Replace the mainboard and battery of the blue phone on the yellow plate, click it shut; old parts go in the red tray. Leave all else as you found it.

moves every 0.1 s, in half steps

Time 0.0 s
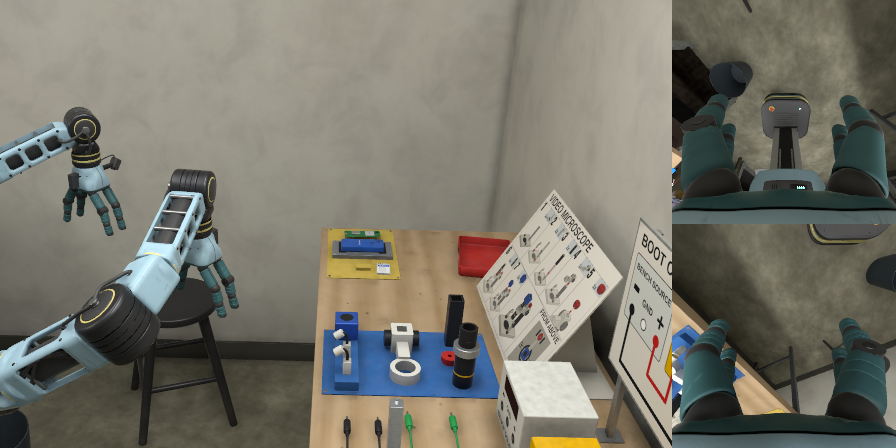C524 R441669531500600500414500550112t519434631i519566631m481566631r481434631e424639461 L369662601500600500587500450112t519566631i519434631m481434631r481566631e310639564

R497498499 L495500498
R497496499 L495496498e502500499
R497488499e501490502 L495490498e502492499
R497476499e501478502 L497478497e502480499
R497462499e501464502 L497464497e503468501
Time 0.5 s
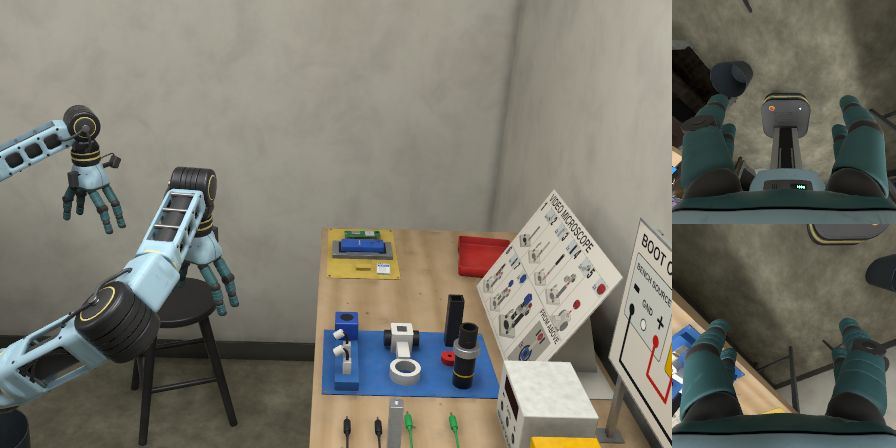C524 R441667531500600500414500550112t519434631i519566631m481566631r481434631e424638461 L369661601500600500587500450112t519566631i519434631m481434631r481566631e310638564

R496450500e501452502 L497452497e504458500
R496440500e499444503 L496442500e517464493
R496432500e498440505 L496432500e523466488
R497432499e498440505 L495434498e520462490
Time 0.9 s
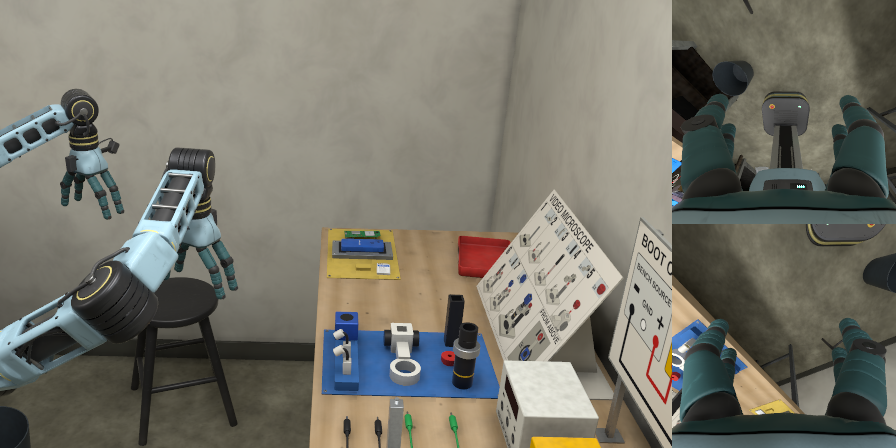C524 R441657532500600500414500550112t519434631i519566631m481566631r481434631e424629461 L369651601500600500587500450112t519566631i519434631m481434631r481566631e312631563

R497438499e499442503 L495440498e507452497
R497440499e499442503 L496442500e502448499
R497442499e499442503 L496444500e500446500
R497442499e499444503 L497444499e500444500
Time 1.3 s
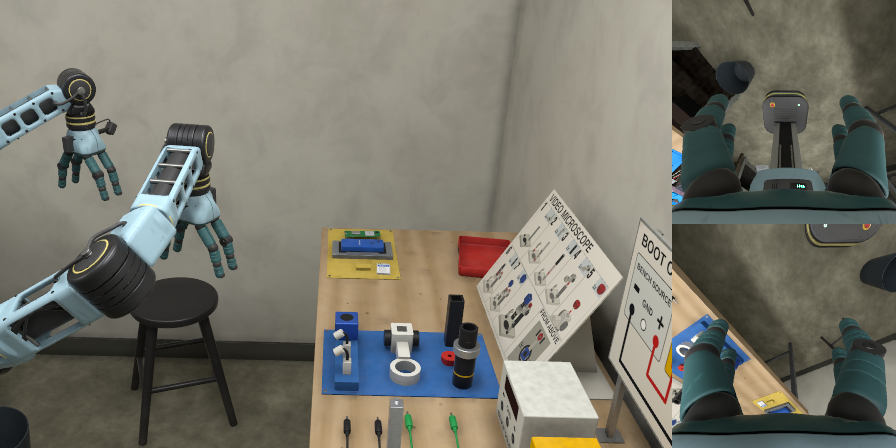C524 R441647531500600500414500550112t519434631i519566631m481566631r481434631e424619462 L369640602500600500587500450112t519566631i519434631m481434631r481566631e313622563

R497440499e499442503 L497442497e500444500
R497440499e499442503 L497442497e500444500
R497442499e499444503 L495442498e500444500
R496442500e499444503 L496442500e500446500
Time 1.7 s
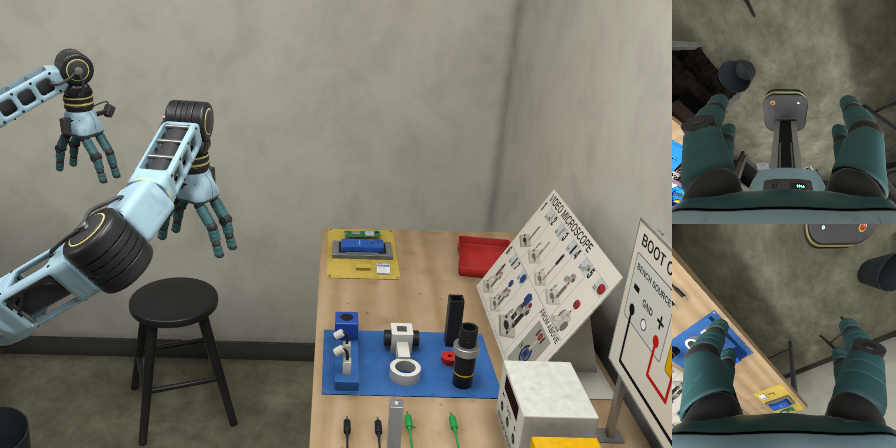C524 R441637531500600500414500550112t519434631i519566631m481566631r481434631e424608462 L369630601500600500587500450112t519566631i519434631m481434631r481566631e313612563

R496444500e501444502 L496444500e499444503
R497440499e499442503 L496442500e500446500
R497442499e499444503 L495444498e498444501
R497440499e499444503 L497442497e500446500
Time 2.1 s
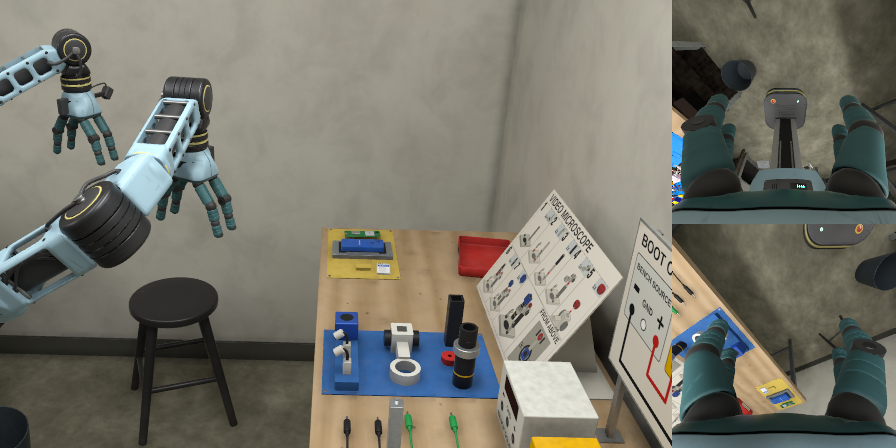C524 R441628531500600500414500550112t519434631i519566631m481566631r481434631e424599462 L369622602500600500587500450112t519566631i519434631m481434631r481566631e313602563

R496442500e499444503 L497442497e500444500
R497446499e501444502 L495446498e497442503
R497454499e502448499 L495456498e477426513
R497466499e502460499 L495468498e477438513
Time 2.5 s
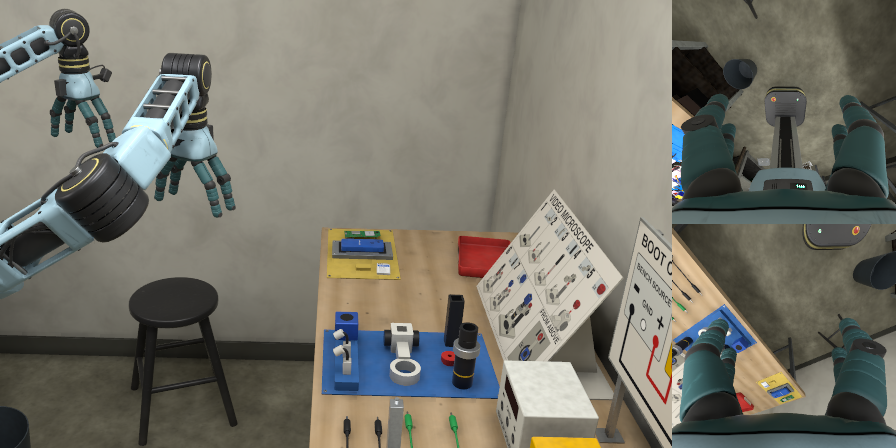C524 R441618531500600500414500550112t519434631i519566631m481566631r481434631e424589461 L369611601500600500587500450112t519566631i519434631m481434631r481566631e312591563

R496480500 L495480498e484462509
Le498490501
R497496499
hold
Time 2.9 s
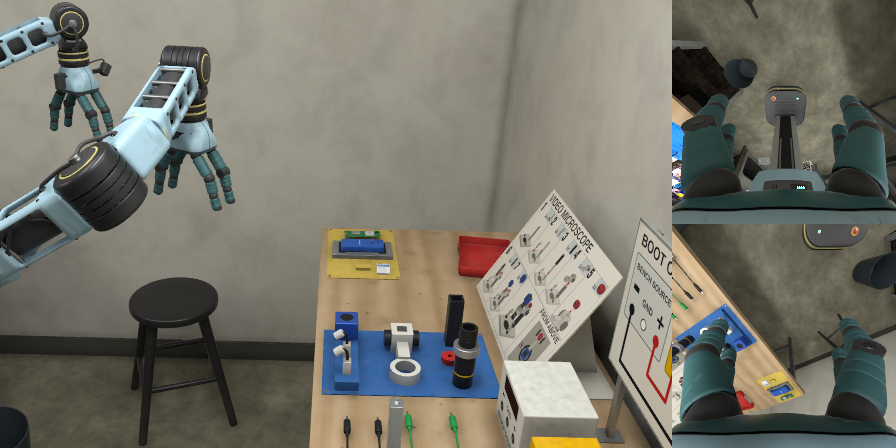C524 R441615532500600500414500550112t519434631i519566631m481566631r481434631e424586461 L369609601500600500587500450112t519566631i519434631m481434631r481566631e310586564

hold
hold
hold
B502500499
B506499498
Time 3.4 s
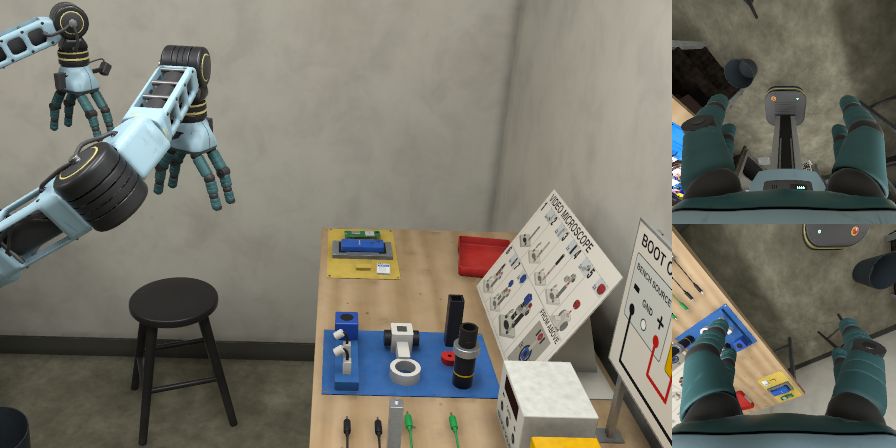C524 R441615532500600500414500550112t519434631i519566631m481566631r481434631e424586461 L369609602500600500587500450112t519566631i519434631m481434631r481566631e310586564

B511498496
B515497495
L498502501 B520497494
B524496493
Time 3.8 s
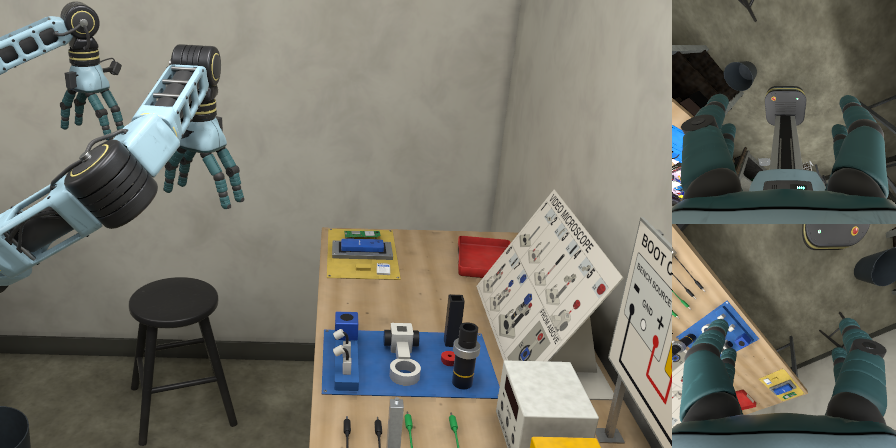C524 R444615534500600500414500551112t519434631i519566631m481566631r481434631e428586464 L373609604500600500586500449112t519566631i519434631m481434631r481566631e315586569

B528495491
B531494489
B535494488
B538493487
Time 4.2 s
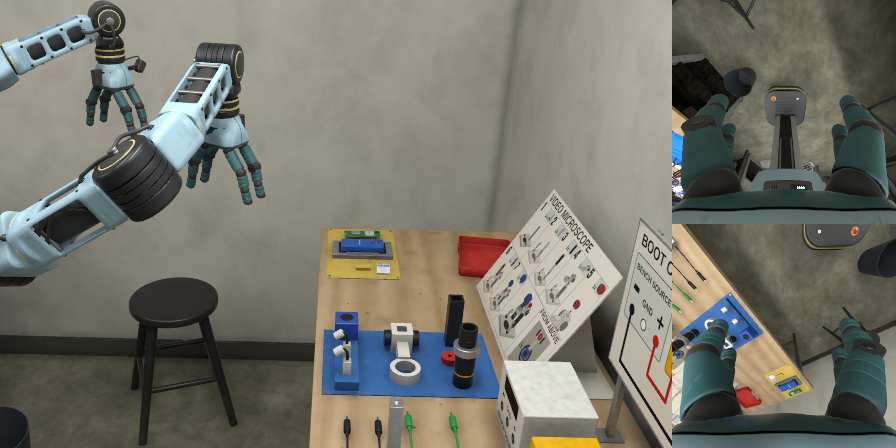C524 R455615540500600500416500554112t519434631i519566631m481566631r481434631e435586471 L386609613500600500584500446112t519566631i519434631m481434631r481566631e326586578

B542492486
B545491485
B548491484
B551491483
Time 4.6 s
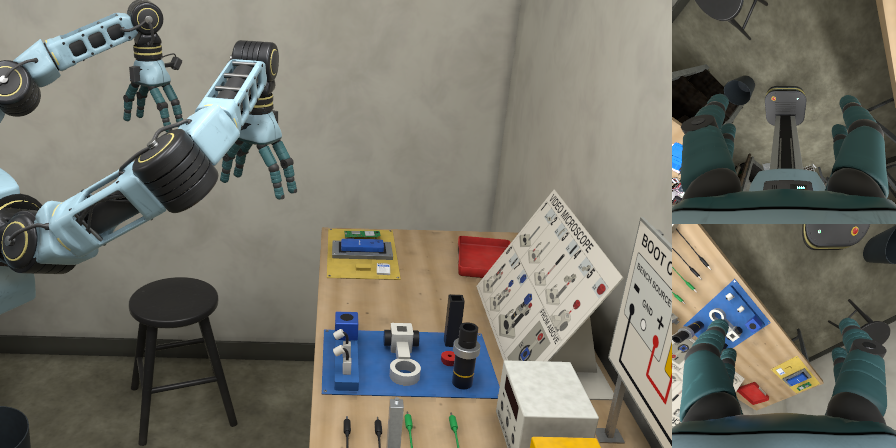C524 R470615548500600500418500558112t519434631i519566631m481566631r481434631e447586479 L404609624500600500582500443112t519566631i519434631m481434631r481566631e342586592

B554490482
B556489481
B558489481
B559489480
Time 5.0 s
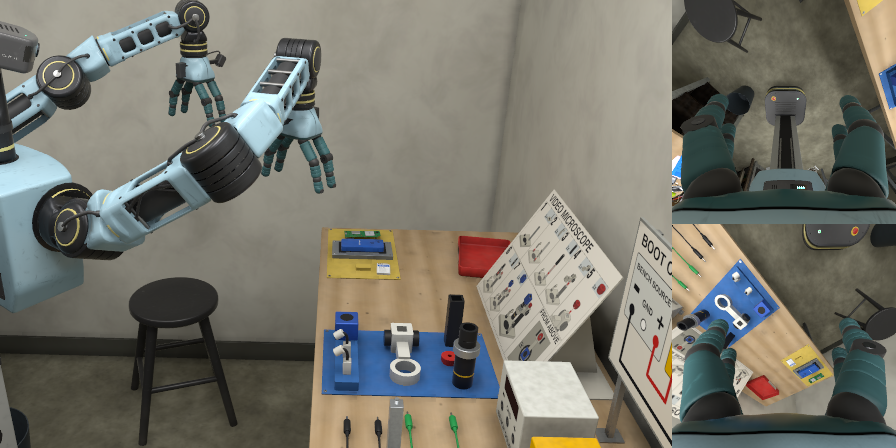C524 R488615557500600500421500562112t519434631i519566631m481566631r481434631e462586489 L427609636500600500579500439112t519566631i519434631m481434631r481566631e363586607

B561489480
B562488479
B563488479
B563488479
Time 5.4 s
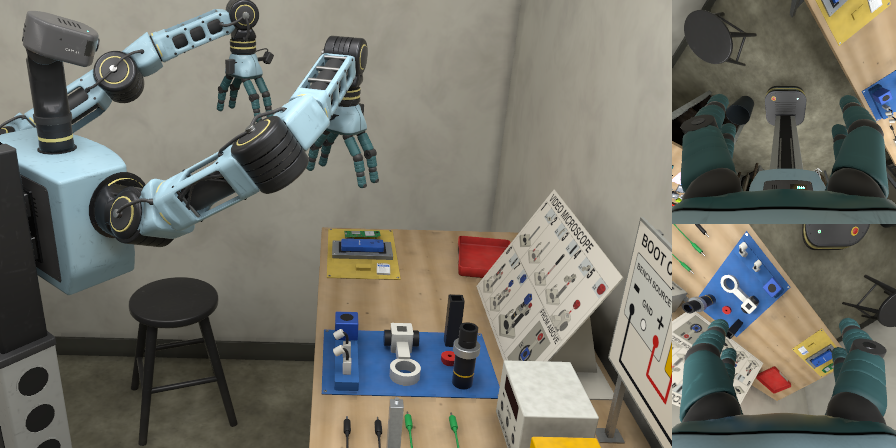C524 R509615565500600500425500566112t519434631i519566631m481566631r481434631e479586499 L453609648500600500575500434112t519566631i519434631m481434631r481566631e388586623

B563488479
B563488479
B563488479
B563488479
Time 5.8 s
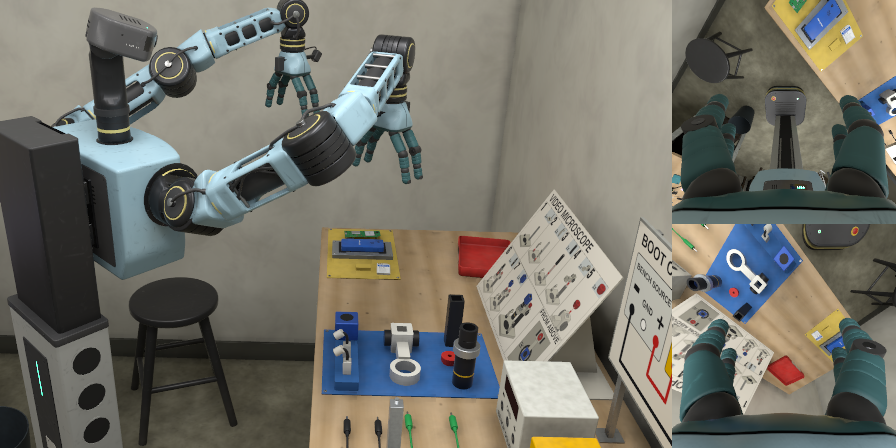C524 R531615573500600500429500571112t519434631i519566631m481566631r481434631e497586509 L480609659500600500571500430112t519566631i519434631m481434631r481566631e413586638

B562488480
B560489480
B558489480
B557489481
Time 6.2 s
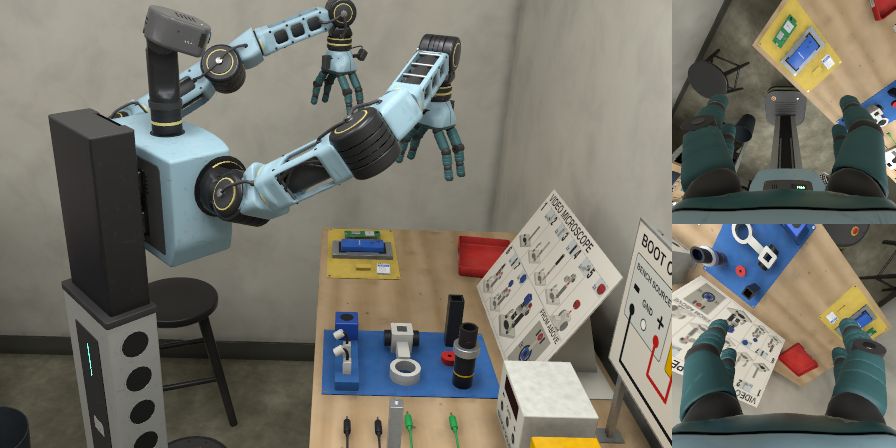C524 R553615579500600500434500575112t519434631i519566631m481566631r481434631e515586517 L507609668500600500567500426112t519566631i519434631m481434631r481566631e439586651

B555490482
B552490483
B550491483
B547491484
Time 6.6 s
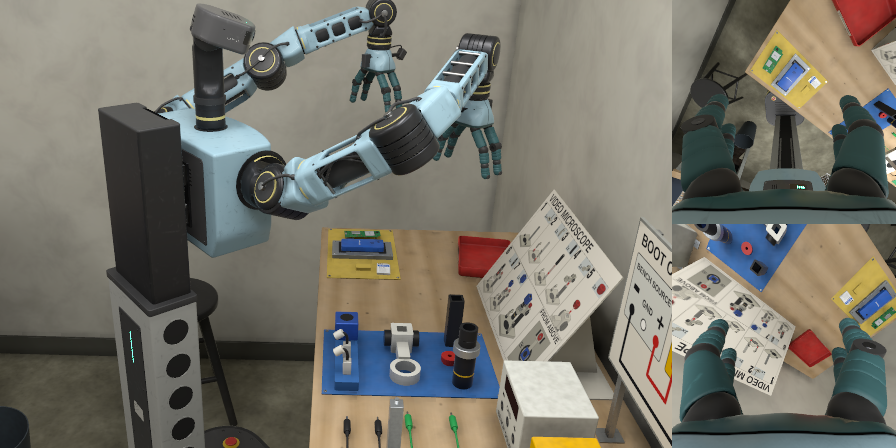C524 R570615583500600500437500578112t519434631i519566631m481566631r481434631e532586523 L528609673500600500563500423112t519566631i519434631m481434631r481566631e462586661

B544492485
B540493487
B537493488
B533494489
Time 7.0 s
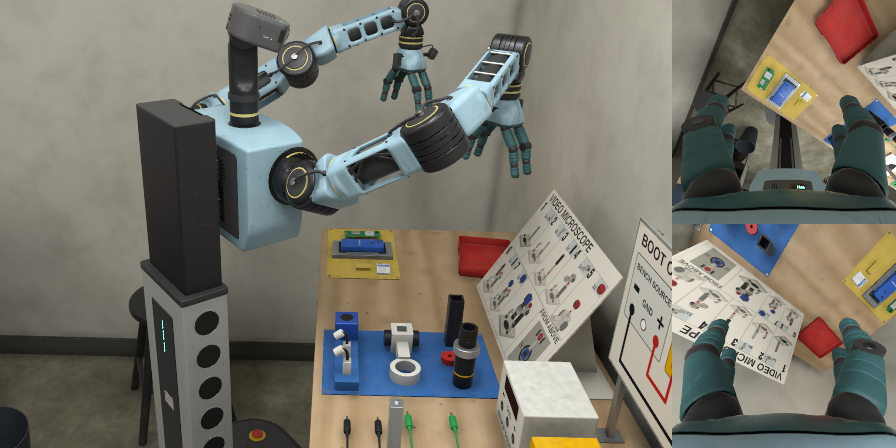C524 R588615585500600500441500581112t519434631i519566631m481566631r481434631e544586527 L550609678500600500560500420112t519566631i519434631m481434631r481566631e480586667

B530495490
B526496491
B521496493
B517497494
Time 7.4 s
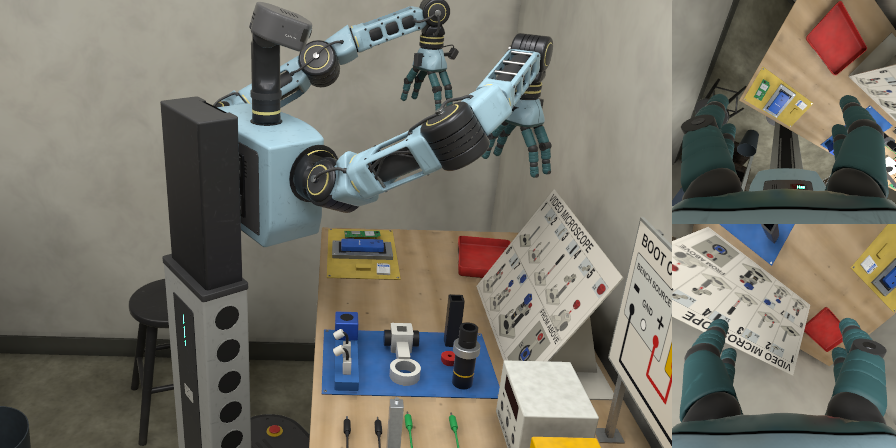C524 R597615587500600500443500582112t519434631i519566631m481566631r481434631e552586530 L562609681500600500558500418112t519566631i519434631m481434631r481566631e492586672

B513498496
B509498497
hold
hold
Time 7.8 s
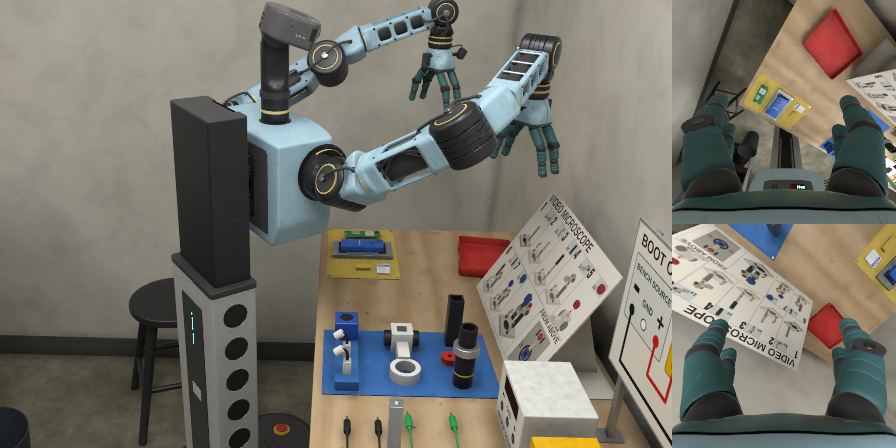C524 R601615587500600500444500583112t519434631i519566631m481566631r481434631e555586530 L566609681500600500557500418112t519566631i519434631m481434631r481566631e497586673

hold
hold
hold
hold
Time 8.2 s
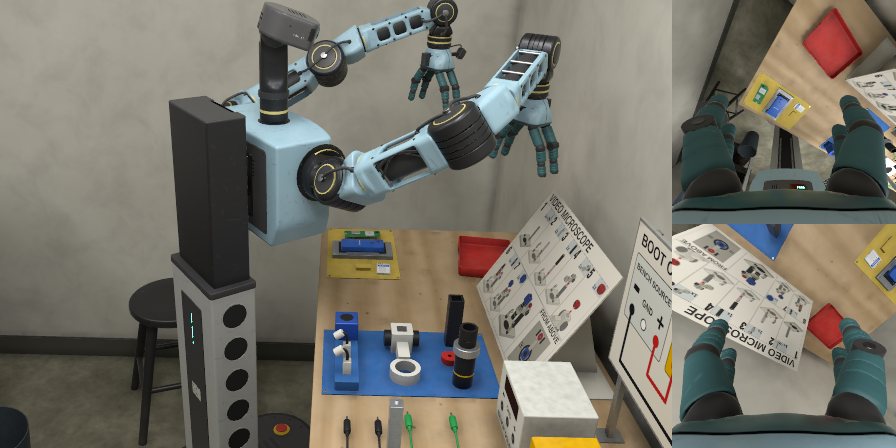C524 R600615587500600500444500583112t519434631i519566631m481566631r481434631e555586530 L566609681500600500557500418112t519566631i519434631m481434631r481566631e497586673

hold
hold
hold
hold
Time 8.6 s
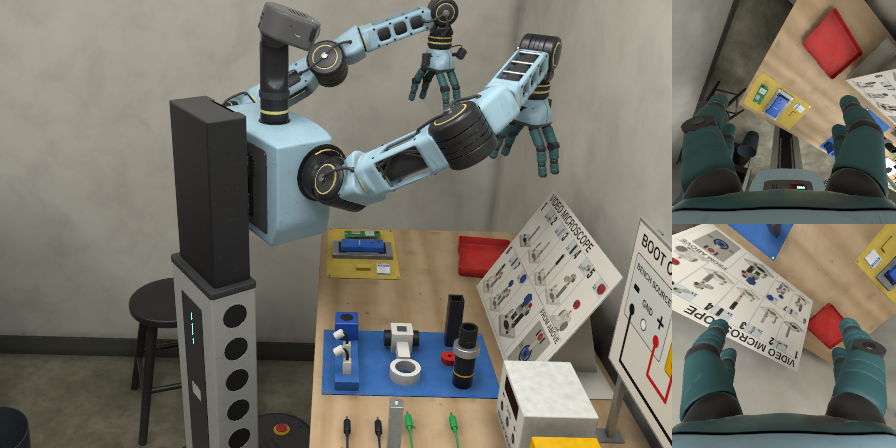C524 R601615587500600500444500583112t519434631i519566631m481566631r481434631e555586530 L566609681500600500557500418112t519566631i519434631m481434631r481566631e497586673

hold
hold
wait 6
R496498501500480500500t500508500i500492500m500492500r500508500e510512503 L488514498500502500500t500492500i500508500m500508500r500492500
R496498501500458500500t500512500i500488500m500488500r500512500 L481532495500506500500t500488500i500512500m500512500r500488500
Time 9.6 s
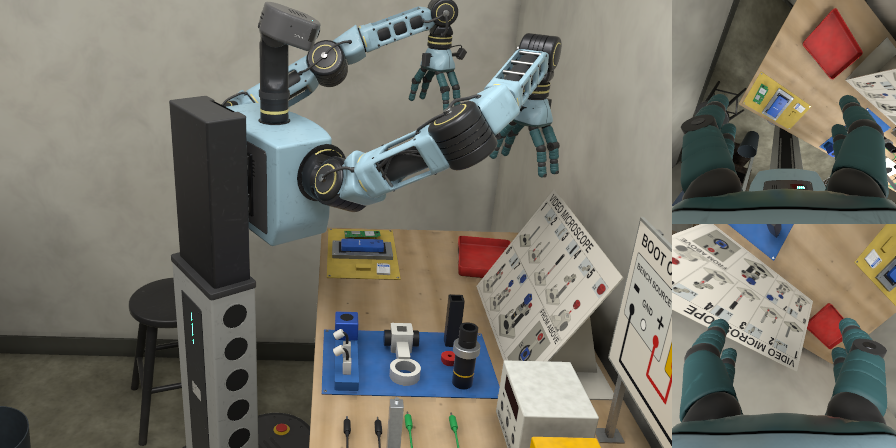C524 R601615587500600500442500581112t519436631i519564631m481564631r481436631e556586530 L566609681500600500557500418112t519564631i519436631m481436631r481564631e496585674

R496498501500428500500t500511500i500489500m500489500r500511500 L465560488500512500500t500489500i500512500m500512500r500488500
R496498501500408500500t500511499i500490499m500490499r500510499 L451582481499516498500t500489500i500511500m500511500r500489500
R496498500500392500500t500511499i500489499m500489499r500511499 L443600476499520498500t500489500i500511500m500511500r500489500
R496500500500388500500t500511493i500489496m500489496r500511496 L439608473497522499500t500489500i500511500m500511500r500489500
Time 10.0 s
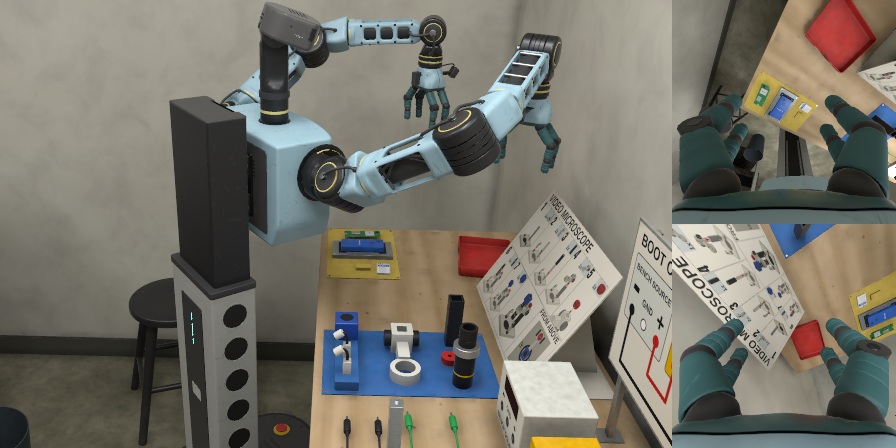C524 R601615587500600500414500551085t519450631i519552631m481552631r481448631e558589531 L561620679500600501551501414086t519550631i519448631m481448631r481552631e483576686

R497500499501386497500t500514486i500488489m500488489r500512489 L439612473498524501500t500491500i500511500m500511500r500489500e456488546
R498500501500390500500t500516483i500483482m500483482r500518482 L439614473498524501500t500492500i500512500m500512500r500488500e466494538
R497498499500406500500t500513486i500485484m500485484r500515484 L438614473498524501500t500497500i500503500m500503500r500497500e474500532
R496500501500426500500t500505495i500489489m500489489r500510489 L438614473498524501500t500491499i500513499m500513499r500487499e482508529
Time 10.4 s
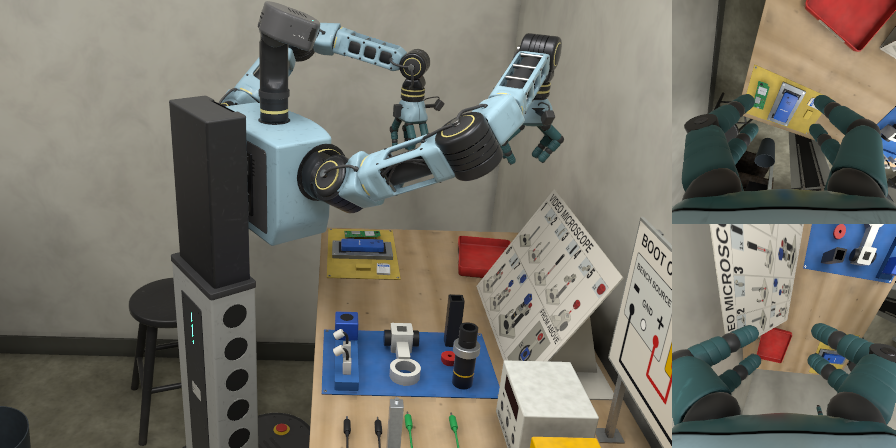C524 R601615587500600500401500486049t519469616i519534619m481534619r481467619e559591531 L551640674500600501538501408061t519539631i519462632m481462632r481539632e476574693

R490512508499450498500t500503497i500496495m500496495 L438612473498524501500t500501500i500499500m500499500r500501500
R483526517499466496500t500502499i500498499m500498499r500502499 L437610472500526500500t500502500
R473552530496470495500t500508496i500490496m500490496r500510496 L435610472500526500500
R463572541496466495500t500503499i500495498m500495498r500505498e505512496 L434610470500526500500
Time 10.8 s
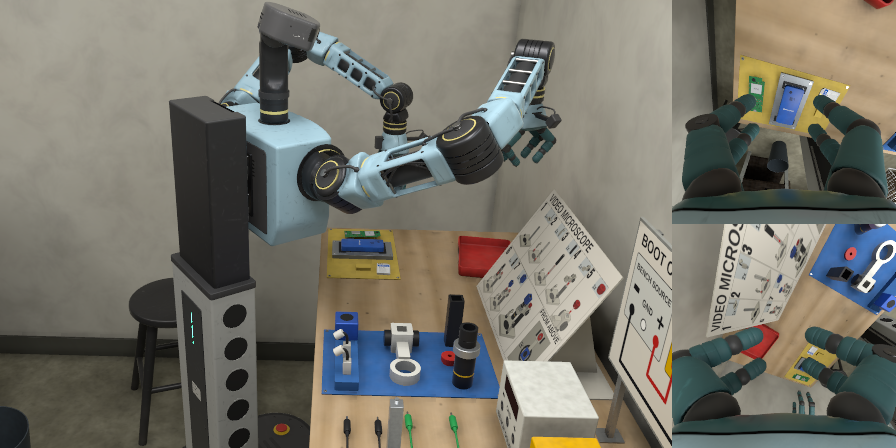C524 R599620589501600499411500454033t519475611i519525611m481525611r481475611e559592530 L539662669500600501522501402060t519538631i519462632m481462632r481538631e475576697

R456586550496460495500t500506497i500490494m500490494r500510494 L434610470498524501500
R453590554495456493500t500496501i500505501m500505501r500495501 L435610472497524499500e523518497
R453592554495454493500 L439608473497524499500e530518490
R453592554497454493500 L445602477499522498500
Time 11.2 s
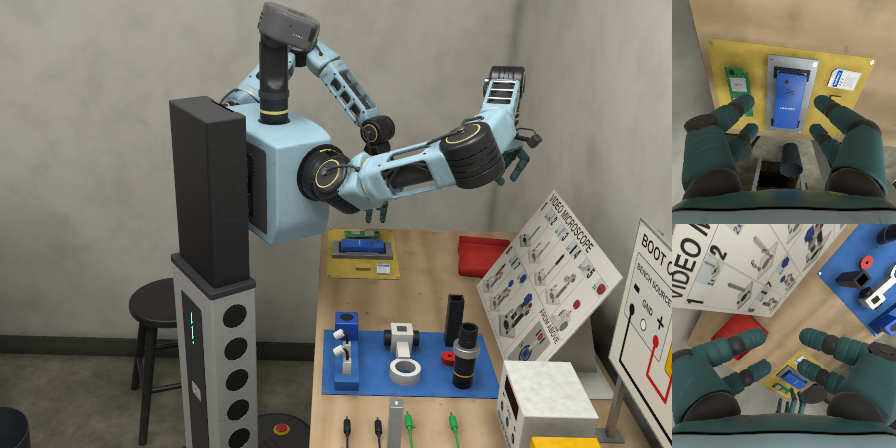C524 R592635598506600495426501433031t519476610i519523610m481523610r481477610e561595531 L529682663500600500507500400061t519539631i519461632m481461632r481539632e478579697

R453592554498454494500 L458584482500516500500
R453592554498456494500 L475564491
R453590554498456494500 L488540496
R453586554498456494500 L496524500
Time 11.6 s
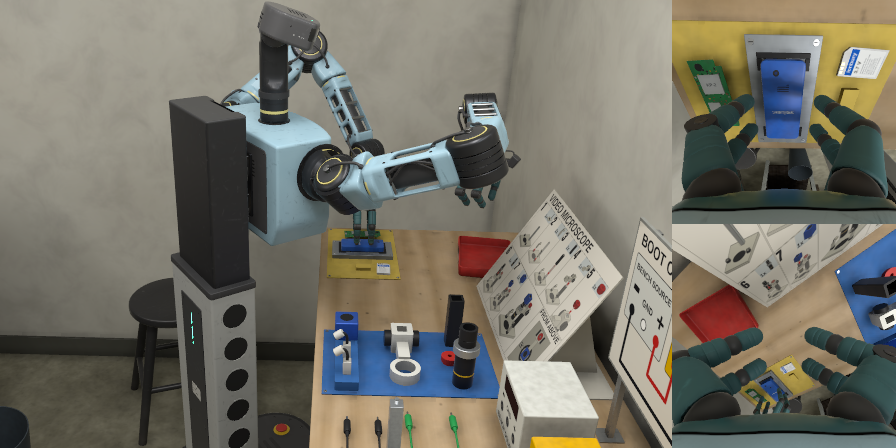C524 R584651607511599495447501415036t519474610i519526611m481526611r481474611e564596535 L523694661500600500500500400061t519539631i519461632m481461632r481539631e484582694

R453584554500454494500e518500545
R453582554499454492500 L498504501
R452580552497454493500
R453578554497456493500
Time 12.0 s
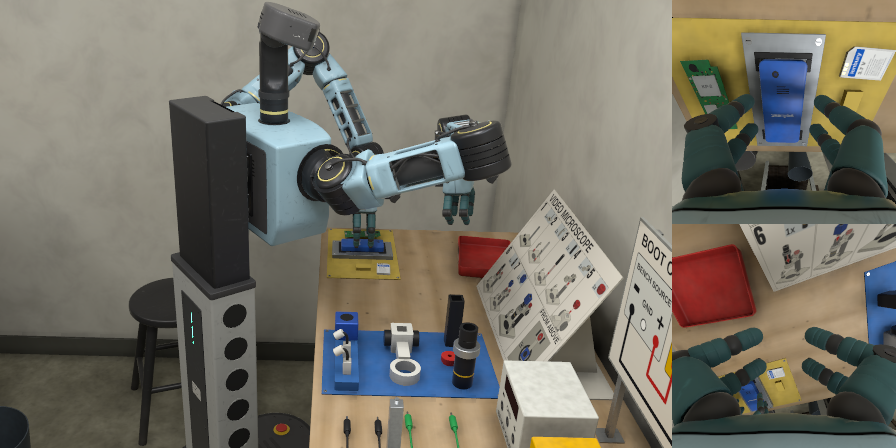C524 R578664615515599496468501405036t519474611i519526611m481526611r481474611e567596544 L523696661500600500500500400061t519539631i519461632m481461632r481539631e485583693

R454578553497456493500
R457580550500458494500
R467572537500468496500
R479562522501480497500
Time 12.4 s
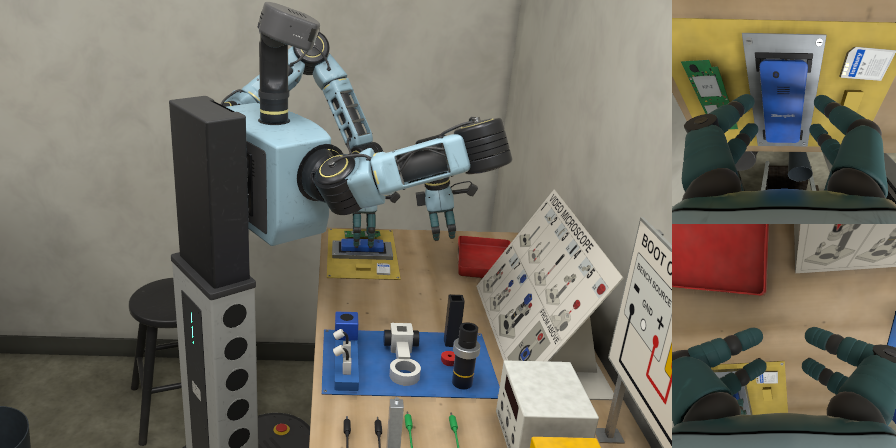C524 R570680625520598498496499400036t519474611i519526611m481526611r481474611e571598555 L523696661500600500500500400061t519539631i519461632m481461632r481539631e485583693

R489544509e506510526
R494528502
R498512501
hold
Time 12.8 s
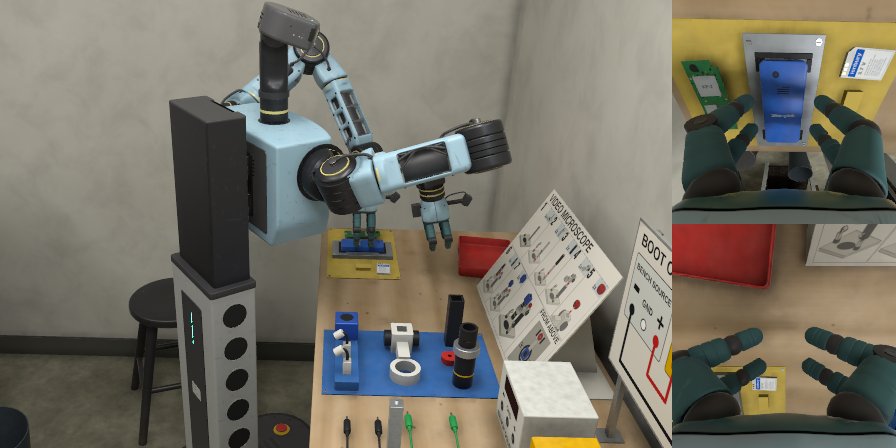C524 R569686626521598500500500400036t519474611i519526611m481526611r481474611e572600559 L523696661500600500500500400061t519539631i519461632m481461632r481539631e485583693

hold
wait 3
R496498500 L496498500
hold
hold
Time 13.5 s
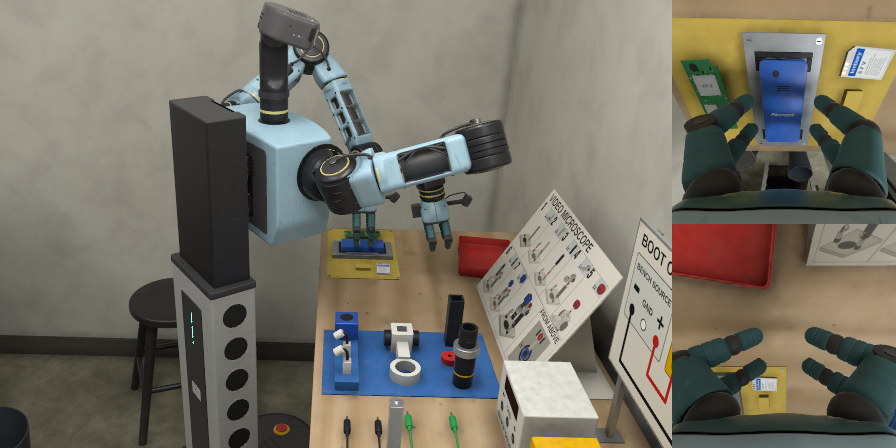C524 R568686626521598500500500400036t519474611i519526611m481526611r481474611e572600558 L523696661500600500500500400061t519539631i519461632m481461632r481539631e485583693

R498498501
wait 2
L498508501
R497498499 L498516501500502500500
L496522501
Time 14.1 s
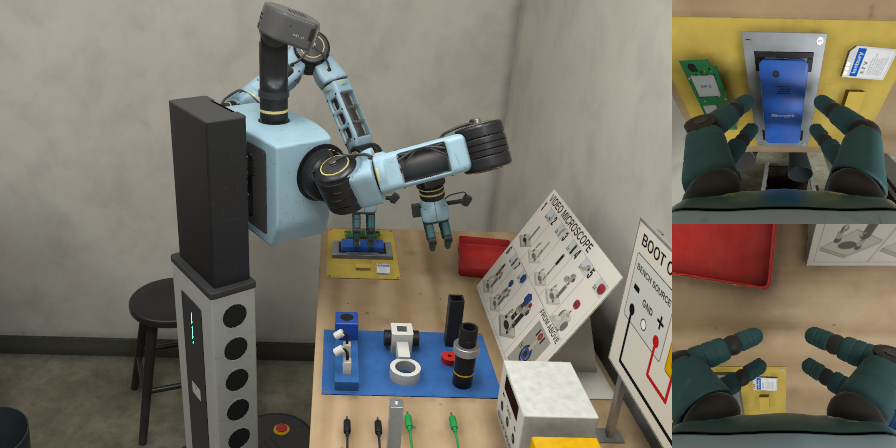C524 R569686626521598500500500400036t519474611i519526611m481526611r481474611e572600559 L523696661500600500500500400061t519539631i519461632m481461632r481539631e486583693

L496522501
L496518501
L498514501
hold
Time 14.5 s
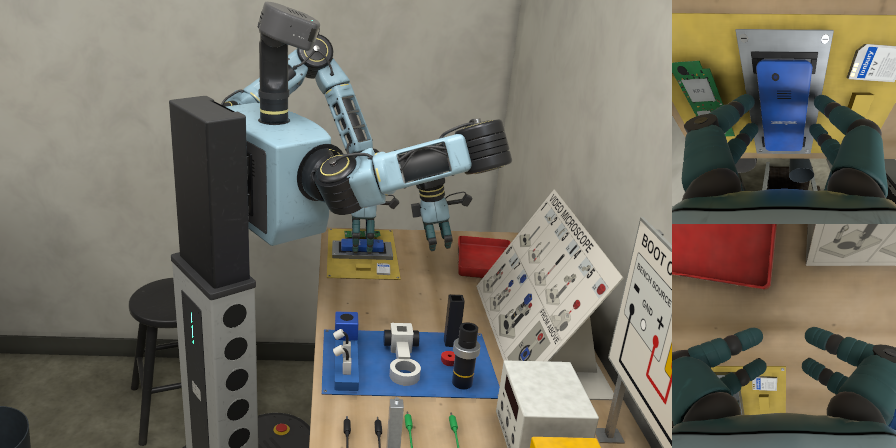C524 R569686626521598500500500400036t519474611i519526611m481526611r481474611e572600558 L523700662500600500499500400061t519539631i519461632m481461632r481539631e487585693

hold
hold
Lt500494500i500506500m500506500r500494500
Lt500488500i500512500m500512500r500488500
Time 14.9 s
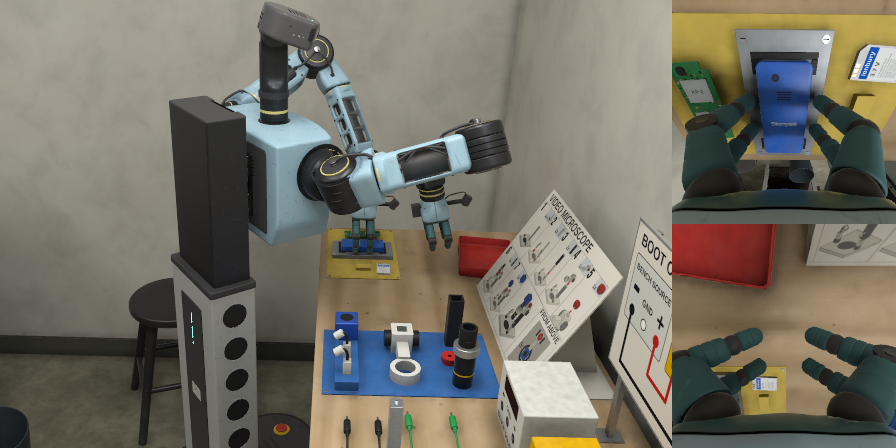C524 R568686626521598500500500400036t519474611i519526611m481526611r481474611e572600558 L523701661500600500499500400056t519536631i519464632m481464632r481536632e488585693

hold
Lt500491498i500514497m500514497r500486497
Lt500481494i500530490m500530490r500471490
Lt500469487i500545477m500545477r500455477
Lt500468487i500547475m500547475r500453475
Lr500455476
Lt500472489i500543479m500543479r500458479
hold
Lm500542479r500459480
Lm500543479r500458480
hold
Lt500471489i500544478m500543478r500457479
hold
L498496501
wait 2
L498490501
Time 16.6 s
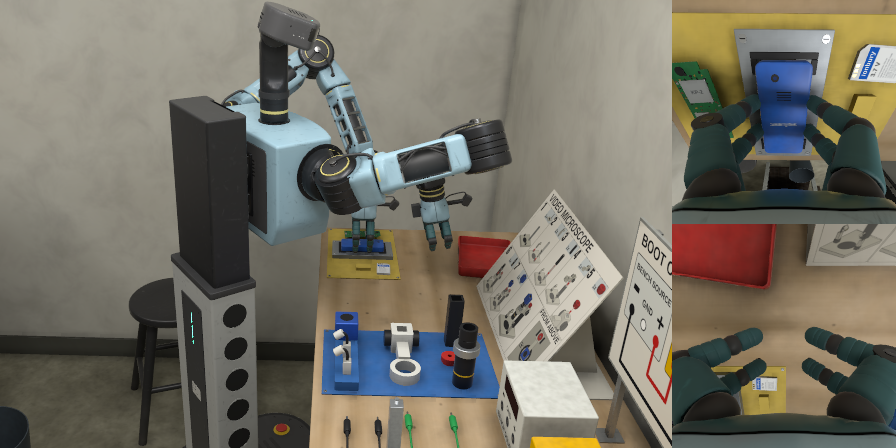C524 R569686626521598500500500400036t519474611i519526611m481526611r481474611e572600558 L523701661500600500499500400043t519529630i519470631m481470631r481529631e488586693

L498482501
L498476501
L499474503
L512466508
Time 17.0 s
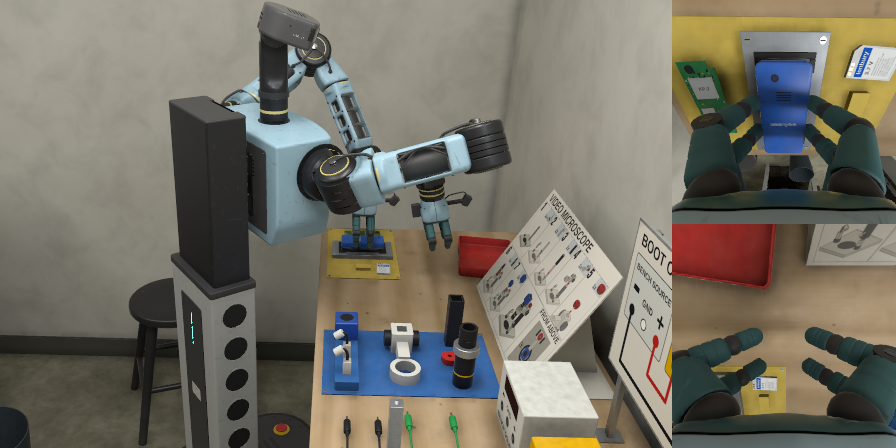C524 R568686626521598500500500400036t519474611i519526611m481526611r481474611e572600558 L523698662500600500500500400043t519529630i519470631m481470631r481529631e486584694

L531458518
L561466534
L587482549e506560547
L604496560e517580547
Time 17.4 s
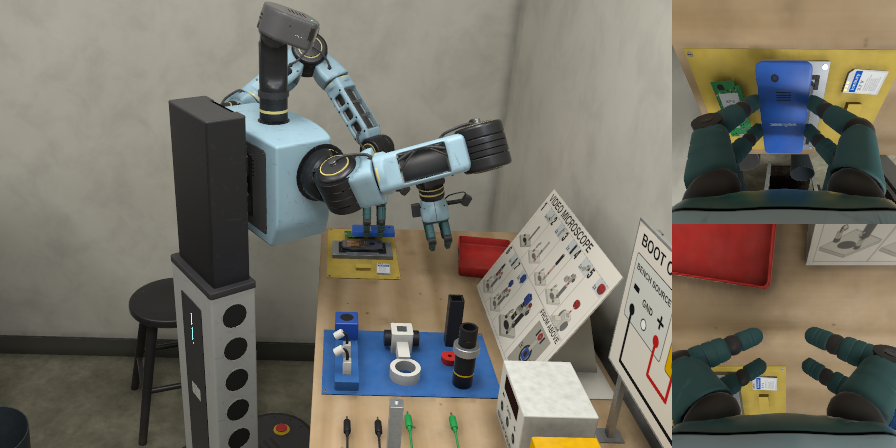C524 R568686626521598500500500400036t519474611i519526611m481526611r481474611e572600558 L530692665500600500499500400043t519529630i519470631m481470631r481529631e484587698

R497500503 L610500564e524590538
R487502510 L612500565e531584518
R473504518 L609502562e538576498
R451508535 L596516556e543570483
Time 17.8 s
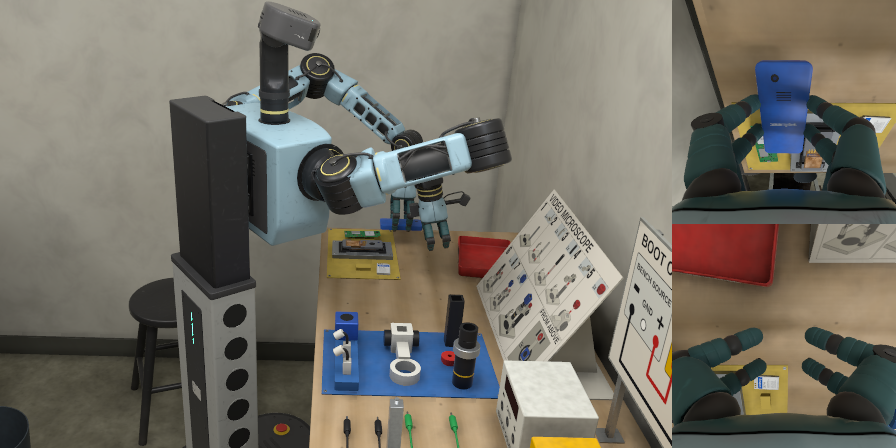C524 R567686628521598500500500400036t519474611i519526611m481526611r481474611e572599560 L552692678499600500500500400043t519529630i519470631m481470631r481529631e489601703

R430514552 L579532546e543564472
R415516567 L551544529
R406518572 L526548516
R401518575 L506538504
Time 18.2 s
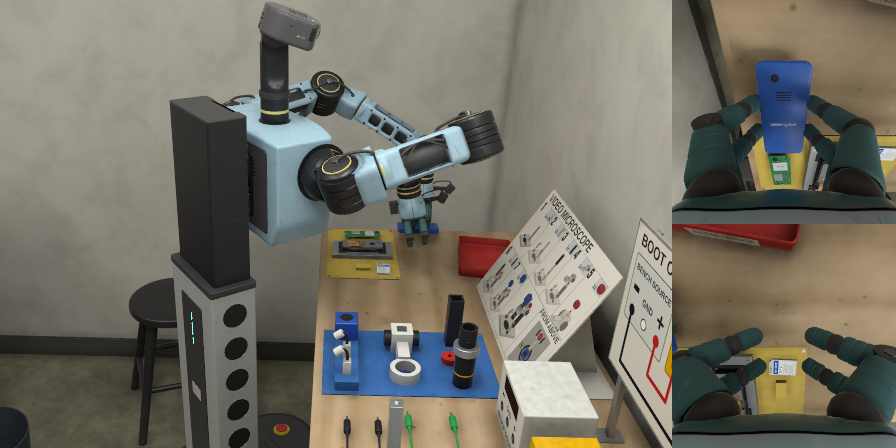C524 R556689636521598499500499400036t519474611i519526611m481526611r481474611e570600576 L562697684499600499500499400043t519529630i519470631m481470631r481529631e495611699

R401520575 L499524498
R401520575
R403520574
R406518572
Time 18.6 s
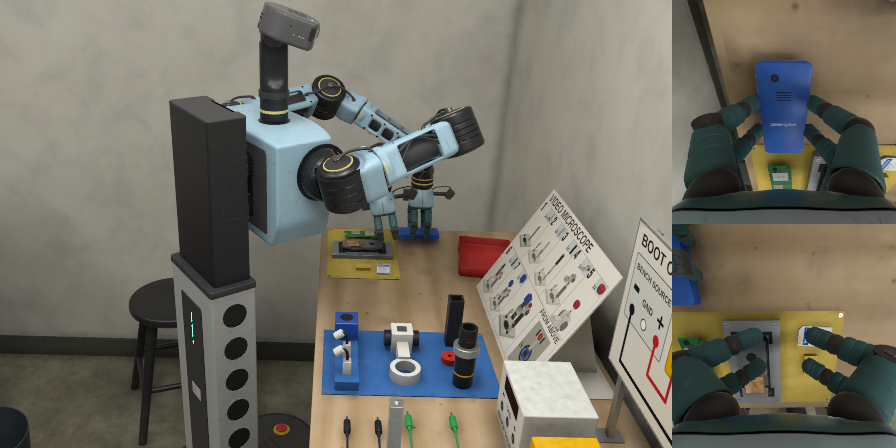C524 R539692649521598499500499400036t519474611i519526611m481526611r481474611e564604596 L563702684500600500500500400043t519529630i519470631m481470631r481529631e495613699

R414516565e449522583
R434516550
R453516534
R477514518 L499500498
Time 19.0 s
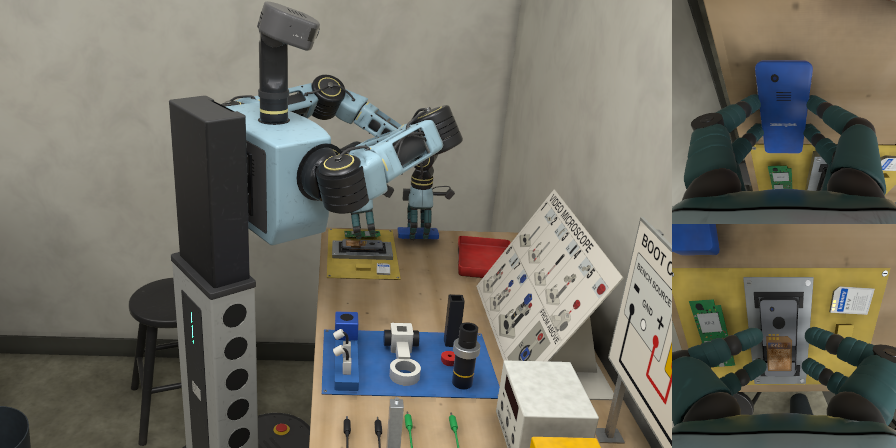C524 R525696661521598499500499400036t519474611i519526611m481526611r481474611e556607608 L563702684500600500499500400043t519529630i519470631m481470631r481529631e495613699

R490512506 L499500498
R498508501502500499500
hold
hold
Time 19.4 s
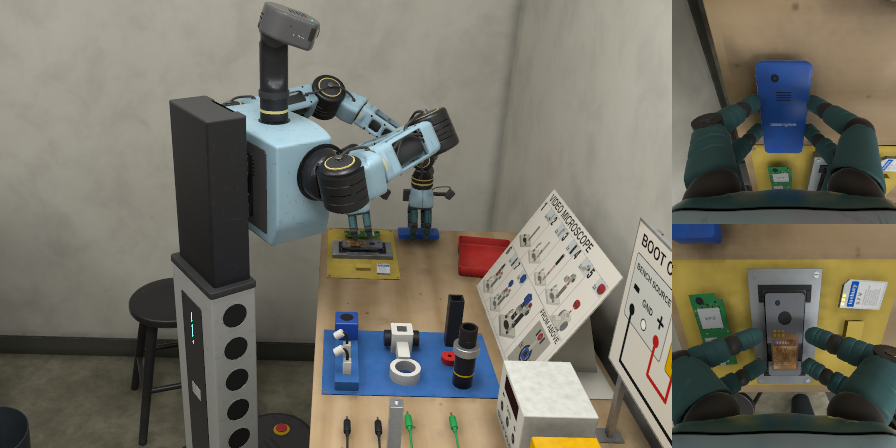C524 R524697662521598500500500400036t519474611i519526611m481526611r481474611e555609610 L563702684500600500499500400043t519529630i519470631m481470631r481529631e495613699

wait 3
R500500496
L499500496t500472490i500543478r500458479
hold
hold
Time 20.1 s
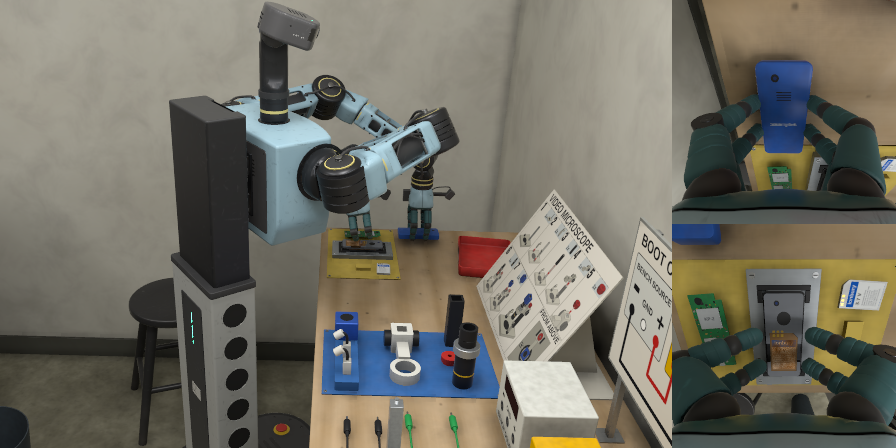C524 R524698661521598500500500400036t519474611i519526611m481526611r481474611e555609609 L563702684500600500499500400043t519529630i519470631m481470631r481529631e496613699

hold
R499508498
R499516498
R499524498 L499506498
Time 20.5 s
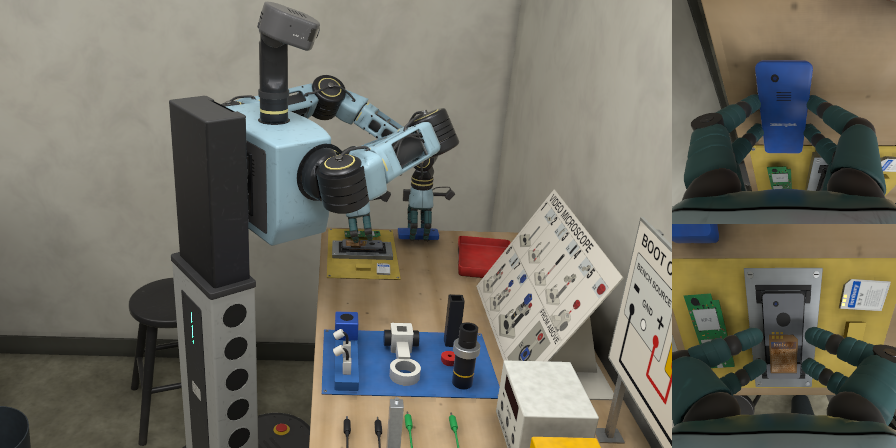C524 R524699661521598500500500400036t519474611i519526611m481526611r481474611e555609610 L563702684500600500499500400043t519529630i519470631m481470631r481529631e496613699

R499524498 L500512500
R499520498 L500516500
R499514498 L498512501
L497506499
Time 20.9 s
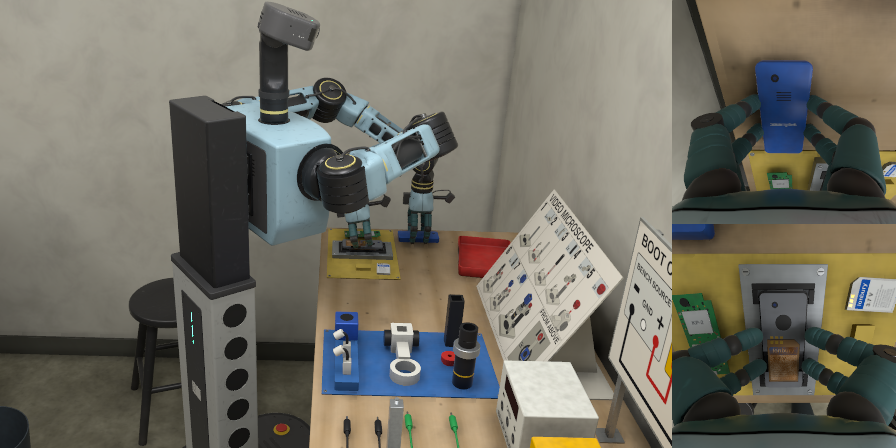C524 R524703661521598500500500400036t519474611i519526611m481526611r481474611e555611610 L563705684500600500499500400043t519529630i519470631m481470631r481529631e496615698

hold
hold
Rt500505498i500496498m500496498r500504498 Lt500478493i500535486m500535486r500466486
Rt500511498i500490498m500490498r500510498 L499500498t500492498i500513497m500513497r500488497
Rt500510499i500490499m500490499r500510499 Lt500501500i500499500m500499500r500501500
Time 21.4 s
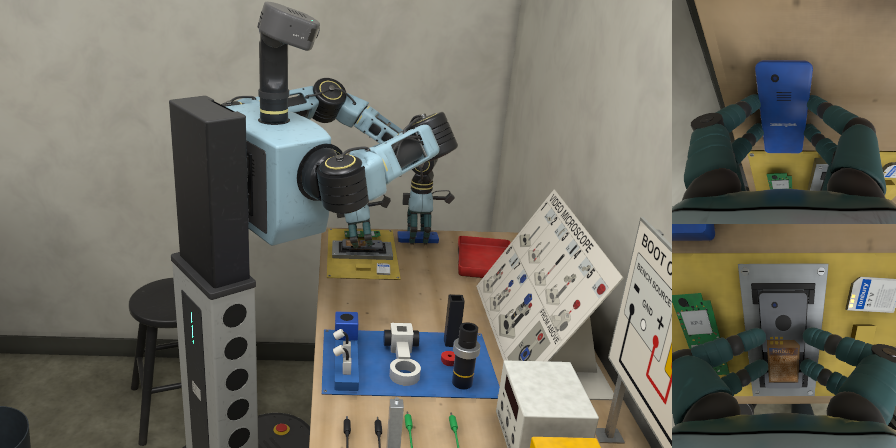C524 R524703661521598500500500400028t519479609i519523610m481523610r481477610e555611610 L563705684500600500499500400044t519530630i519470631m481470631r481530631e496615698

Rt500504497i500493496m500493496r500507496 Lt500503500i500497500m500497500r500503500
Rt500508494i500486490m500486490r500515490 Lt500504500i500495500m500495500r500504500
Rt500511491i500482485m500480484r500520484 Lt500507500i500493500m500493500r500507500
Rt500509494i500487490m500481485r500519485 Lt500506501i500495500
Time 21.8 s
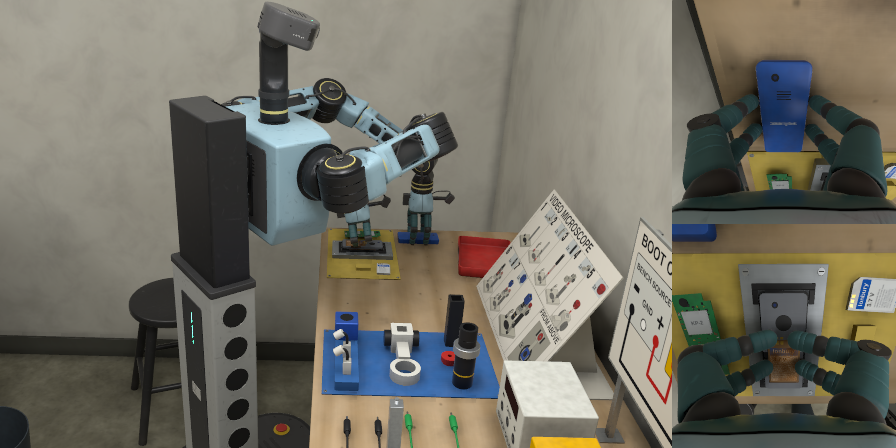C524 R524703661521598500500500400008t519487606i519511604m481519609r481481609e555611610 L563705684500600500499500400052t519534630i519466631m481466631r481533631e496615698

Rt500504497i500497500m500483488r500517488 Lt500503501m500497500r500504500
Rt500493504i500512510m500496500r500504500
Rr500505500
Ri500510507m500495500r500506500
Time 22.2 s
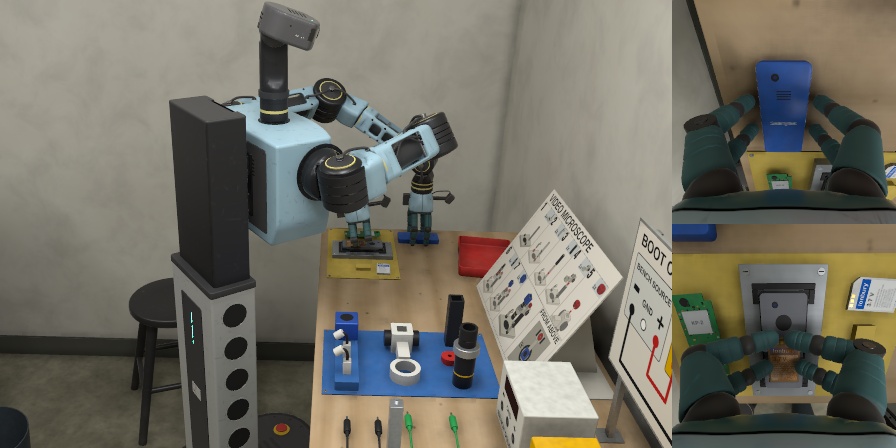C524 R524703661521598500500500400008t519486608i519511607m481519610r481481610e555611610 L563705684500600500499500400060t519538631i519462631m481462631r481538631e496615698

Rm500494499r500506499
Rm500493498r500507498
Rm500493497r500507497
Rm500492496r500508496
R499496498r500509496
R499488498m500491495r500509495
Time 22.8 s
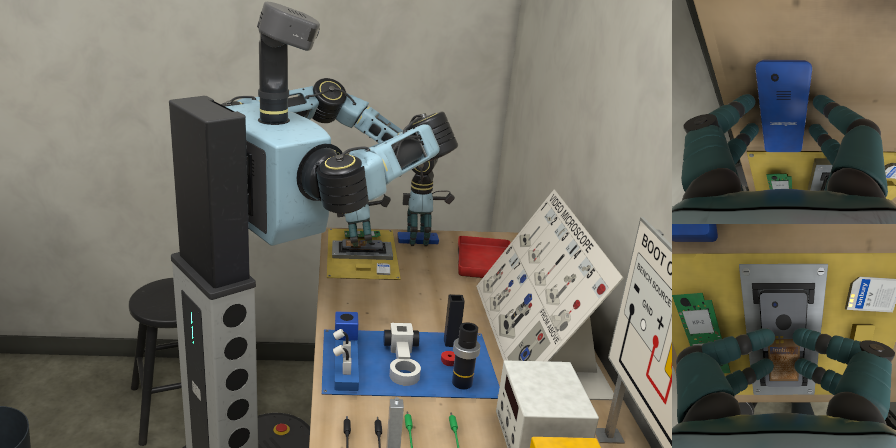C524 R524702662521598500500500400015t519484609i519515609m481519611r481481611e555611610 L563705684500600500499500400060t519538631i519462631m481462631r481538631e496615698

R499472498r500510495
R506460493m500490494r500510494
R533462480500502500500r500511493
R570472465500506500500m500489493
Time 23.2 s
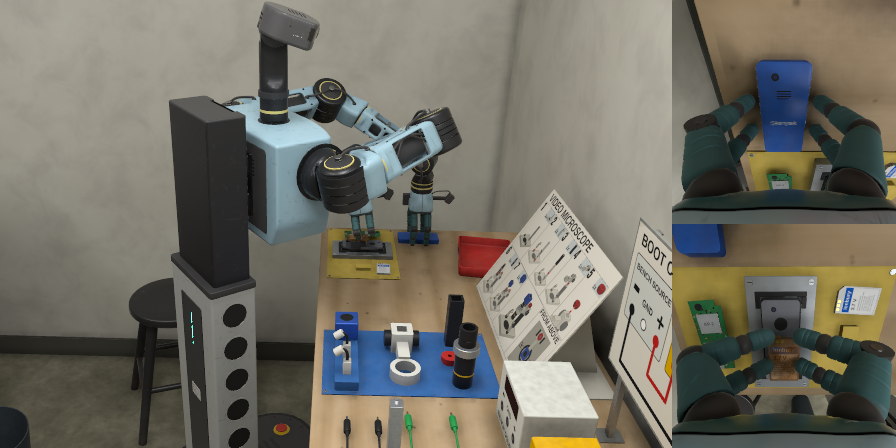C524 R525697661521598500500500400015t519484609i519515609m481519611r481481611e557608608 L563705684500600500499500400060t519538631i519462631m481462631r481538631e496615698

R599484451500508500500r500512492
R616492445500508500500m500488492
R619496443500508500500m500487492r500513491
R622498444500508500500m500487491e539492415 L497496499
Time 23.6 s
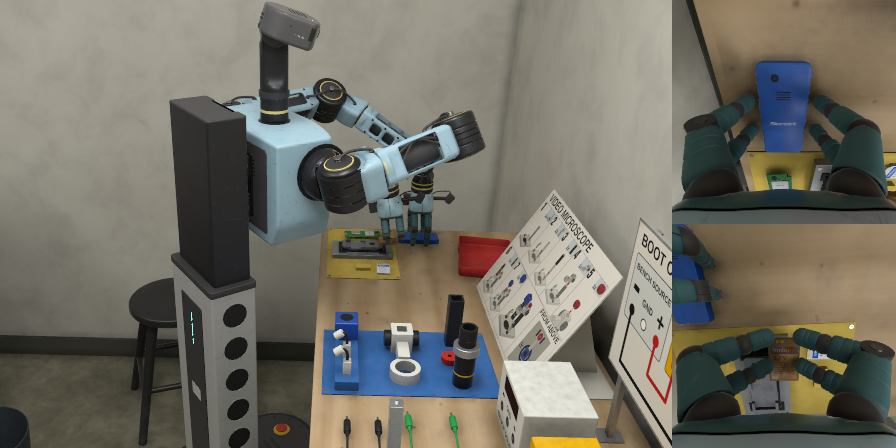C524 R547695651520598500494501400015t519484609i519515609m481519611r481481611e566605593 L563705684500600500499500400060t519538631i519462631m481462631r481538631e496615698

R622498451499510498500r500514490 L497482499
R627498462499510498500m500486490 L495462498
R628500476499510498500r500515489 L486438493
R631500488499508498500m500485489 L472426483
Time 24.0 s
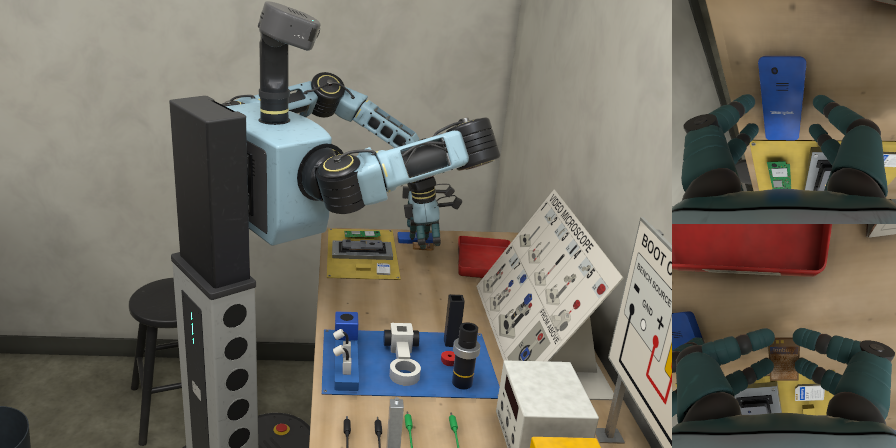C524 R569695645520598498489501401015t519484609i519515609m481519611r481481611e571605580 L562698683500600500499500400060t519538631i519462631m481462631r481538631e495611699

R630498497499508498500r500516488 L440440464
R631498503499508498500m500484488r500516487 L411466445
R630498506499508498500m500484487 L389488433e462442518
R621500507501508497500m500483486r500517486 L382496427e465446510
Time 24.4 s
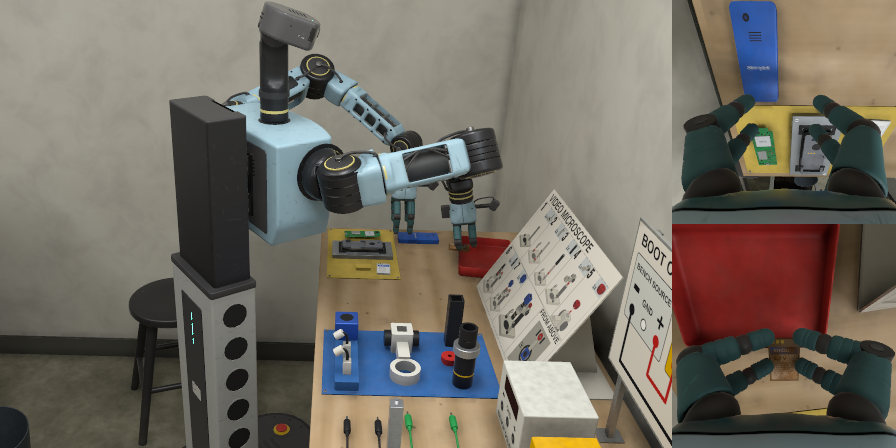C524 R592695645520598496484499401015t519484609i519515609m481519611r481481611e573609577 L548692674501600501499501400060t519538631i519462631m481462631r481538631e488600703

R593510506501506497500 L382498427e471450503
R560520504501504497500r500518485 L388502431i500501500r500499500e478460498
R527524502m500482485 L411512445t500492499i500512499m500512499r500488499e490476496
R507518501 L438522463t500497500i500503500m500504500r500496500e501494493
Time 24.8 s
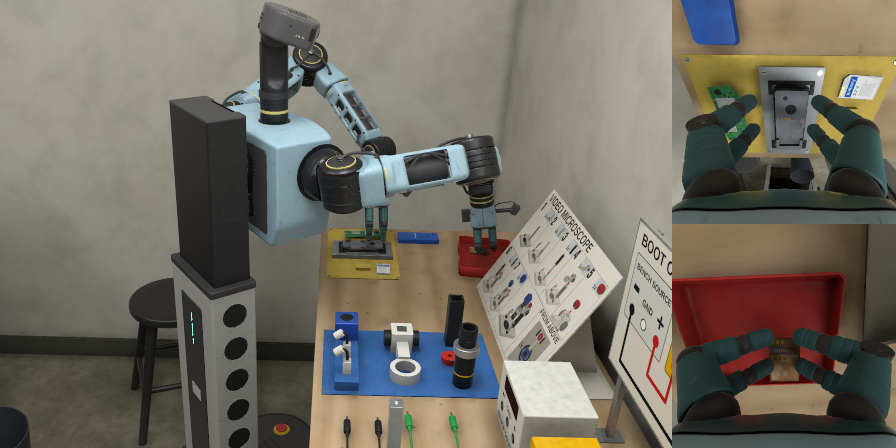C524 R603699645520598496481500402015t519484609i519515609m481519611r481482611e573614580 L530693663501600501499501400051t519534631i519467631m481467631r481533631e484592703

R499510503m500481484r500519484 L468524480t500488498i500518497m500518497r500482497e507506497
Rm500480483 L485520491t500501500i500497500m500498500r500503500e508510499
Rr500519483 Le506508500
Rm500479482r500520483 Li500492501m500492501
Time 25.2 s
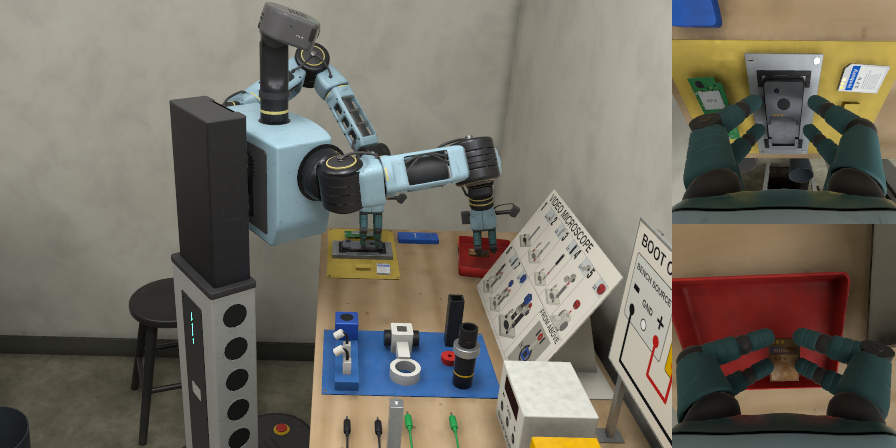C524 R603700646521598496482500402015t519484609i519515609m481519611r481482611e573614580 L528696661500600500499500400049t519533631i519468631m481468631r481532631e485593702

Rr500520482
Rm500479481
Rm500478480r500521481
hold
Rm500478479
Rm500477478r500522480
R496498500
Rr500522479
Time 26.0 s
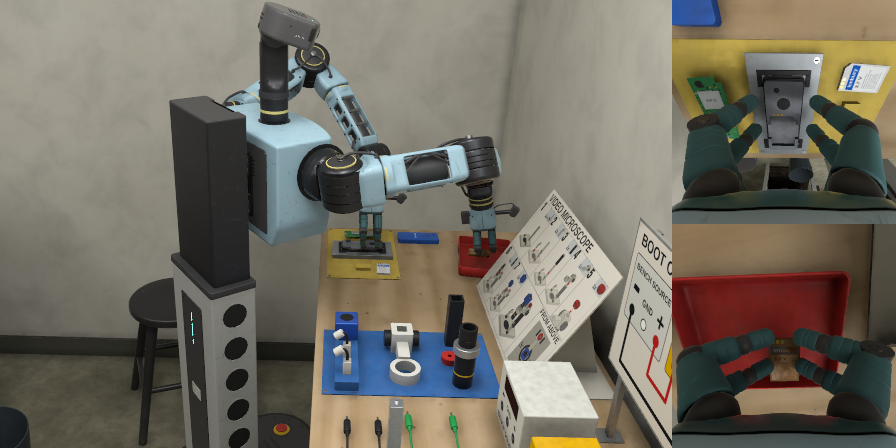C524 R603699646521598496482500402015t519484609i519515609m481519611r481481611e573614580 L528696661500600500499500400052t519534631i519466631m481466631r481535631e485593702

hold
Rm500476477r500523478
hold
Rm500475477
R496506500500502500500r500524477 L498504501
R494518500m500475476 L498512501
R494528502500504500500 L498518501
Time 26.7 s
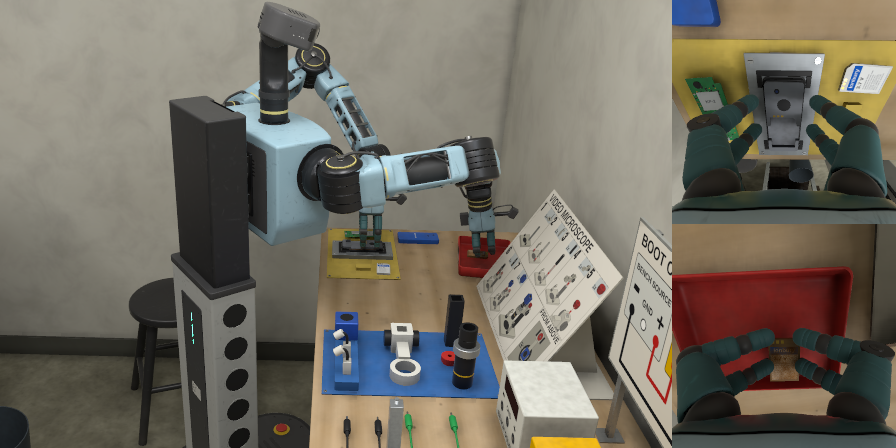C524 R602701646521598496481500402015t519484609i519515609m481519611r481482611e573615581 L528698661500600500499500400052t519534631i519466631m481466631r481535631e485593702

R494534502500504500500m500474476 L497522499
R494530500 L497520499
R494522500r500525476 L497516499
R496514500 L497510499
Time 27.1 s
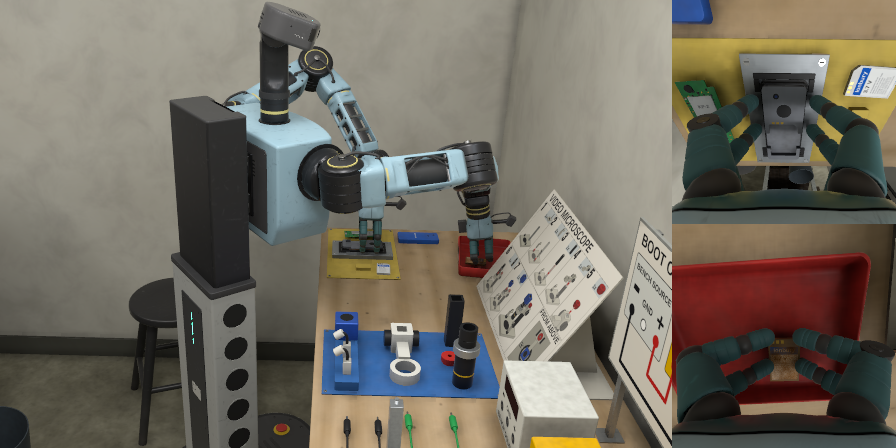C524 R602706646520598496479500402015t519484609i519515609m481519611r481482611e572618582 L528701661500600500499500400052t519534631i519466631m481466631r481535631e487595702

hold
hold
hold
Rt500489502i500511502m500482482r500517482 Lt500489500i500511500m500511500r500489500
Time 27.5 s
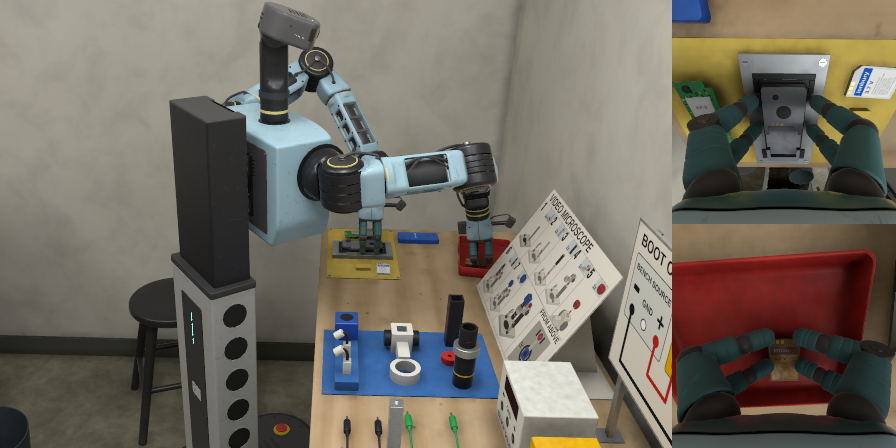C524 R602707646520598496479500402016t519484609i519516609m481519611r481482611e572618583 L528701661500600500499500400051t519534631i519466631m481466631r481534631e487595702

Rm500483483r500516483 Lt500492499i500512498m500513498r500488499
Rm500484484r500515485 Lt500497500i500504500m500504500r500496500
Rm500485485r500514486 Lt500497500i500504500m500504500r500497500
Rm500486487r500513488 Lt500484496i500524493m500524493r500477493
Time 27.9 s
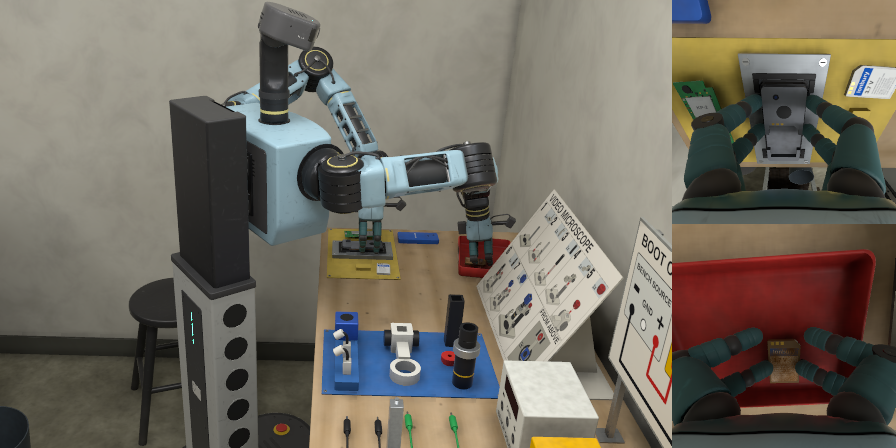C524 R602707646520598496479500402036t519474611i519526611m481519609r481481608e572618583 L528701661500600500499500400043t519529631i519470631m481471631r481529631e487595702

Rm500487488r500512489 Lt500471489i500541481m500541481r500460482
Rm500489489r500511490 Lt500467485i500548472m500548472r500453473
Rm500490491r500510492 Li500546473m500547471
Rm500491492r500509493
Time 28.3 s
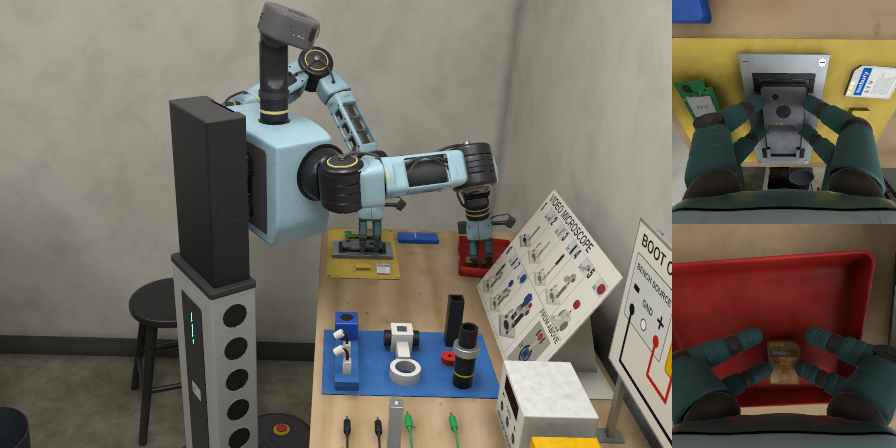C524 R602707646520598496479500402036t519474611i519526611m481519606r481481607e572618583 L528701661501600500499500400036t519525630i519473631m481473631r481526631e487595702

Rm500492494r500508495 Lm500547471
Rm500493496r500507496
Rm500494497r500506497
Rm500495498r500505498
Rm500497499r500504499
Rm500498500r500502500
Rm500499501r500501501
Rm500501502r500499501
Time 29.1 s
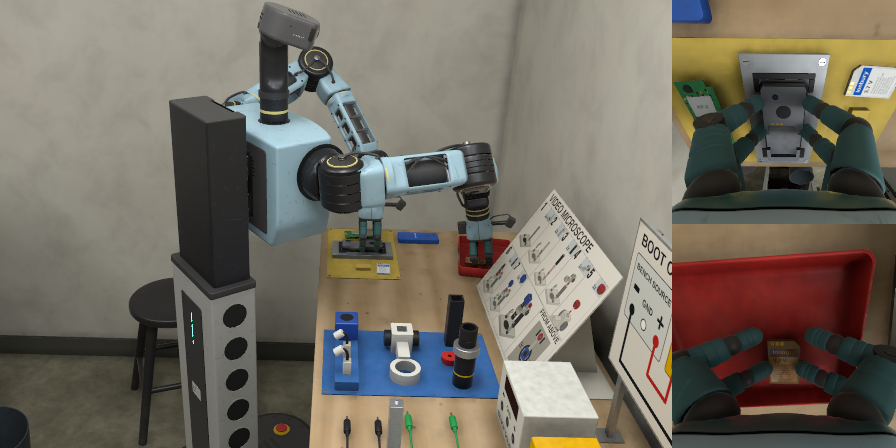C524 R602707646520598496479500402036t519474611i519526611m481519607r481481608e572619583 L528701661500600500499500400036t519525630i519473631m481473631r481526631e487595702

Rm500502502r500498501
Rm500505502r500496502
Rm500506502r500494502
Rm500505502r500495502
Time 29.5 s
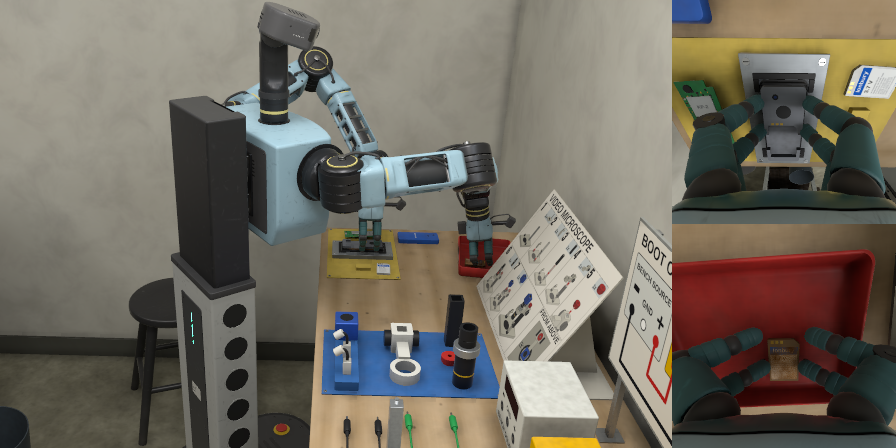C524 R602707646520598496479500402036t519474611i519526611m481523610r481477610e572618583 L528701661500600500499500400036t519525630i519473631m481473631r481526631e487595702

Rr500496501
Rm500502501r500498501
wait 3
L498494501
R498496501 L498488501
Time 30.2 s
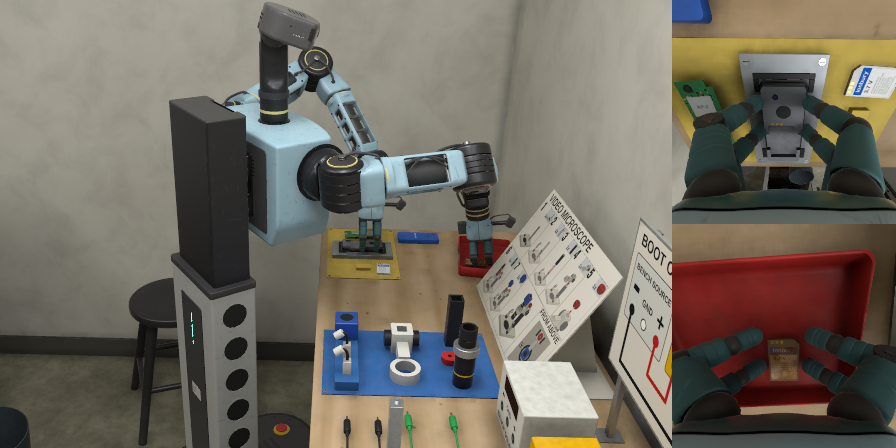C524 R602707646520598496479500402036t519474611i519526611m481526611r481474611e572618583 L528701661500600500499500400036t519525630i519473631m481473631r481526631e487595702

R497482499 L499480498
R496464500 L498472501
R486442502 L497460514t500470487r500454472
R465430505500498500500e497456493 L495452536
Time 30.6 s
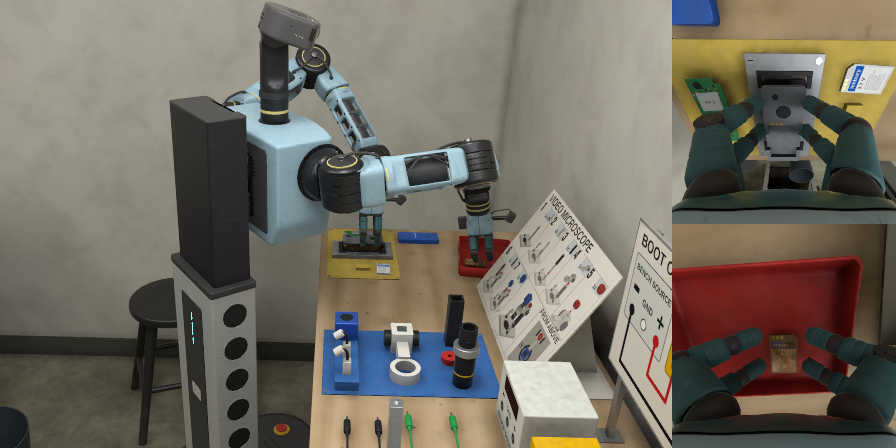C524 R601702647520598496479500402036t519474611i519526611m481526611r481474611e573616581 L528697662500600500499500400036t519525630i519473631m481473631r481526631e485593703

R432442512500496500500 L492460572
R399468521500492500500t500499501i500501501m500501501r500499501 L492476603e427528575
R377490526498490501500 L490490625e416562590
R369498527498490501500i500501501 L489494634e411574585
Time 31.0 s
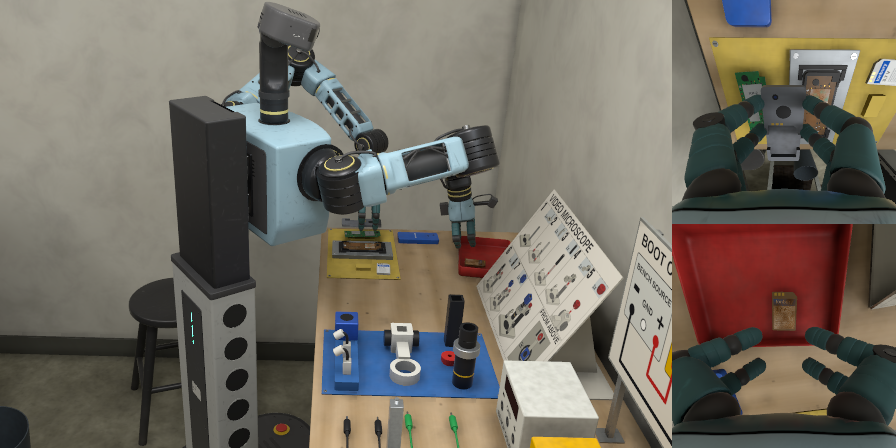C524 R587695649521598497483501401038t519473611i519527611m481527612r481473612e571609582 L527691677501600500499500400036t519525630i519473631m481473631r481526631e473596714

R367500528498490501500 L487496634e416560564
R366500526499490503500 L488494632e424552548
R367500523499490503500 L490494629e438544534
R367500523501490502500 L490494631e447530524
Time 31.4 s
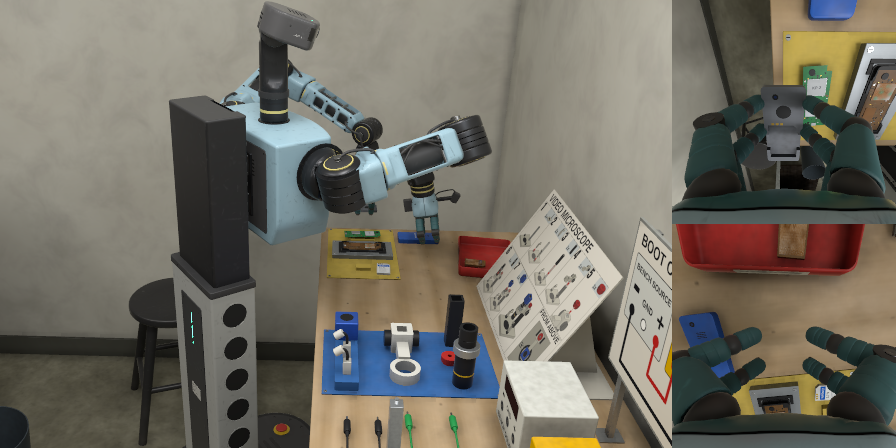C524 R564695654521598498489500401038t519473612i519527612m481527612r481473612e568606589 L525690700500600499499499400036t519525630i519473631m481473631r481526631e458605724

R368500525501488502500 L491494629
R370502524501488502500 L490494620
R373500523499490503500 L494494597
R382502522500492500500 L494496571
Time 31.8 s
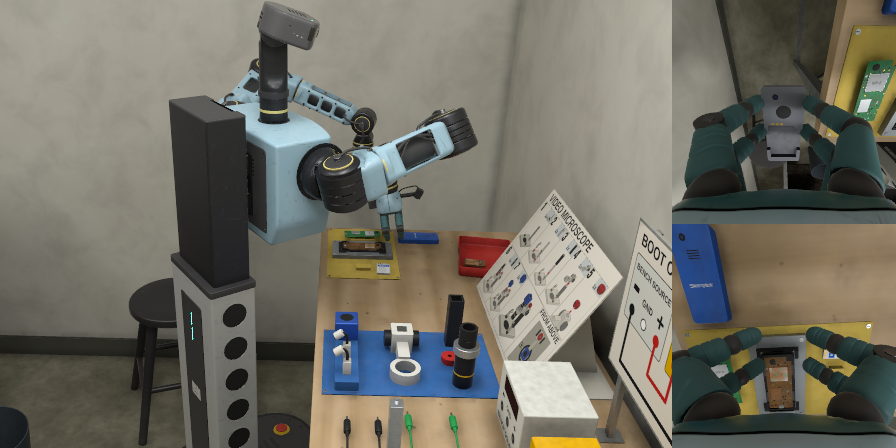C524 R544695659521598499495500400038t519473612i519527612m481527612r481473612e562606600 L524690719500600499499499400036t519525630i519473631m481473631r481526631e451608726

R407510516501492502500 L498496544
R439518509 L499498524
R469520504
R487516501 L501498502
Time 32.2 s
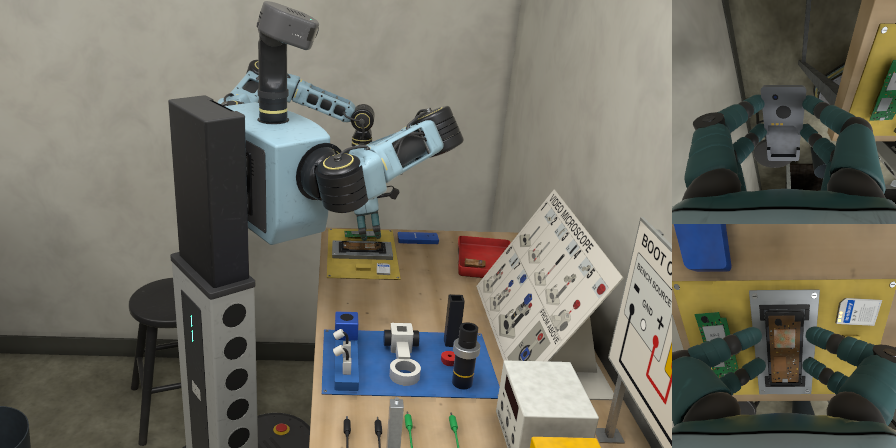C524 R529697662521598500499500400038t519473612i519527612m481527612r481473612e557608607 L523689728500600500499500400036t519525630i519473631m481473631r481526631e451609726

R497510497500500500500 L499498498
hold
hold
hold
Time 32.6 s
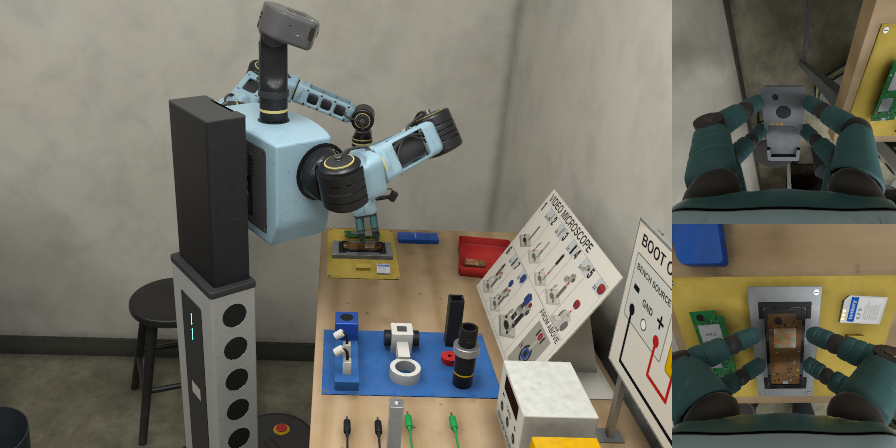C524 R528699662521598500499500400038t519473612i519527612m481527612r481473612e557609608 L523689728500600500499500400036t519525630i519473631m481473631r481526631e451609726

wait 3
R500500496 L500498496
hold
hold
R501500497
Lt500471488m500547470
hold
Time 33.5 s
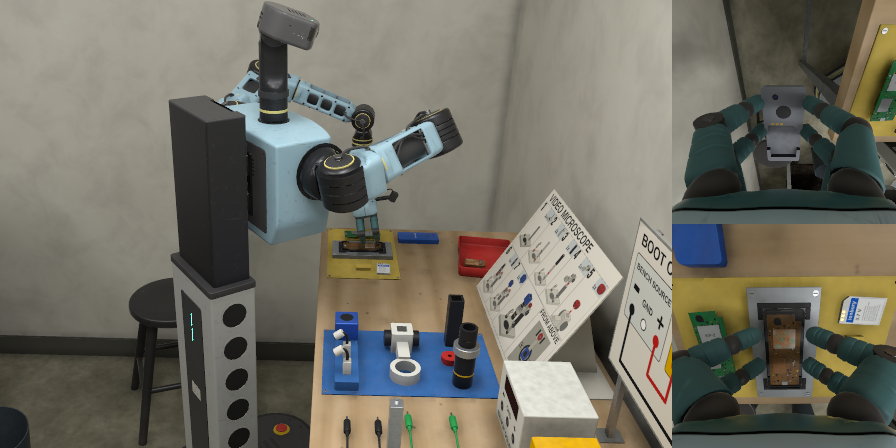C524 R529699662521598500499500400038t519473612i519527612m481527612r481473612e557609608 L523689728500600500499500400036t519526630i519473631m481473631r481526631e451609726

hold
R499508498
R499516498
R499524498
R501524497
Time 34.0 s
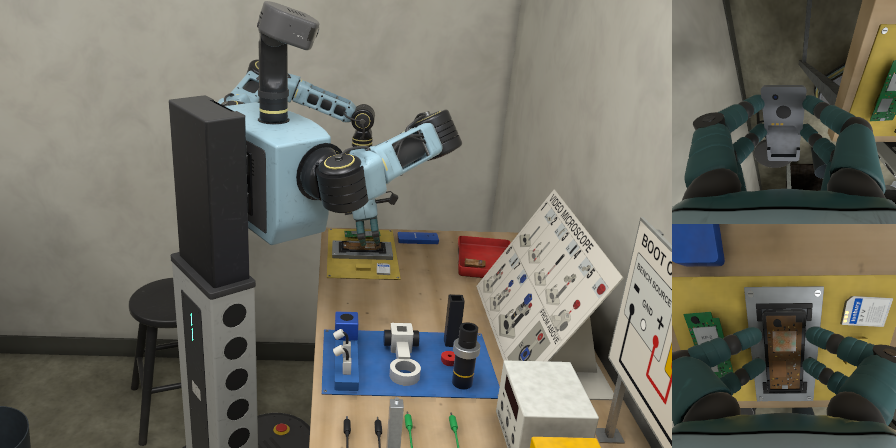C524 R529701662521598500499500400038t519473612i519527612m481527612r481473612e557610608 L523689728500600500499500400036t519526630i519473631m481474631r481526631e451609726

R499520496
R499514496
hold
hold
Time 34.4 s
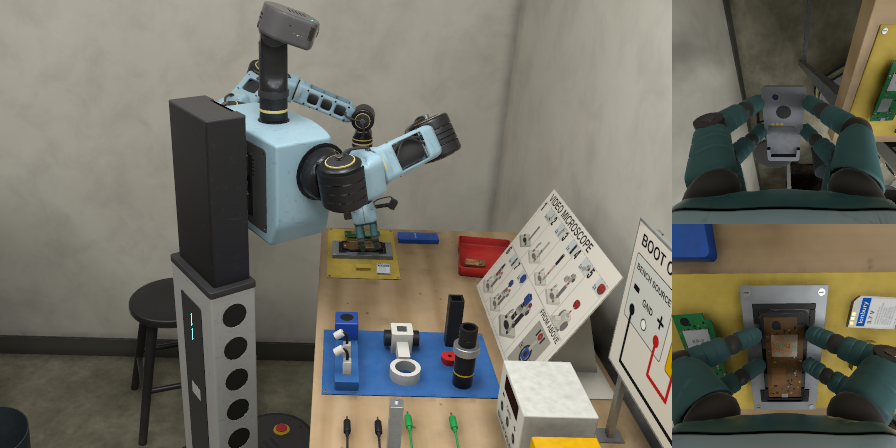C524 R529704662521598500499500400038t519473612i519527612m481527612r481473612e557612609 L523689728500600500499500400036t519526630i519473631m481474631r481526631e451609726

hold
Rt500504497i500497497m500497497r500503497
Rt500509497i500491497m500491497r500509497
Rt500502499i500497499m500498499r500503499
Rt500506496i500489494m500489494r500511494
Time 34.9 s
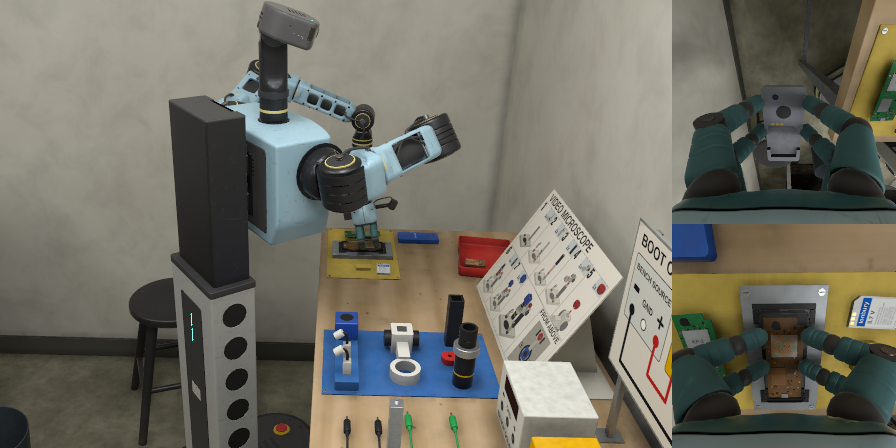C524 R529704662521598500499500400028t519478609i519523610m481523610r481477610e557612609 L523689728500600500499500400036t519526630i519473631m481474631r481526631e451609726

Rt500503498i500495497m500495497r500505497
Rt500509495i500488492m500486492r500513492
Rt500512492i500484488m500479484r500521484
Rm500478483r500522483
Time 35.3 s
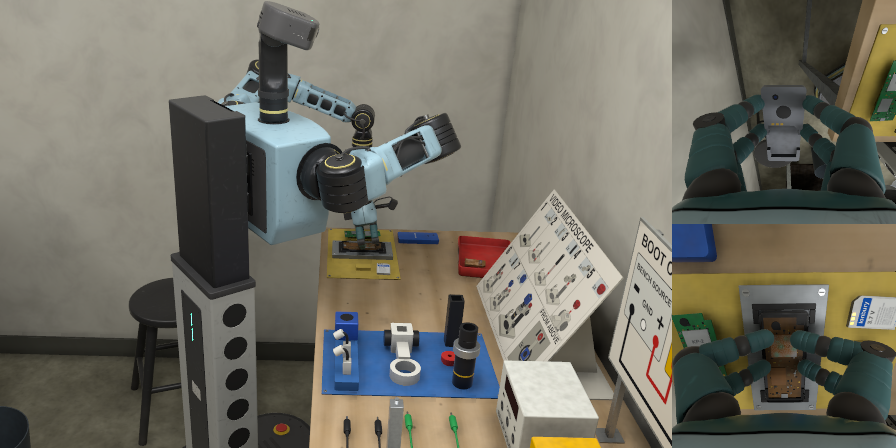C524 R529704662521598500499500400013t519484607i519513604m481522609r481478609e557612609 L523689728500600500499500400036t519526630i519473631m481474631r481526631e451609726

Rt500496503i500508507m500496500r500504500
Rm500495500
Rr500505499
Rm500494498r500506498
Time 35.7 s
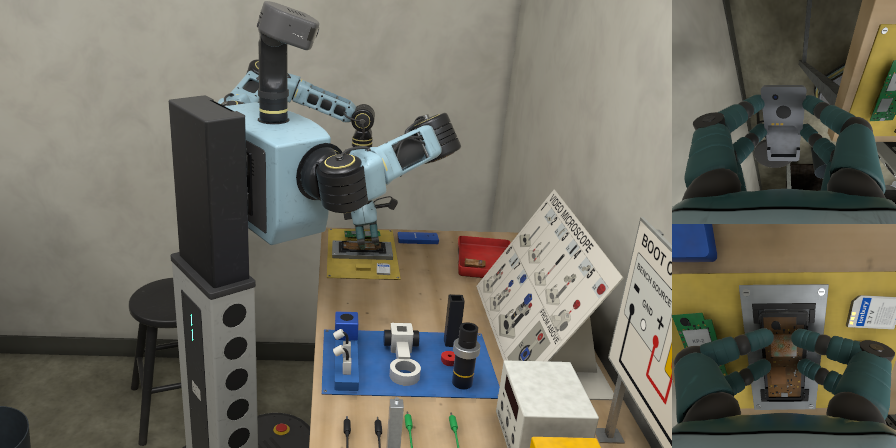C524 R529704662521598500499500400015t519483608i519514607m481522611r481478610e557612609 L523689728500600500499500400036t519526630i519473631m481474631r481526631e451609726

Rm500493498r500507498 Lt500471489i500546474r500454471
Rm500493497
R501500497m500492497r500508497
R501494497m500491496
R501486497r500509496
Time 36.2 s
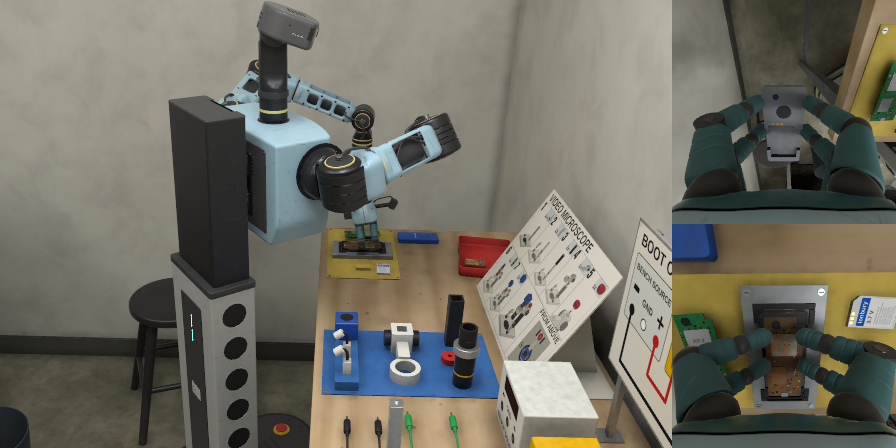C524 R529704662521598500499500400020t519482609i519518609m481521611r481478611e557612609 L523689728500600500499500400036t519526630i519473631m481474631r481526631e451609726

R501472497m500490495r500510495
R506460498m500490494
R533456495500502500500m500489494r500511494
R567460495500504500500m500488493r500511493
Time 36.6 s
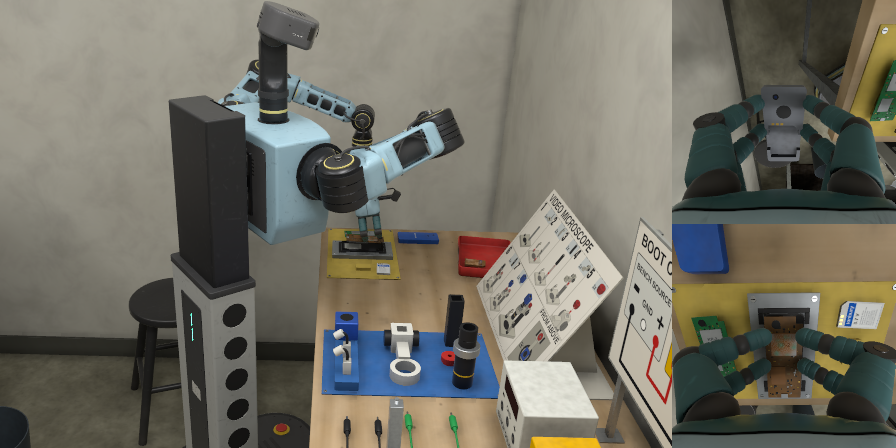C524 R532697662521598500499500400020t519482609i519518609m481521611r481479611e558608607 L523689728500600500499500400036t519526630i519473631m481474631r481526631e451609726

R601474494500508500500r500512493
R621488495500510500500m500487492r500513492
R631496494500510500500
R633498494500510500500m500486491r500514491
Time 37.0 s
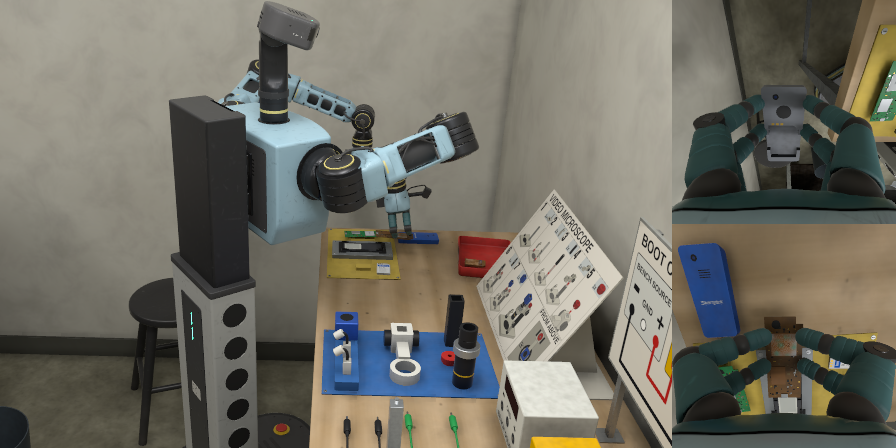C524 R552695661520598498493500400020t519482609i519518609m481521611r481479611e564608598 L524689728500600500499500400036t519526630i519473631m481474631r481526631e451609726

R633498492500510500500e522508463
R633498492501510497500m500485490r500515490
R633498492501510497500m500485489r500515489
R631498494501510497500m500484489r500516489
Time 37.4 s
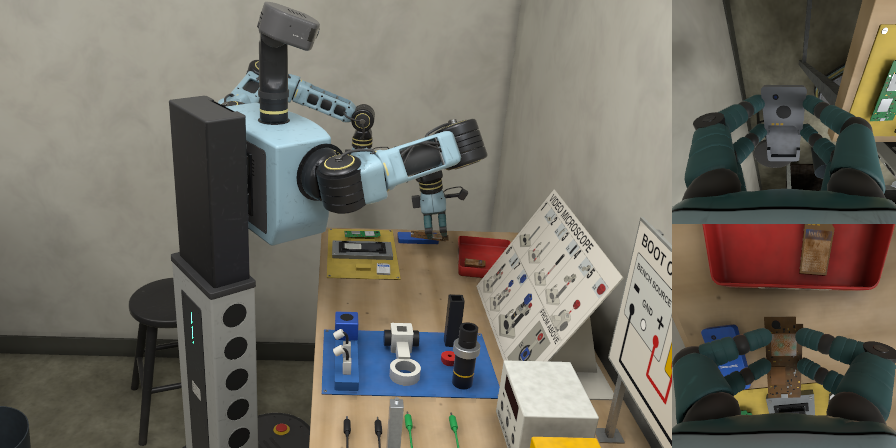C524 R573695660520598497488500401020t519482609i519518609m481521611r481479611e568609592 L523689728500600500499500400036t519526630i519473631m481474631r481526631e450609726

R633500494501510497500m500484488r500516488
R633500494501510497500m500483488
R629498493501510497500m500483487r500517487
R620500493502508499500
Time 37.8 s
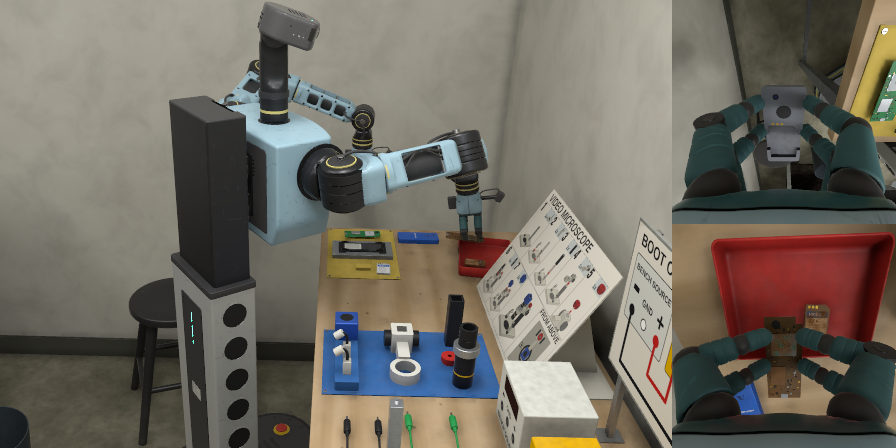C524 R596695660520598496482499402020t519482609i519518609m481521611r481478611e569615591 L524689728500600500499500400036t519526630i519473631m481474631r481526631e450609726

R591510496501506497500m500482486r500518486
R559522496501504497500
R527524498m500481485r500519485
R508520499
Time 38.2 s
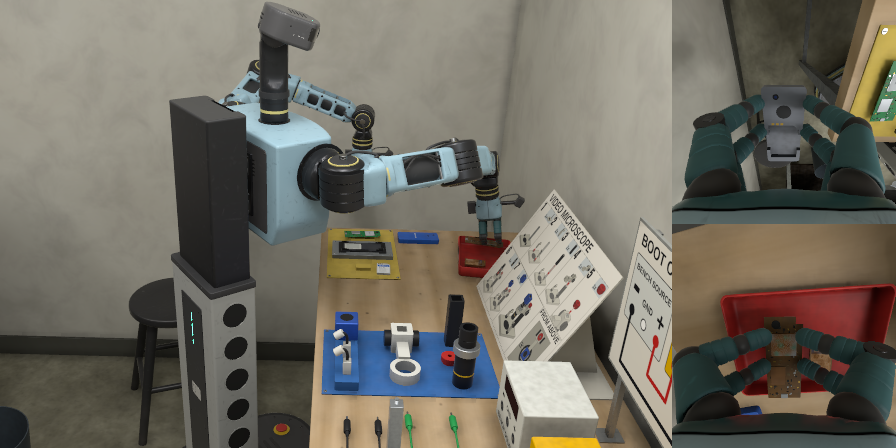C524 R609699659520598495479500402020t519482609i519518609m481521611r481478611e568621594 L524689728500600500499500400036t519526630i519473631m481474631r481526631e450609726

Rm500480484r500520484
Rr500520483
Rm500480483
Rm500479482r500521482
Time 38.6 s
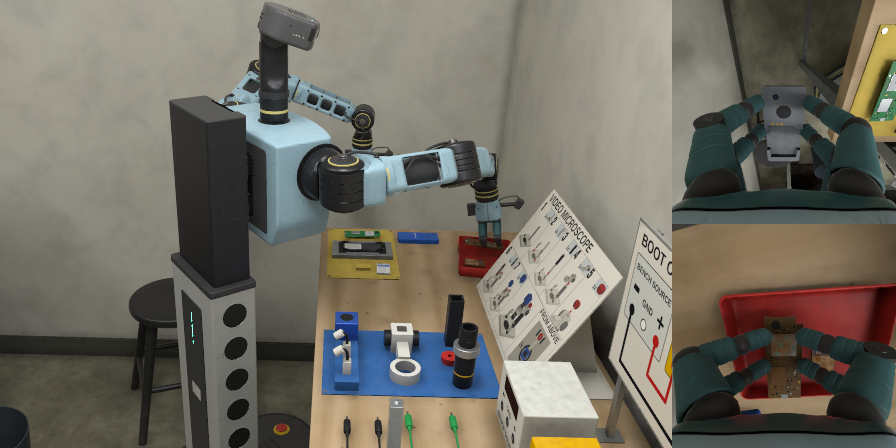C524 R609700659521598496479500402020t519482609i519518609m481521611r481478611e567621595 L523689728500600500499500400036t519526630i519473631m481474631r481526631e450609726

hold
Rm500479481r500522481
Rm500478481
Rm500478480r500522480
Rr500523480
Rm500477479r500523479
hold
Rr500524479
Rm500476479
hold
R497506497r500525478
R497518497m500475478
R497530497
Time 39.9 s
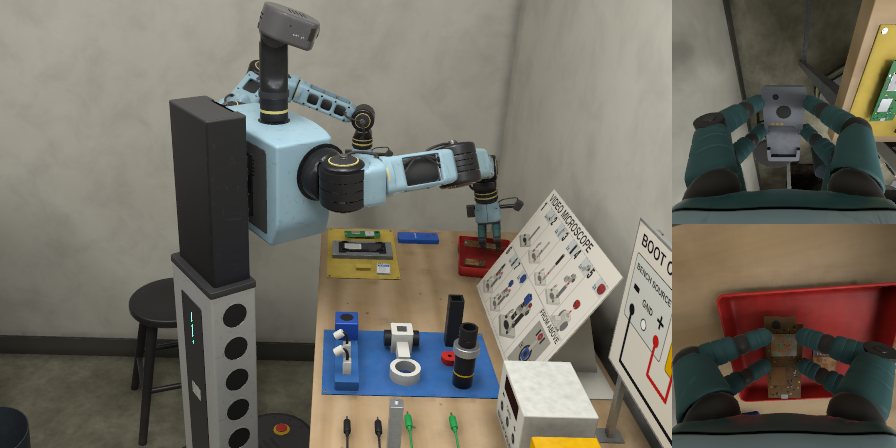C524 R609702659521598496479500402020t519482609i519518609m481521611r481479611e567622595 L523689728500600500499500400036t519526630i519473631m481474631r481526631e450609726

R499536496r500526478
R499534496m500474477r500526477
R499524496 Lt500471489m500547469r500454470
R497514497t500490503i500510503m500480484r500520484
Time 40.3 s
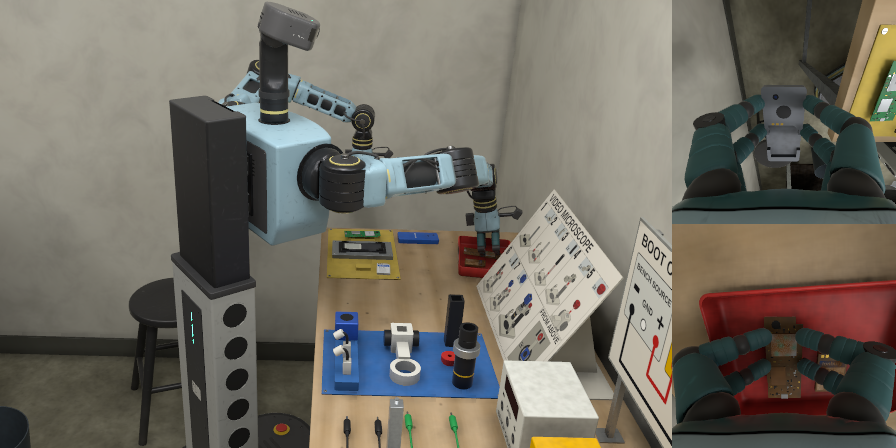C524 R609707659520598496479500402020t519482609i519518609m481521611r481479611e567626596 L524689728500600500499500400036t519526630i519473631m481474631r481526631e450609726

Rm500481485r500519485
Rm500482486r500518486
Rm500483487r500518487
Rm500484488r500517488
Rm500485489r500516489
Rr500515489
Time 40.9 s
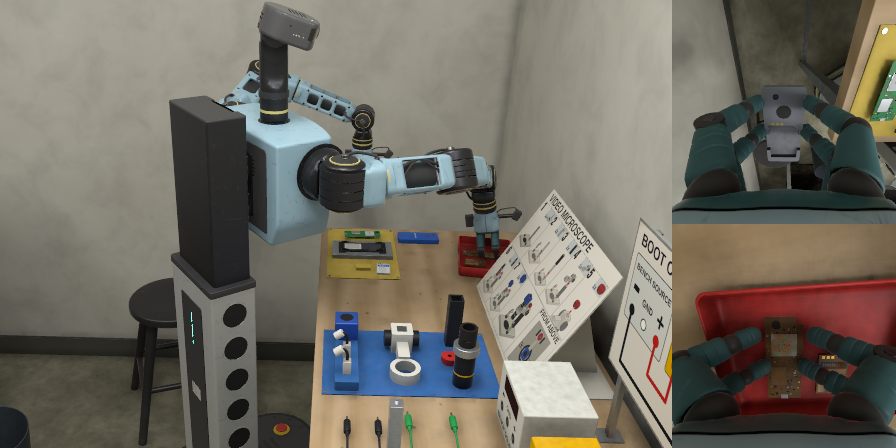C524 R609708659521598496479500402039t519472612i519528612m481522610r481479611e567626596 L523689728500600500499500400036t519526630i519473631m481474631r481526631e450609726

Rm500487490r500514490
Rm500488491r500513491
Rm500488492r500511492
Rm500489493
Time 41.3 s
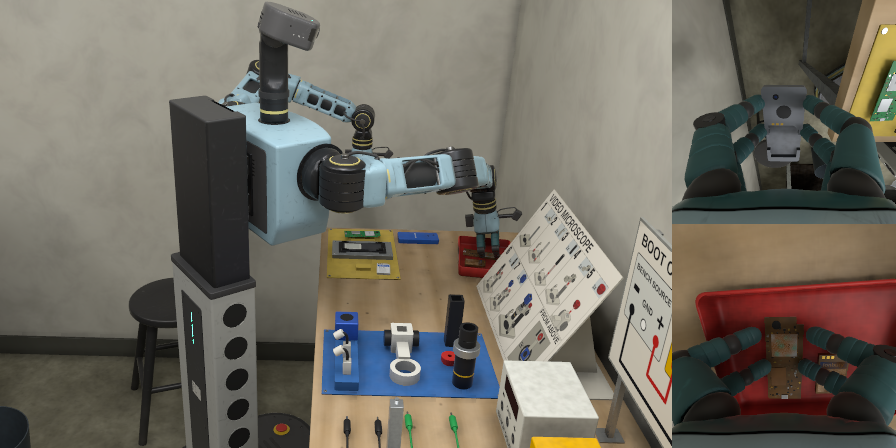C524 R609708659521598496479500402039t519472612i519528612m481522610r481479610e567626596 L523689728500600500499500400036t519526630i519473631m481474631r481526631e450609726

Rm500490493r500509493
Rm500491494r500508494
Rm500492495r500507495
Rm500493496r500506496
Rm500495497r500505497
Rm500496498r500504498
Rm500497499r500503499
Rm500498499r500502499
Rm500499500r500501500
Rm500501500r500500501
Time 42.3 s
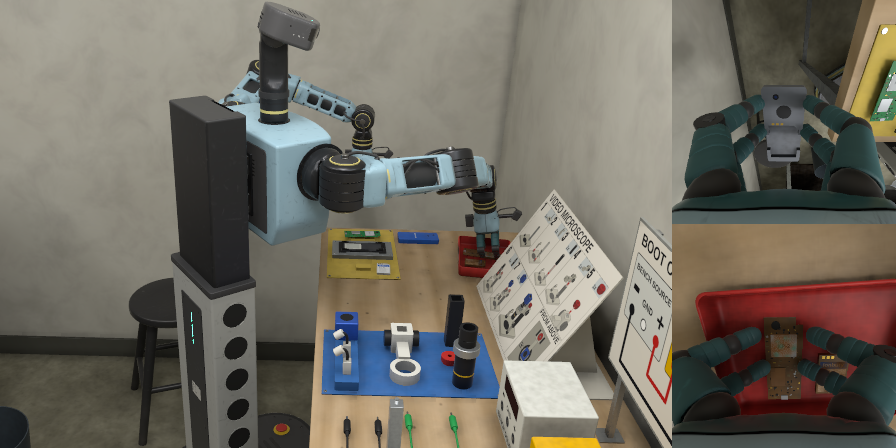C524 R609708659521598496479500402039t519472612i519528612m481522610r481478609e567626596 L523689728500600500499500400036t519526630i519473631m481474631r481526631e450609726

Rm500502501r500498501
Rm500503502r500497502
Rm500505502r500495502
Rm500505502r500495502
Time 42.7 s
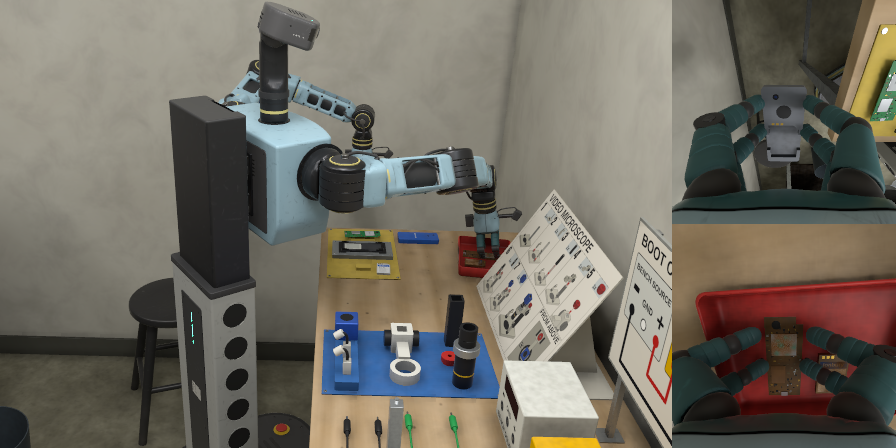C524 R609708659521598496479500402039t519472612i519528612m481524611r481476611e567626596 L523689728500600500499500400036t519526630i519473631m481474631r481526631e450609726

hold
hold
hold
R499482496
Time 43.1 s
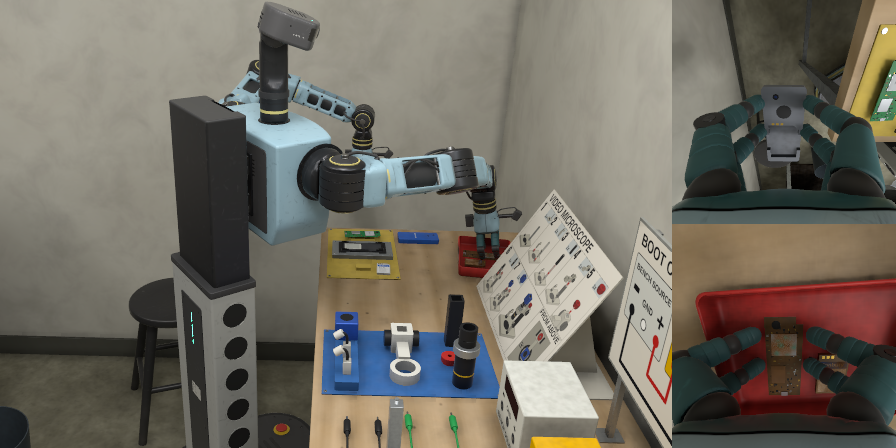C524 R609708659521598496479500402039t519472612i519528612m481528612r481472612e567626596 L523689728500600500499500400036t519526630i519473631m481474631r481526631e450609726

R497464497
R487440501
R472428505500498500500
R440440518500494500500
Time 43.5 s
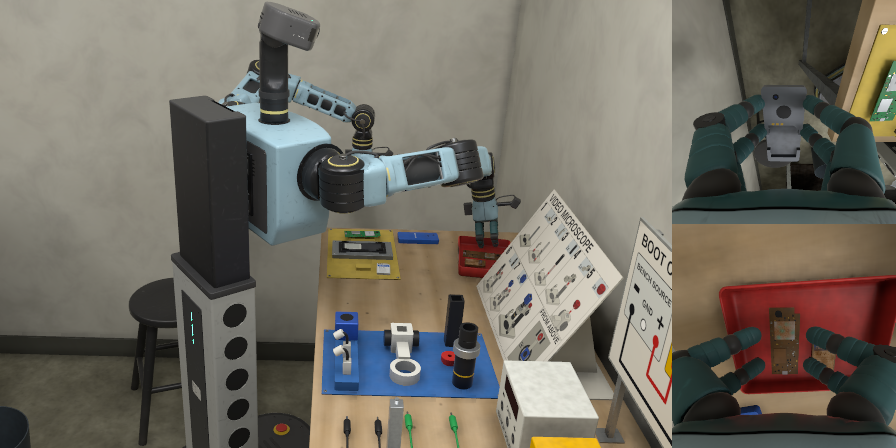C524 R607699660521598496479501402039t519472612i519528612m481528612r481472612e568621594 L524689728500600500499500400036t519526630i519473631m481474631r481526631e450609726

R408466528498490501500
R383488536499488503500e487472520
R373496538499488503500
R371498539501488502500
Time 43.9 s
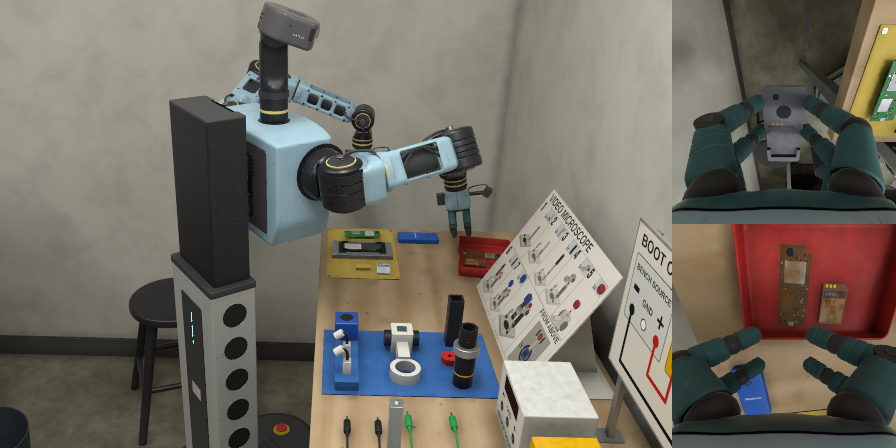C524 R587695666521598497486500401039t519472612i519528612m481528612r481472612e567614596 L523689728500600500499500400036t519526630i519473631m481474631r481526631e451609726

R371500539500488500500
R374500540500486500500
R373500538499486503500
R373500538499486503500
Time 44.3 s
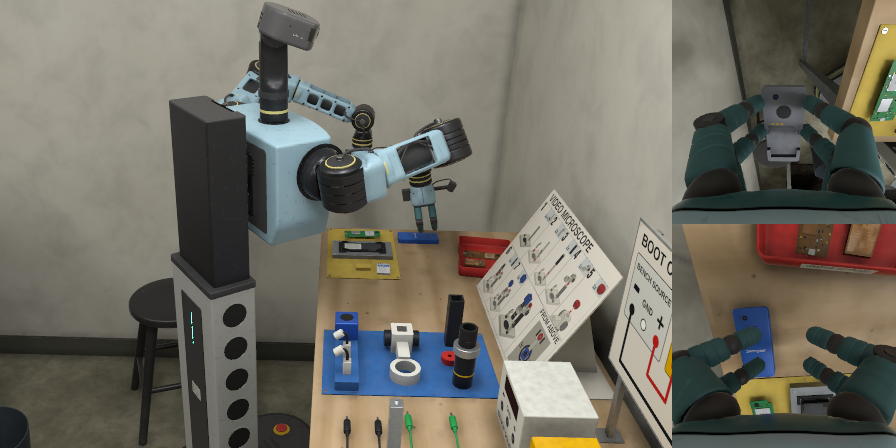C524 R568695673522598499493500400039t519472612i519528612m481528612r481472612e562612602 L523689728500600500499500400036t519526630i519473631m481474631r481526631e451609726

R373500538501488502500
R373500538501488502500
R376500539501488502500
R379502538500486500500 Lt500472490i500545475r500454469
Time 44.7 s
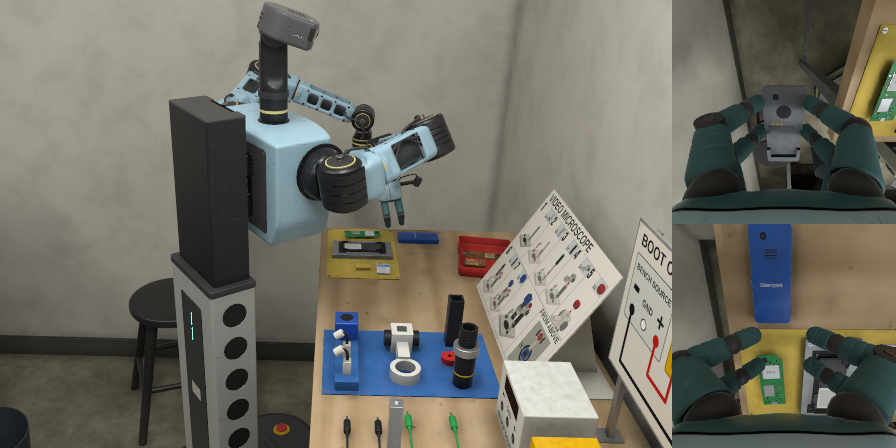C524 R543695681521598500502500400039t519472612i519528612m481528612r481472612e554613611 L523689728500600500499500400036t519526630i519473631m481474631r481526631e451609726

R389506534500488500500
R417520525
R451530513503496501500
R480530504
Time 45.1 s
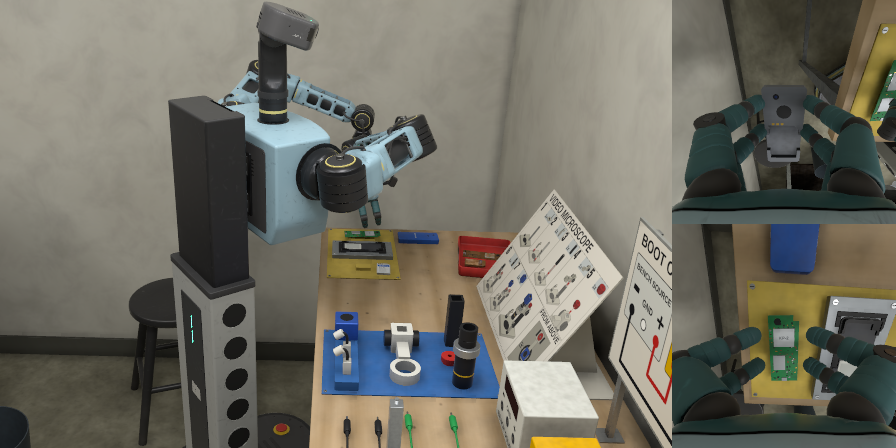C524 R530699685521598501506500400039t519472612i519528612m481528612r481472612e546616619 L523689728500600500499500400036t519526630i519474631m481474631r481526630e451609726

R493522499
R499510498500498500500
hold
hold
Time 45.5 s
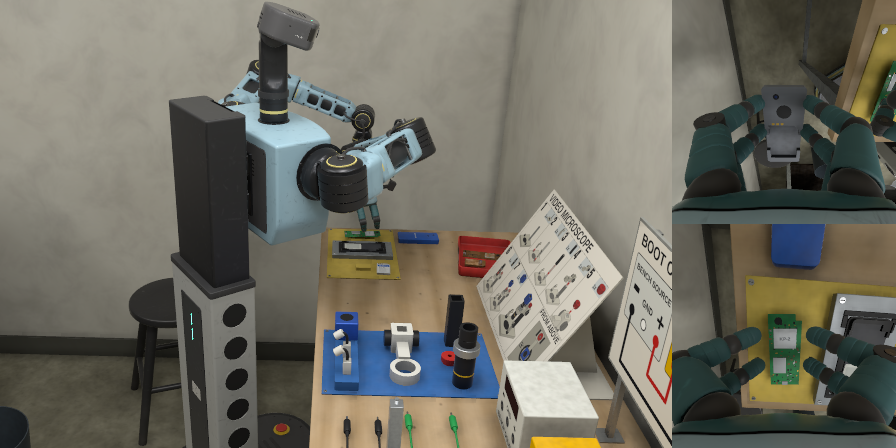C524 R529701686521598501507500400039t519472612i519528612m481528612r481472612e545617620 L523689728500600500499500400036t519526630i519474631m481474631r481526630e451609726

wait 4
R501498497
hold
hold
R500508496
R501516497500502500500
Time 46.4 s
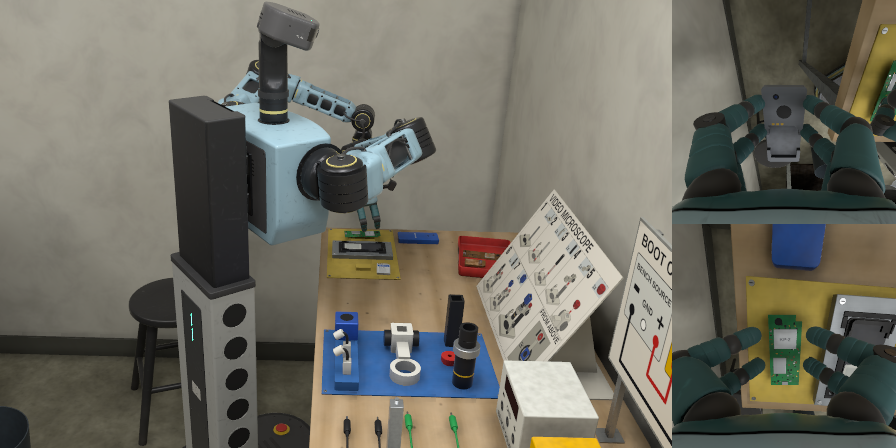C524 R530701686521598501507500400039t519472612i519528612m481528612r481472612e545617619 L523689728500600500499500400036t519526630i519474631m481474631r481526630e451609726

R499524498
R499524498
R499520496e502524499
R500512496e504522500
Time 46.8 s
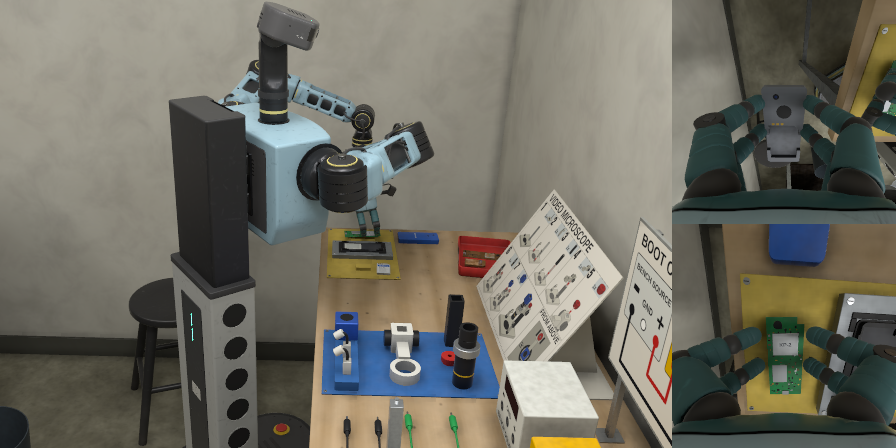C524 R530705686521598501506499400039t519472612i519528612m481528612r481472612e545620620 L523689728500600500499500400036t519526630i519474631m481474631r481526630e451609726

R501506497e503518497
R499502498
hold
Rt500503497i500497497m500497497r500503497
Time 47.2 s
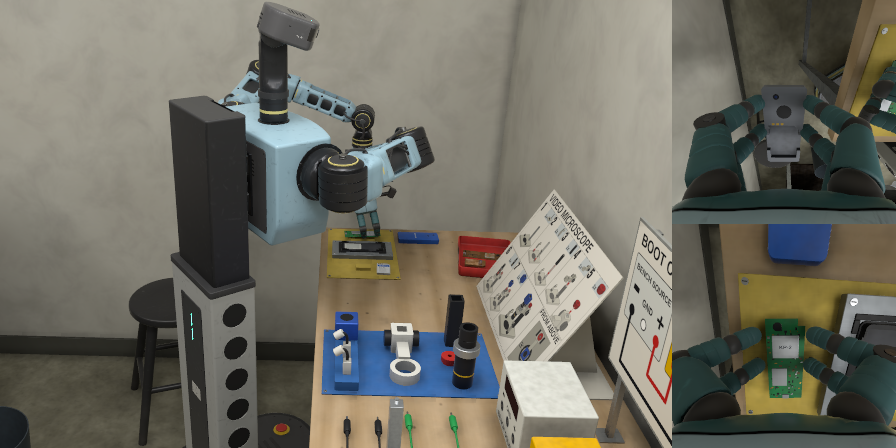C524 R530706686521598501506500400039t519472612i519528612m481528612r481472612e545622620 L523689728500600500499500400036t519526630i519474631m481474631r481526630e451609726

Rt500509497i500491497m500491497r500509497
Rt500509497m500491497r500509497
Rt500503498i500494497m500494497r500506497
Rt500510494i500485490m500485490r500515490
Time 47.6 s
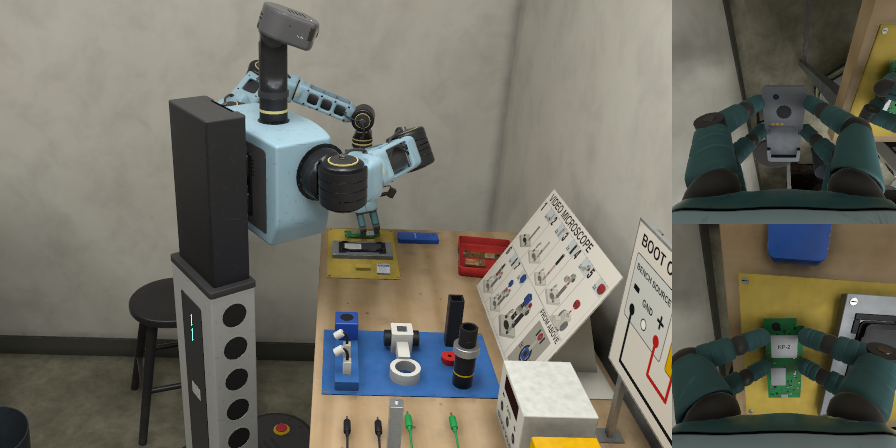C524 R530706686521598501506500400023t519480609i519520609m481522610r481478610e545622620 L523689728500600500499500400036t519526630i519474631m481474631r481526630e451609726

Rt500513490i500481485m500479483r500521483
Rt500510493i500485490m500480485r500520485
Rt500495503i500509507m500496499r500504499
Ri500513509m500495499
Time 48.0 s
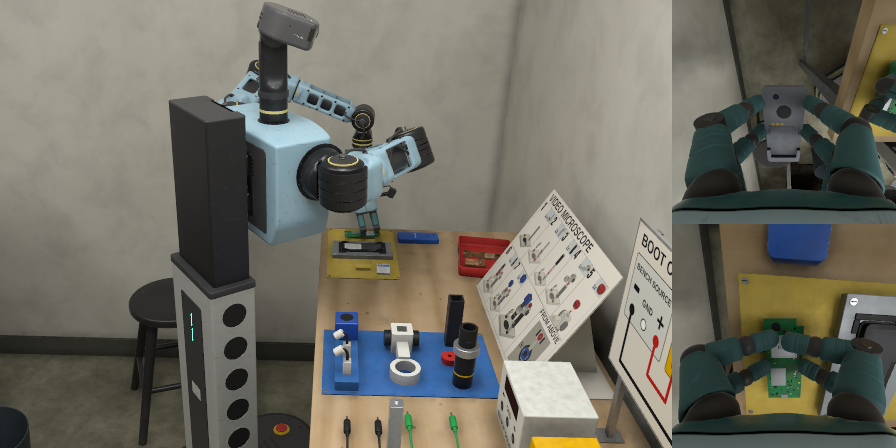C524 R530706686521598501506500400001t519488606i519506601m481522610r481478610e545622620 L523689728500600500499500400036t519526630i519474631m481474631r481526630e451609726

Rr500505499
Rm500494498r500506498
Rm500493498r500507498
hold
Rm500492497r500508497
Rm500491496
R499494498r500509496
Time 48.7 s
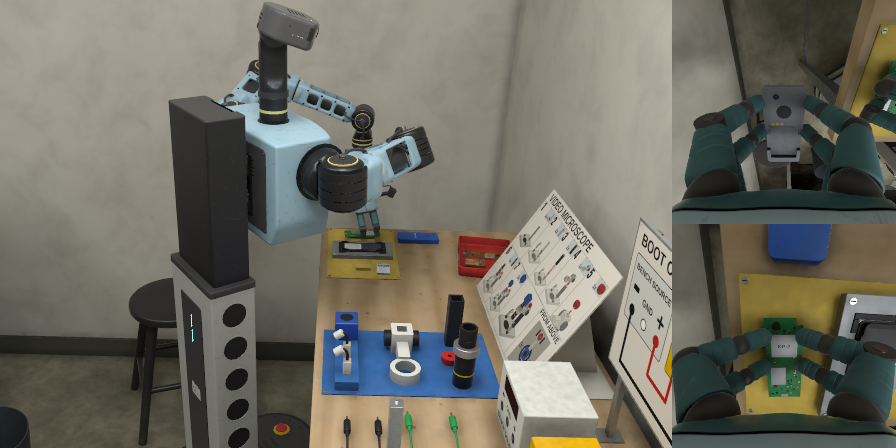C524 R530706686521598501506500400020t519482609i519518609m481522611r481478611e545622620 L523689728500600500499500400036t519526630i519474631m481474631r481526630e451609726

R500484496m500490495r500510496
R499464492
R500450478502502499500m500489494r500511494
R497456445500504500500m500488494r500512494
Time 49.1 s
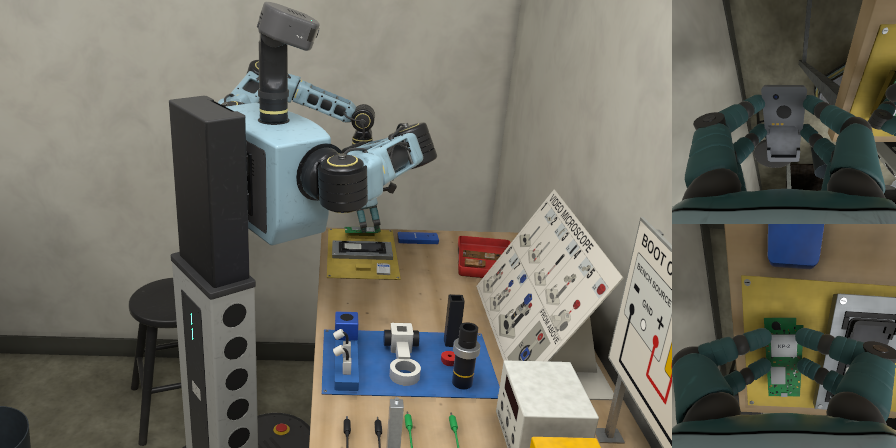C524 R530703685521598501506500400020t519482609i519518609m481521611r481478612e547619618 L523689728500600500499500400036t519526630i519474631m481474631r481526630e451609726

R496474411500508500500m500488493r500512493
R495490390498508501500r500513492
R495498390498508501500m500487492
R495506413498506501500r500514491
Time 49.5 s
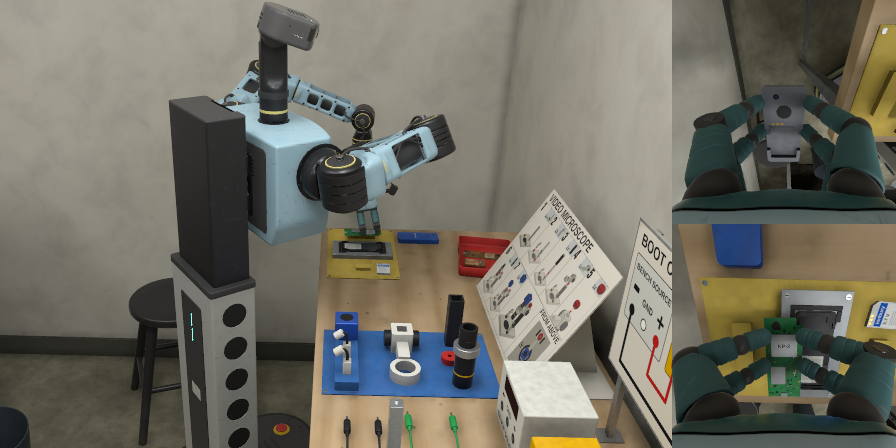C524 R529698669521598501502501400020t519482609i519518609m481521611r481478611e556612610 L523689728500600500499500400036t519526630i519474631m481474631r481526630e451609726

R498514442498506501500m500486491
R499518470m500485491r500515490
R499516487m500485490r500515489
Rm500484489r500516488
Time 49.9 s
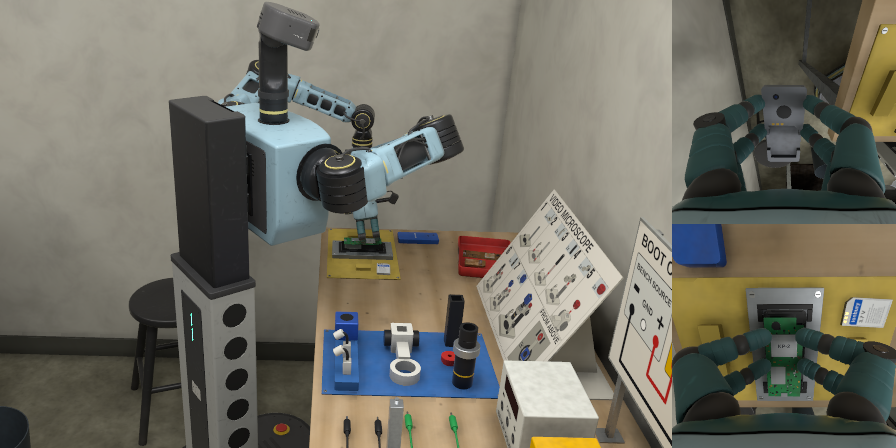C524 R529701662521598500500500400020t519482609i519518609m481521611r481479611e558612607 L523689728500600500499500400036t519526630i519474631m481474631r481526630e451609726

hold
Rm500483488
Rr500517487
Rm500482487
Rr500518486
R499504496m500481486r500518485
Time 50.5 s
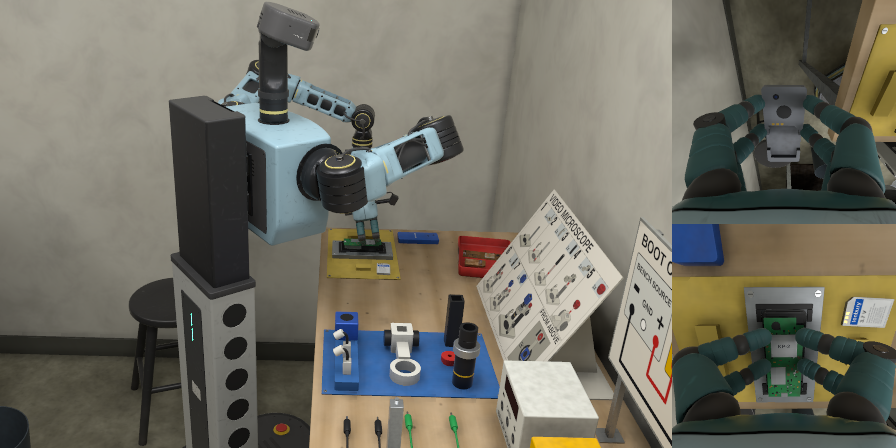C524 R529701662521598500499500400020t519482609i519518609m481521611r481479611e558612607 L523689728500600500499500400036t519526630i519474631m481474631r481526630e451609726

R499508496r500519485
R499512496m500481485
R499512498m500480484r500520484
R499510498
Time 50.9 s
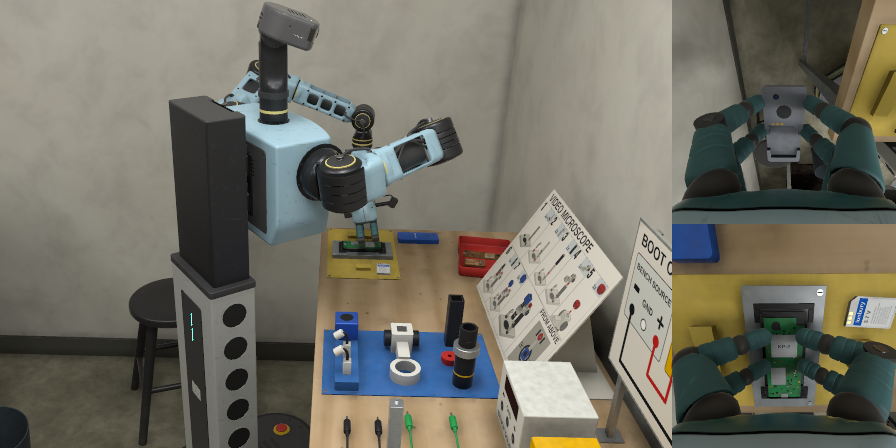C524 R529703662521598500499500400020t519482609i519518609m481521611r481479611e558613608 L523689728500600500499500400036t519526630i519474631m481474631r481526630e451609726

R501508497t500494500i500507500m500485485r500515485
Rt500490503i500510503m500488490r500512490
Rm500489491r500511491
R499500498m500489493r500510494
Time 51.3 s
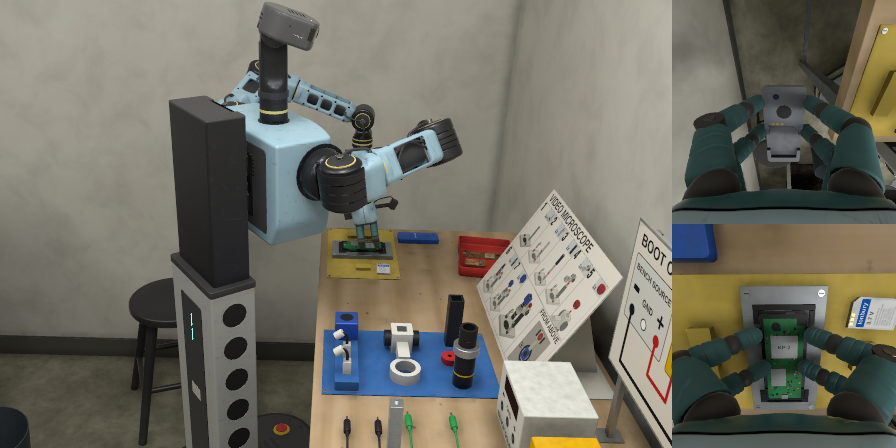C524 R529704662521598500499500400037t519473612i519526611m481522609r481479609e558614608 L523689728500600500499500400036t519526630i519474631m481474631r481526630e451609726

Rm500490494r500509495
Rm500491495r500508496
R499500496i500501501m500492496r500507497
Rm500493497r500506498
Rm500494497r500505498
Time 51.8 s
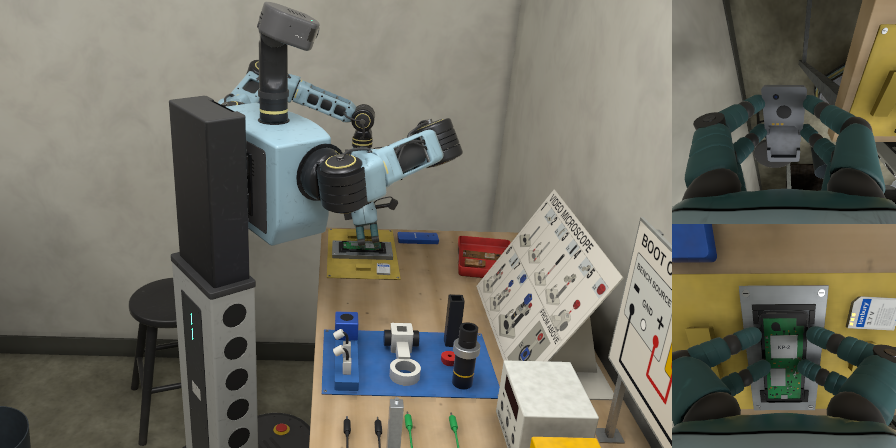C524 R529704662521598500499500400039t519472612i519528612m481522609r481478609e558614608 L523689728500600500499500400036t519526630i519474631m481474631r481526630e451609726

Rm500496498r500504499
Rm500497499r500503499
Rm500498500r500502500
Rm500499500r500501500
Rm500501501r500500501
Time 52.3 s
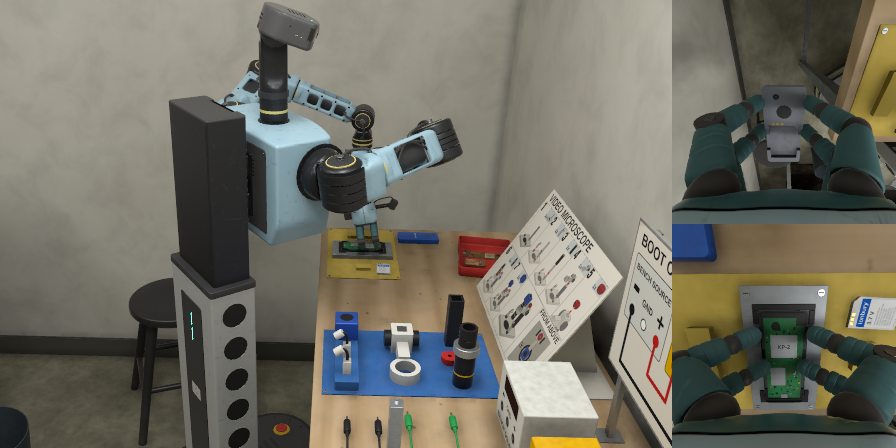C524 R529704662521598500499500400040t519472612i519528613m481522610r481478610e558614608 L523689728500600500499500400036t519526630i519474631m481474631r481526630e451609726

Rm500502501r500498501
Rm500504502r500497502
Rm500505502r500496502
Rm500505502r500496502
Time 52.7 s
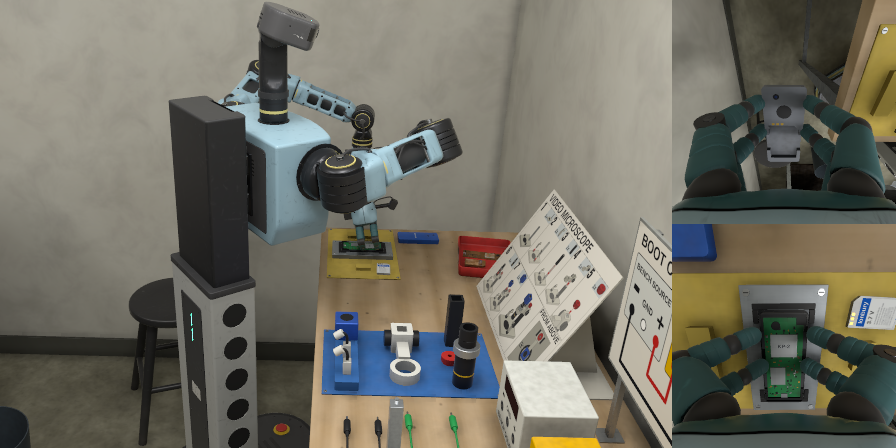C524 R529704662521598500500500400040t519472612i519528613m481525612r481475611e558614608 L523689728500600500499500400036t519526630i519474631m481474631r481526630e451609726

Rr500496502
Rr500497501
Rm500501500r500498500
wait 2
R499488498
R501474497 L500498496
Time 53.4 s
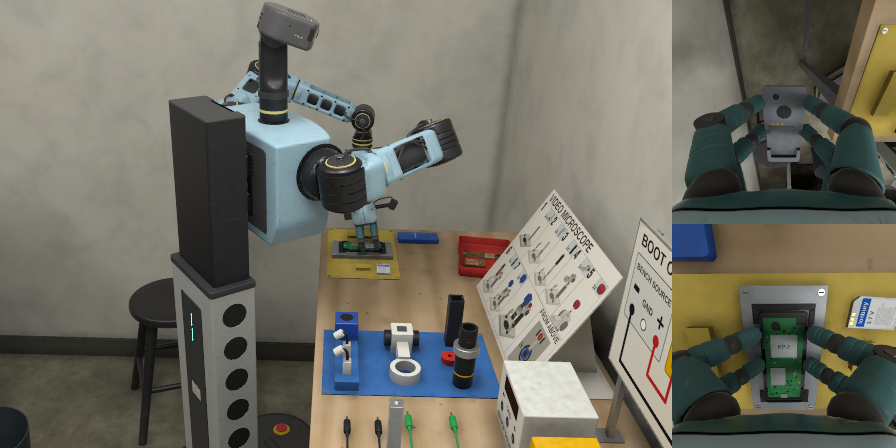C524 R529704662521598500499500400040t519472612i519528613m481528612r481472612e558614608 L523689728500600500499500400036t519526630i519474631m481474631r481526630e451609726

R511454489 L500498483
R523442478 L501500465
R548450453 L502500436
R574470431 L505502410e523486493
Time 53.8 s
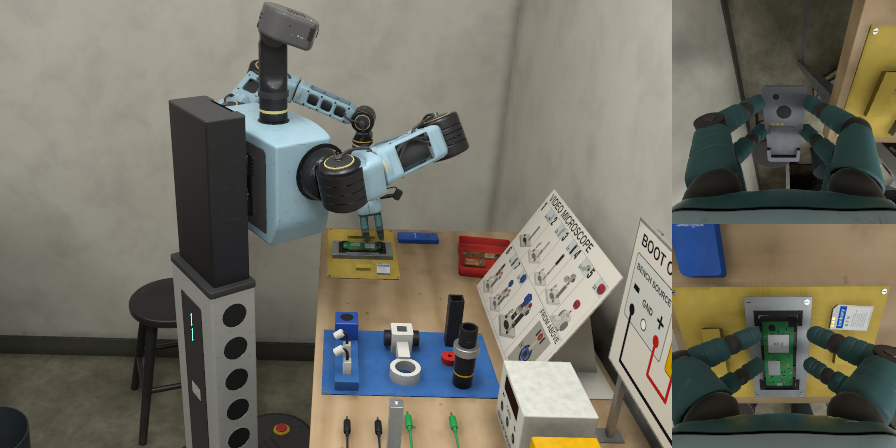C524 R532696659521598500500500400040t519472612i519528613m481528612r481472612e561609602 L524690723500600500499500400036t519526630i519474631m481474631r481526630e451609726

R589486415 L507502389
R595492410 L509504378
R595492410e538482390 L507504374
R596492412t500501500e529484389 L505504373i501545476m501547468r501453468
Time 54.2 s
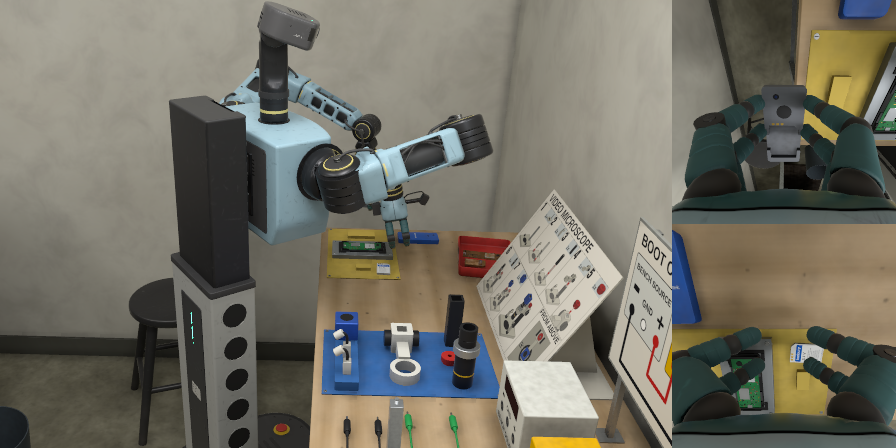C524 R548694644521598501500501400040t519472612i519528613m481528612r481472612e570605584 L525690703500600501499501400036t519526630i519474631m481474631r481526630e457606724

R592492413t500504499i500494498m500494498r500506498 L506504375
R586492418t500501499i500498498m500498498r500502498 L506504375
R570494433t500505498i500492497m500492497r500508497 L507504374e572492465
R553496450t500499500i500501500m500501500r500499500 L506506375e574492459
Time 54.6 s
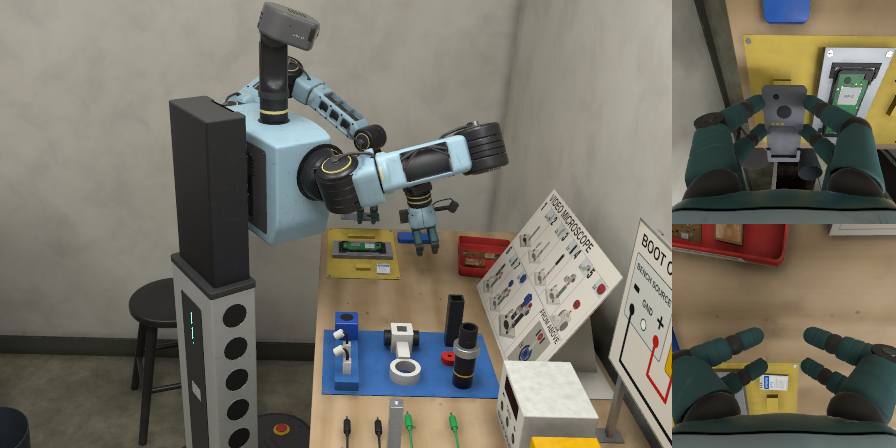C524 R563692630520598501500501400033t519475611i519524611m481524611r481476610e573603565 L527691682500600501499501400036t519526630i519474631m481474631r481526630e468605720

R531498470i500502500m500502500r500498500 L506510381e573500457
R517498483 L503518395e569506457
R507498491t500499500 L503528428e553512466
L501532461
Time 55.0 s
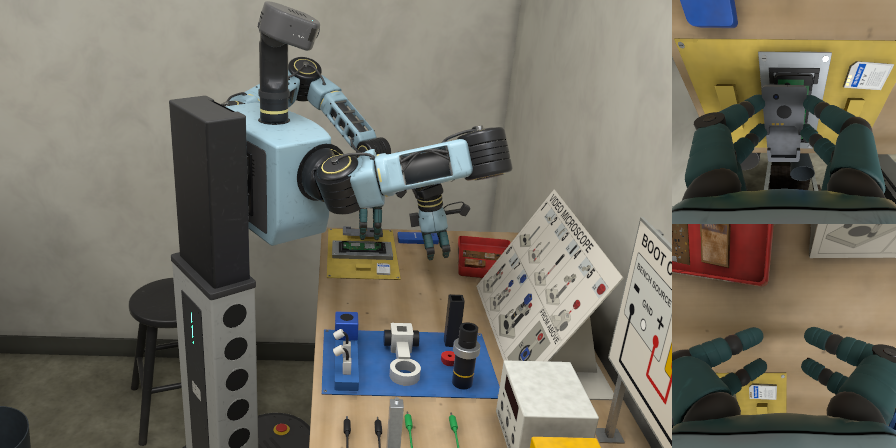C524 R568692626521598500500500400036t519474611i519526611m481526611r481474611e573603560 L528694663500600501500501400036t519526630i519474631m481474631r481526630e481605712

L498528486
L499520496
L497510499
hold
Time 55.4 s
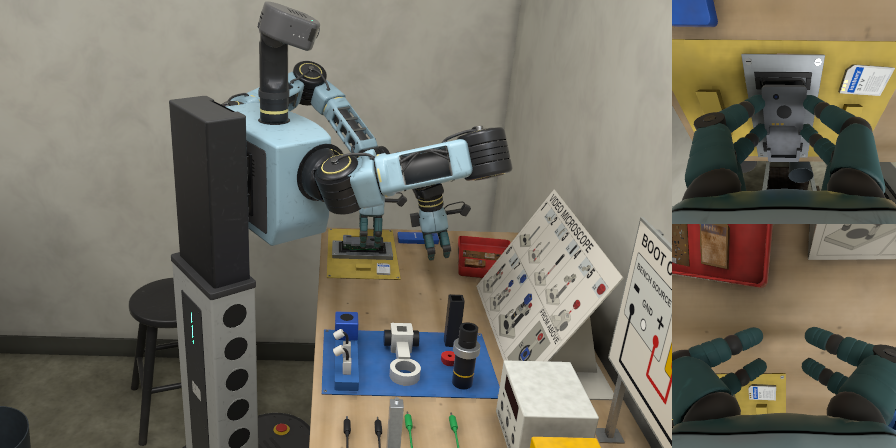C524 R568692626521598500499500400036t519474611i519526611m481526611r481474611e573604560 L528698661500600500500500400036t519526630i519474631m481474631r481526630e483607711

hold
hold
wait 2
R496500501 L497500503
R495500504
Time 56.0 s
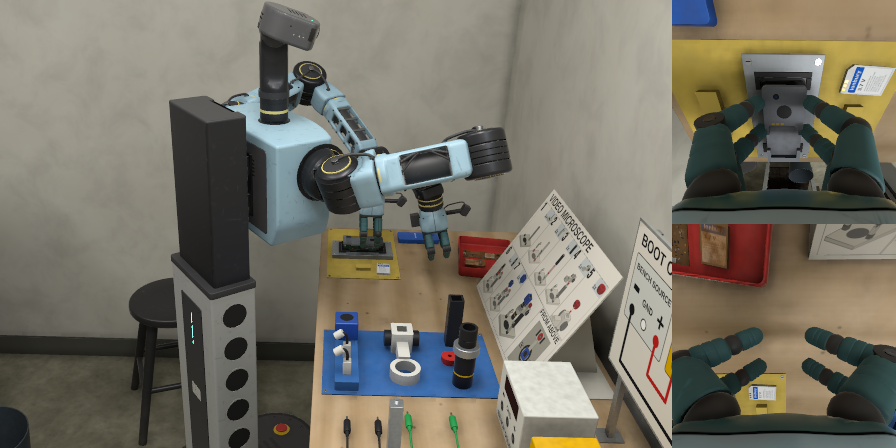C524 R568692626521598500499500400036t519474611i519526611m481526611r481474611e573604560 L528698661500600500499500400036t519526630i519474631m481474631r481526630e483607711

hold
hold
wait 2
L497502499
L498506501
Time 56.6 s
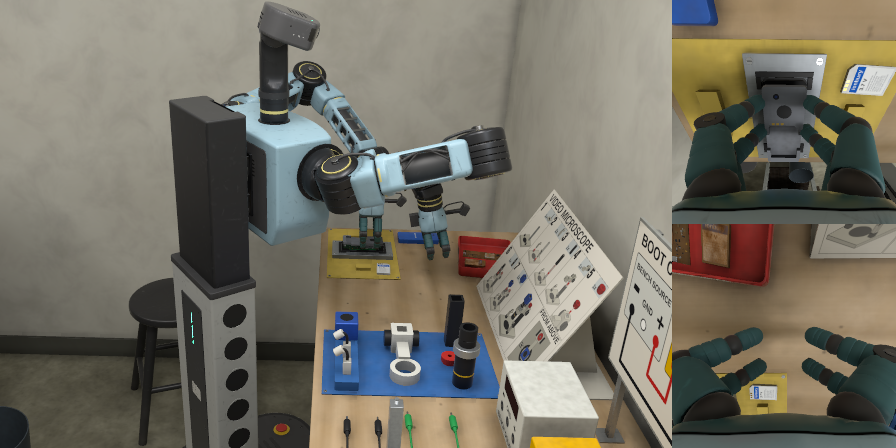C524 R568692626521598500499500400036t519474611i519526611m481526611r481474611e573604560 L528699661500600500499500400036t519526630i519474631m481474631r481526630e483607711

L498510501
L498510501
L497508499
L497508499t500478493i501536484m501539479r501462479
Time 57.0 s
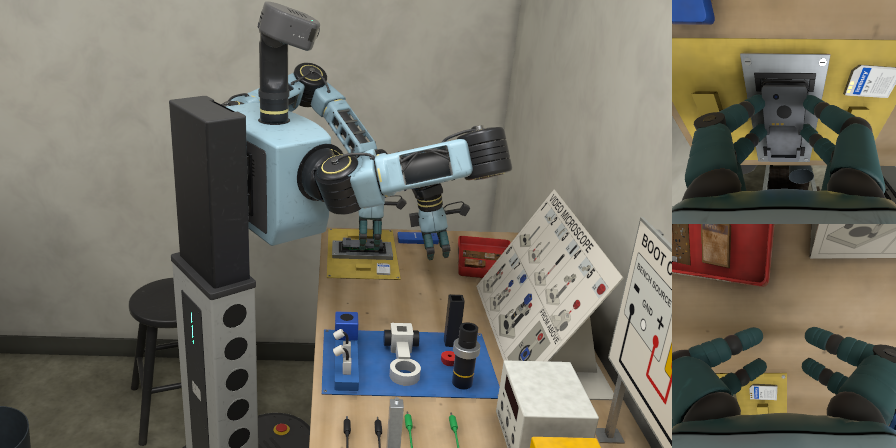C524 R568692626521598500499500400036t519474611i519526611m481526611r481474611e573604560 L528700662500600500499500400036t519526630i519474631m481474631r481526630e483608711

Lt500492499i500513497m500515496r500485496
Lt500501500i500499500m500499500r500501500
Lt500503500i500497500m500497500r500503500
Lt500505500i500495500m500495500r500504500
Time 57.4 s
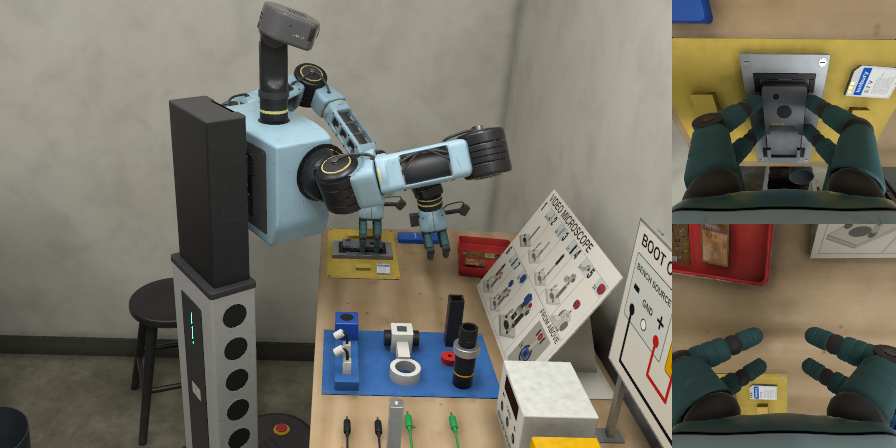C524 R568692626521598500499500400036t519474611i519526611m481526611r481474611e573604560 L528701662500600500499500400042t519529631i519471631m481471631r481529631e483608711

Lt500505500i500495500m500495500r500505500
Lt500505500
Lt500502500
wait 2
L498492501
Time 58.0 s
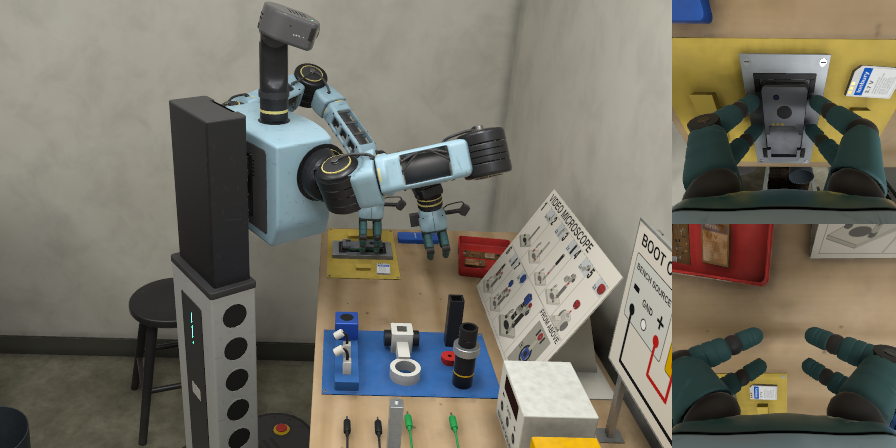C524 R568692626521598500499500400036t519474611i519526611m481526611r481474611e573604560 L528701662500600500499500400051t519534631i519467631m481467631r481533631e483608711

L498484501
L497476499
L496472500
L491478499498500501500
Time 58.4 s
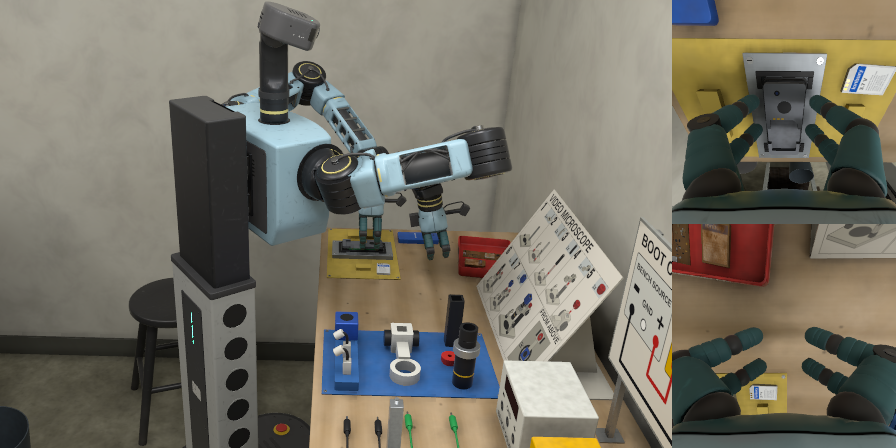C524 R568692626521598500499500400036t519474611i519526611m481526611r481474611e573604560 L528698662500600500499500400051t519534631i519467631m481467631r481534631e482606711

L485486500t500494500i500506500m500506500r500494500
L478494500t500488500i500512500m500512500r500488500
L476498499t500488500i500512500m500512500
L476500499t500490500i500511500m500511500r500489500
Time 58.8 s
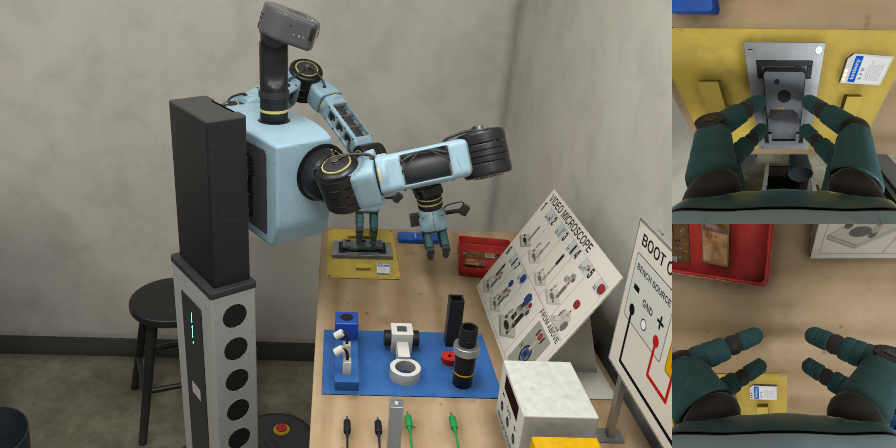C524 R568692626521598500499500400036t519474611i519526611m481526611r481474611e573604560 L525696662500600499499499400032t519524631i519476631m481476631r481525631e480605713

L478504500t500493498i500512497m500512497r500488497
L483506500t500497500i500504500m500503500r500497500
L489510500t500492498i500513496m500513496r500488496
L494510500t500483493i500525488m500525488r500475488
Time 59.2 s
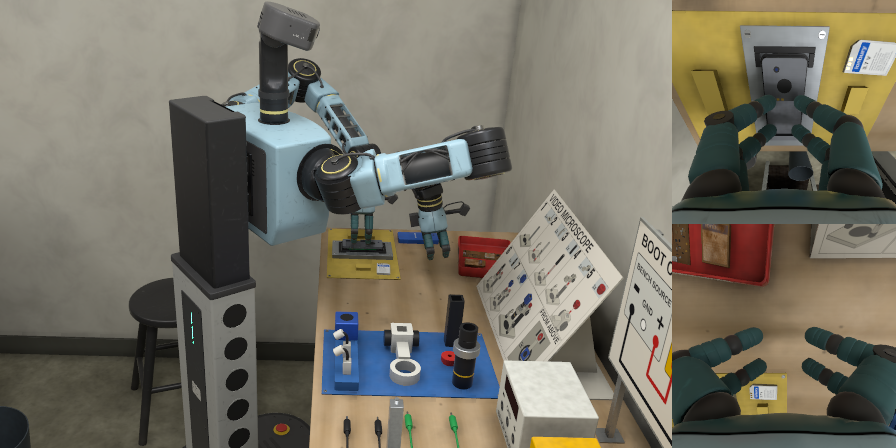C524 R568692626521598500499500400036t519474611i519526611m481526611r481474611e573604560 L522697662500600499499499400015t519516630i519485630m481485630r481516629e479606714

L497510499t500497500i500505499m500505499r500495499
L497510499t500508503i500489504m500489504r500510504
L497510499t500509504
L497512499t500508503i500490503
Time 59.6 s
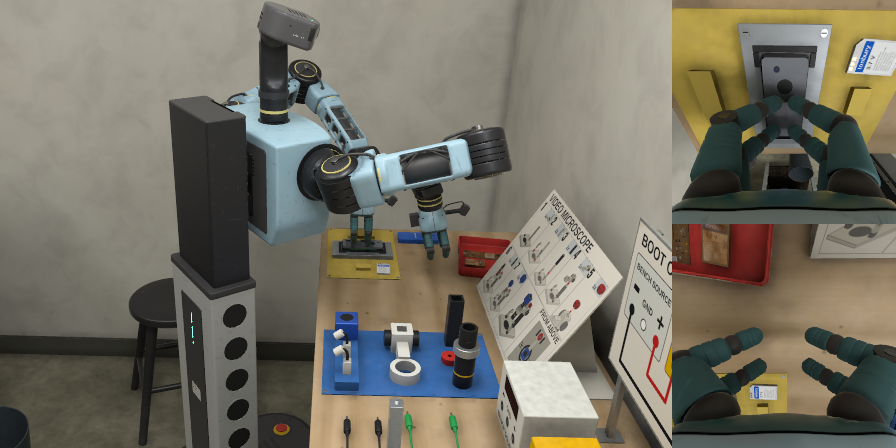C524 R568692626521598500499500400036t519474611i519526611m481526611r481474611e573604560 L522698662500600499499499400005t519512629i519490628m481488629r481512629e479606714

L497516499t500508503i500490503
Lt500510504i500489504r500502501
Lt500511504i500488504
Lt500513504i500487504
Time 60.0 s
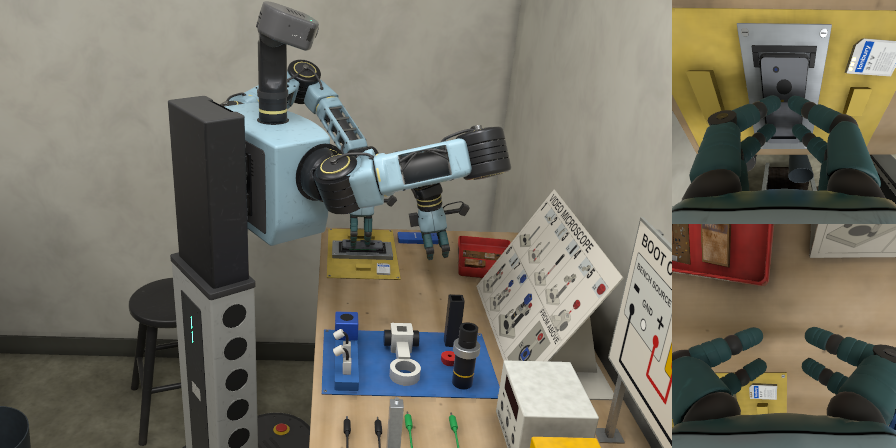C524 R568692626521598500499500400036t519474611i519526611m481526611r481474611e573604560 L522699661501600499499499400007t519511629i519489628m481483631r481518631e479606714

Lt500514504i500485504
Lt500515505i500484505
L497512499t500516505i500483505
L497502499t500518505i500482505
L498490501t500518505i500481505
L506472504t500516504i500483504
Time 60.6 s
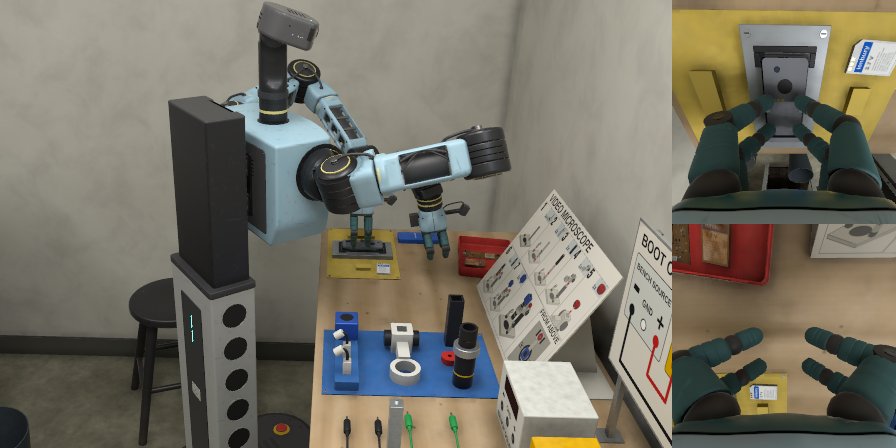C524 R568692626521598500499500400036t519474611i519526611m481526611r481474611e573604560 L522698662501600499500499400029t518523633i519478632m481483631r481518631e479606714

L522458511t500504501i500496501
L552460528t500492498i500508498
L583478544t500489497i500511498e517504489
L605494557i500509498
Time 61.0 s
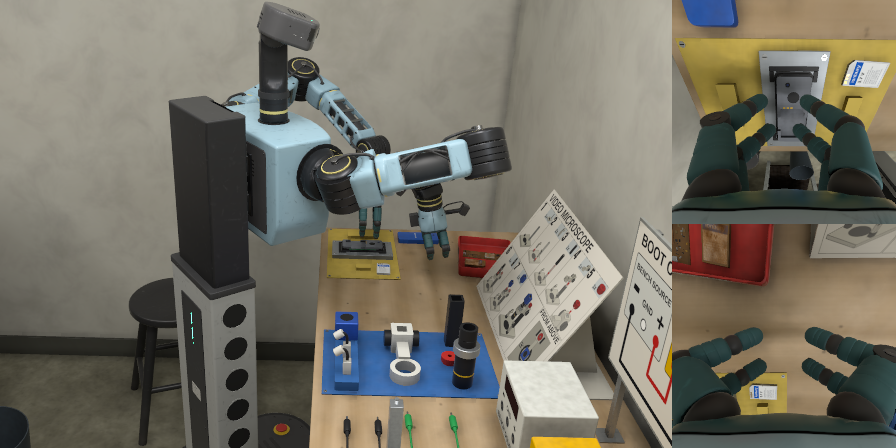C524 R568692626521598500499500400036t519474611i519526611m481526611r481474611e573604560 L530692666500600499499499400029t518522632i519477632m481483631r481518631e479605714

R498500501500498500500 L613500560t500496499
R490500502500490500500 L613500562
R481500506500478500500 L611500561t500505500i500495500m500493501r500506500
R474502510500466500500 L603506558t500518500i500482500m500481500r500518500
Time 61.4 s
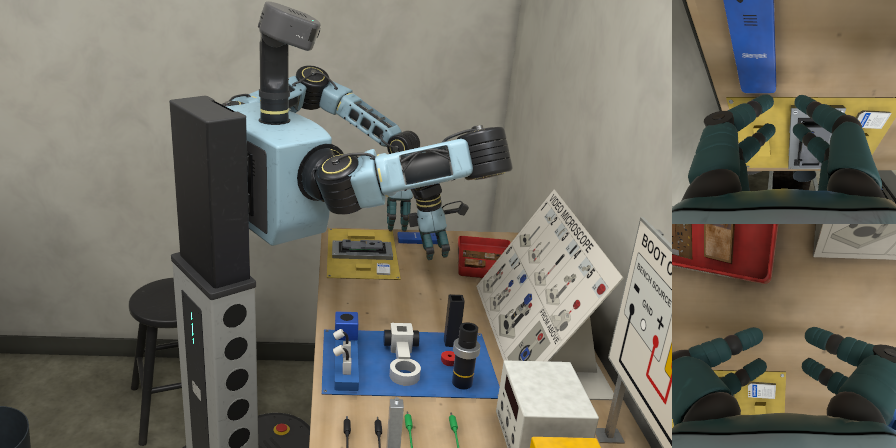C524 R567692627521598500503500400036t519474611i519526611m481526611r481474611e573603560 L547692675499600499499499400021t518519631i519481631m481482631r481518631e486610709

R468502513500458500500 L594514553t500519500i500481500m500481500r500519500
R465502514500456500500 L566528536
R465502514500454500500 L537536522
R466502516500454500500e499496513 L514532507m500497500
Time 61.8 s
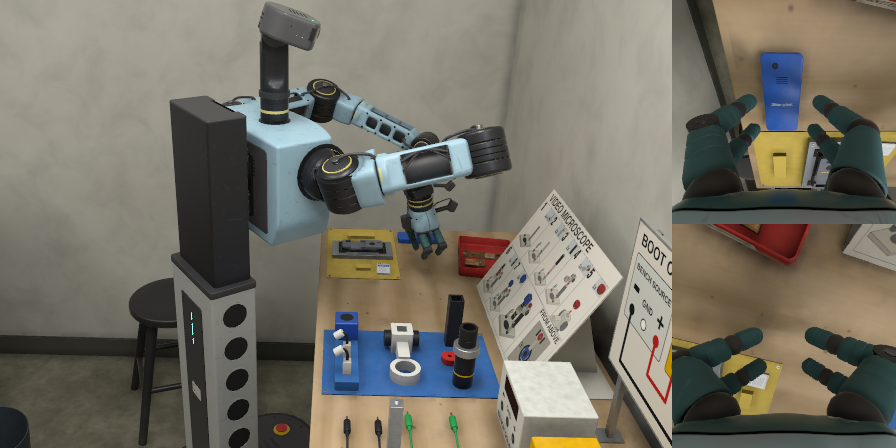C524 R562693629520598505527500404036t519474611i519526611m481526611r481474611e573604562 L562695683498600499500499400058t518537631i519464631m481464631r481536631e493617703

R465502514501454502500e498494512 L503522503
R465502514500456500500
R465504514500456500500
R466504516502454499500
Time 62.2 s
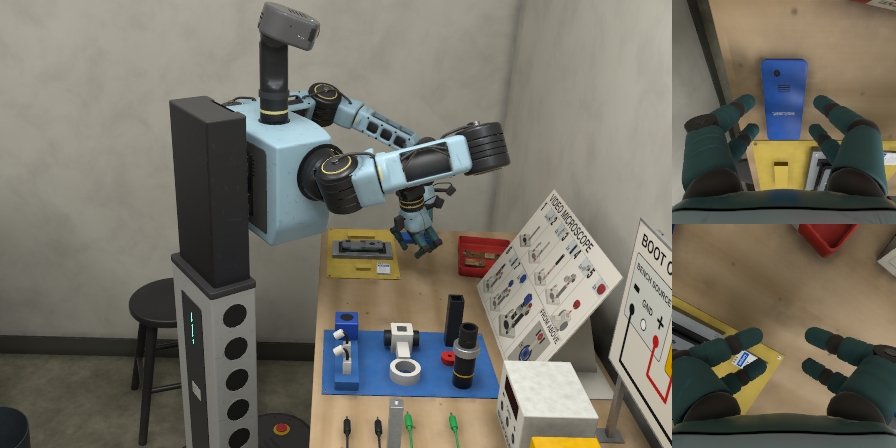C524 R556693632518598511555499416036t519474611i519526611m481526611r481474611e573603565 L563699684500600499499499400060t518538631i519462631m481462631r481538631e493619703

R467502515503454501500
R467502515501454502500
R465502514500454500500 L497500499
R465502514500454500500
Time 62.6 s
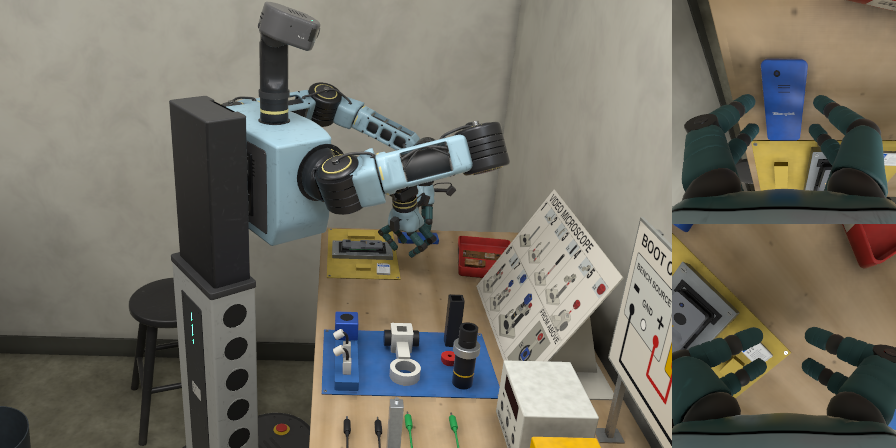C524 R550694635514598516576500435036t519474611i519526611m481526611r481474611e573603567 L563699684500600499499499400060t518538631i519462631m481462631r481538631e493619703

R465502514500454500500
R466502516500456500500
R466504516500456500500e499500520
R467502515501456502500e497496519
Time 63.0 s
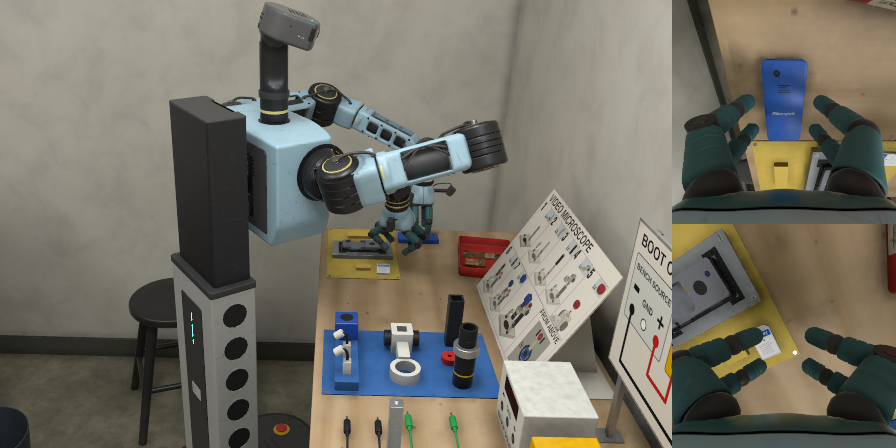C524 R544694638509598519591499458036t519474611i519526611m481526611r481474611e572603570 L563699684500600499499499400060t518538631i519462631m481462631r481538631e493619703

R467504515501454502500
R467508515501454502500
R467516515500456500500
R474530510500466500500
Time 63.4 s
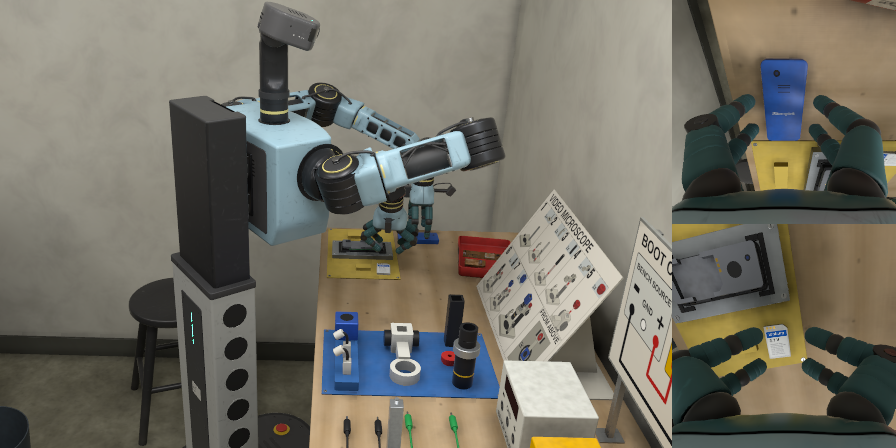C524 R539695640504598520598500481036t519474611i519526611m481526611r481474611e572603574 L563699684500600499499499400060t518538631i519462631m481462631r481538631e493619703

R483540507502478499500
R490536502
R496524500
R497512499500500500500
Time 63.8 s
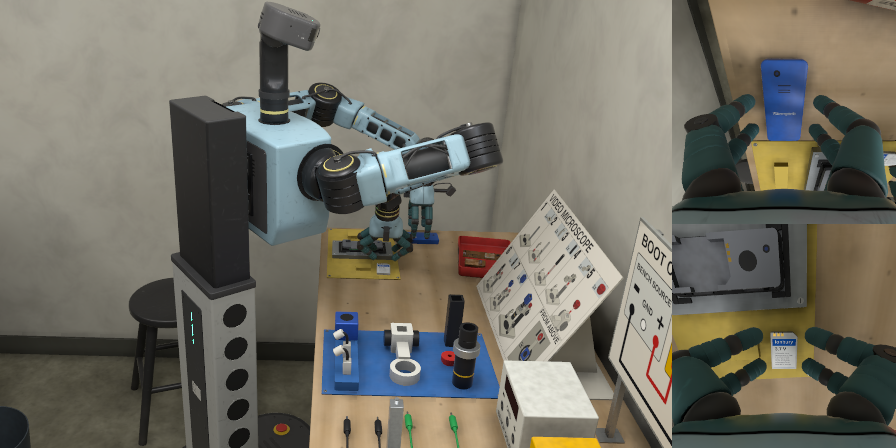C524 R536702642501598521600500494036t519474611i519526611m481526611r481474611e572607577 L563699684500600499499499400060t518538631i519462631m481462631r481538631e493619703

hold
hold
hold
R500508500
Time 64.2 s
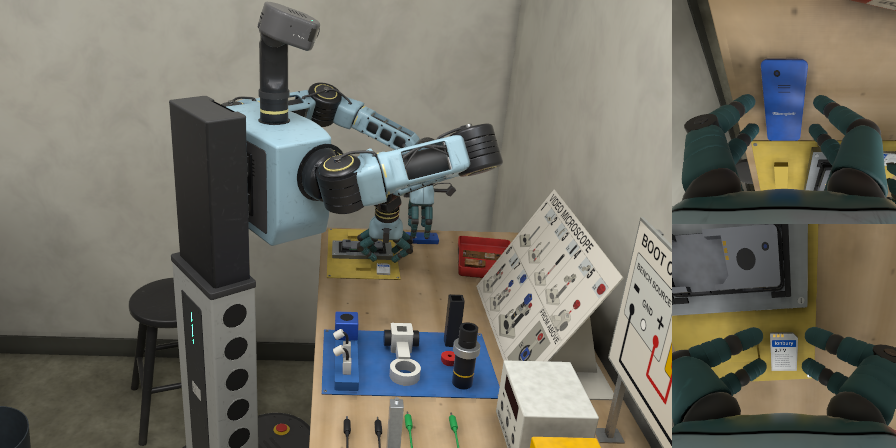C524 R536703642501598521600500494036t519474611i519526611m481526611r481474611e572607577 L563699684500600499499499400060t518538631i519462631m481462631r481538631e493619703

R502516499
R502522499
R502522499
R500518500 L497508499
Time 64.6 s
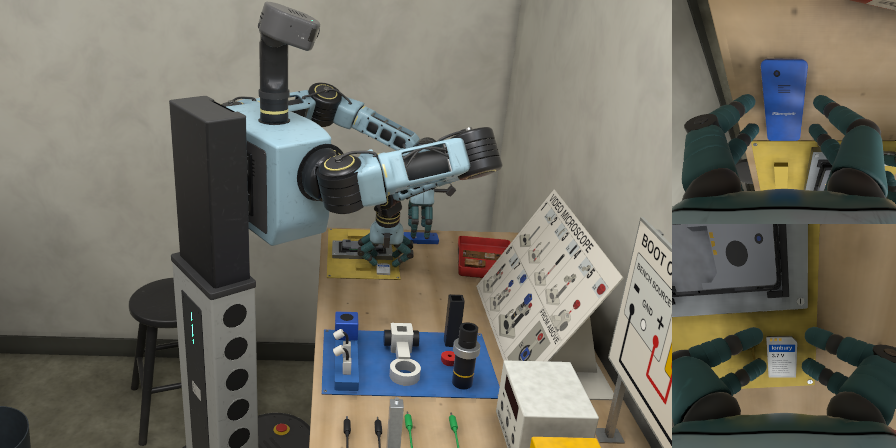C524 R537706642501598521600500494036t519474611i519526611m481526611r481474611e573610578 L563699684500600499499499400060t518538631i519462631m481462631r481538631e493619703

R500514500 L497518499
R502508499 L497526499
R504504499 L497526499502498499500
L497522499
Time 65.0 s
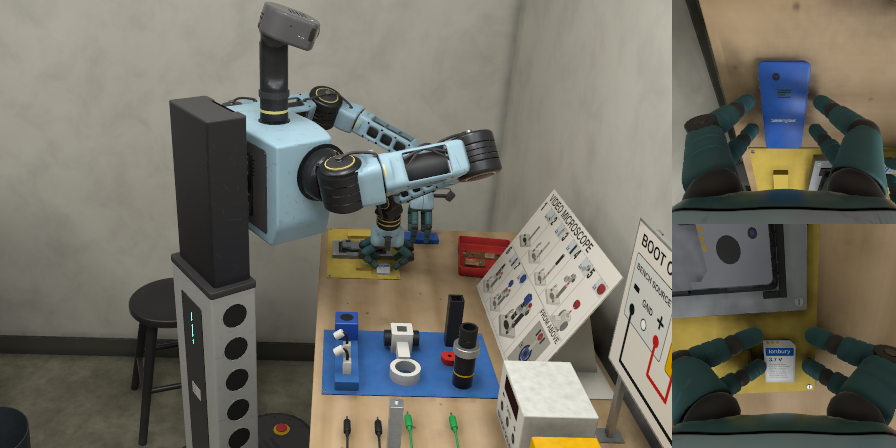C524 R538708642501598521600500494036t519474611i519526611m481526611r481474611e573611578 L563704684500600500500500400060t518538631i519462631m481462631r481538631e494621702

R497500499 L497514499
L498508501
hold
hold
Rt500504498i500496498m500496498r500504498 Lt500494500i500506500m500506500r500494500
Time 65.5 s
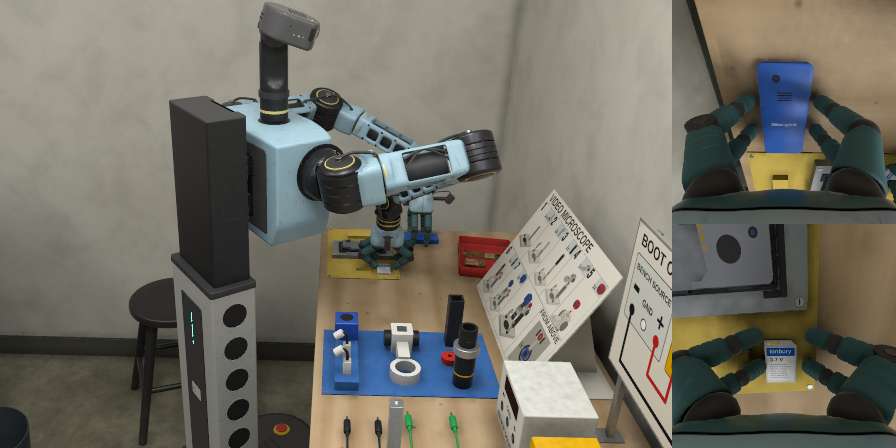C524 R537708642501598521600500494036t519474611i519526611m481526611r481474611e573611579 L563705684500600500500500400060t518538631i519462631m481462631r481538631e494622702

Rt500510498i500490498m500490498r500510498 Lt500494499i500509499m500509499r500491499
Ri500490499m500490499r500510499 Lt500481496i500530493m500529493r500470493
Rt500504497i500493496m500492496r500508496 Lt500469489i500546480m500545480r500454480
Rt500509493i500485490m500485490r500515490 Lt500467487i500547475m500547475r500452475
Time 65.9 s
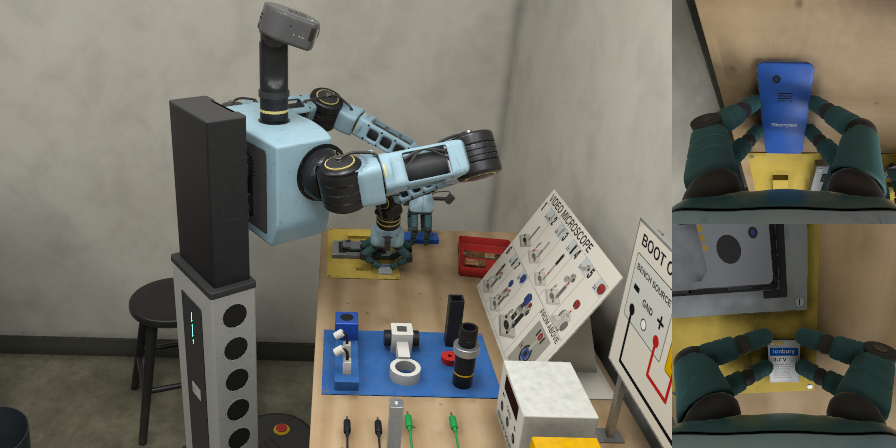C524 R537708642501598521600500494018t519483609i519517609m481519610r481481610e573611579 L563705684500600500500500400044t518531630i519471631m481470630r481530631e494622702

Rt500512490i500481484m500479482r500522482
Rt500510493i500486489m500479483r500521483 Lt500469488m500547475
Rt500504496i500496499m500481486r500519486
Rt500494504i500513510m500496500r500504500
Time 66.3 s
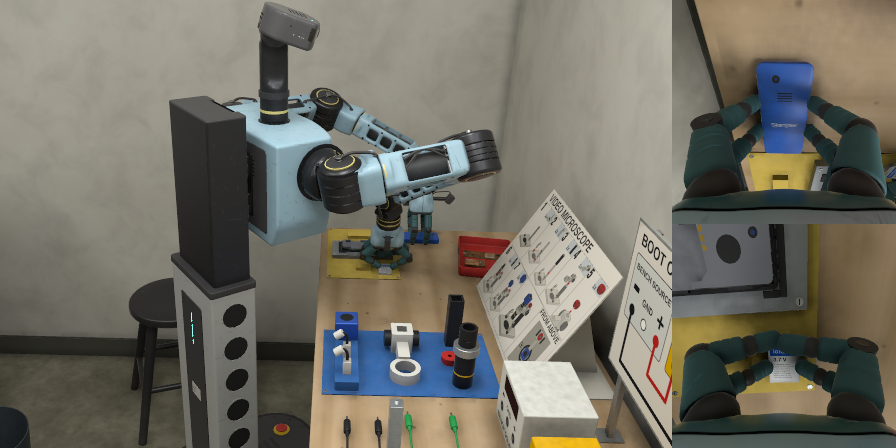C524 R538708642501598521600500494000t519491605i519503599m481519609r481481609e573611579 L563705684500600500500500400043t518530630i519471631m481471630r481530631e494622702

Rm500495500r500505500
hold
Rm500494498r500506498
Rm500493497
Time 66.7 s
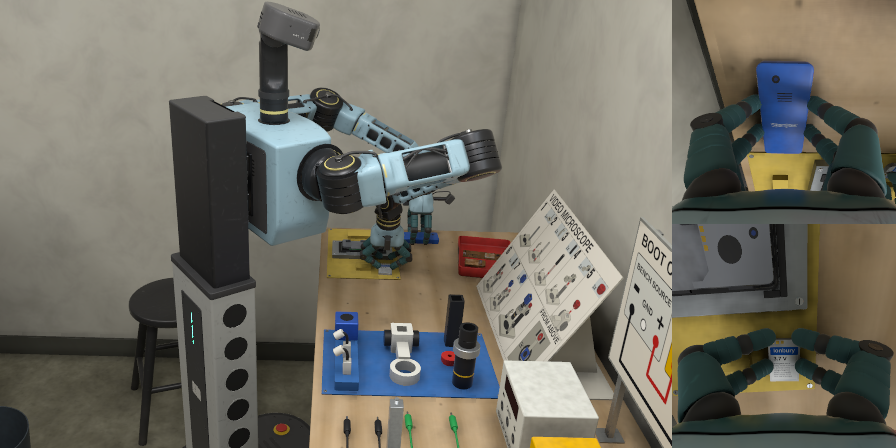C524 R537708642501598521600500494013t519485609i519514608m481519611r481481611e573611578 L563705684500600500500500400043t518530630i519471631m481471630r481530631e494622702

Rr500507497
R498500501m500492496
R498494501m500491496r500508496
R498482501500502500500r500509496
R496458501500504500500m500490495r500510495e495470493
R494438502500508500500
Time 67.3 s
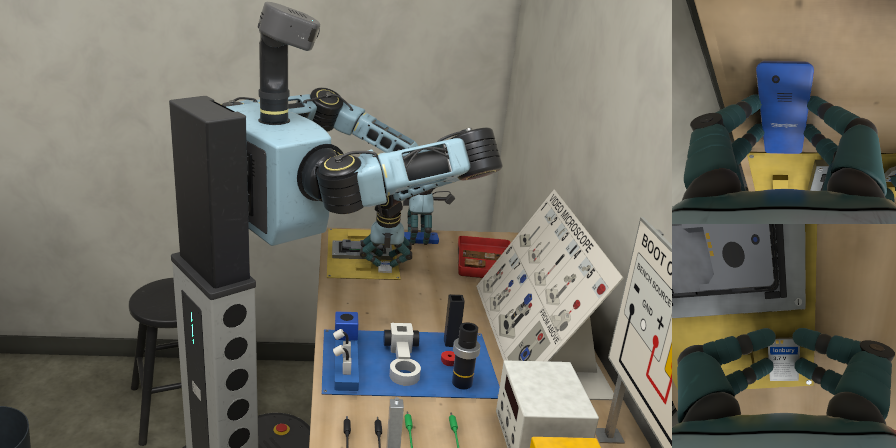C524 R537706642501598521600500493014t519485609i519516609m481519611r481481611e572609578 L563705684500600500500500400043t518530630i519471631m481471630r481530631e494622702

R490442508500520500500m500489494r500511494
R486460514498532501500m500489493r500511493
R484482519498542501500m500488492r500512492
R483492522496544501500
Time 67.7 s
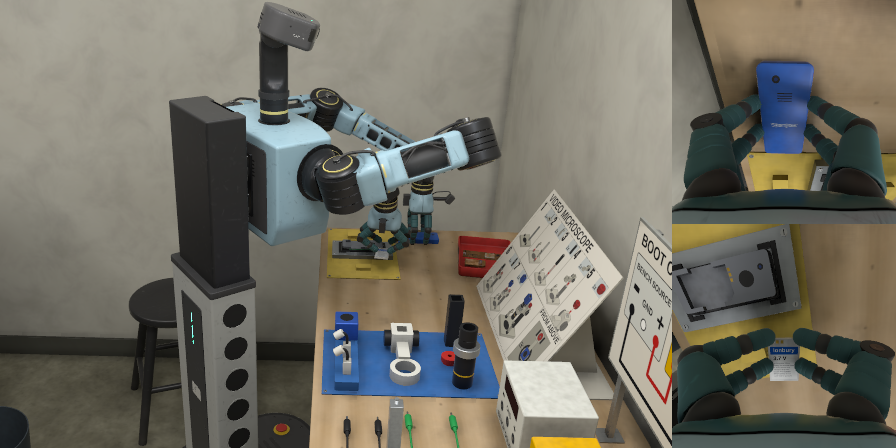C524 R536697643504598520598500480015t519485609i519516609m481519611r481481611e571604579 L563705684500600500500500400043t518530630i519471631m481471630r481530631e494622702

R483498522498546501500m500487491r500513491
R482498520498546501500
R482500520498546501500m500486490r500514490
R482500520498546501500
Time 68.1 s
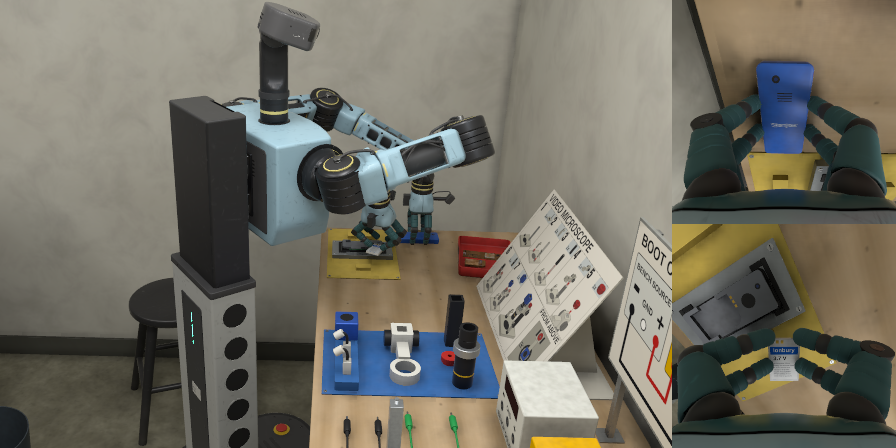C524 R534697647508598517589500454015t519485609i519516609m481519611r481481611e569606586 L563705684500600500500500400043t518530630i519471631m481471630r481530631e494622702

R482500520498544501500m500485489r500515489
R482500520498544501500e483504539
R482500520498544501500m500485488r500516488
R483498522499546503500m500484487
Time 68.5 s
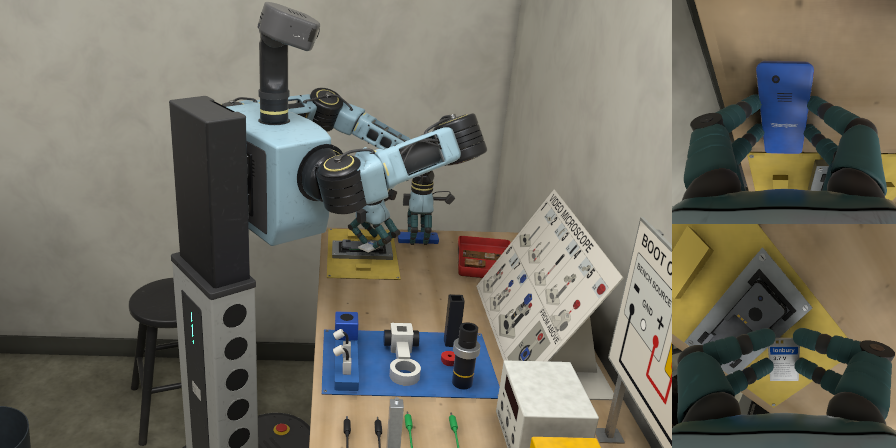C524 R531697651512599512573500432015t519485609i519516609m481519611r481481611e567607593 L563705684500600500500500400043t518530630i519471631m481471630r481530631e494622702

R483498522499546503500r500517487
R484500519499546503500m500483487r500517486
R484500519499544503500m500483486
R484500519499544503500r500518485
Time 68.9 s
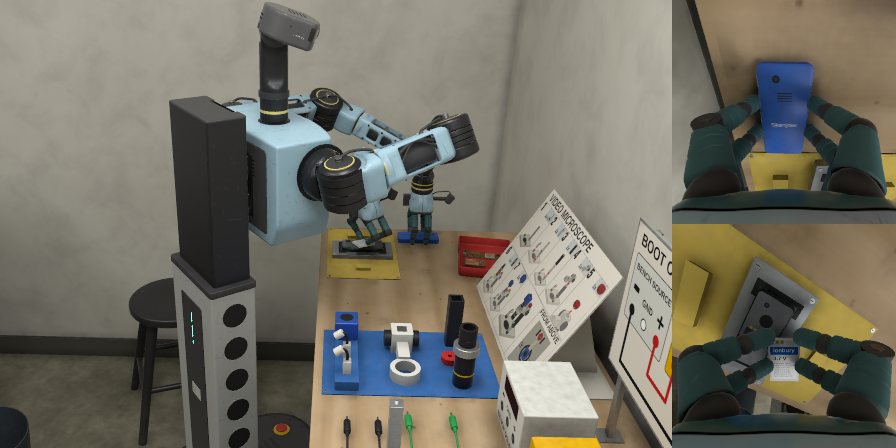C524 R528697655513599507548500412015t519485609i519516609m481519611r481481611e564608598 L563705684500600500500500400043t518530630i519471631m481471630r481530631e494622702

R484500519499544503500m500482485
R484500519500546500500r500519484
R482498520501546502500m500481484
R482500520501544502500r500519483 Lt500470489m500547474
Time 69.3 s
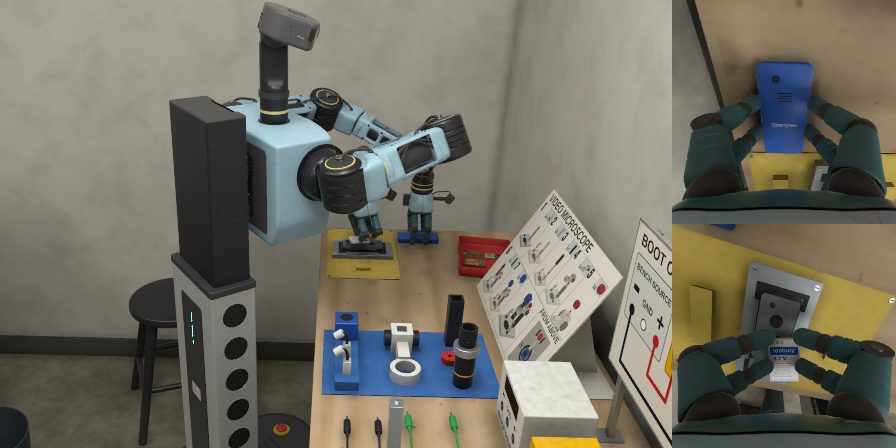C524 R525697659513599503523500403015t519485609i519516609m481519611r481481611e561610603 L563705684500600500500500400043t518530630i519471631m481471630r481530631e494622702

R484504519501540502500m500480483r500520482
R489510515501536502500
R491512510501524502500m500480482r500520481
R495512504m500479482r500521481
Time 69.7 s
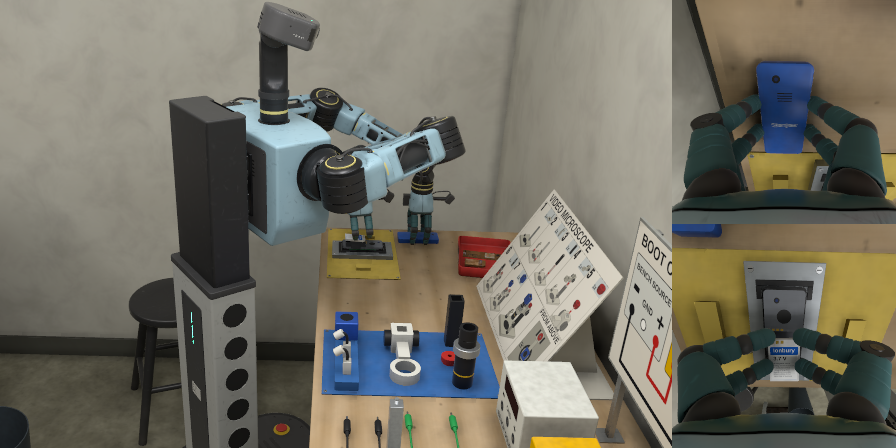C524 R523699662512599500501500400015t519485609i519516609m481519611r481481611e559612606 L563705684500600500500500400043t518530630i519471631m481471630r481530631e494622702

R498508501m500479481
Rr500521480
Rm500478480r500522479
hold
Rm500478479
Rm500477478r500523478
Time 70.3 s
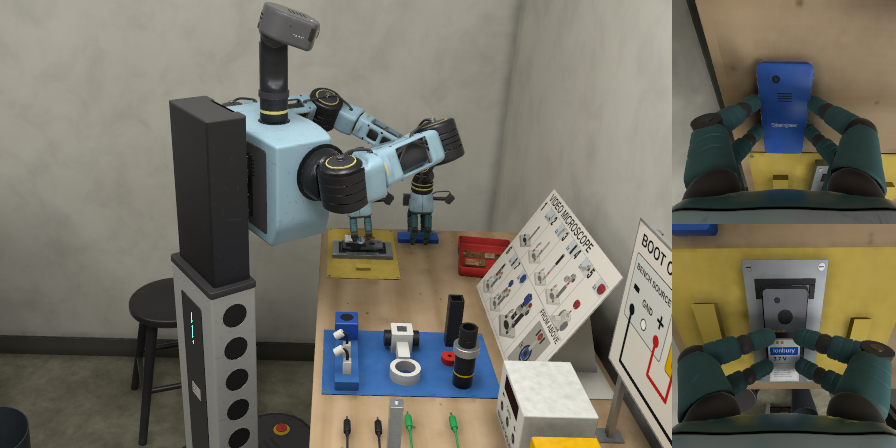C524 R523700662512599500499500400015t519485609i519516609m481519611r481481611e559613607 L563705684500600500500500400043t518530630i519471631m481471630r481530631e494622702

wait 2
R500498496m500476477
Rr500524477
hold
R499500498r500525477
Rm500475476
hold
R497502499r500526476
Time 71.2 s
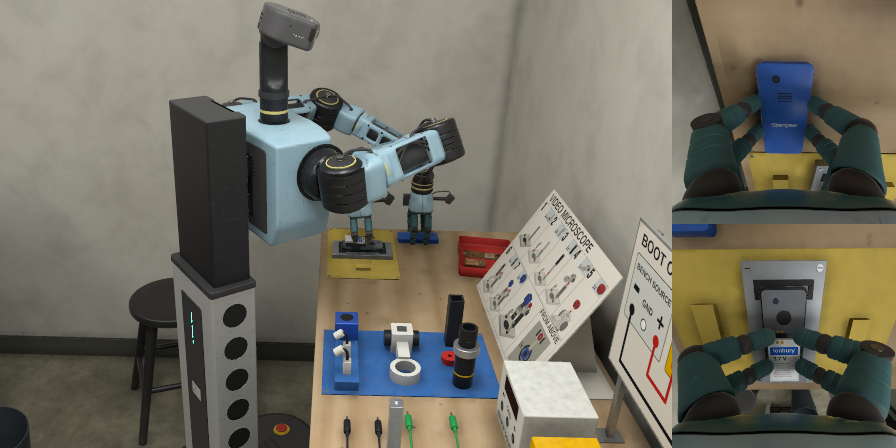C524 R523700662512599500499500400015t519485609i519516609m481519611r481481611e559613606 L563705684500600500500500400043t518530630i519471631m481471630r481530631e494622702

R497506499499502503500m500474476
R499510498
R499510498
R502508499
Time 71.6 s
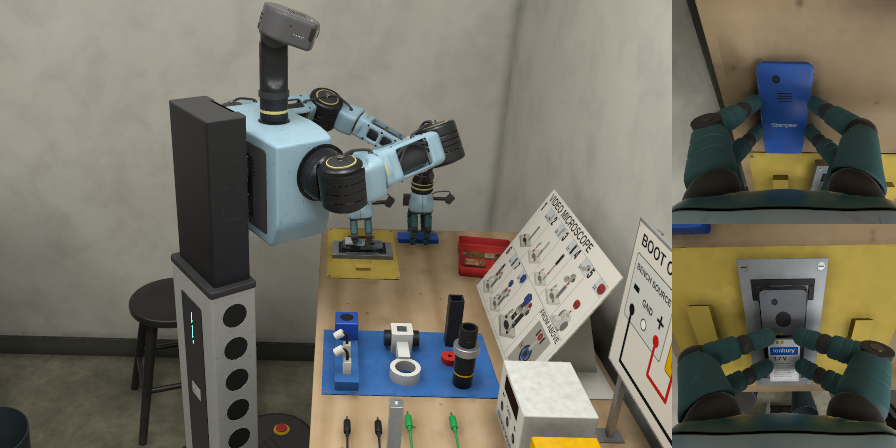C524 R523701661511599499499500400015t519485609i519516609m481519611r481481611e559614607 L563705684500600500500500400043t518530630i519471631m481471630r481530631e494622702

R504506499
R506504500500500496500
R504502499501500491500
R500502500501500487500
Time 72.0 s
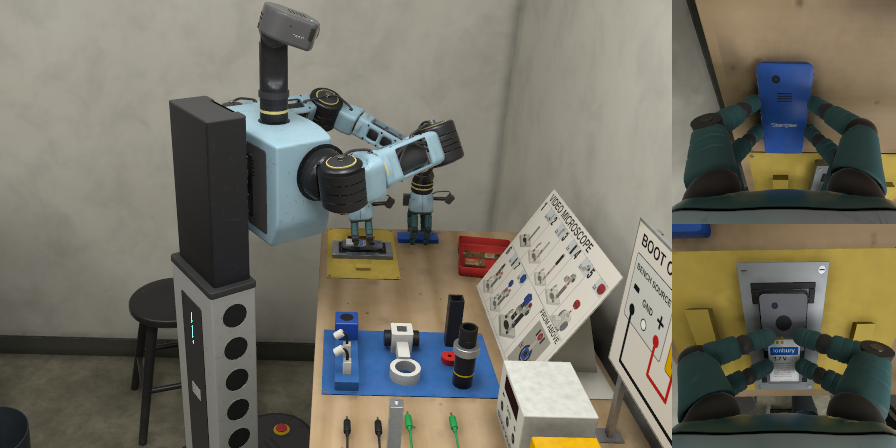C524 R524702662514599500499500400015t519485609i519516609m481519611r481481611e559614607 L563705684500600500500500400043t518530630i519471631m481471630r481530631e494622702

R499502498502500484500
R499504498501500487500t500489502i500511502m500482482r500518482
R499502498t500488502m500483483r500517483
Rm500485484r500515484
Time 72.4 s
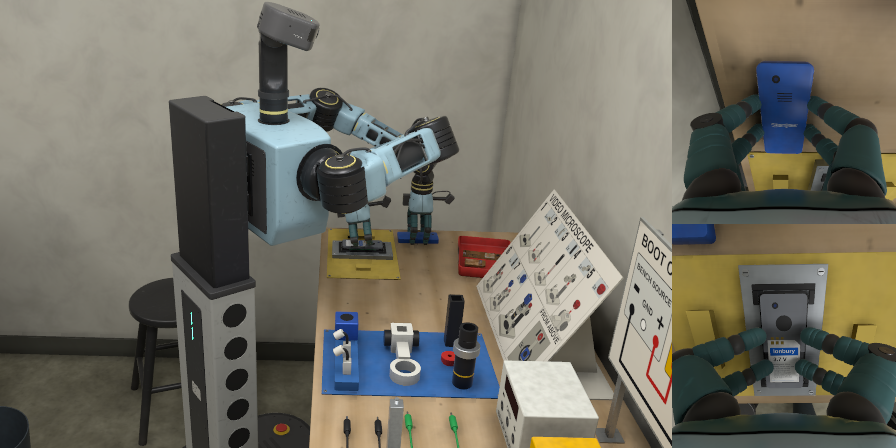C524 R524703662521598500499500400029t519477610i519522610m481519610r481481610e556613610 L563705684500600500500500400043t518530630i519471631m481471630r481530631e494622702

Rr500514486
Rm500486486r500513487
Rm500487488r500512489
Rm500489490r500512490
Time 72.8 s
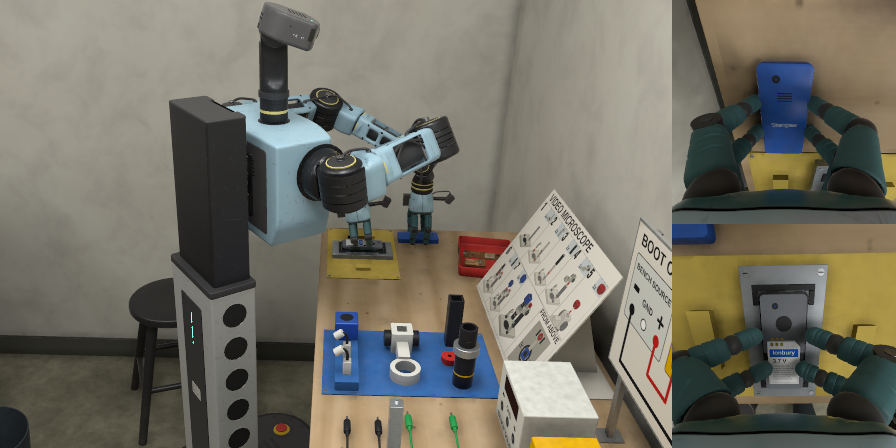C524 R524703662521598500499500400037t519474611i519526611m481519607r481481607e556613610 L563705684500600500500500400043t518530630i519471631m481471630r481530631e494622702

Rm500490492r500511492
Rm500491493r500510493
Rm500492494r500508494
Rm500493495r500507495
Rm500494497r500506497
Rm500495498r500505498
Rm500497499r500503499
Rm500498500r500502500
Rm500499500r500501500
Rm500501501r500499501
Rm500502502r500498502
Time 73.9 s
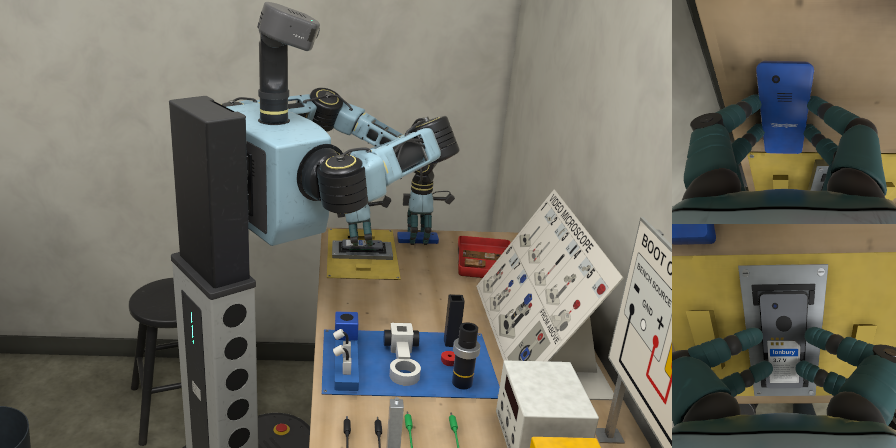C524 R524703662521598500499500400037t519474611i519526611m481520608r481480608e556613610 L563705684500600500500500400043t518530630i519471631m481471630r481530631e494622702

Rm500504502r500496502
Rm500506502r500494502
Rm500505502r500495502
Rr500496501
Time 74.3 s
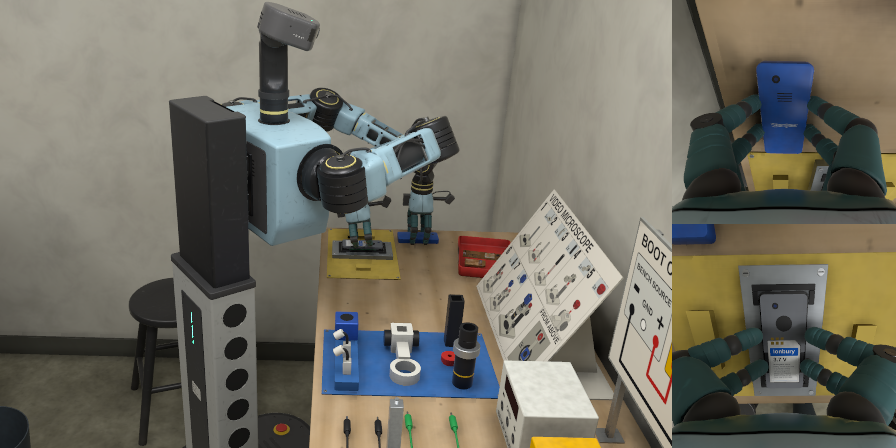C524 R524703662521598500499500400037t519474611i519526611m481525610r481475610e556613610 L563705684500600500500500400043t518530630i519471631m481471630r481530631e494622702

Rm500502501r500498501
Lt501470490i499546475m499547474r499453474
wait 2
R499488498
R500474496
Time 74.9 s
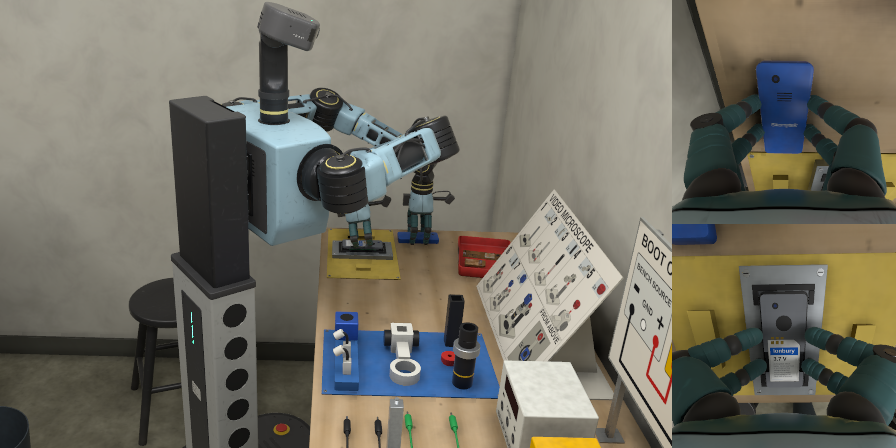C524 R524702662521598500499501400037t519474611i519526611m481526611r481474611e556613610 L563705684500600500500500400043t519530630i519471631m481471630r481530631e494622702

R516456485
R535446469e526458457 L499496498
R563446449 L499488498
R582454430 L499474496
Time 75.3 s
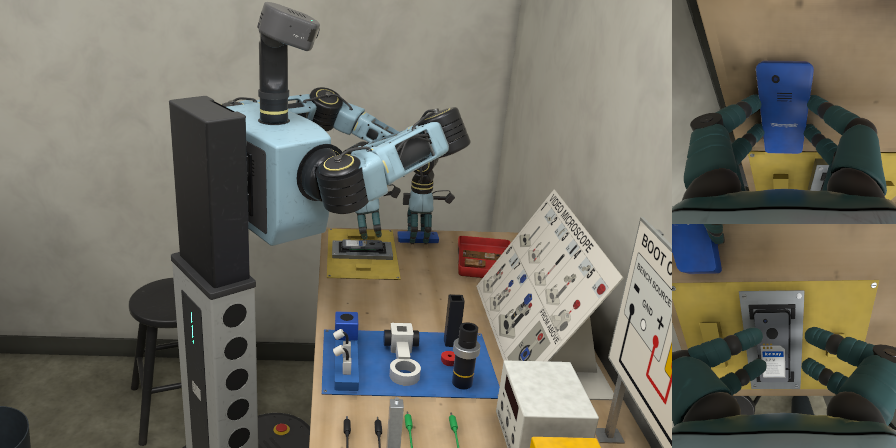C524 R531693656521598501499501400037t519474611i519526611m481526611r481474611e560607603 L563704684500600500500500400043t519530630i519471631m481471630r481530631e494622702

R596462418 L496450495e495468504
R599466415497500499500 L488430492
R601466414 L459434478496500501500
R600466417 L426452461
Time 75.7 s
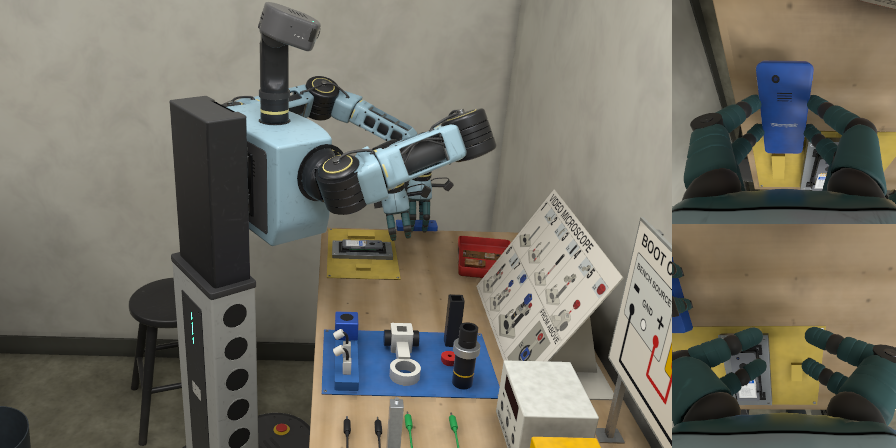C524 R546688644521598501499501400037t519474611i519526611m481526611r481474611e569601583 L561695683500600500500500400043t519530630i519471631m481471630r481530631e492615704

R598466417 L401476447493500505500
R593468421 L388490442493500505500
R577474434e503496406 L385498439491500506500
R558482451e499496434 L384500437491500506500
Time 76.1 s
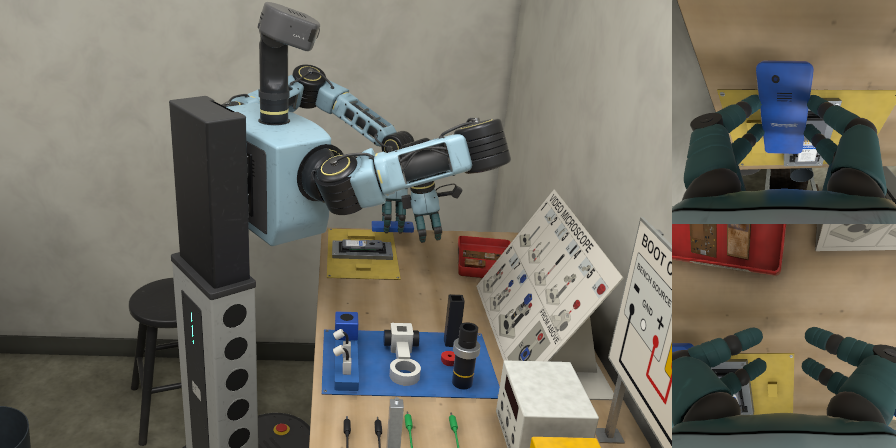C524 R564682629520598501499501400037t519474611i519526611m481526611r481474611e572600562 L541692672499600496500496400043t519530630i519471631m481471630r481530631e483609712

R535488469 L387502438
R520492481 L393508444493500505500e474484515
L421518459
L451530474495500504500
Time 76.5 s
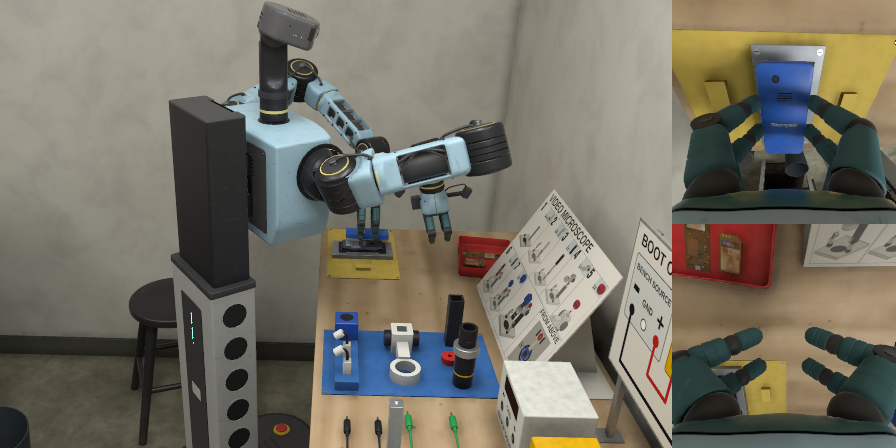C524 R568681626521598500499500400037t519474611i519526611m481526611r481474611e571600556 L526693663498600493500493400043t519530630i519471631m481471630r481530631e477606715

R500500500 L478530489
L490522496
L496512500
hold
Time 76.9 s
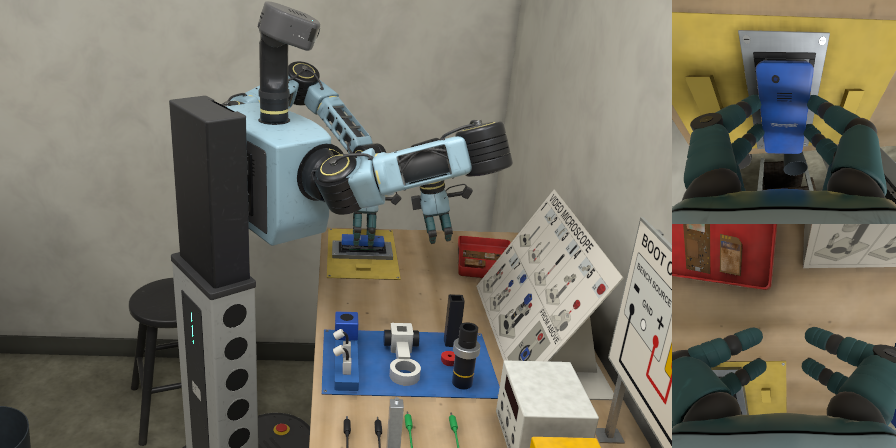C524 R568681626521598500499500400037t519474611i519526611m481526611r481474611e571600556 L523698662496600492500492400043t519530630i519471631m481471630r481530631e478608715

L497500499
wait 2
L500502500
L500504500498500501500
L498506501
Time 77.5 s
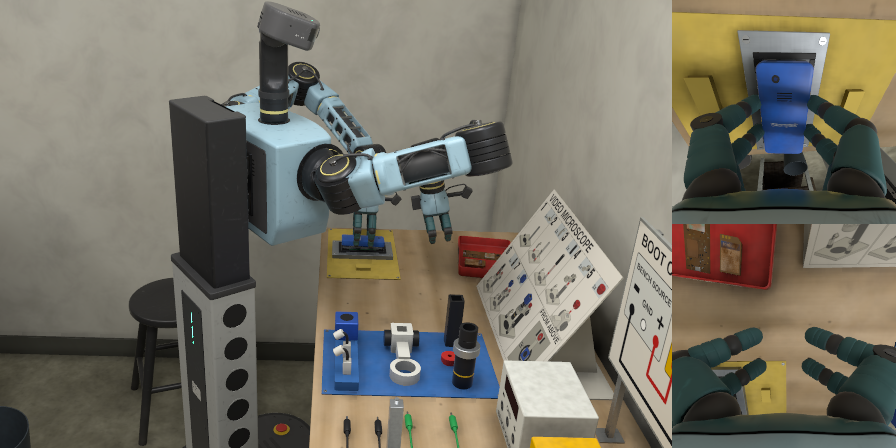C524 R568681626521598500499500400037t519474611i519526611m481526611r481474611e572600556 L524698662496600492500492400043t519530630i519471631m481471630r481530631e478608715

L497506499
L495504498
L494504496502502499500
L494504496506502498500
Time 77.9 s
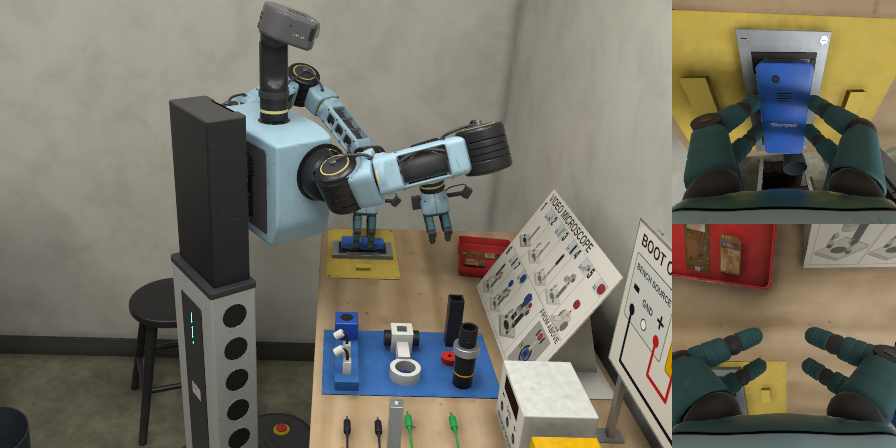C524 R568681626521598500499500400037t519474611i519526611m481526611r481474611e572600556 L523699662496600491500491400043t519530630i519471631m481471630r481530631e478609715

L496506495510500494500
L497508497512500493500
L497508497512500493500
L497506499509500496500
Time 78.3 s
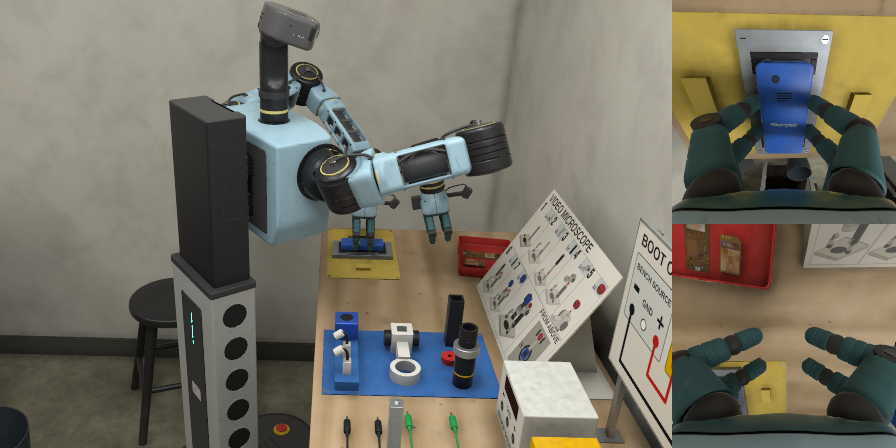C524 R568681626521598500499500400037t519474611i519526611m481526611r481474611e572600556 L523701662499600498500498400043t519530630i519471631m481471630r481530630e480608713

hold
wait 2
L498504501
L498510501
L498514501
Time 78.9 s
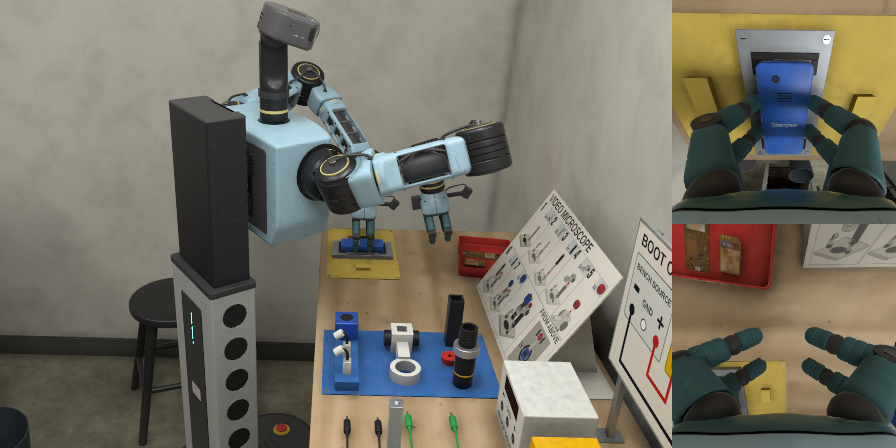C524 R568681626521598500499500400037t519474611i519526611m481526611r481474611e572600556 L523701662500600500500500400043t519530630i519471631m481471630r481530630e481607713

L498518501
L498520501t499471491i500546474
L498522501t499469488i500546475m500546475r500454475
hold
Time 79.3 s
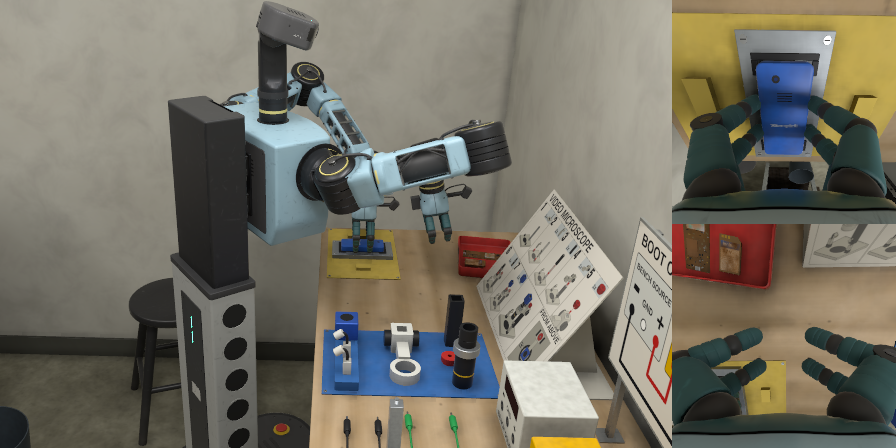C524 R568681626521598500499500400037t519474611i519526611m481526611r481474611e572600556 L523701662500600500500500400043t518530630i519471630m481471630r481530630e481608712

hold
L498514501
L498508501
L498502501
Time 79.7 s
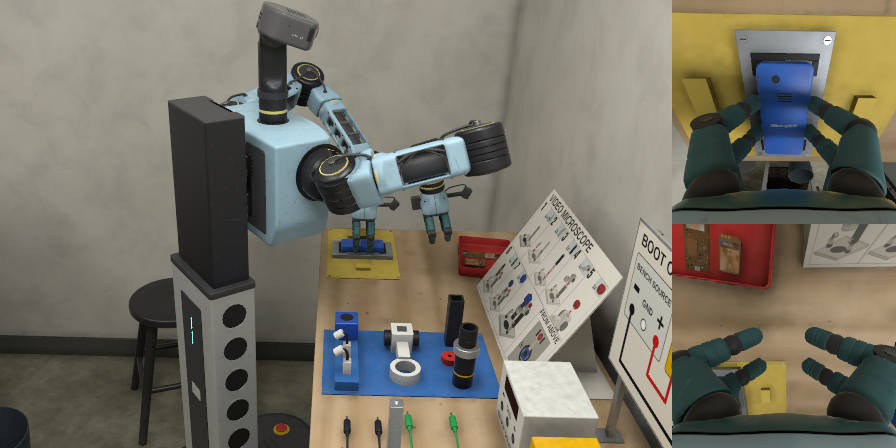C524 R568681626521598500499500400037t519474611i519526611m481526611r481474611e572600556 L523701661500600500500500400043t518530630i519471630m481471630r481529630e482608712

L498496501
L498496501
L498494501
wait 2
L498496501
Lt501476492i500537484m500537484r500463484
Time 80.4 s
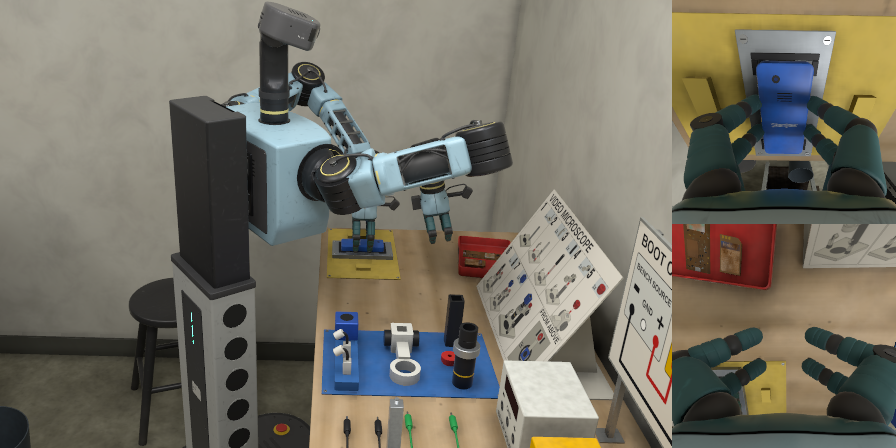C524 R568681626521598500499500400037t519474611i519526611m481526611r481474611e571600556 L523701662500600500500500400043t518530630i519471630m481471630r481530630e481608712

Lt500492498i500513497m500514497r500486497
Lt500501500i500499500m500499500r500501500
Lt499503500i500497500m500497500r500503500
Lt500504500i500495500m500495500r500504500
Lt500507501i500491500m500492500r500507500
L497500499i500493500
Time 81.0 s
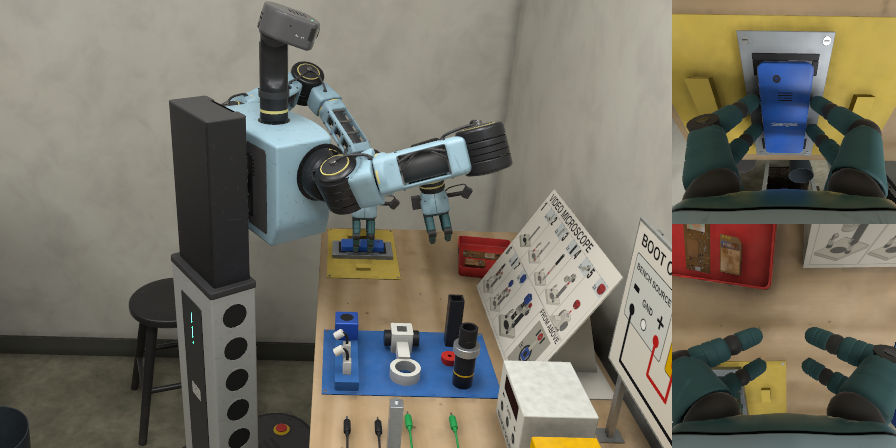C524 R568681626521598500499500400037t519474611i519526611m481526611r481474611e572600556 L523701662500600500500500400054t518536630i519465631m481465631r481535631e481607713

Lt500503501
hold
hold
L497498499
L498486501
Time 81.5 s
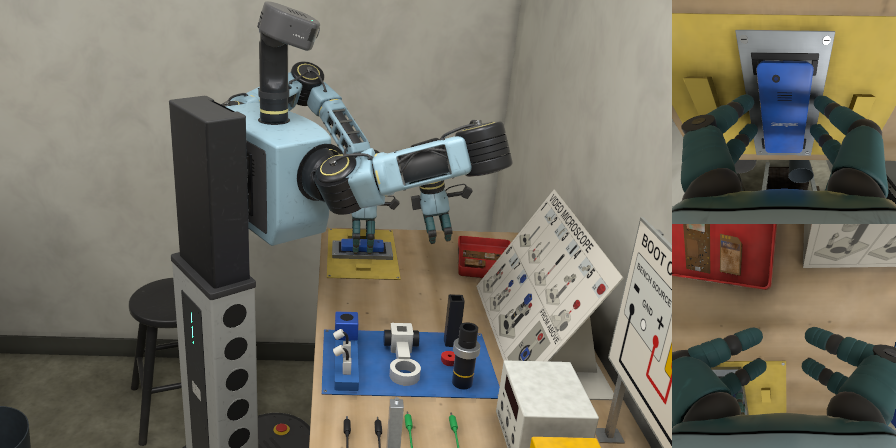C524 R568681626521598500499500400037t519474611i519526611m481526611r481474611e572600556 L523701662500600500500500400062t518539631i519461631m481461631r481539631e481607713

L498470501
L497446503
L496428506
L499412518
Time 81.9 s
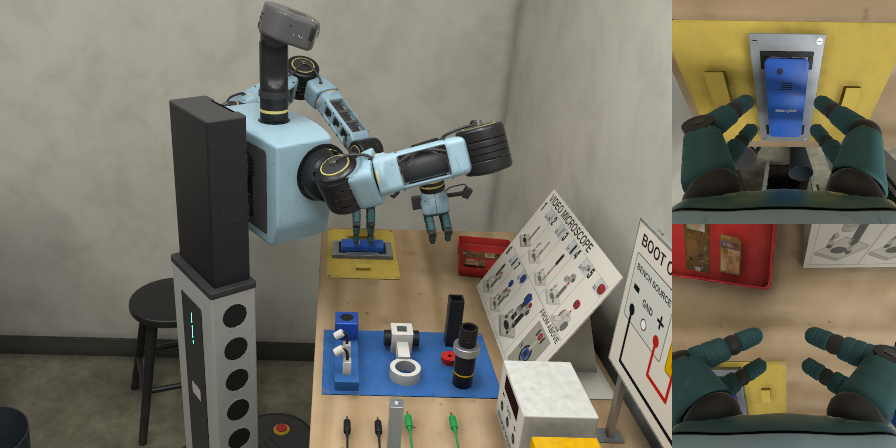C524 R568681626521598500499500400037t519474611i519526611m481526611r481474611e572600556 L523691662501600500500500400062t518539631i519461631m481461631r481539631e478604714

L498408527e456458513
L499422529
L499442524
L498464516
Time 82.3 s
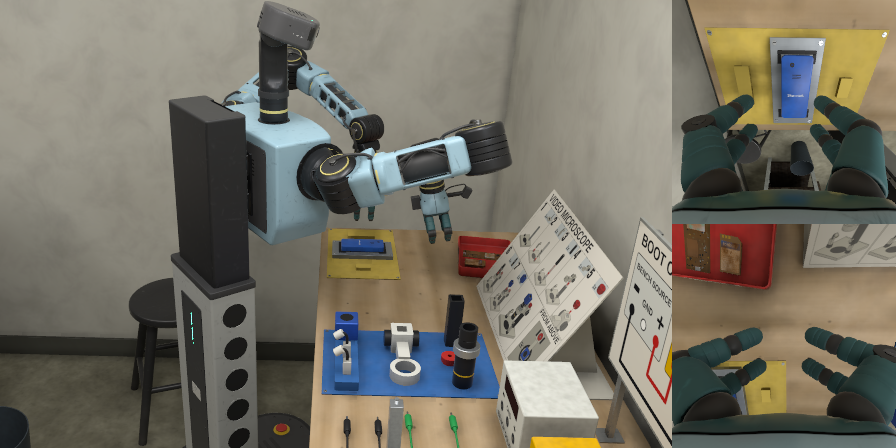C524 R568681626521598500499500400037t519474611i519526611m481526611r481474611e572600556 L523678667501600500500500400062t518539631i519461631m481461631r481539631e471598716

L499478509
hold
hold
L497498499
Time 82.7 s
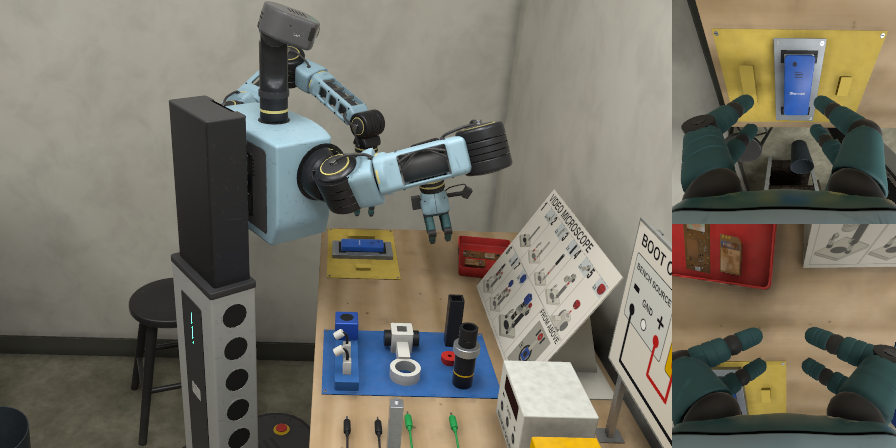C524 R568681626521598500499500400037t519474611i519526611m481526611r481474611e572600556 L523677668500600500500500400062t518539631i519461631m481461631r481539631e470597716

hold
hold
hold
hold
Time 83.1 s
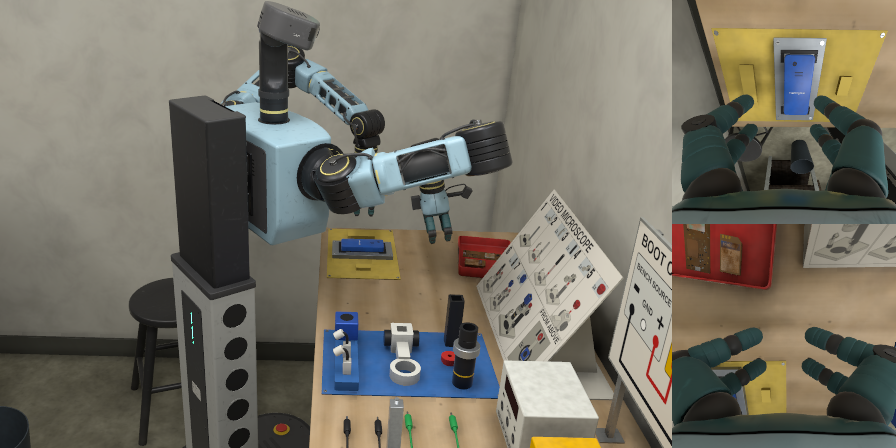C524 R568681626521598500499500400037t519474611i519526611m481526611r481474611e572600556 L523677668500600500500500400062t518539631i519461631m481461631r481539631e469597716

hold
hold
hold
hold
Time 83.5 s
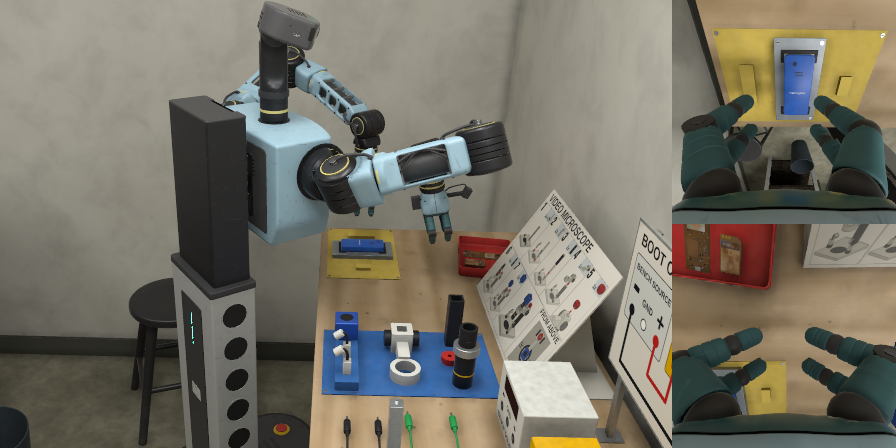C524 R568681626521598500499500400037t519474611i519526611m481526611r481474611e572600556 L523677668500600500500500400062t518539631i519461631m481461631r481539631e469597716

done
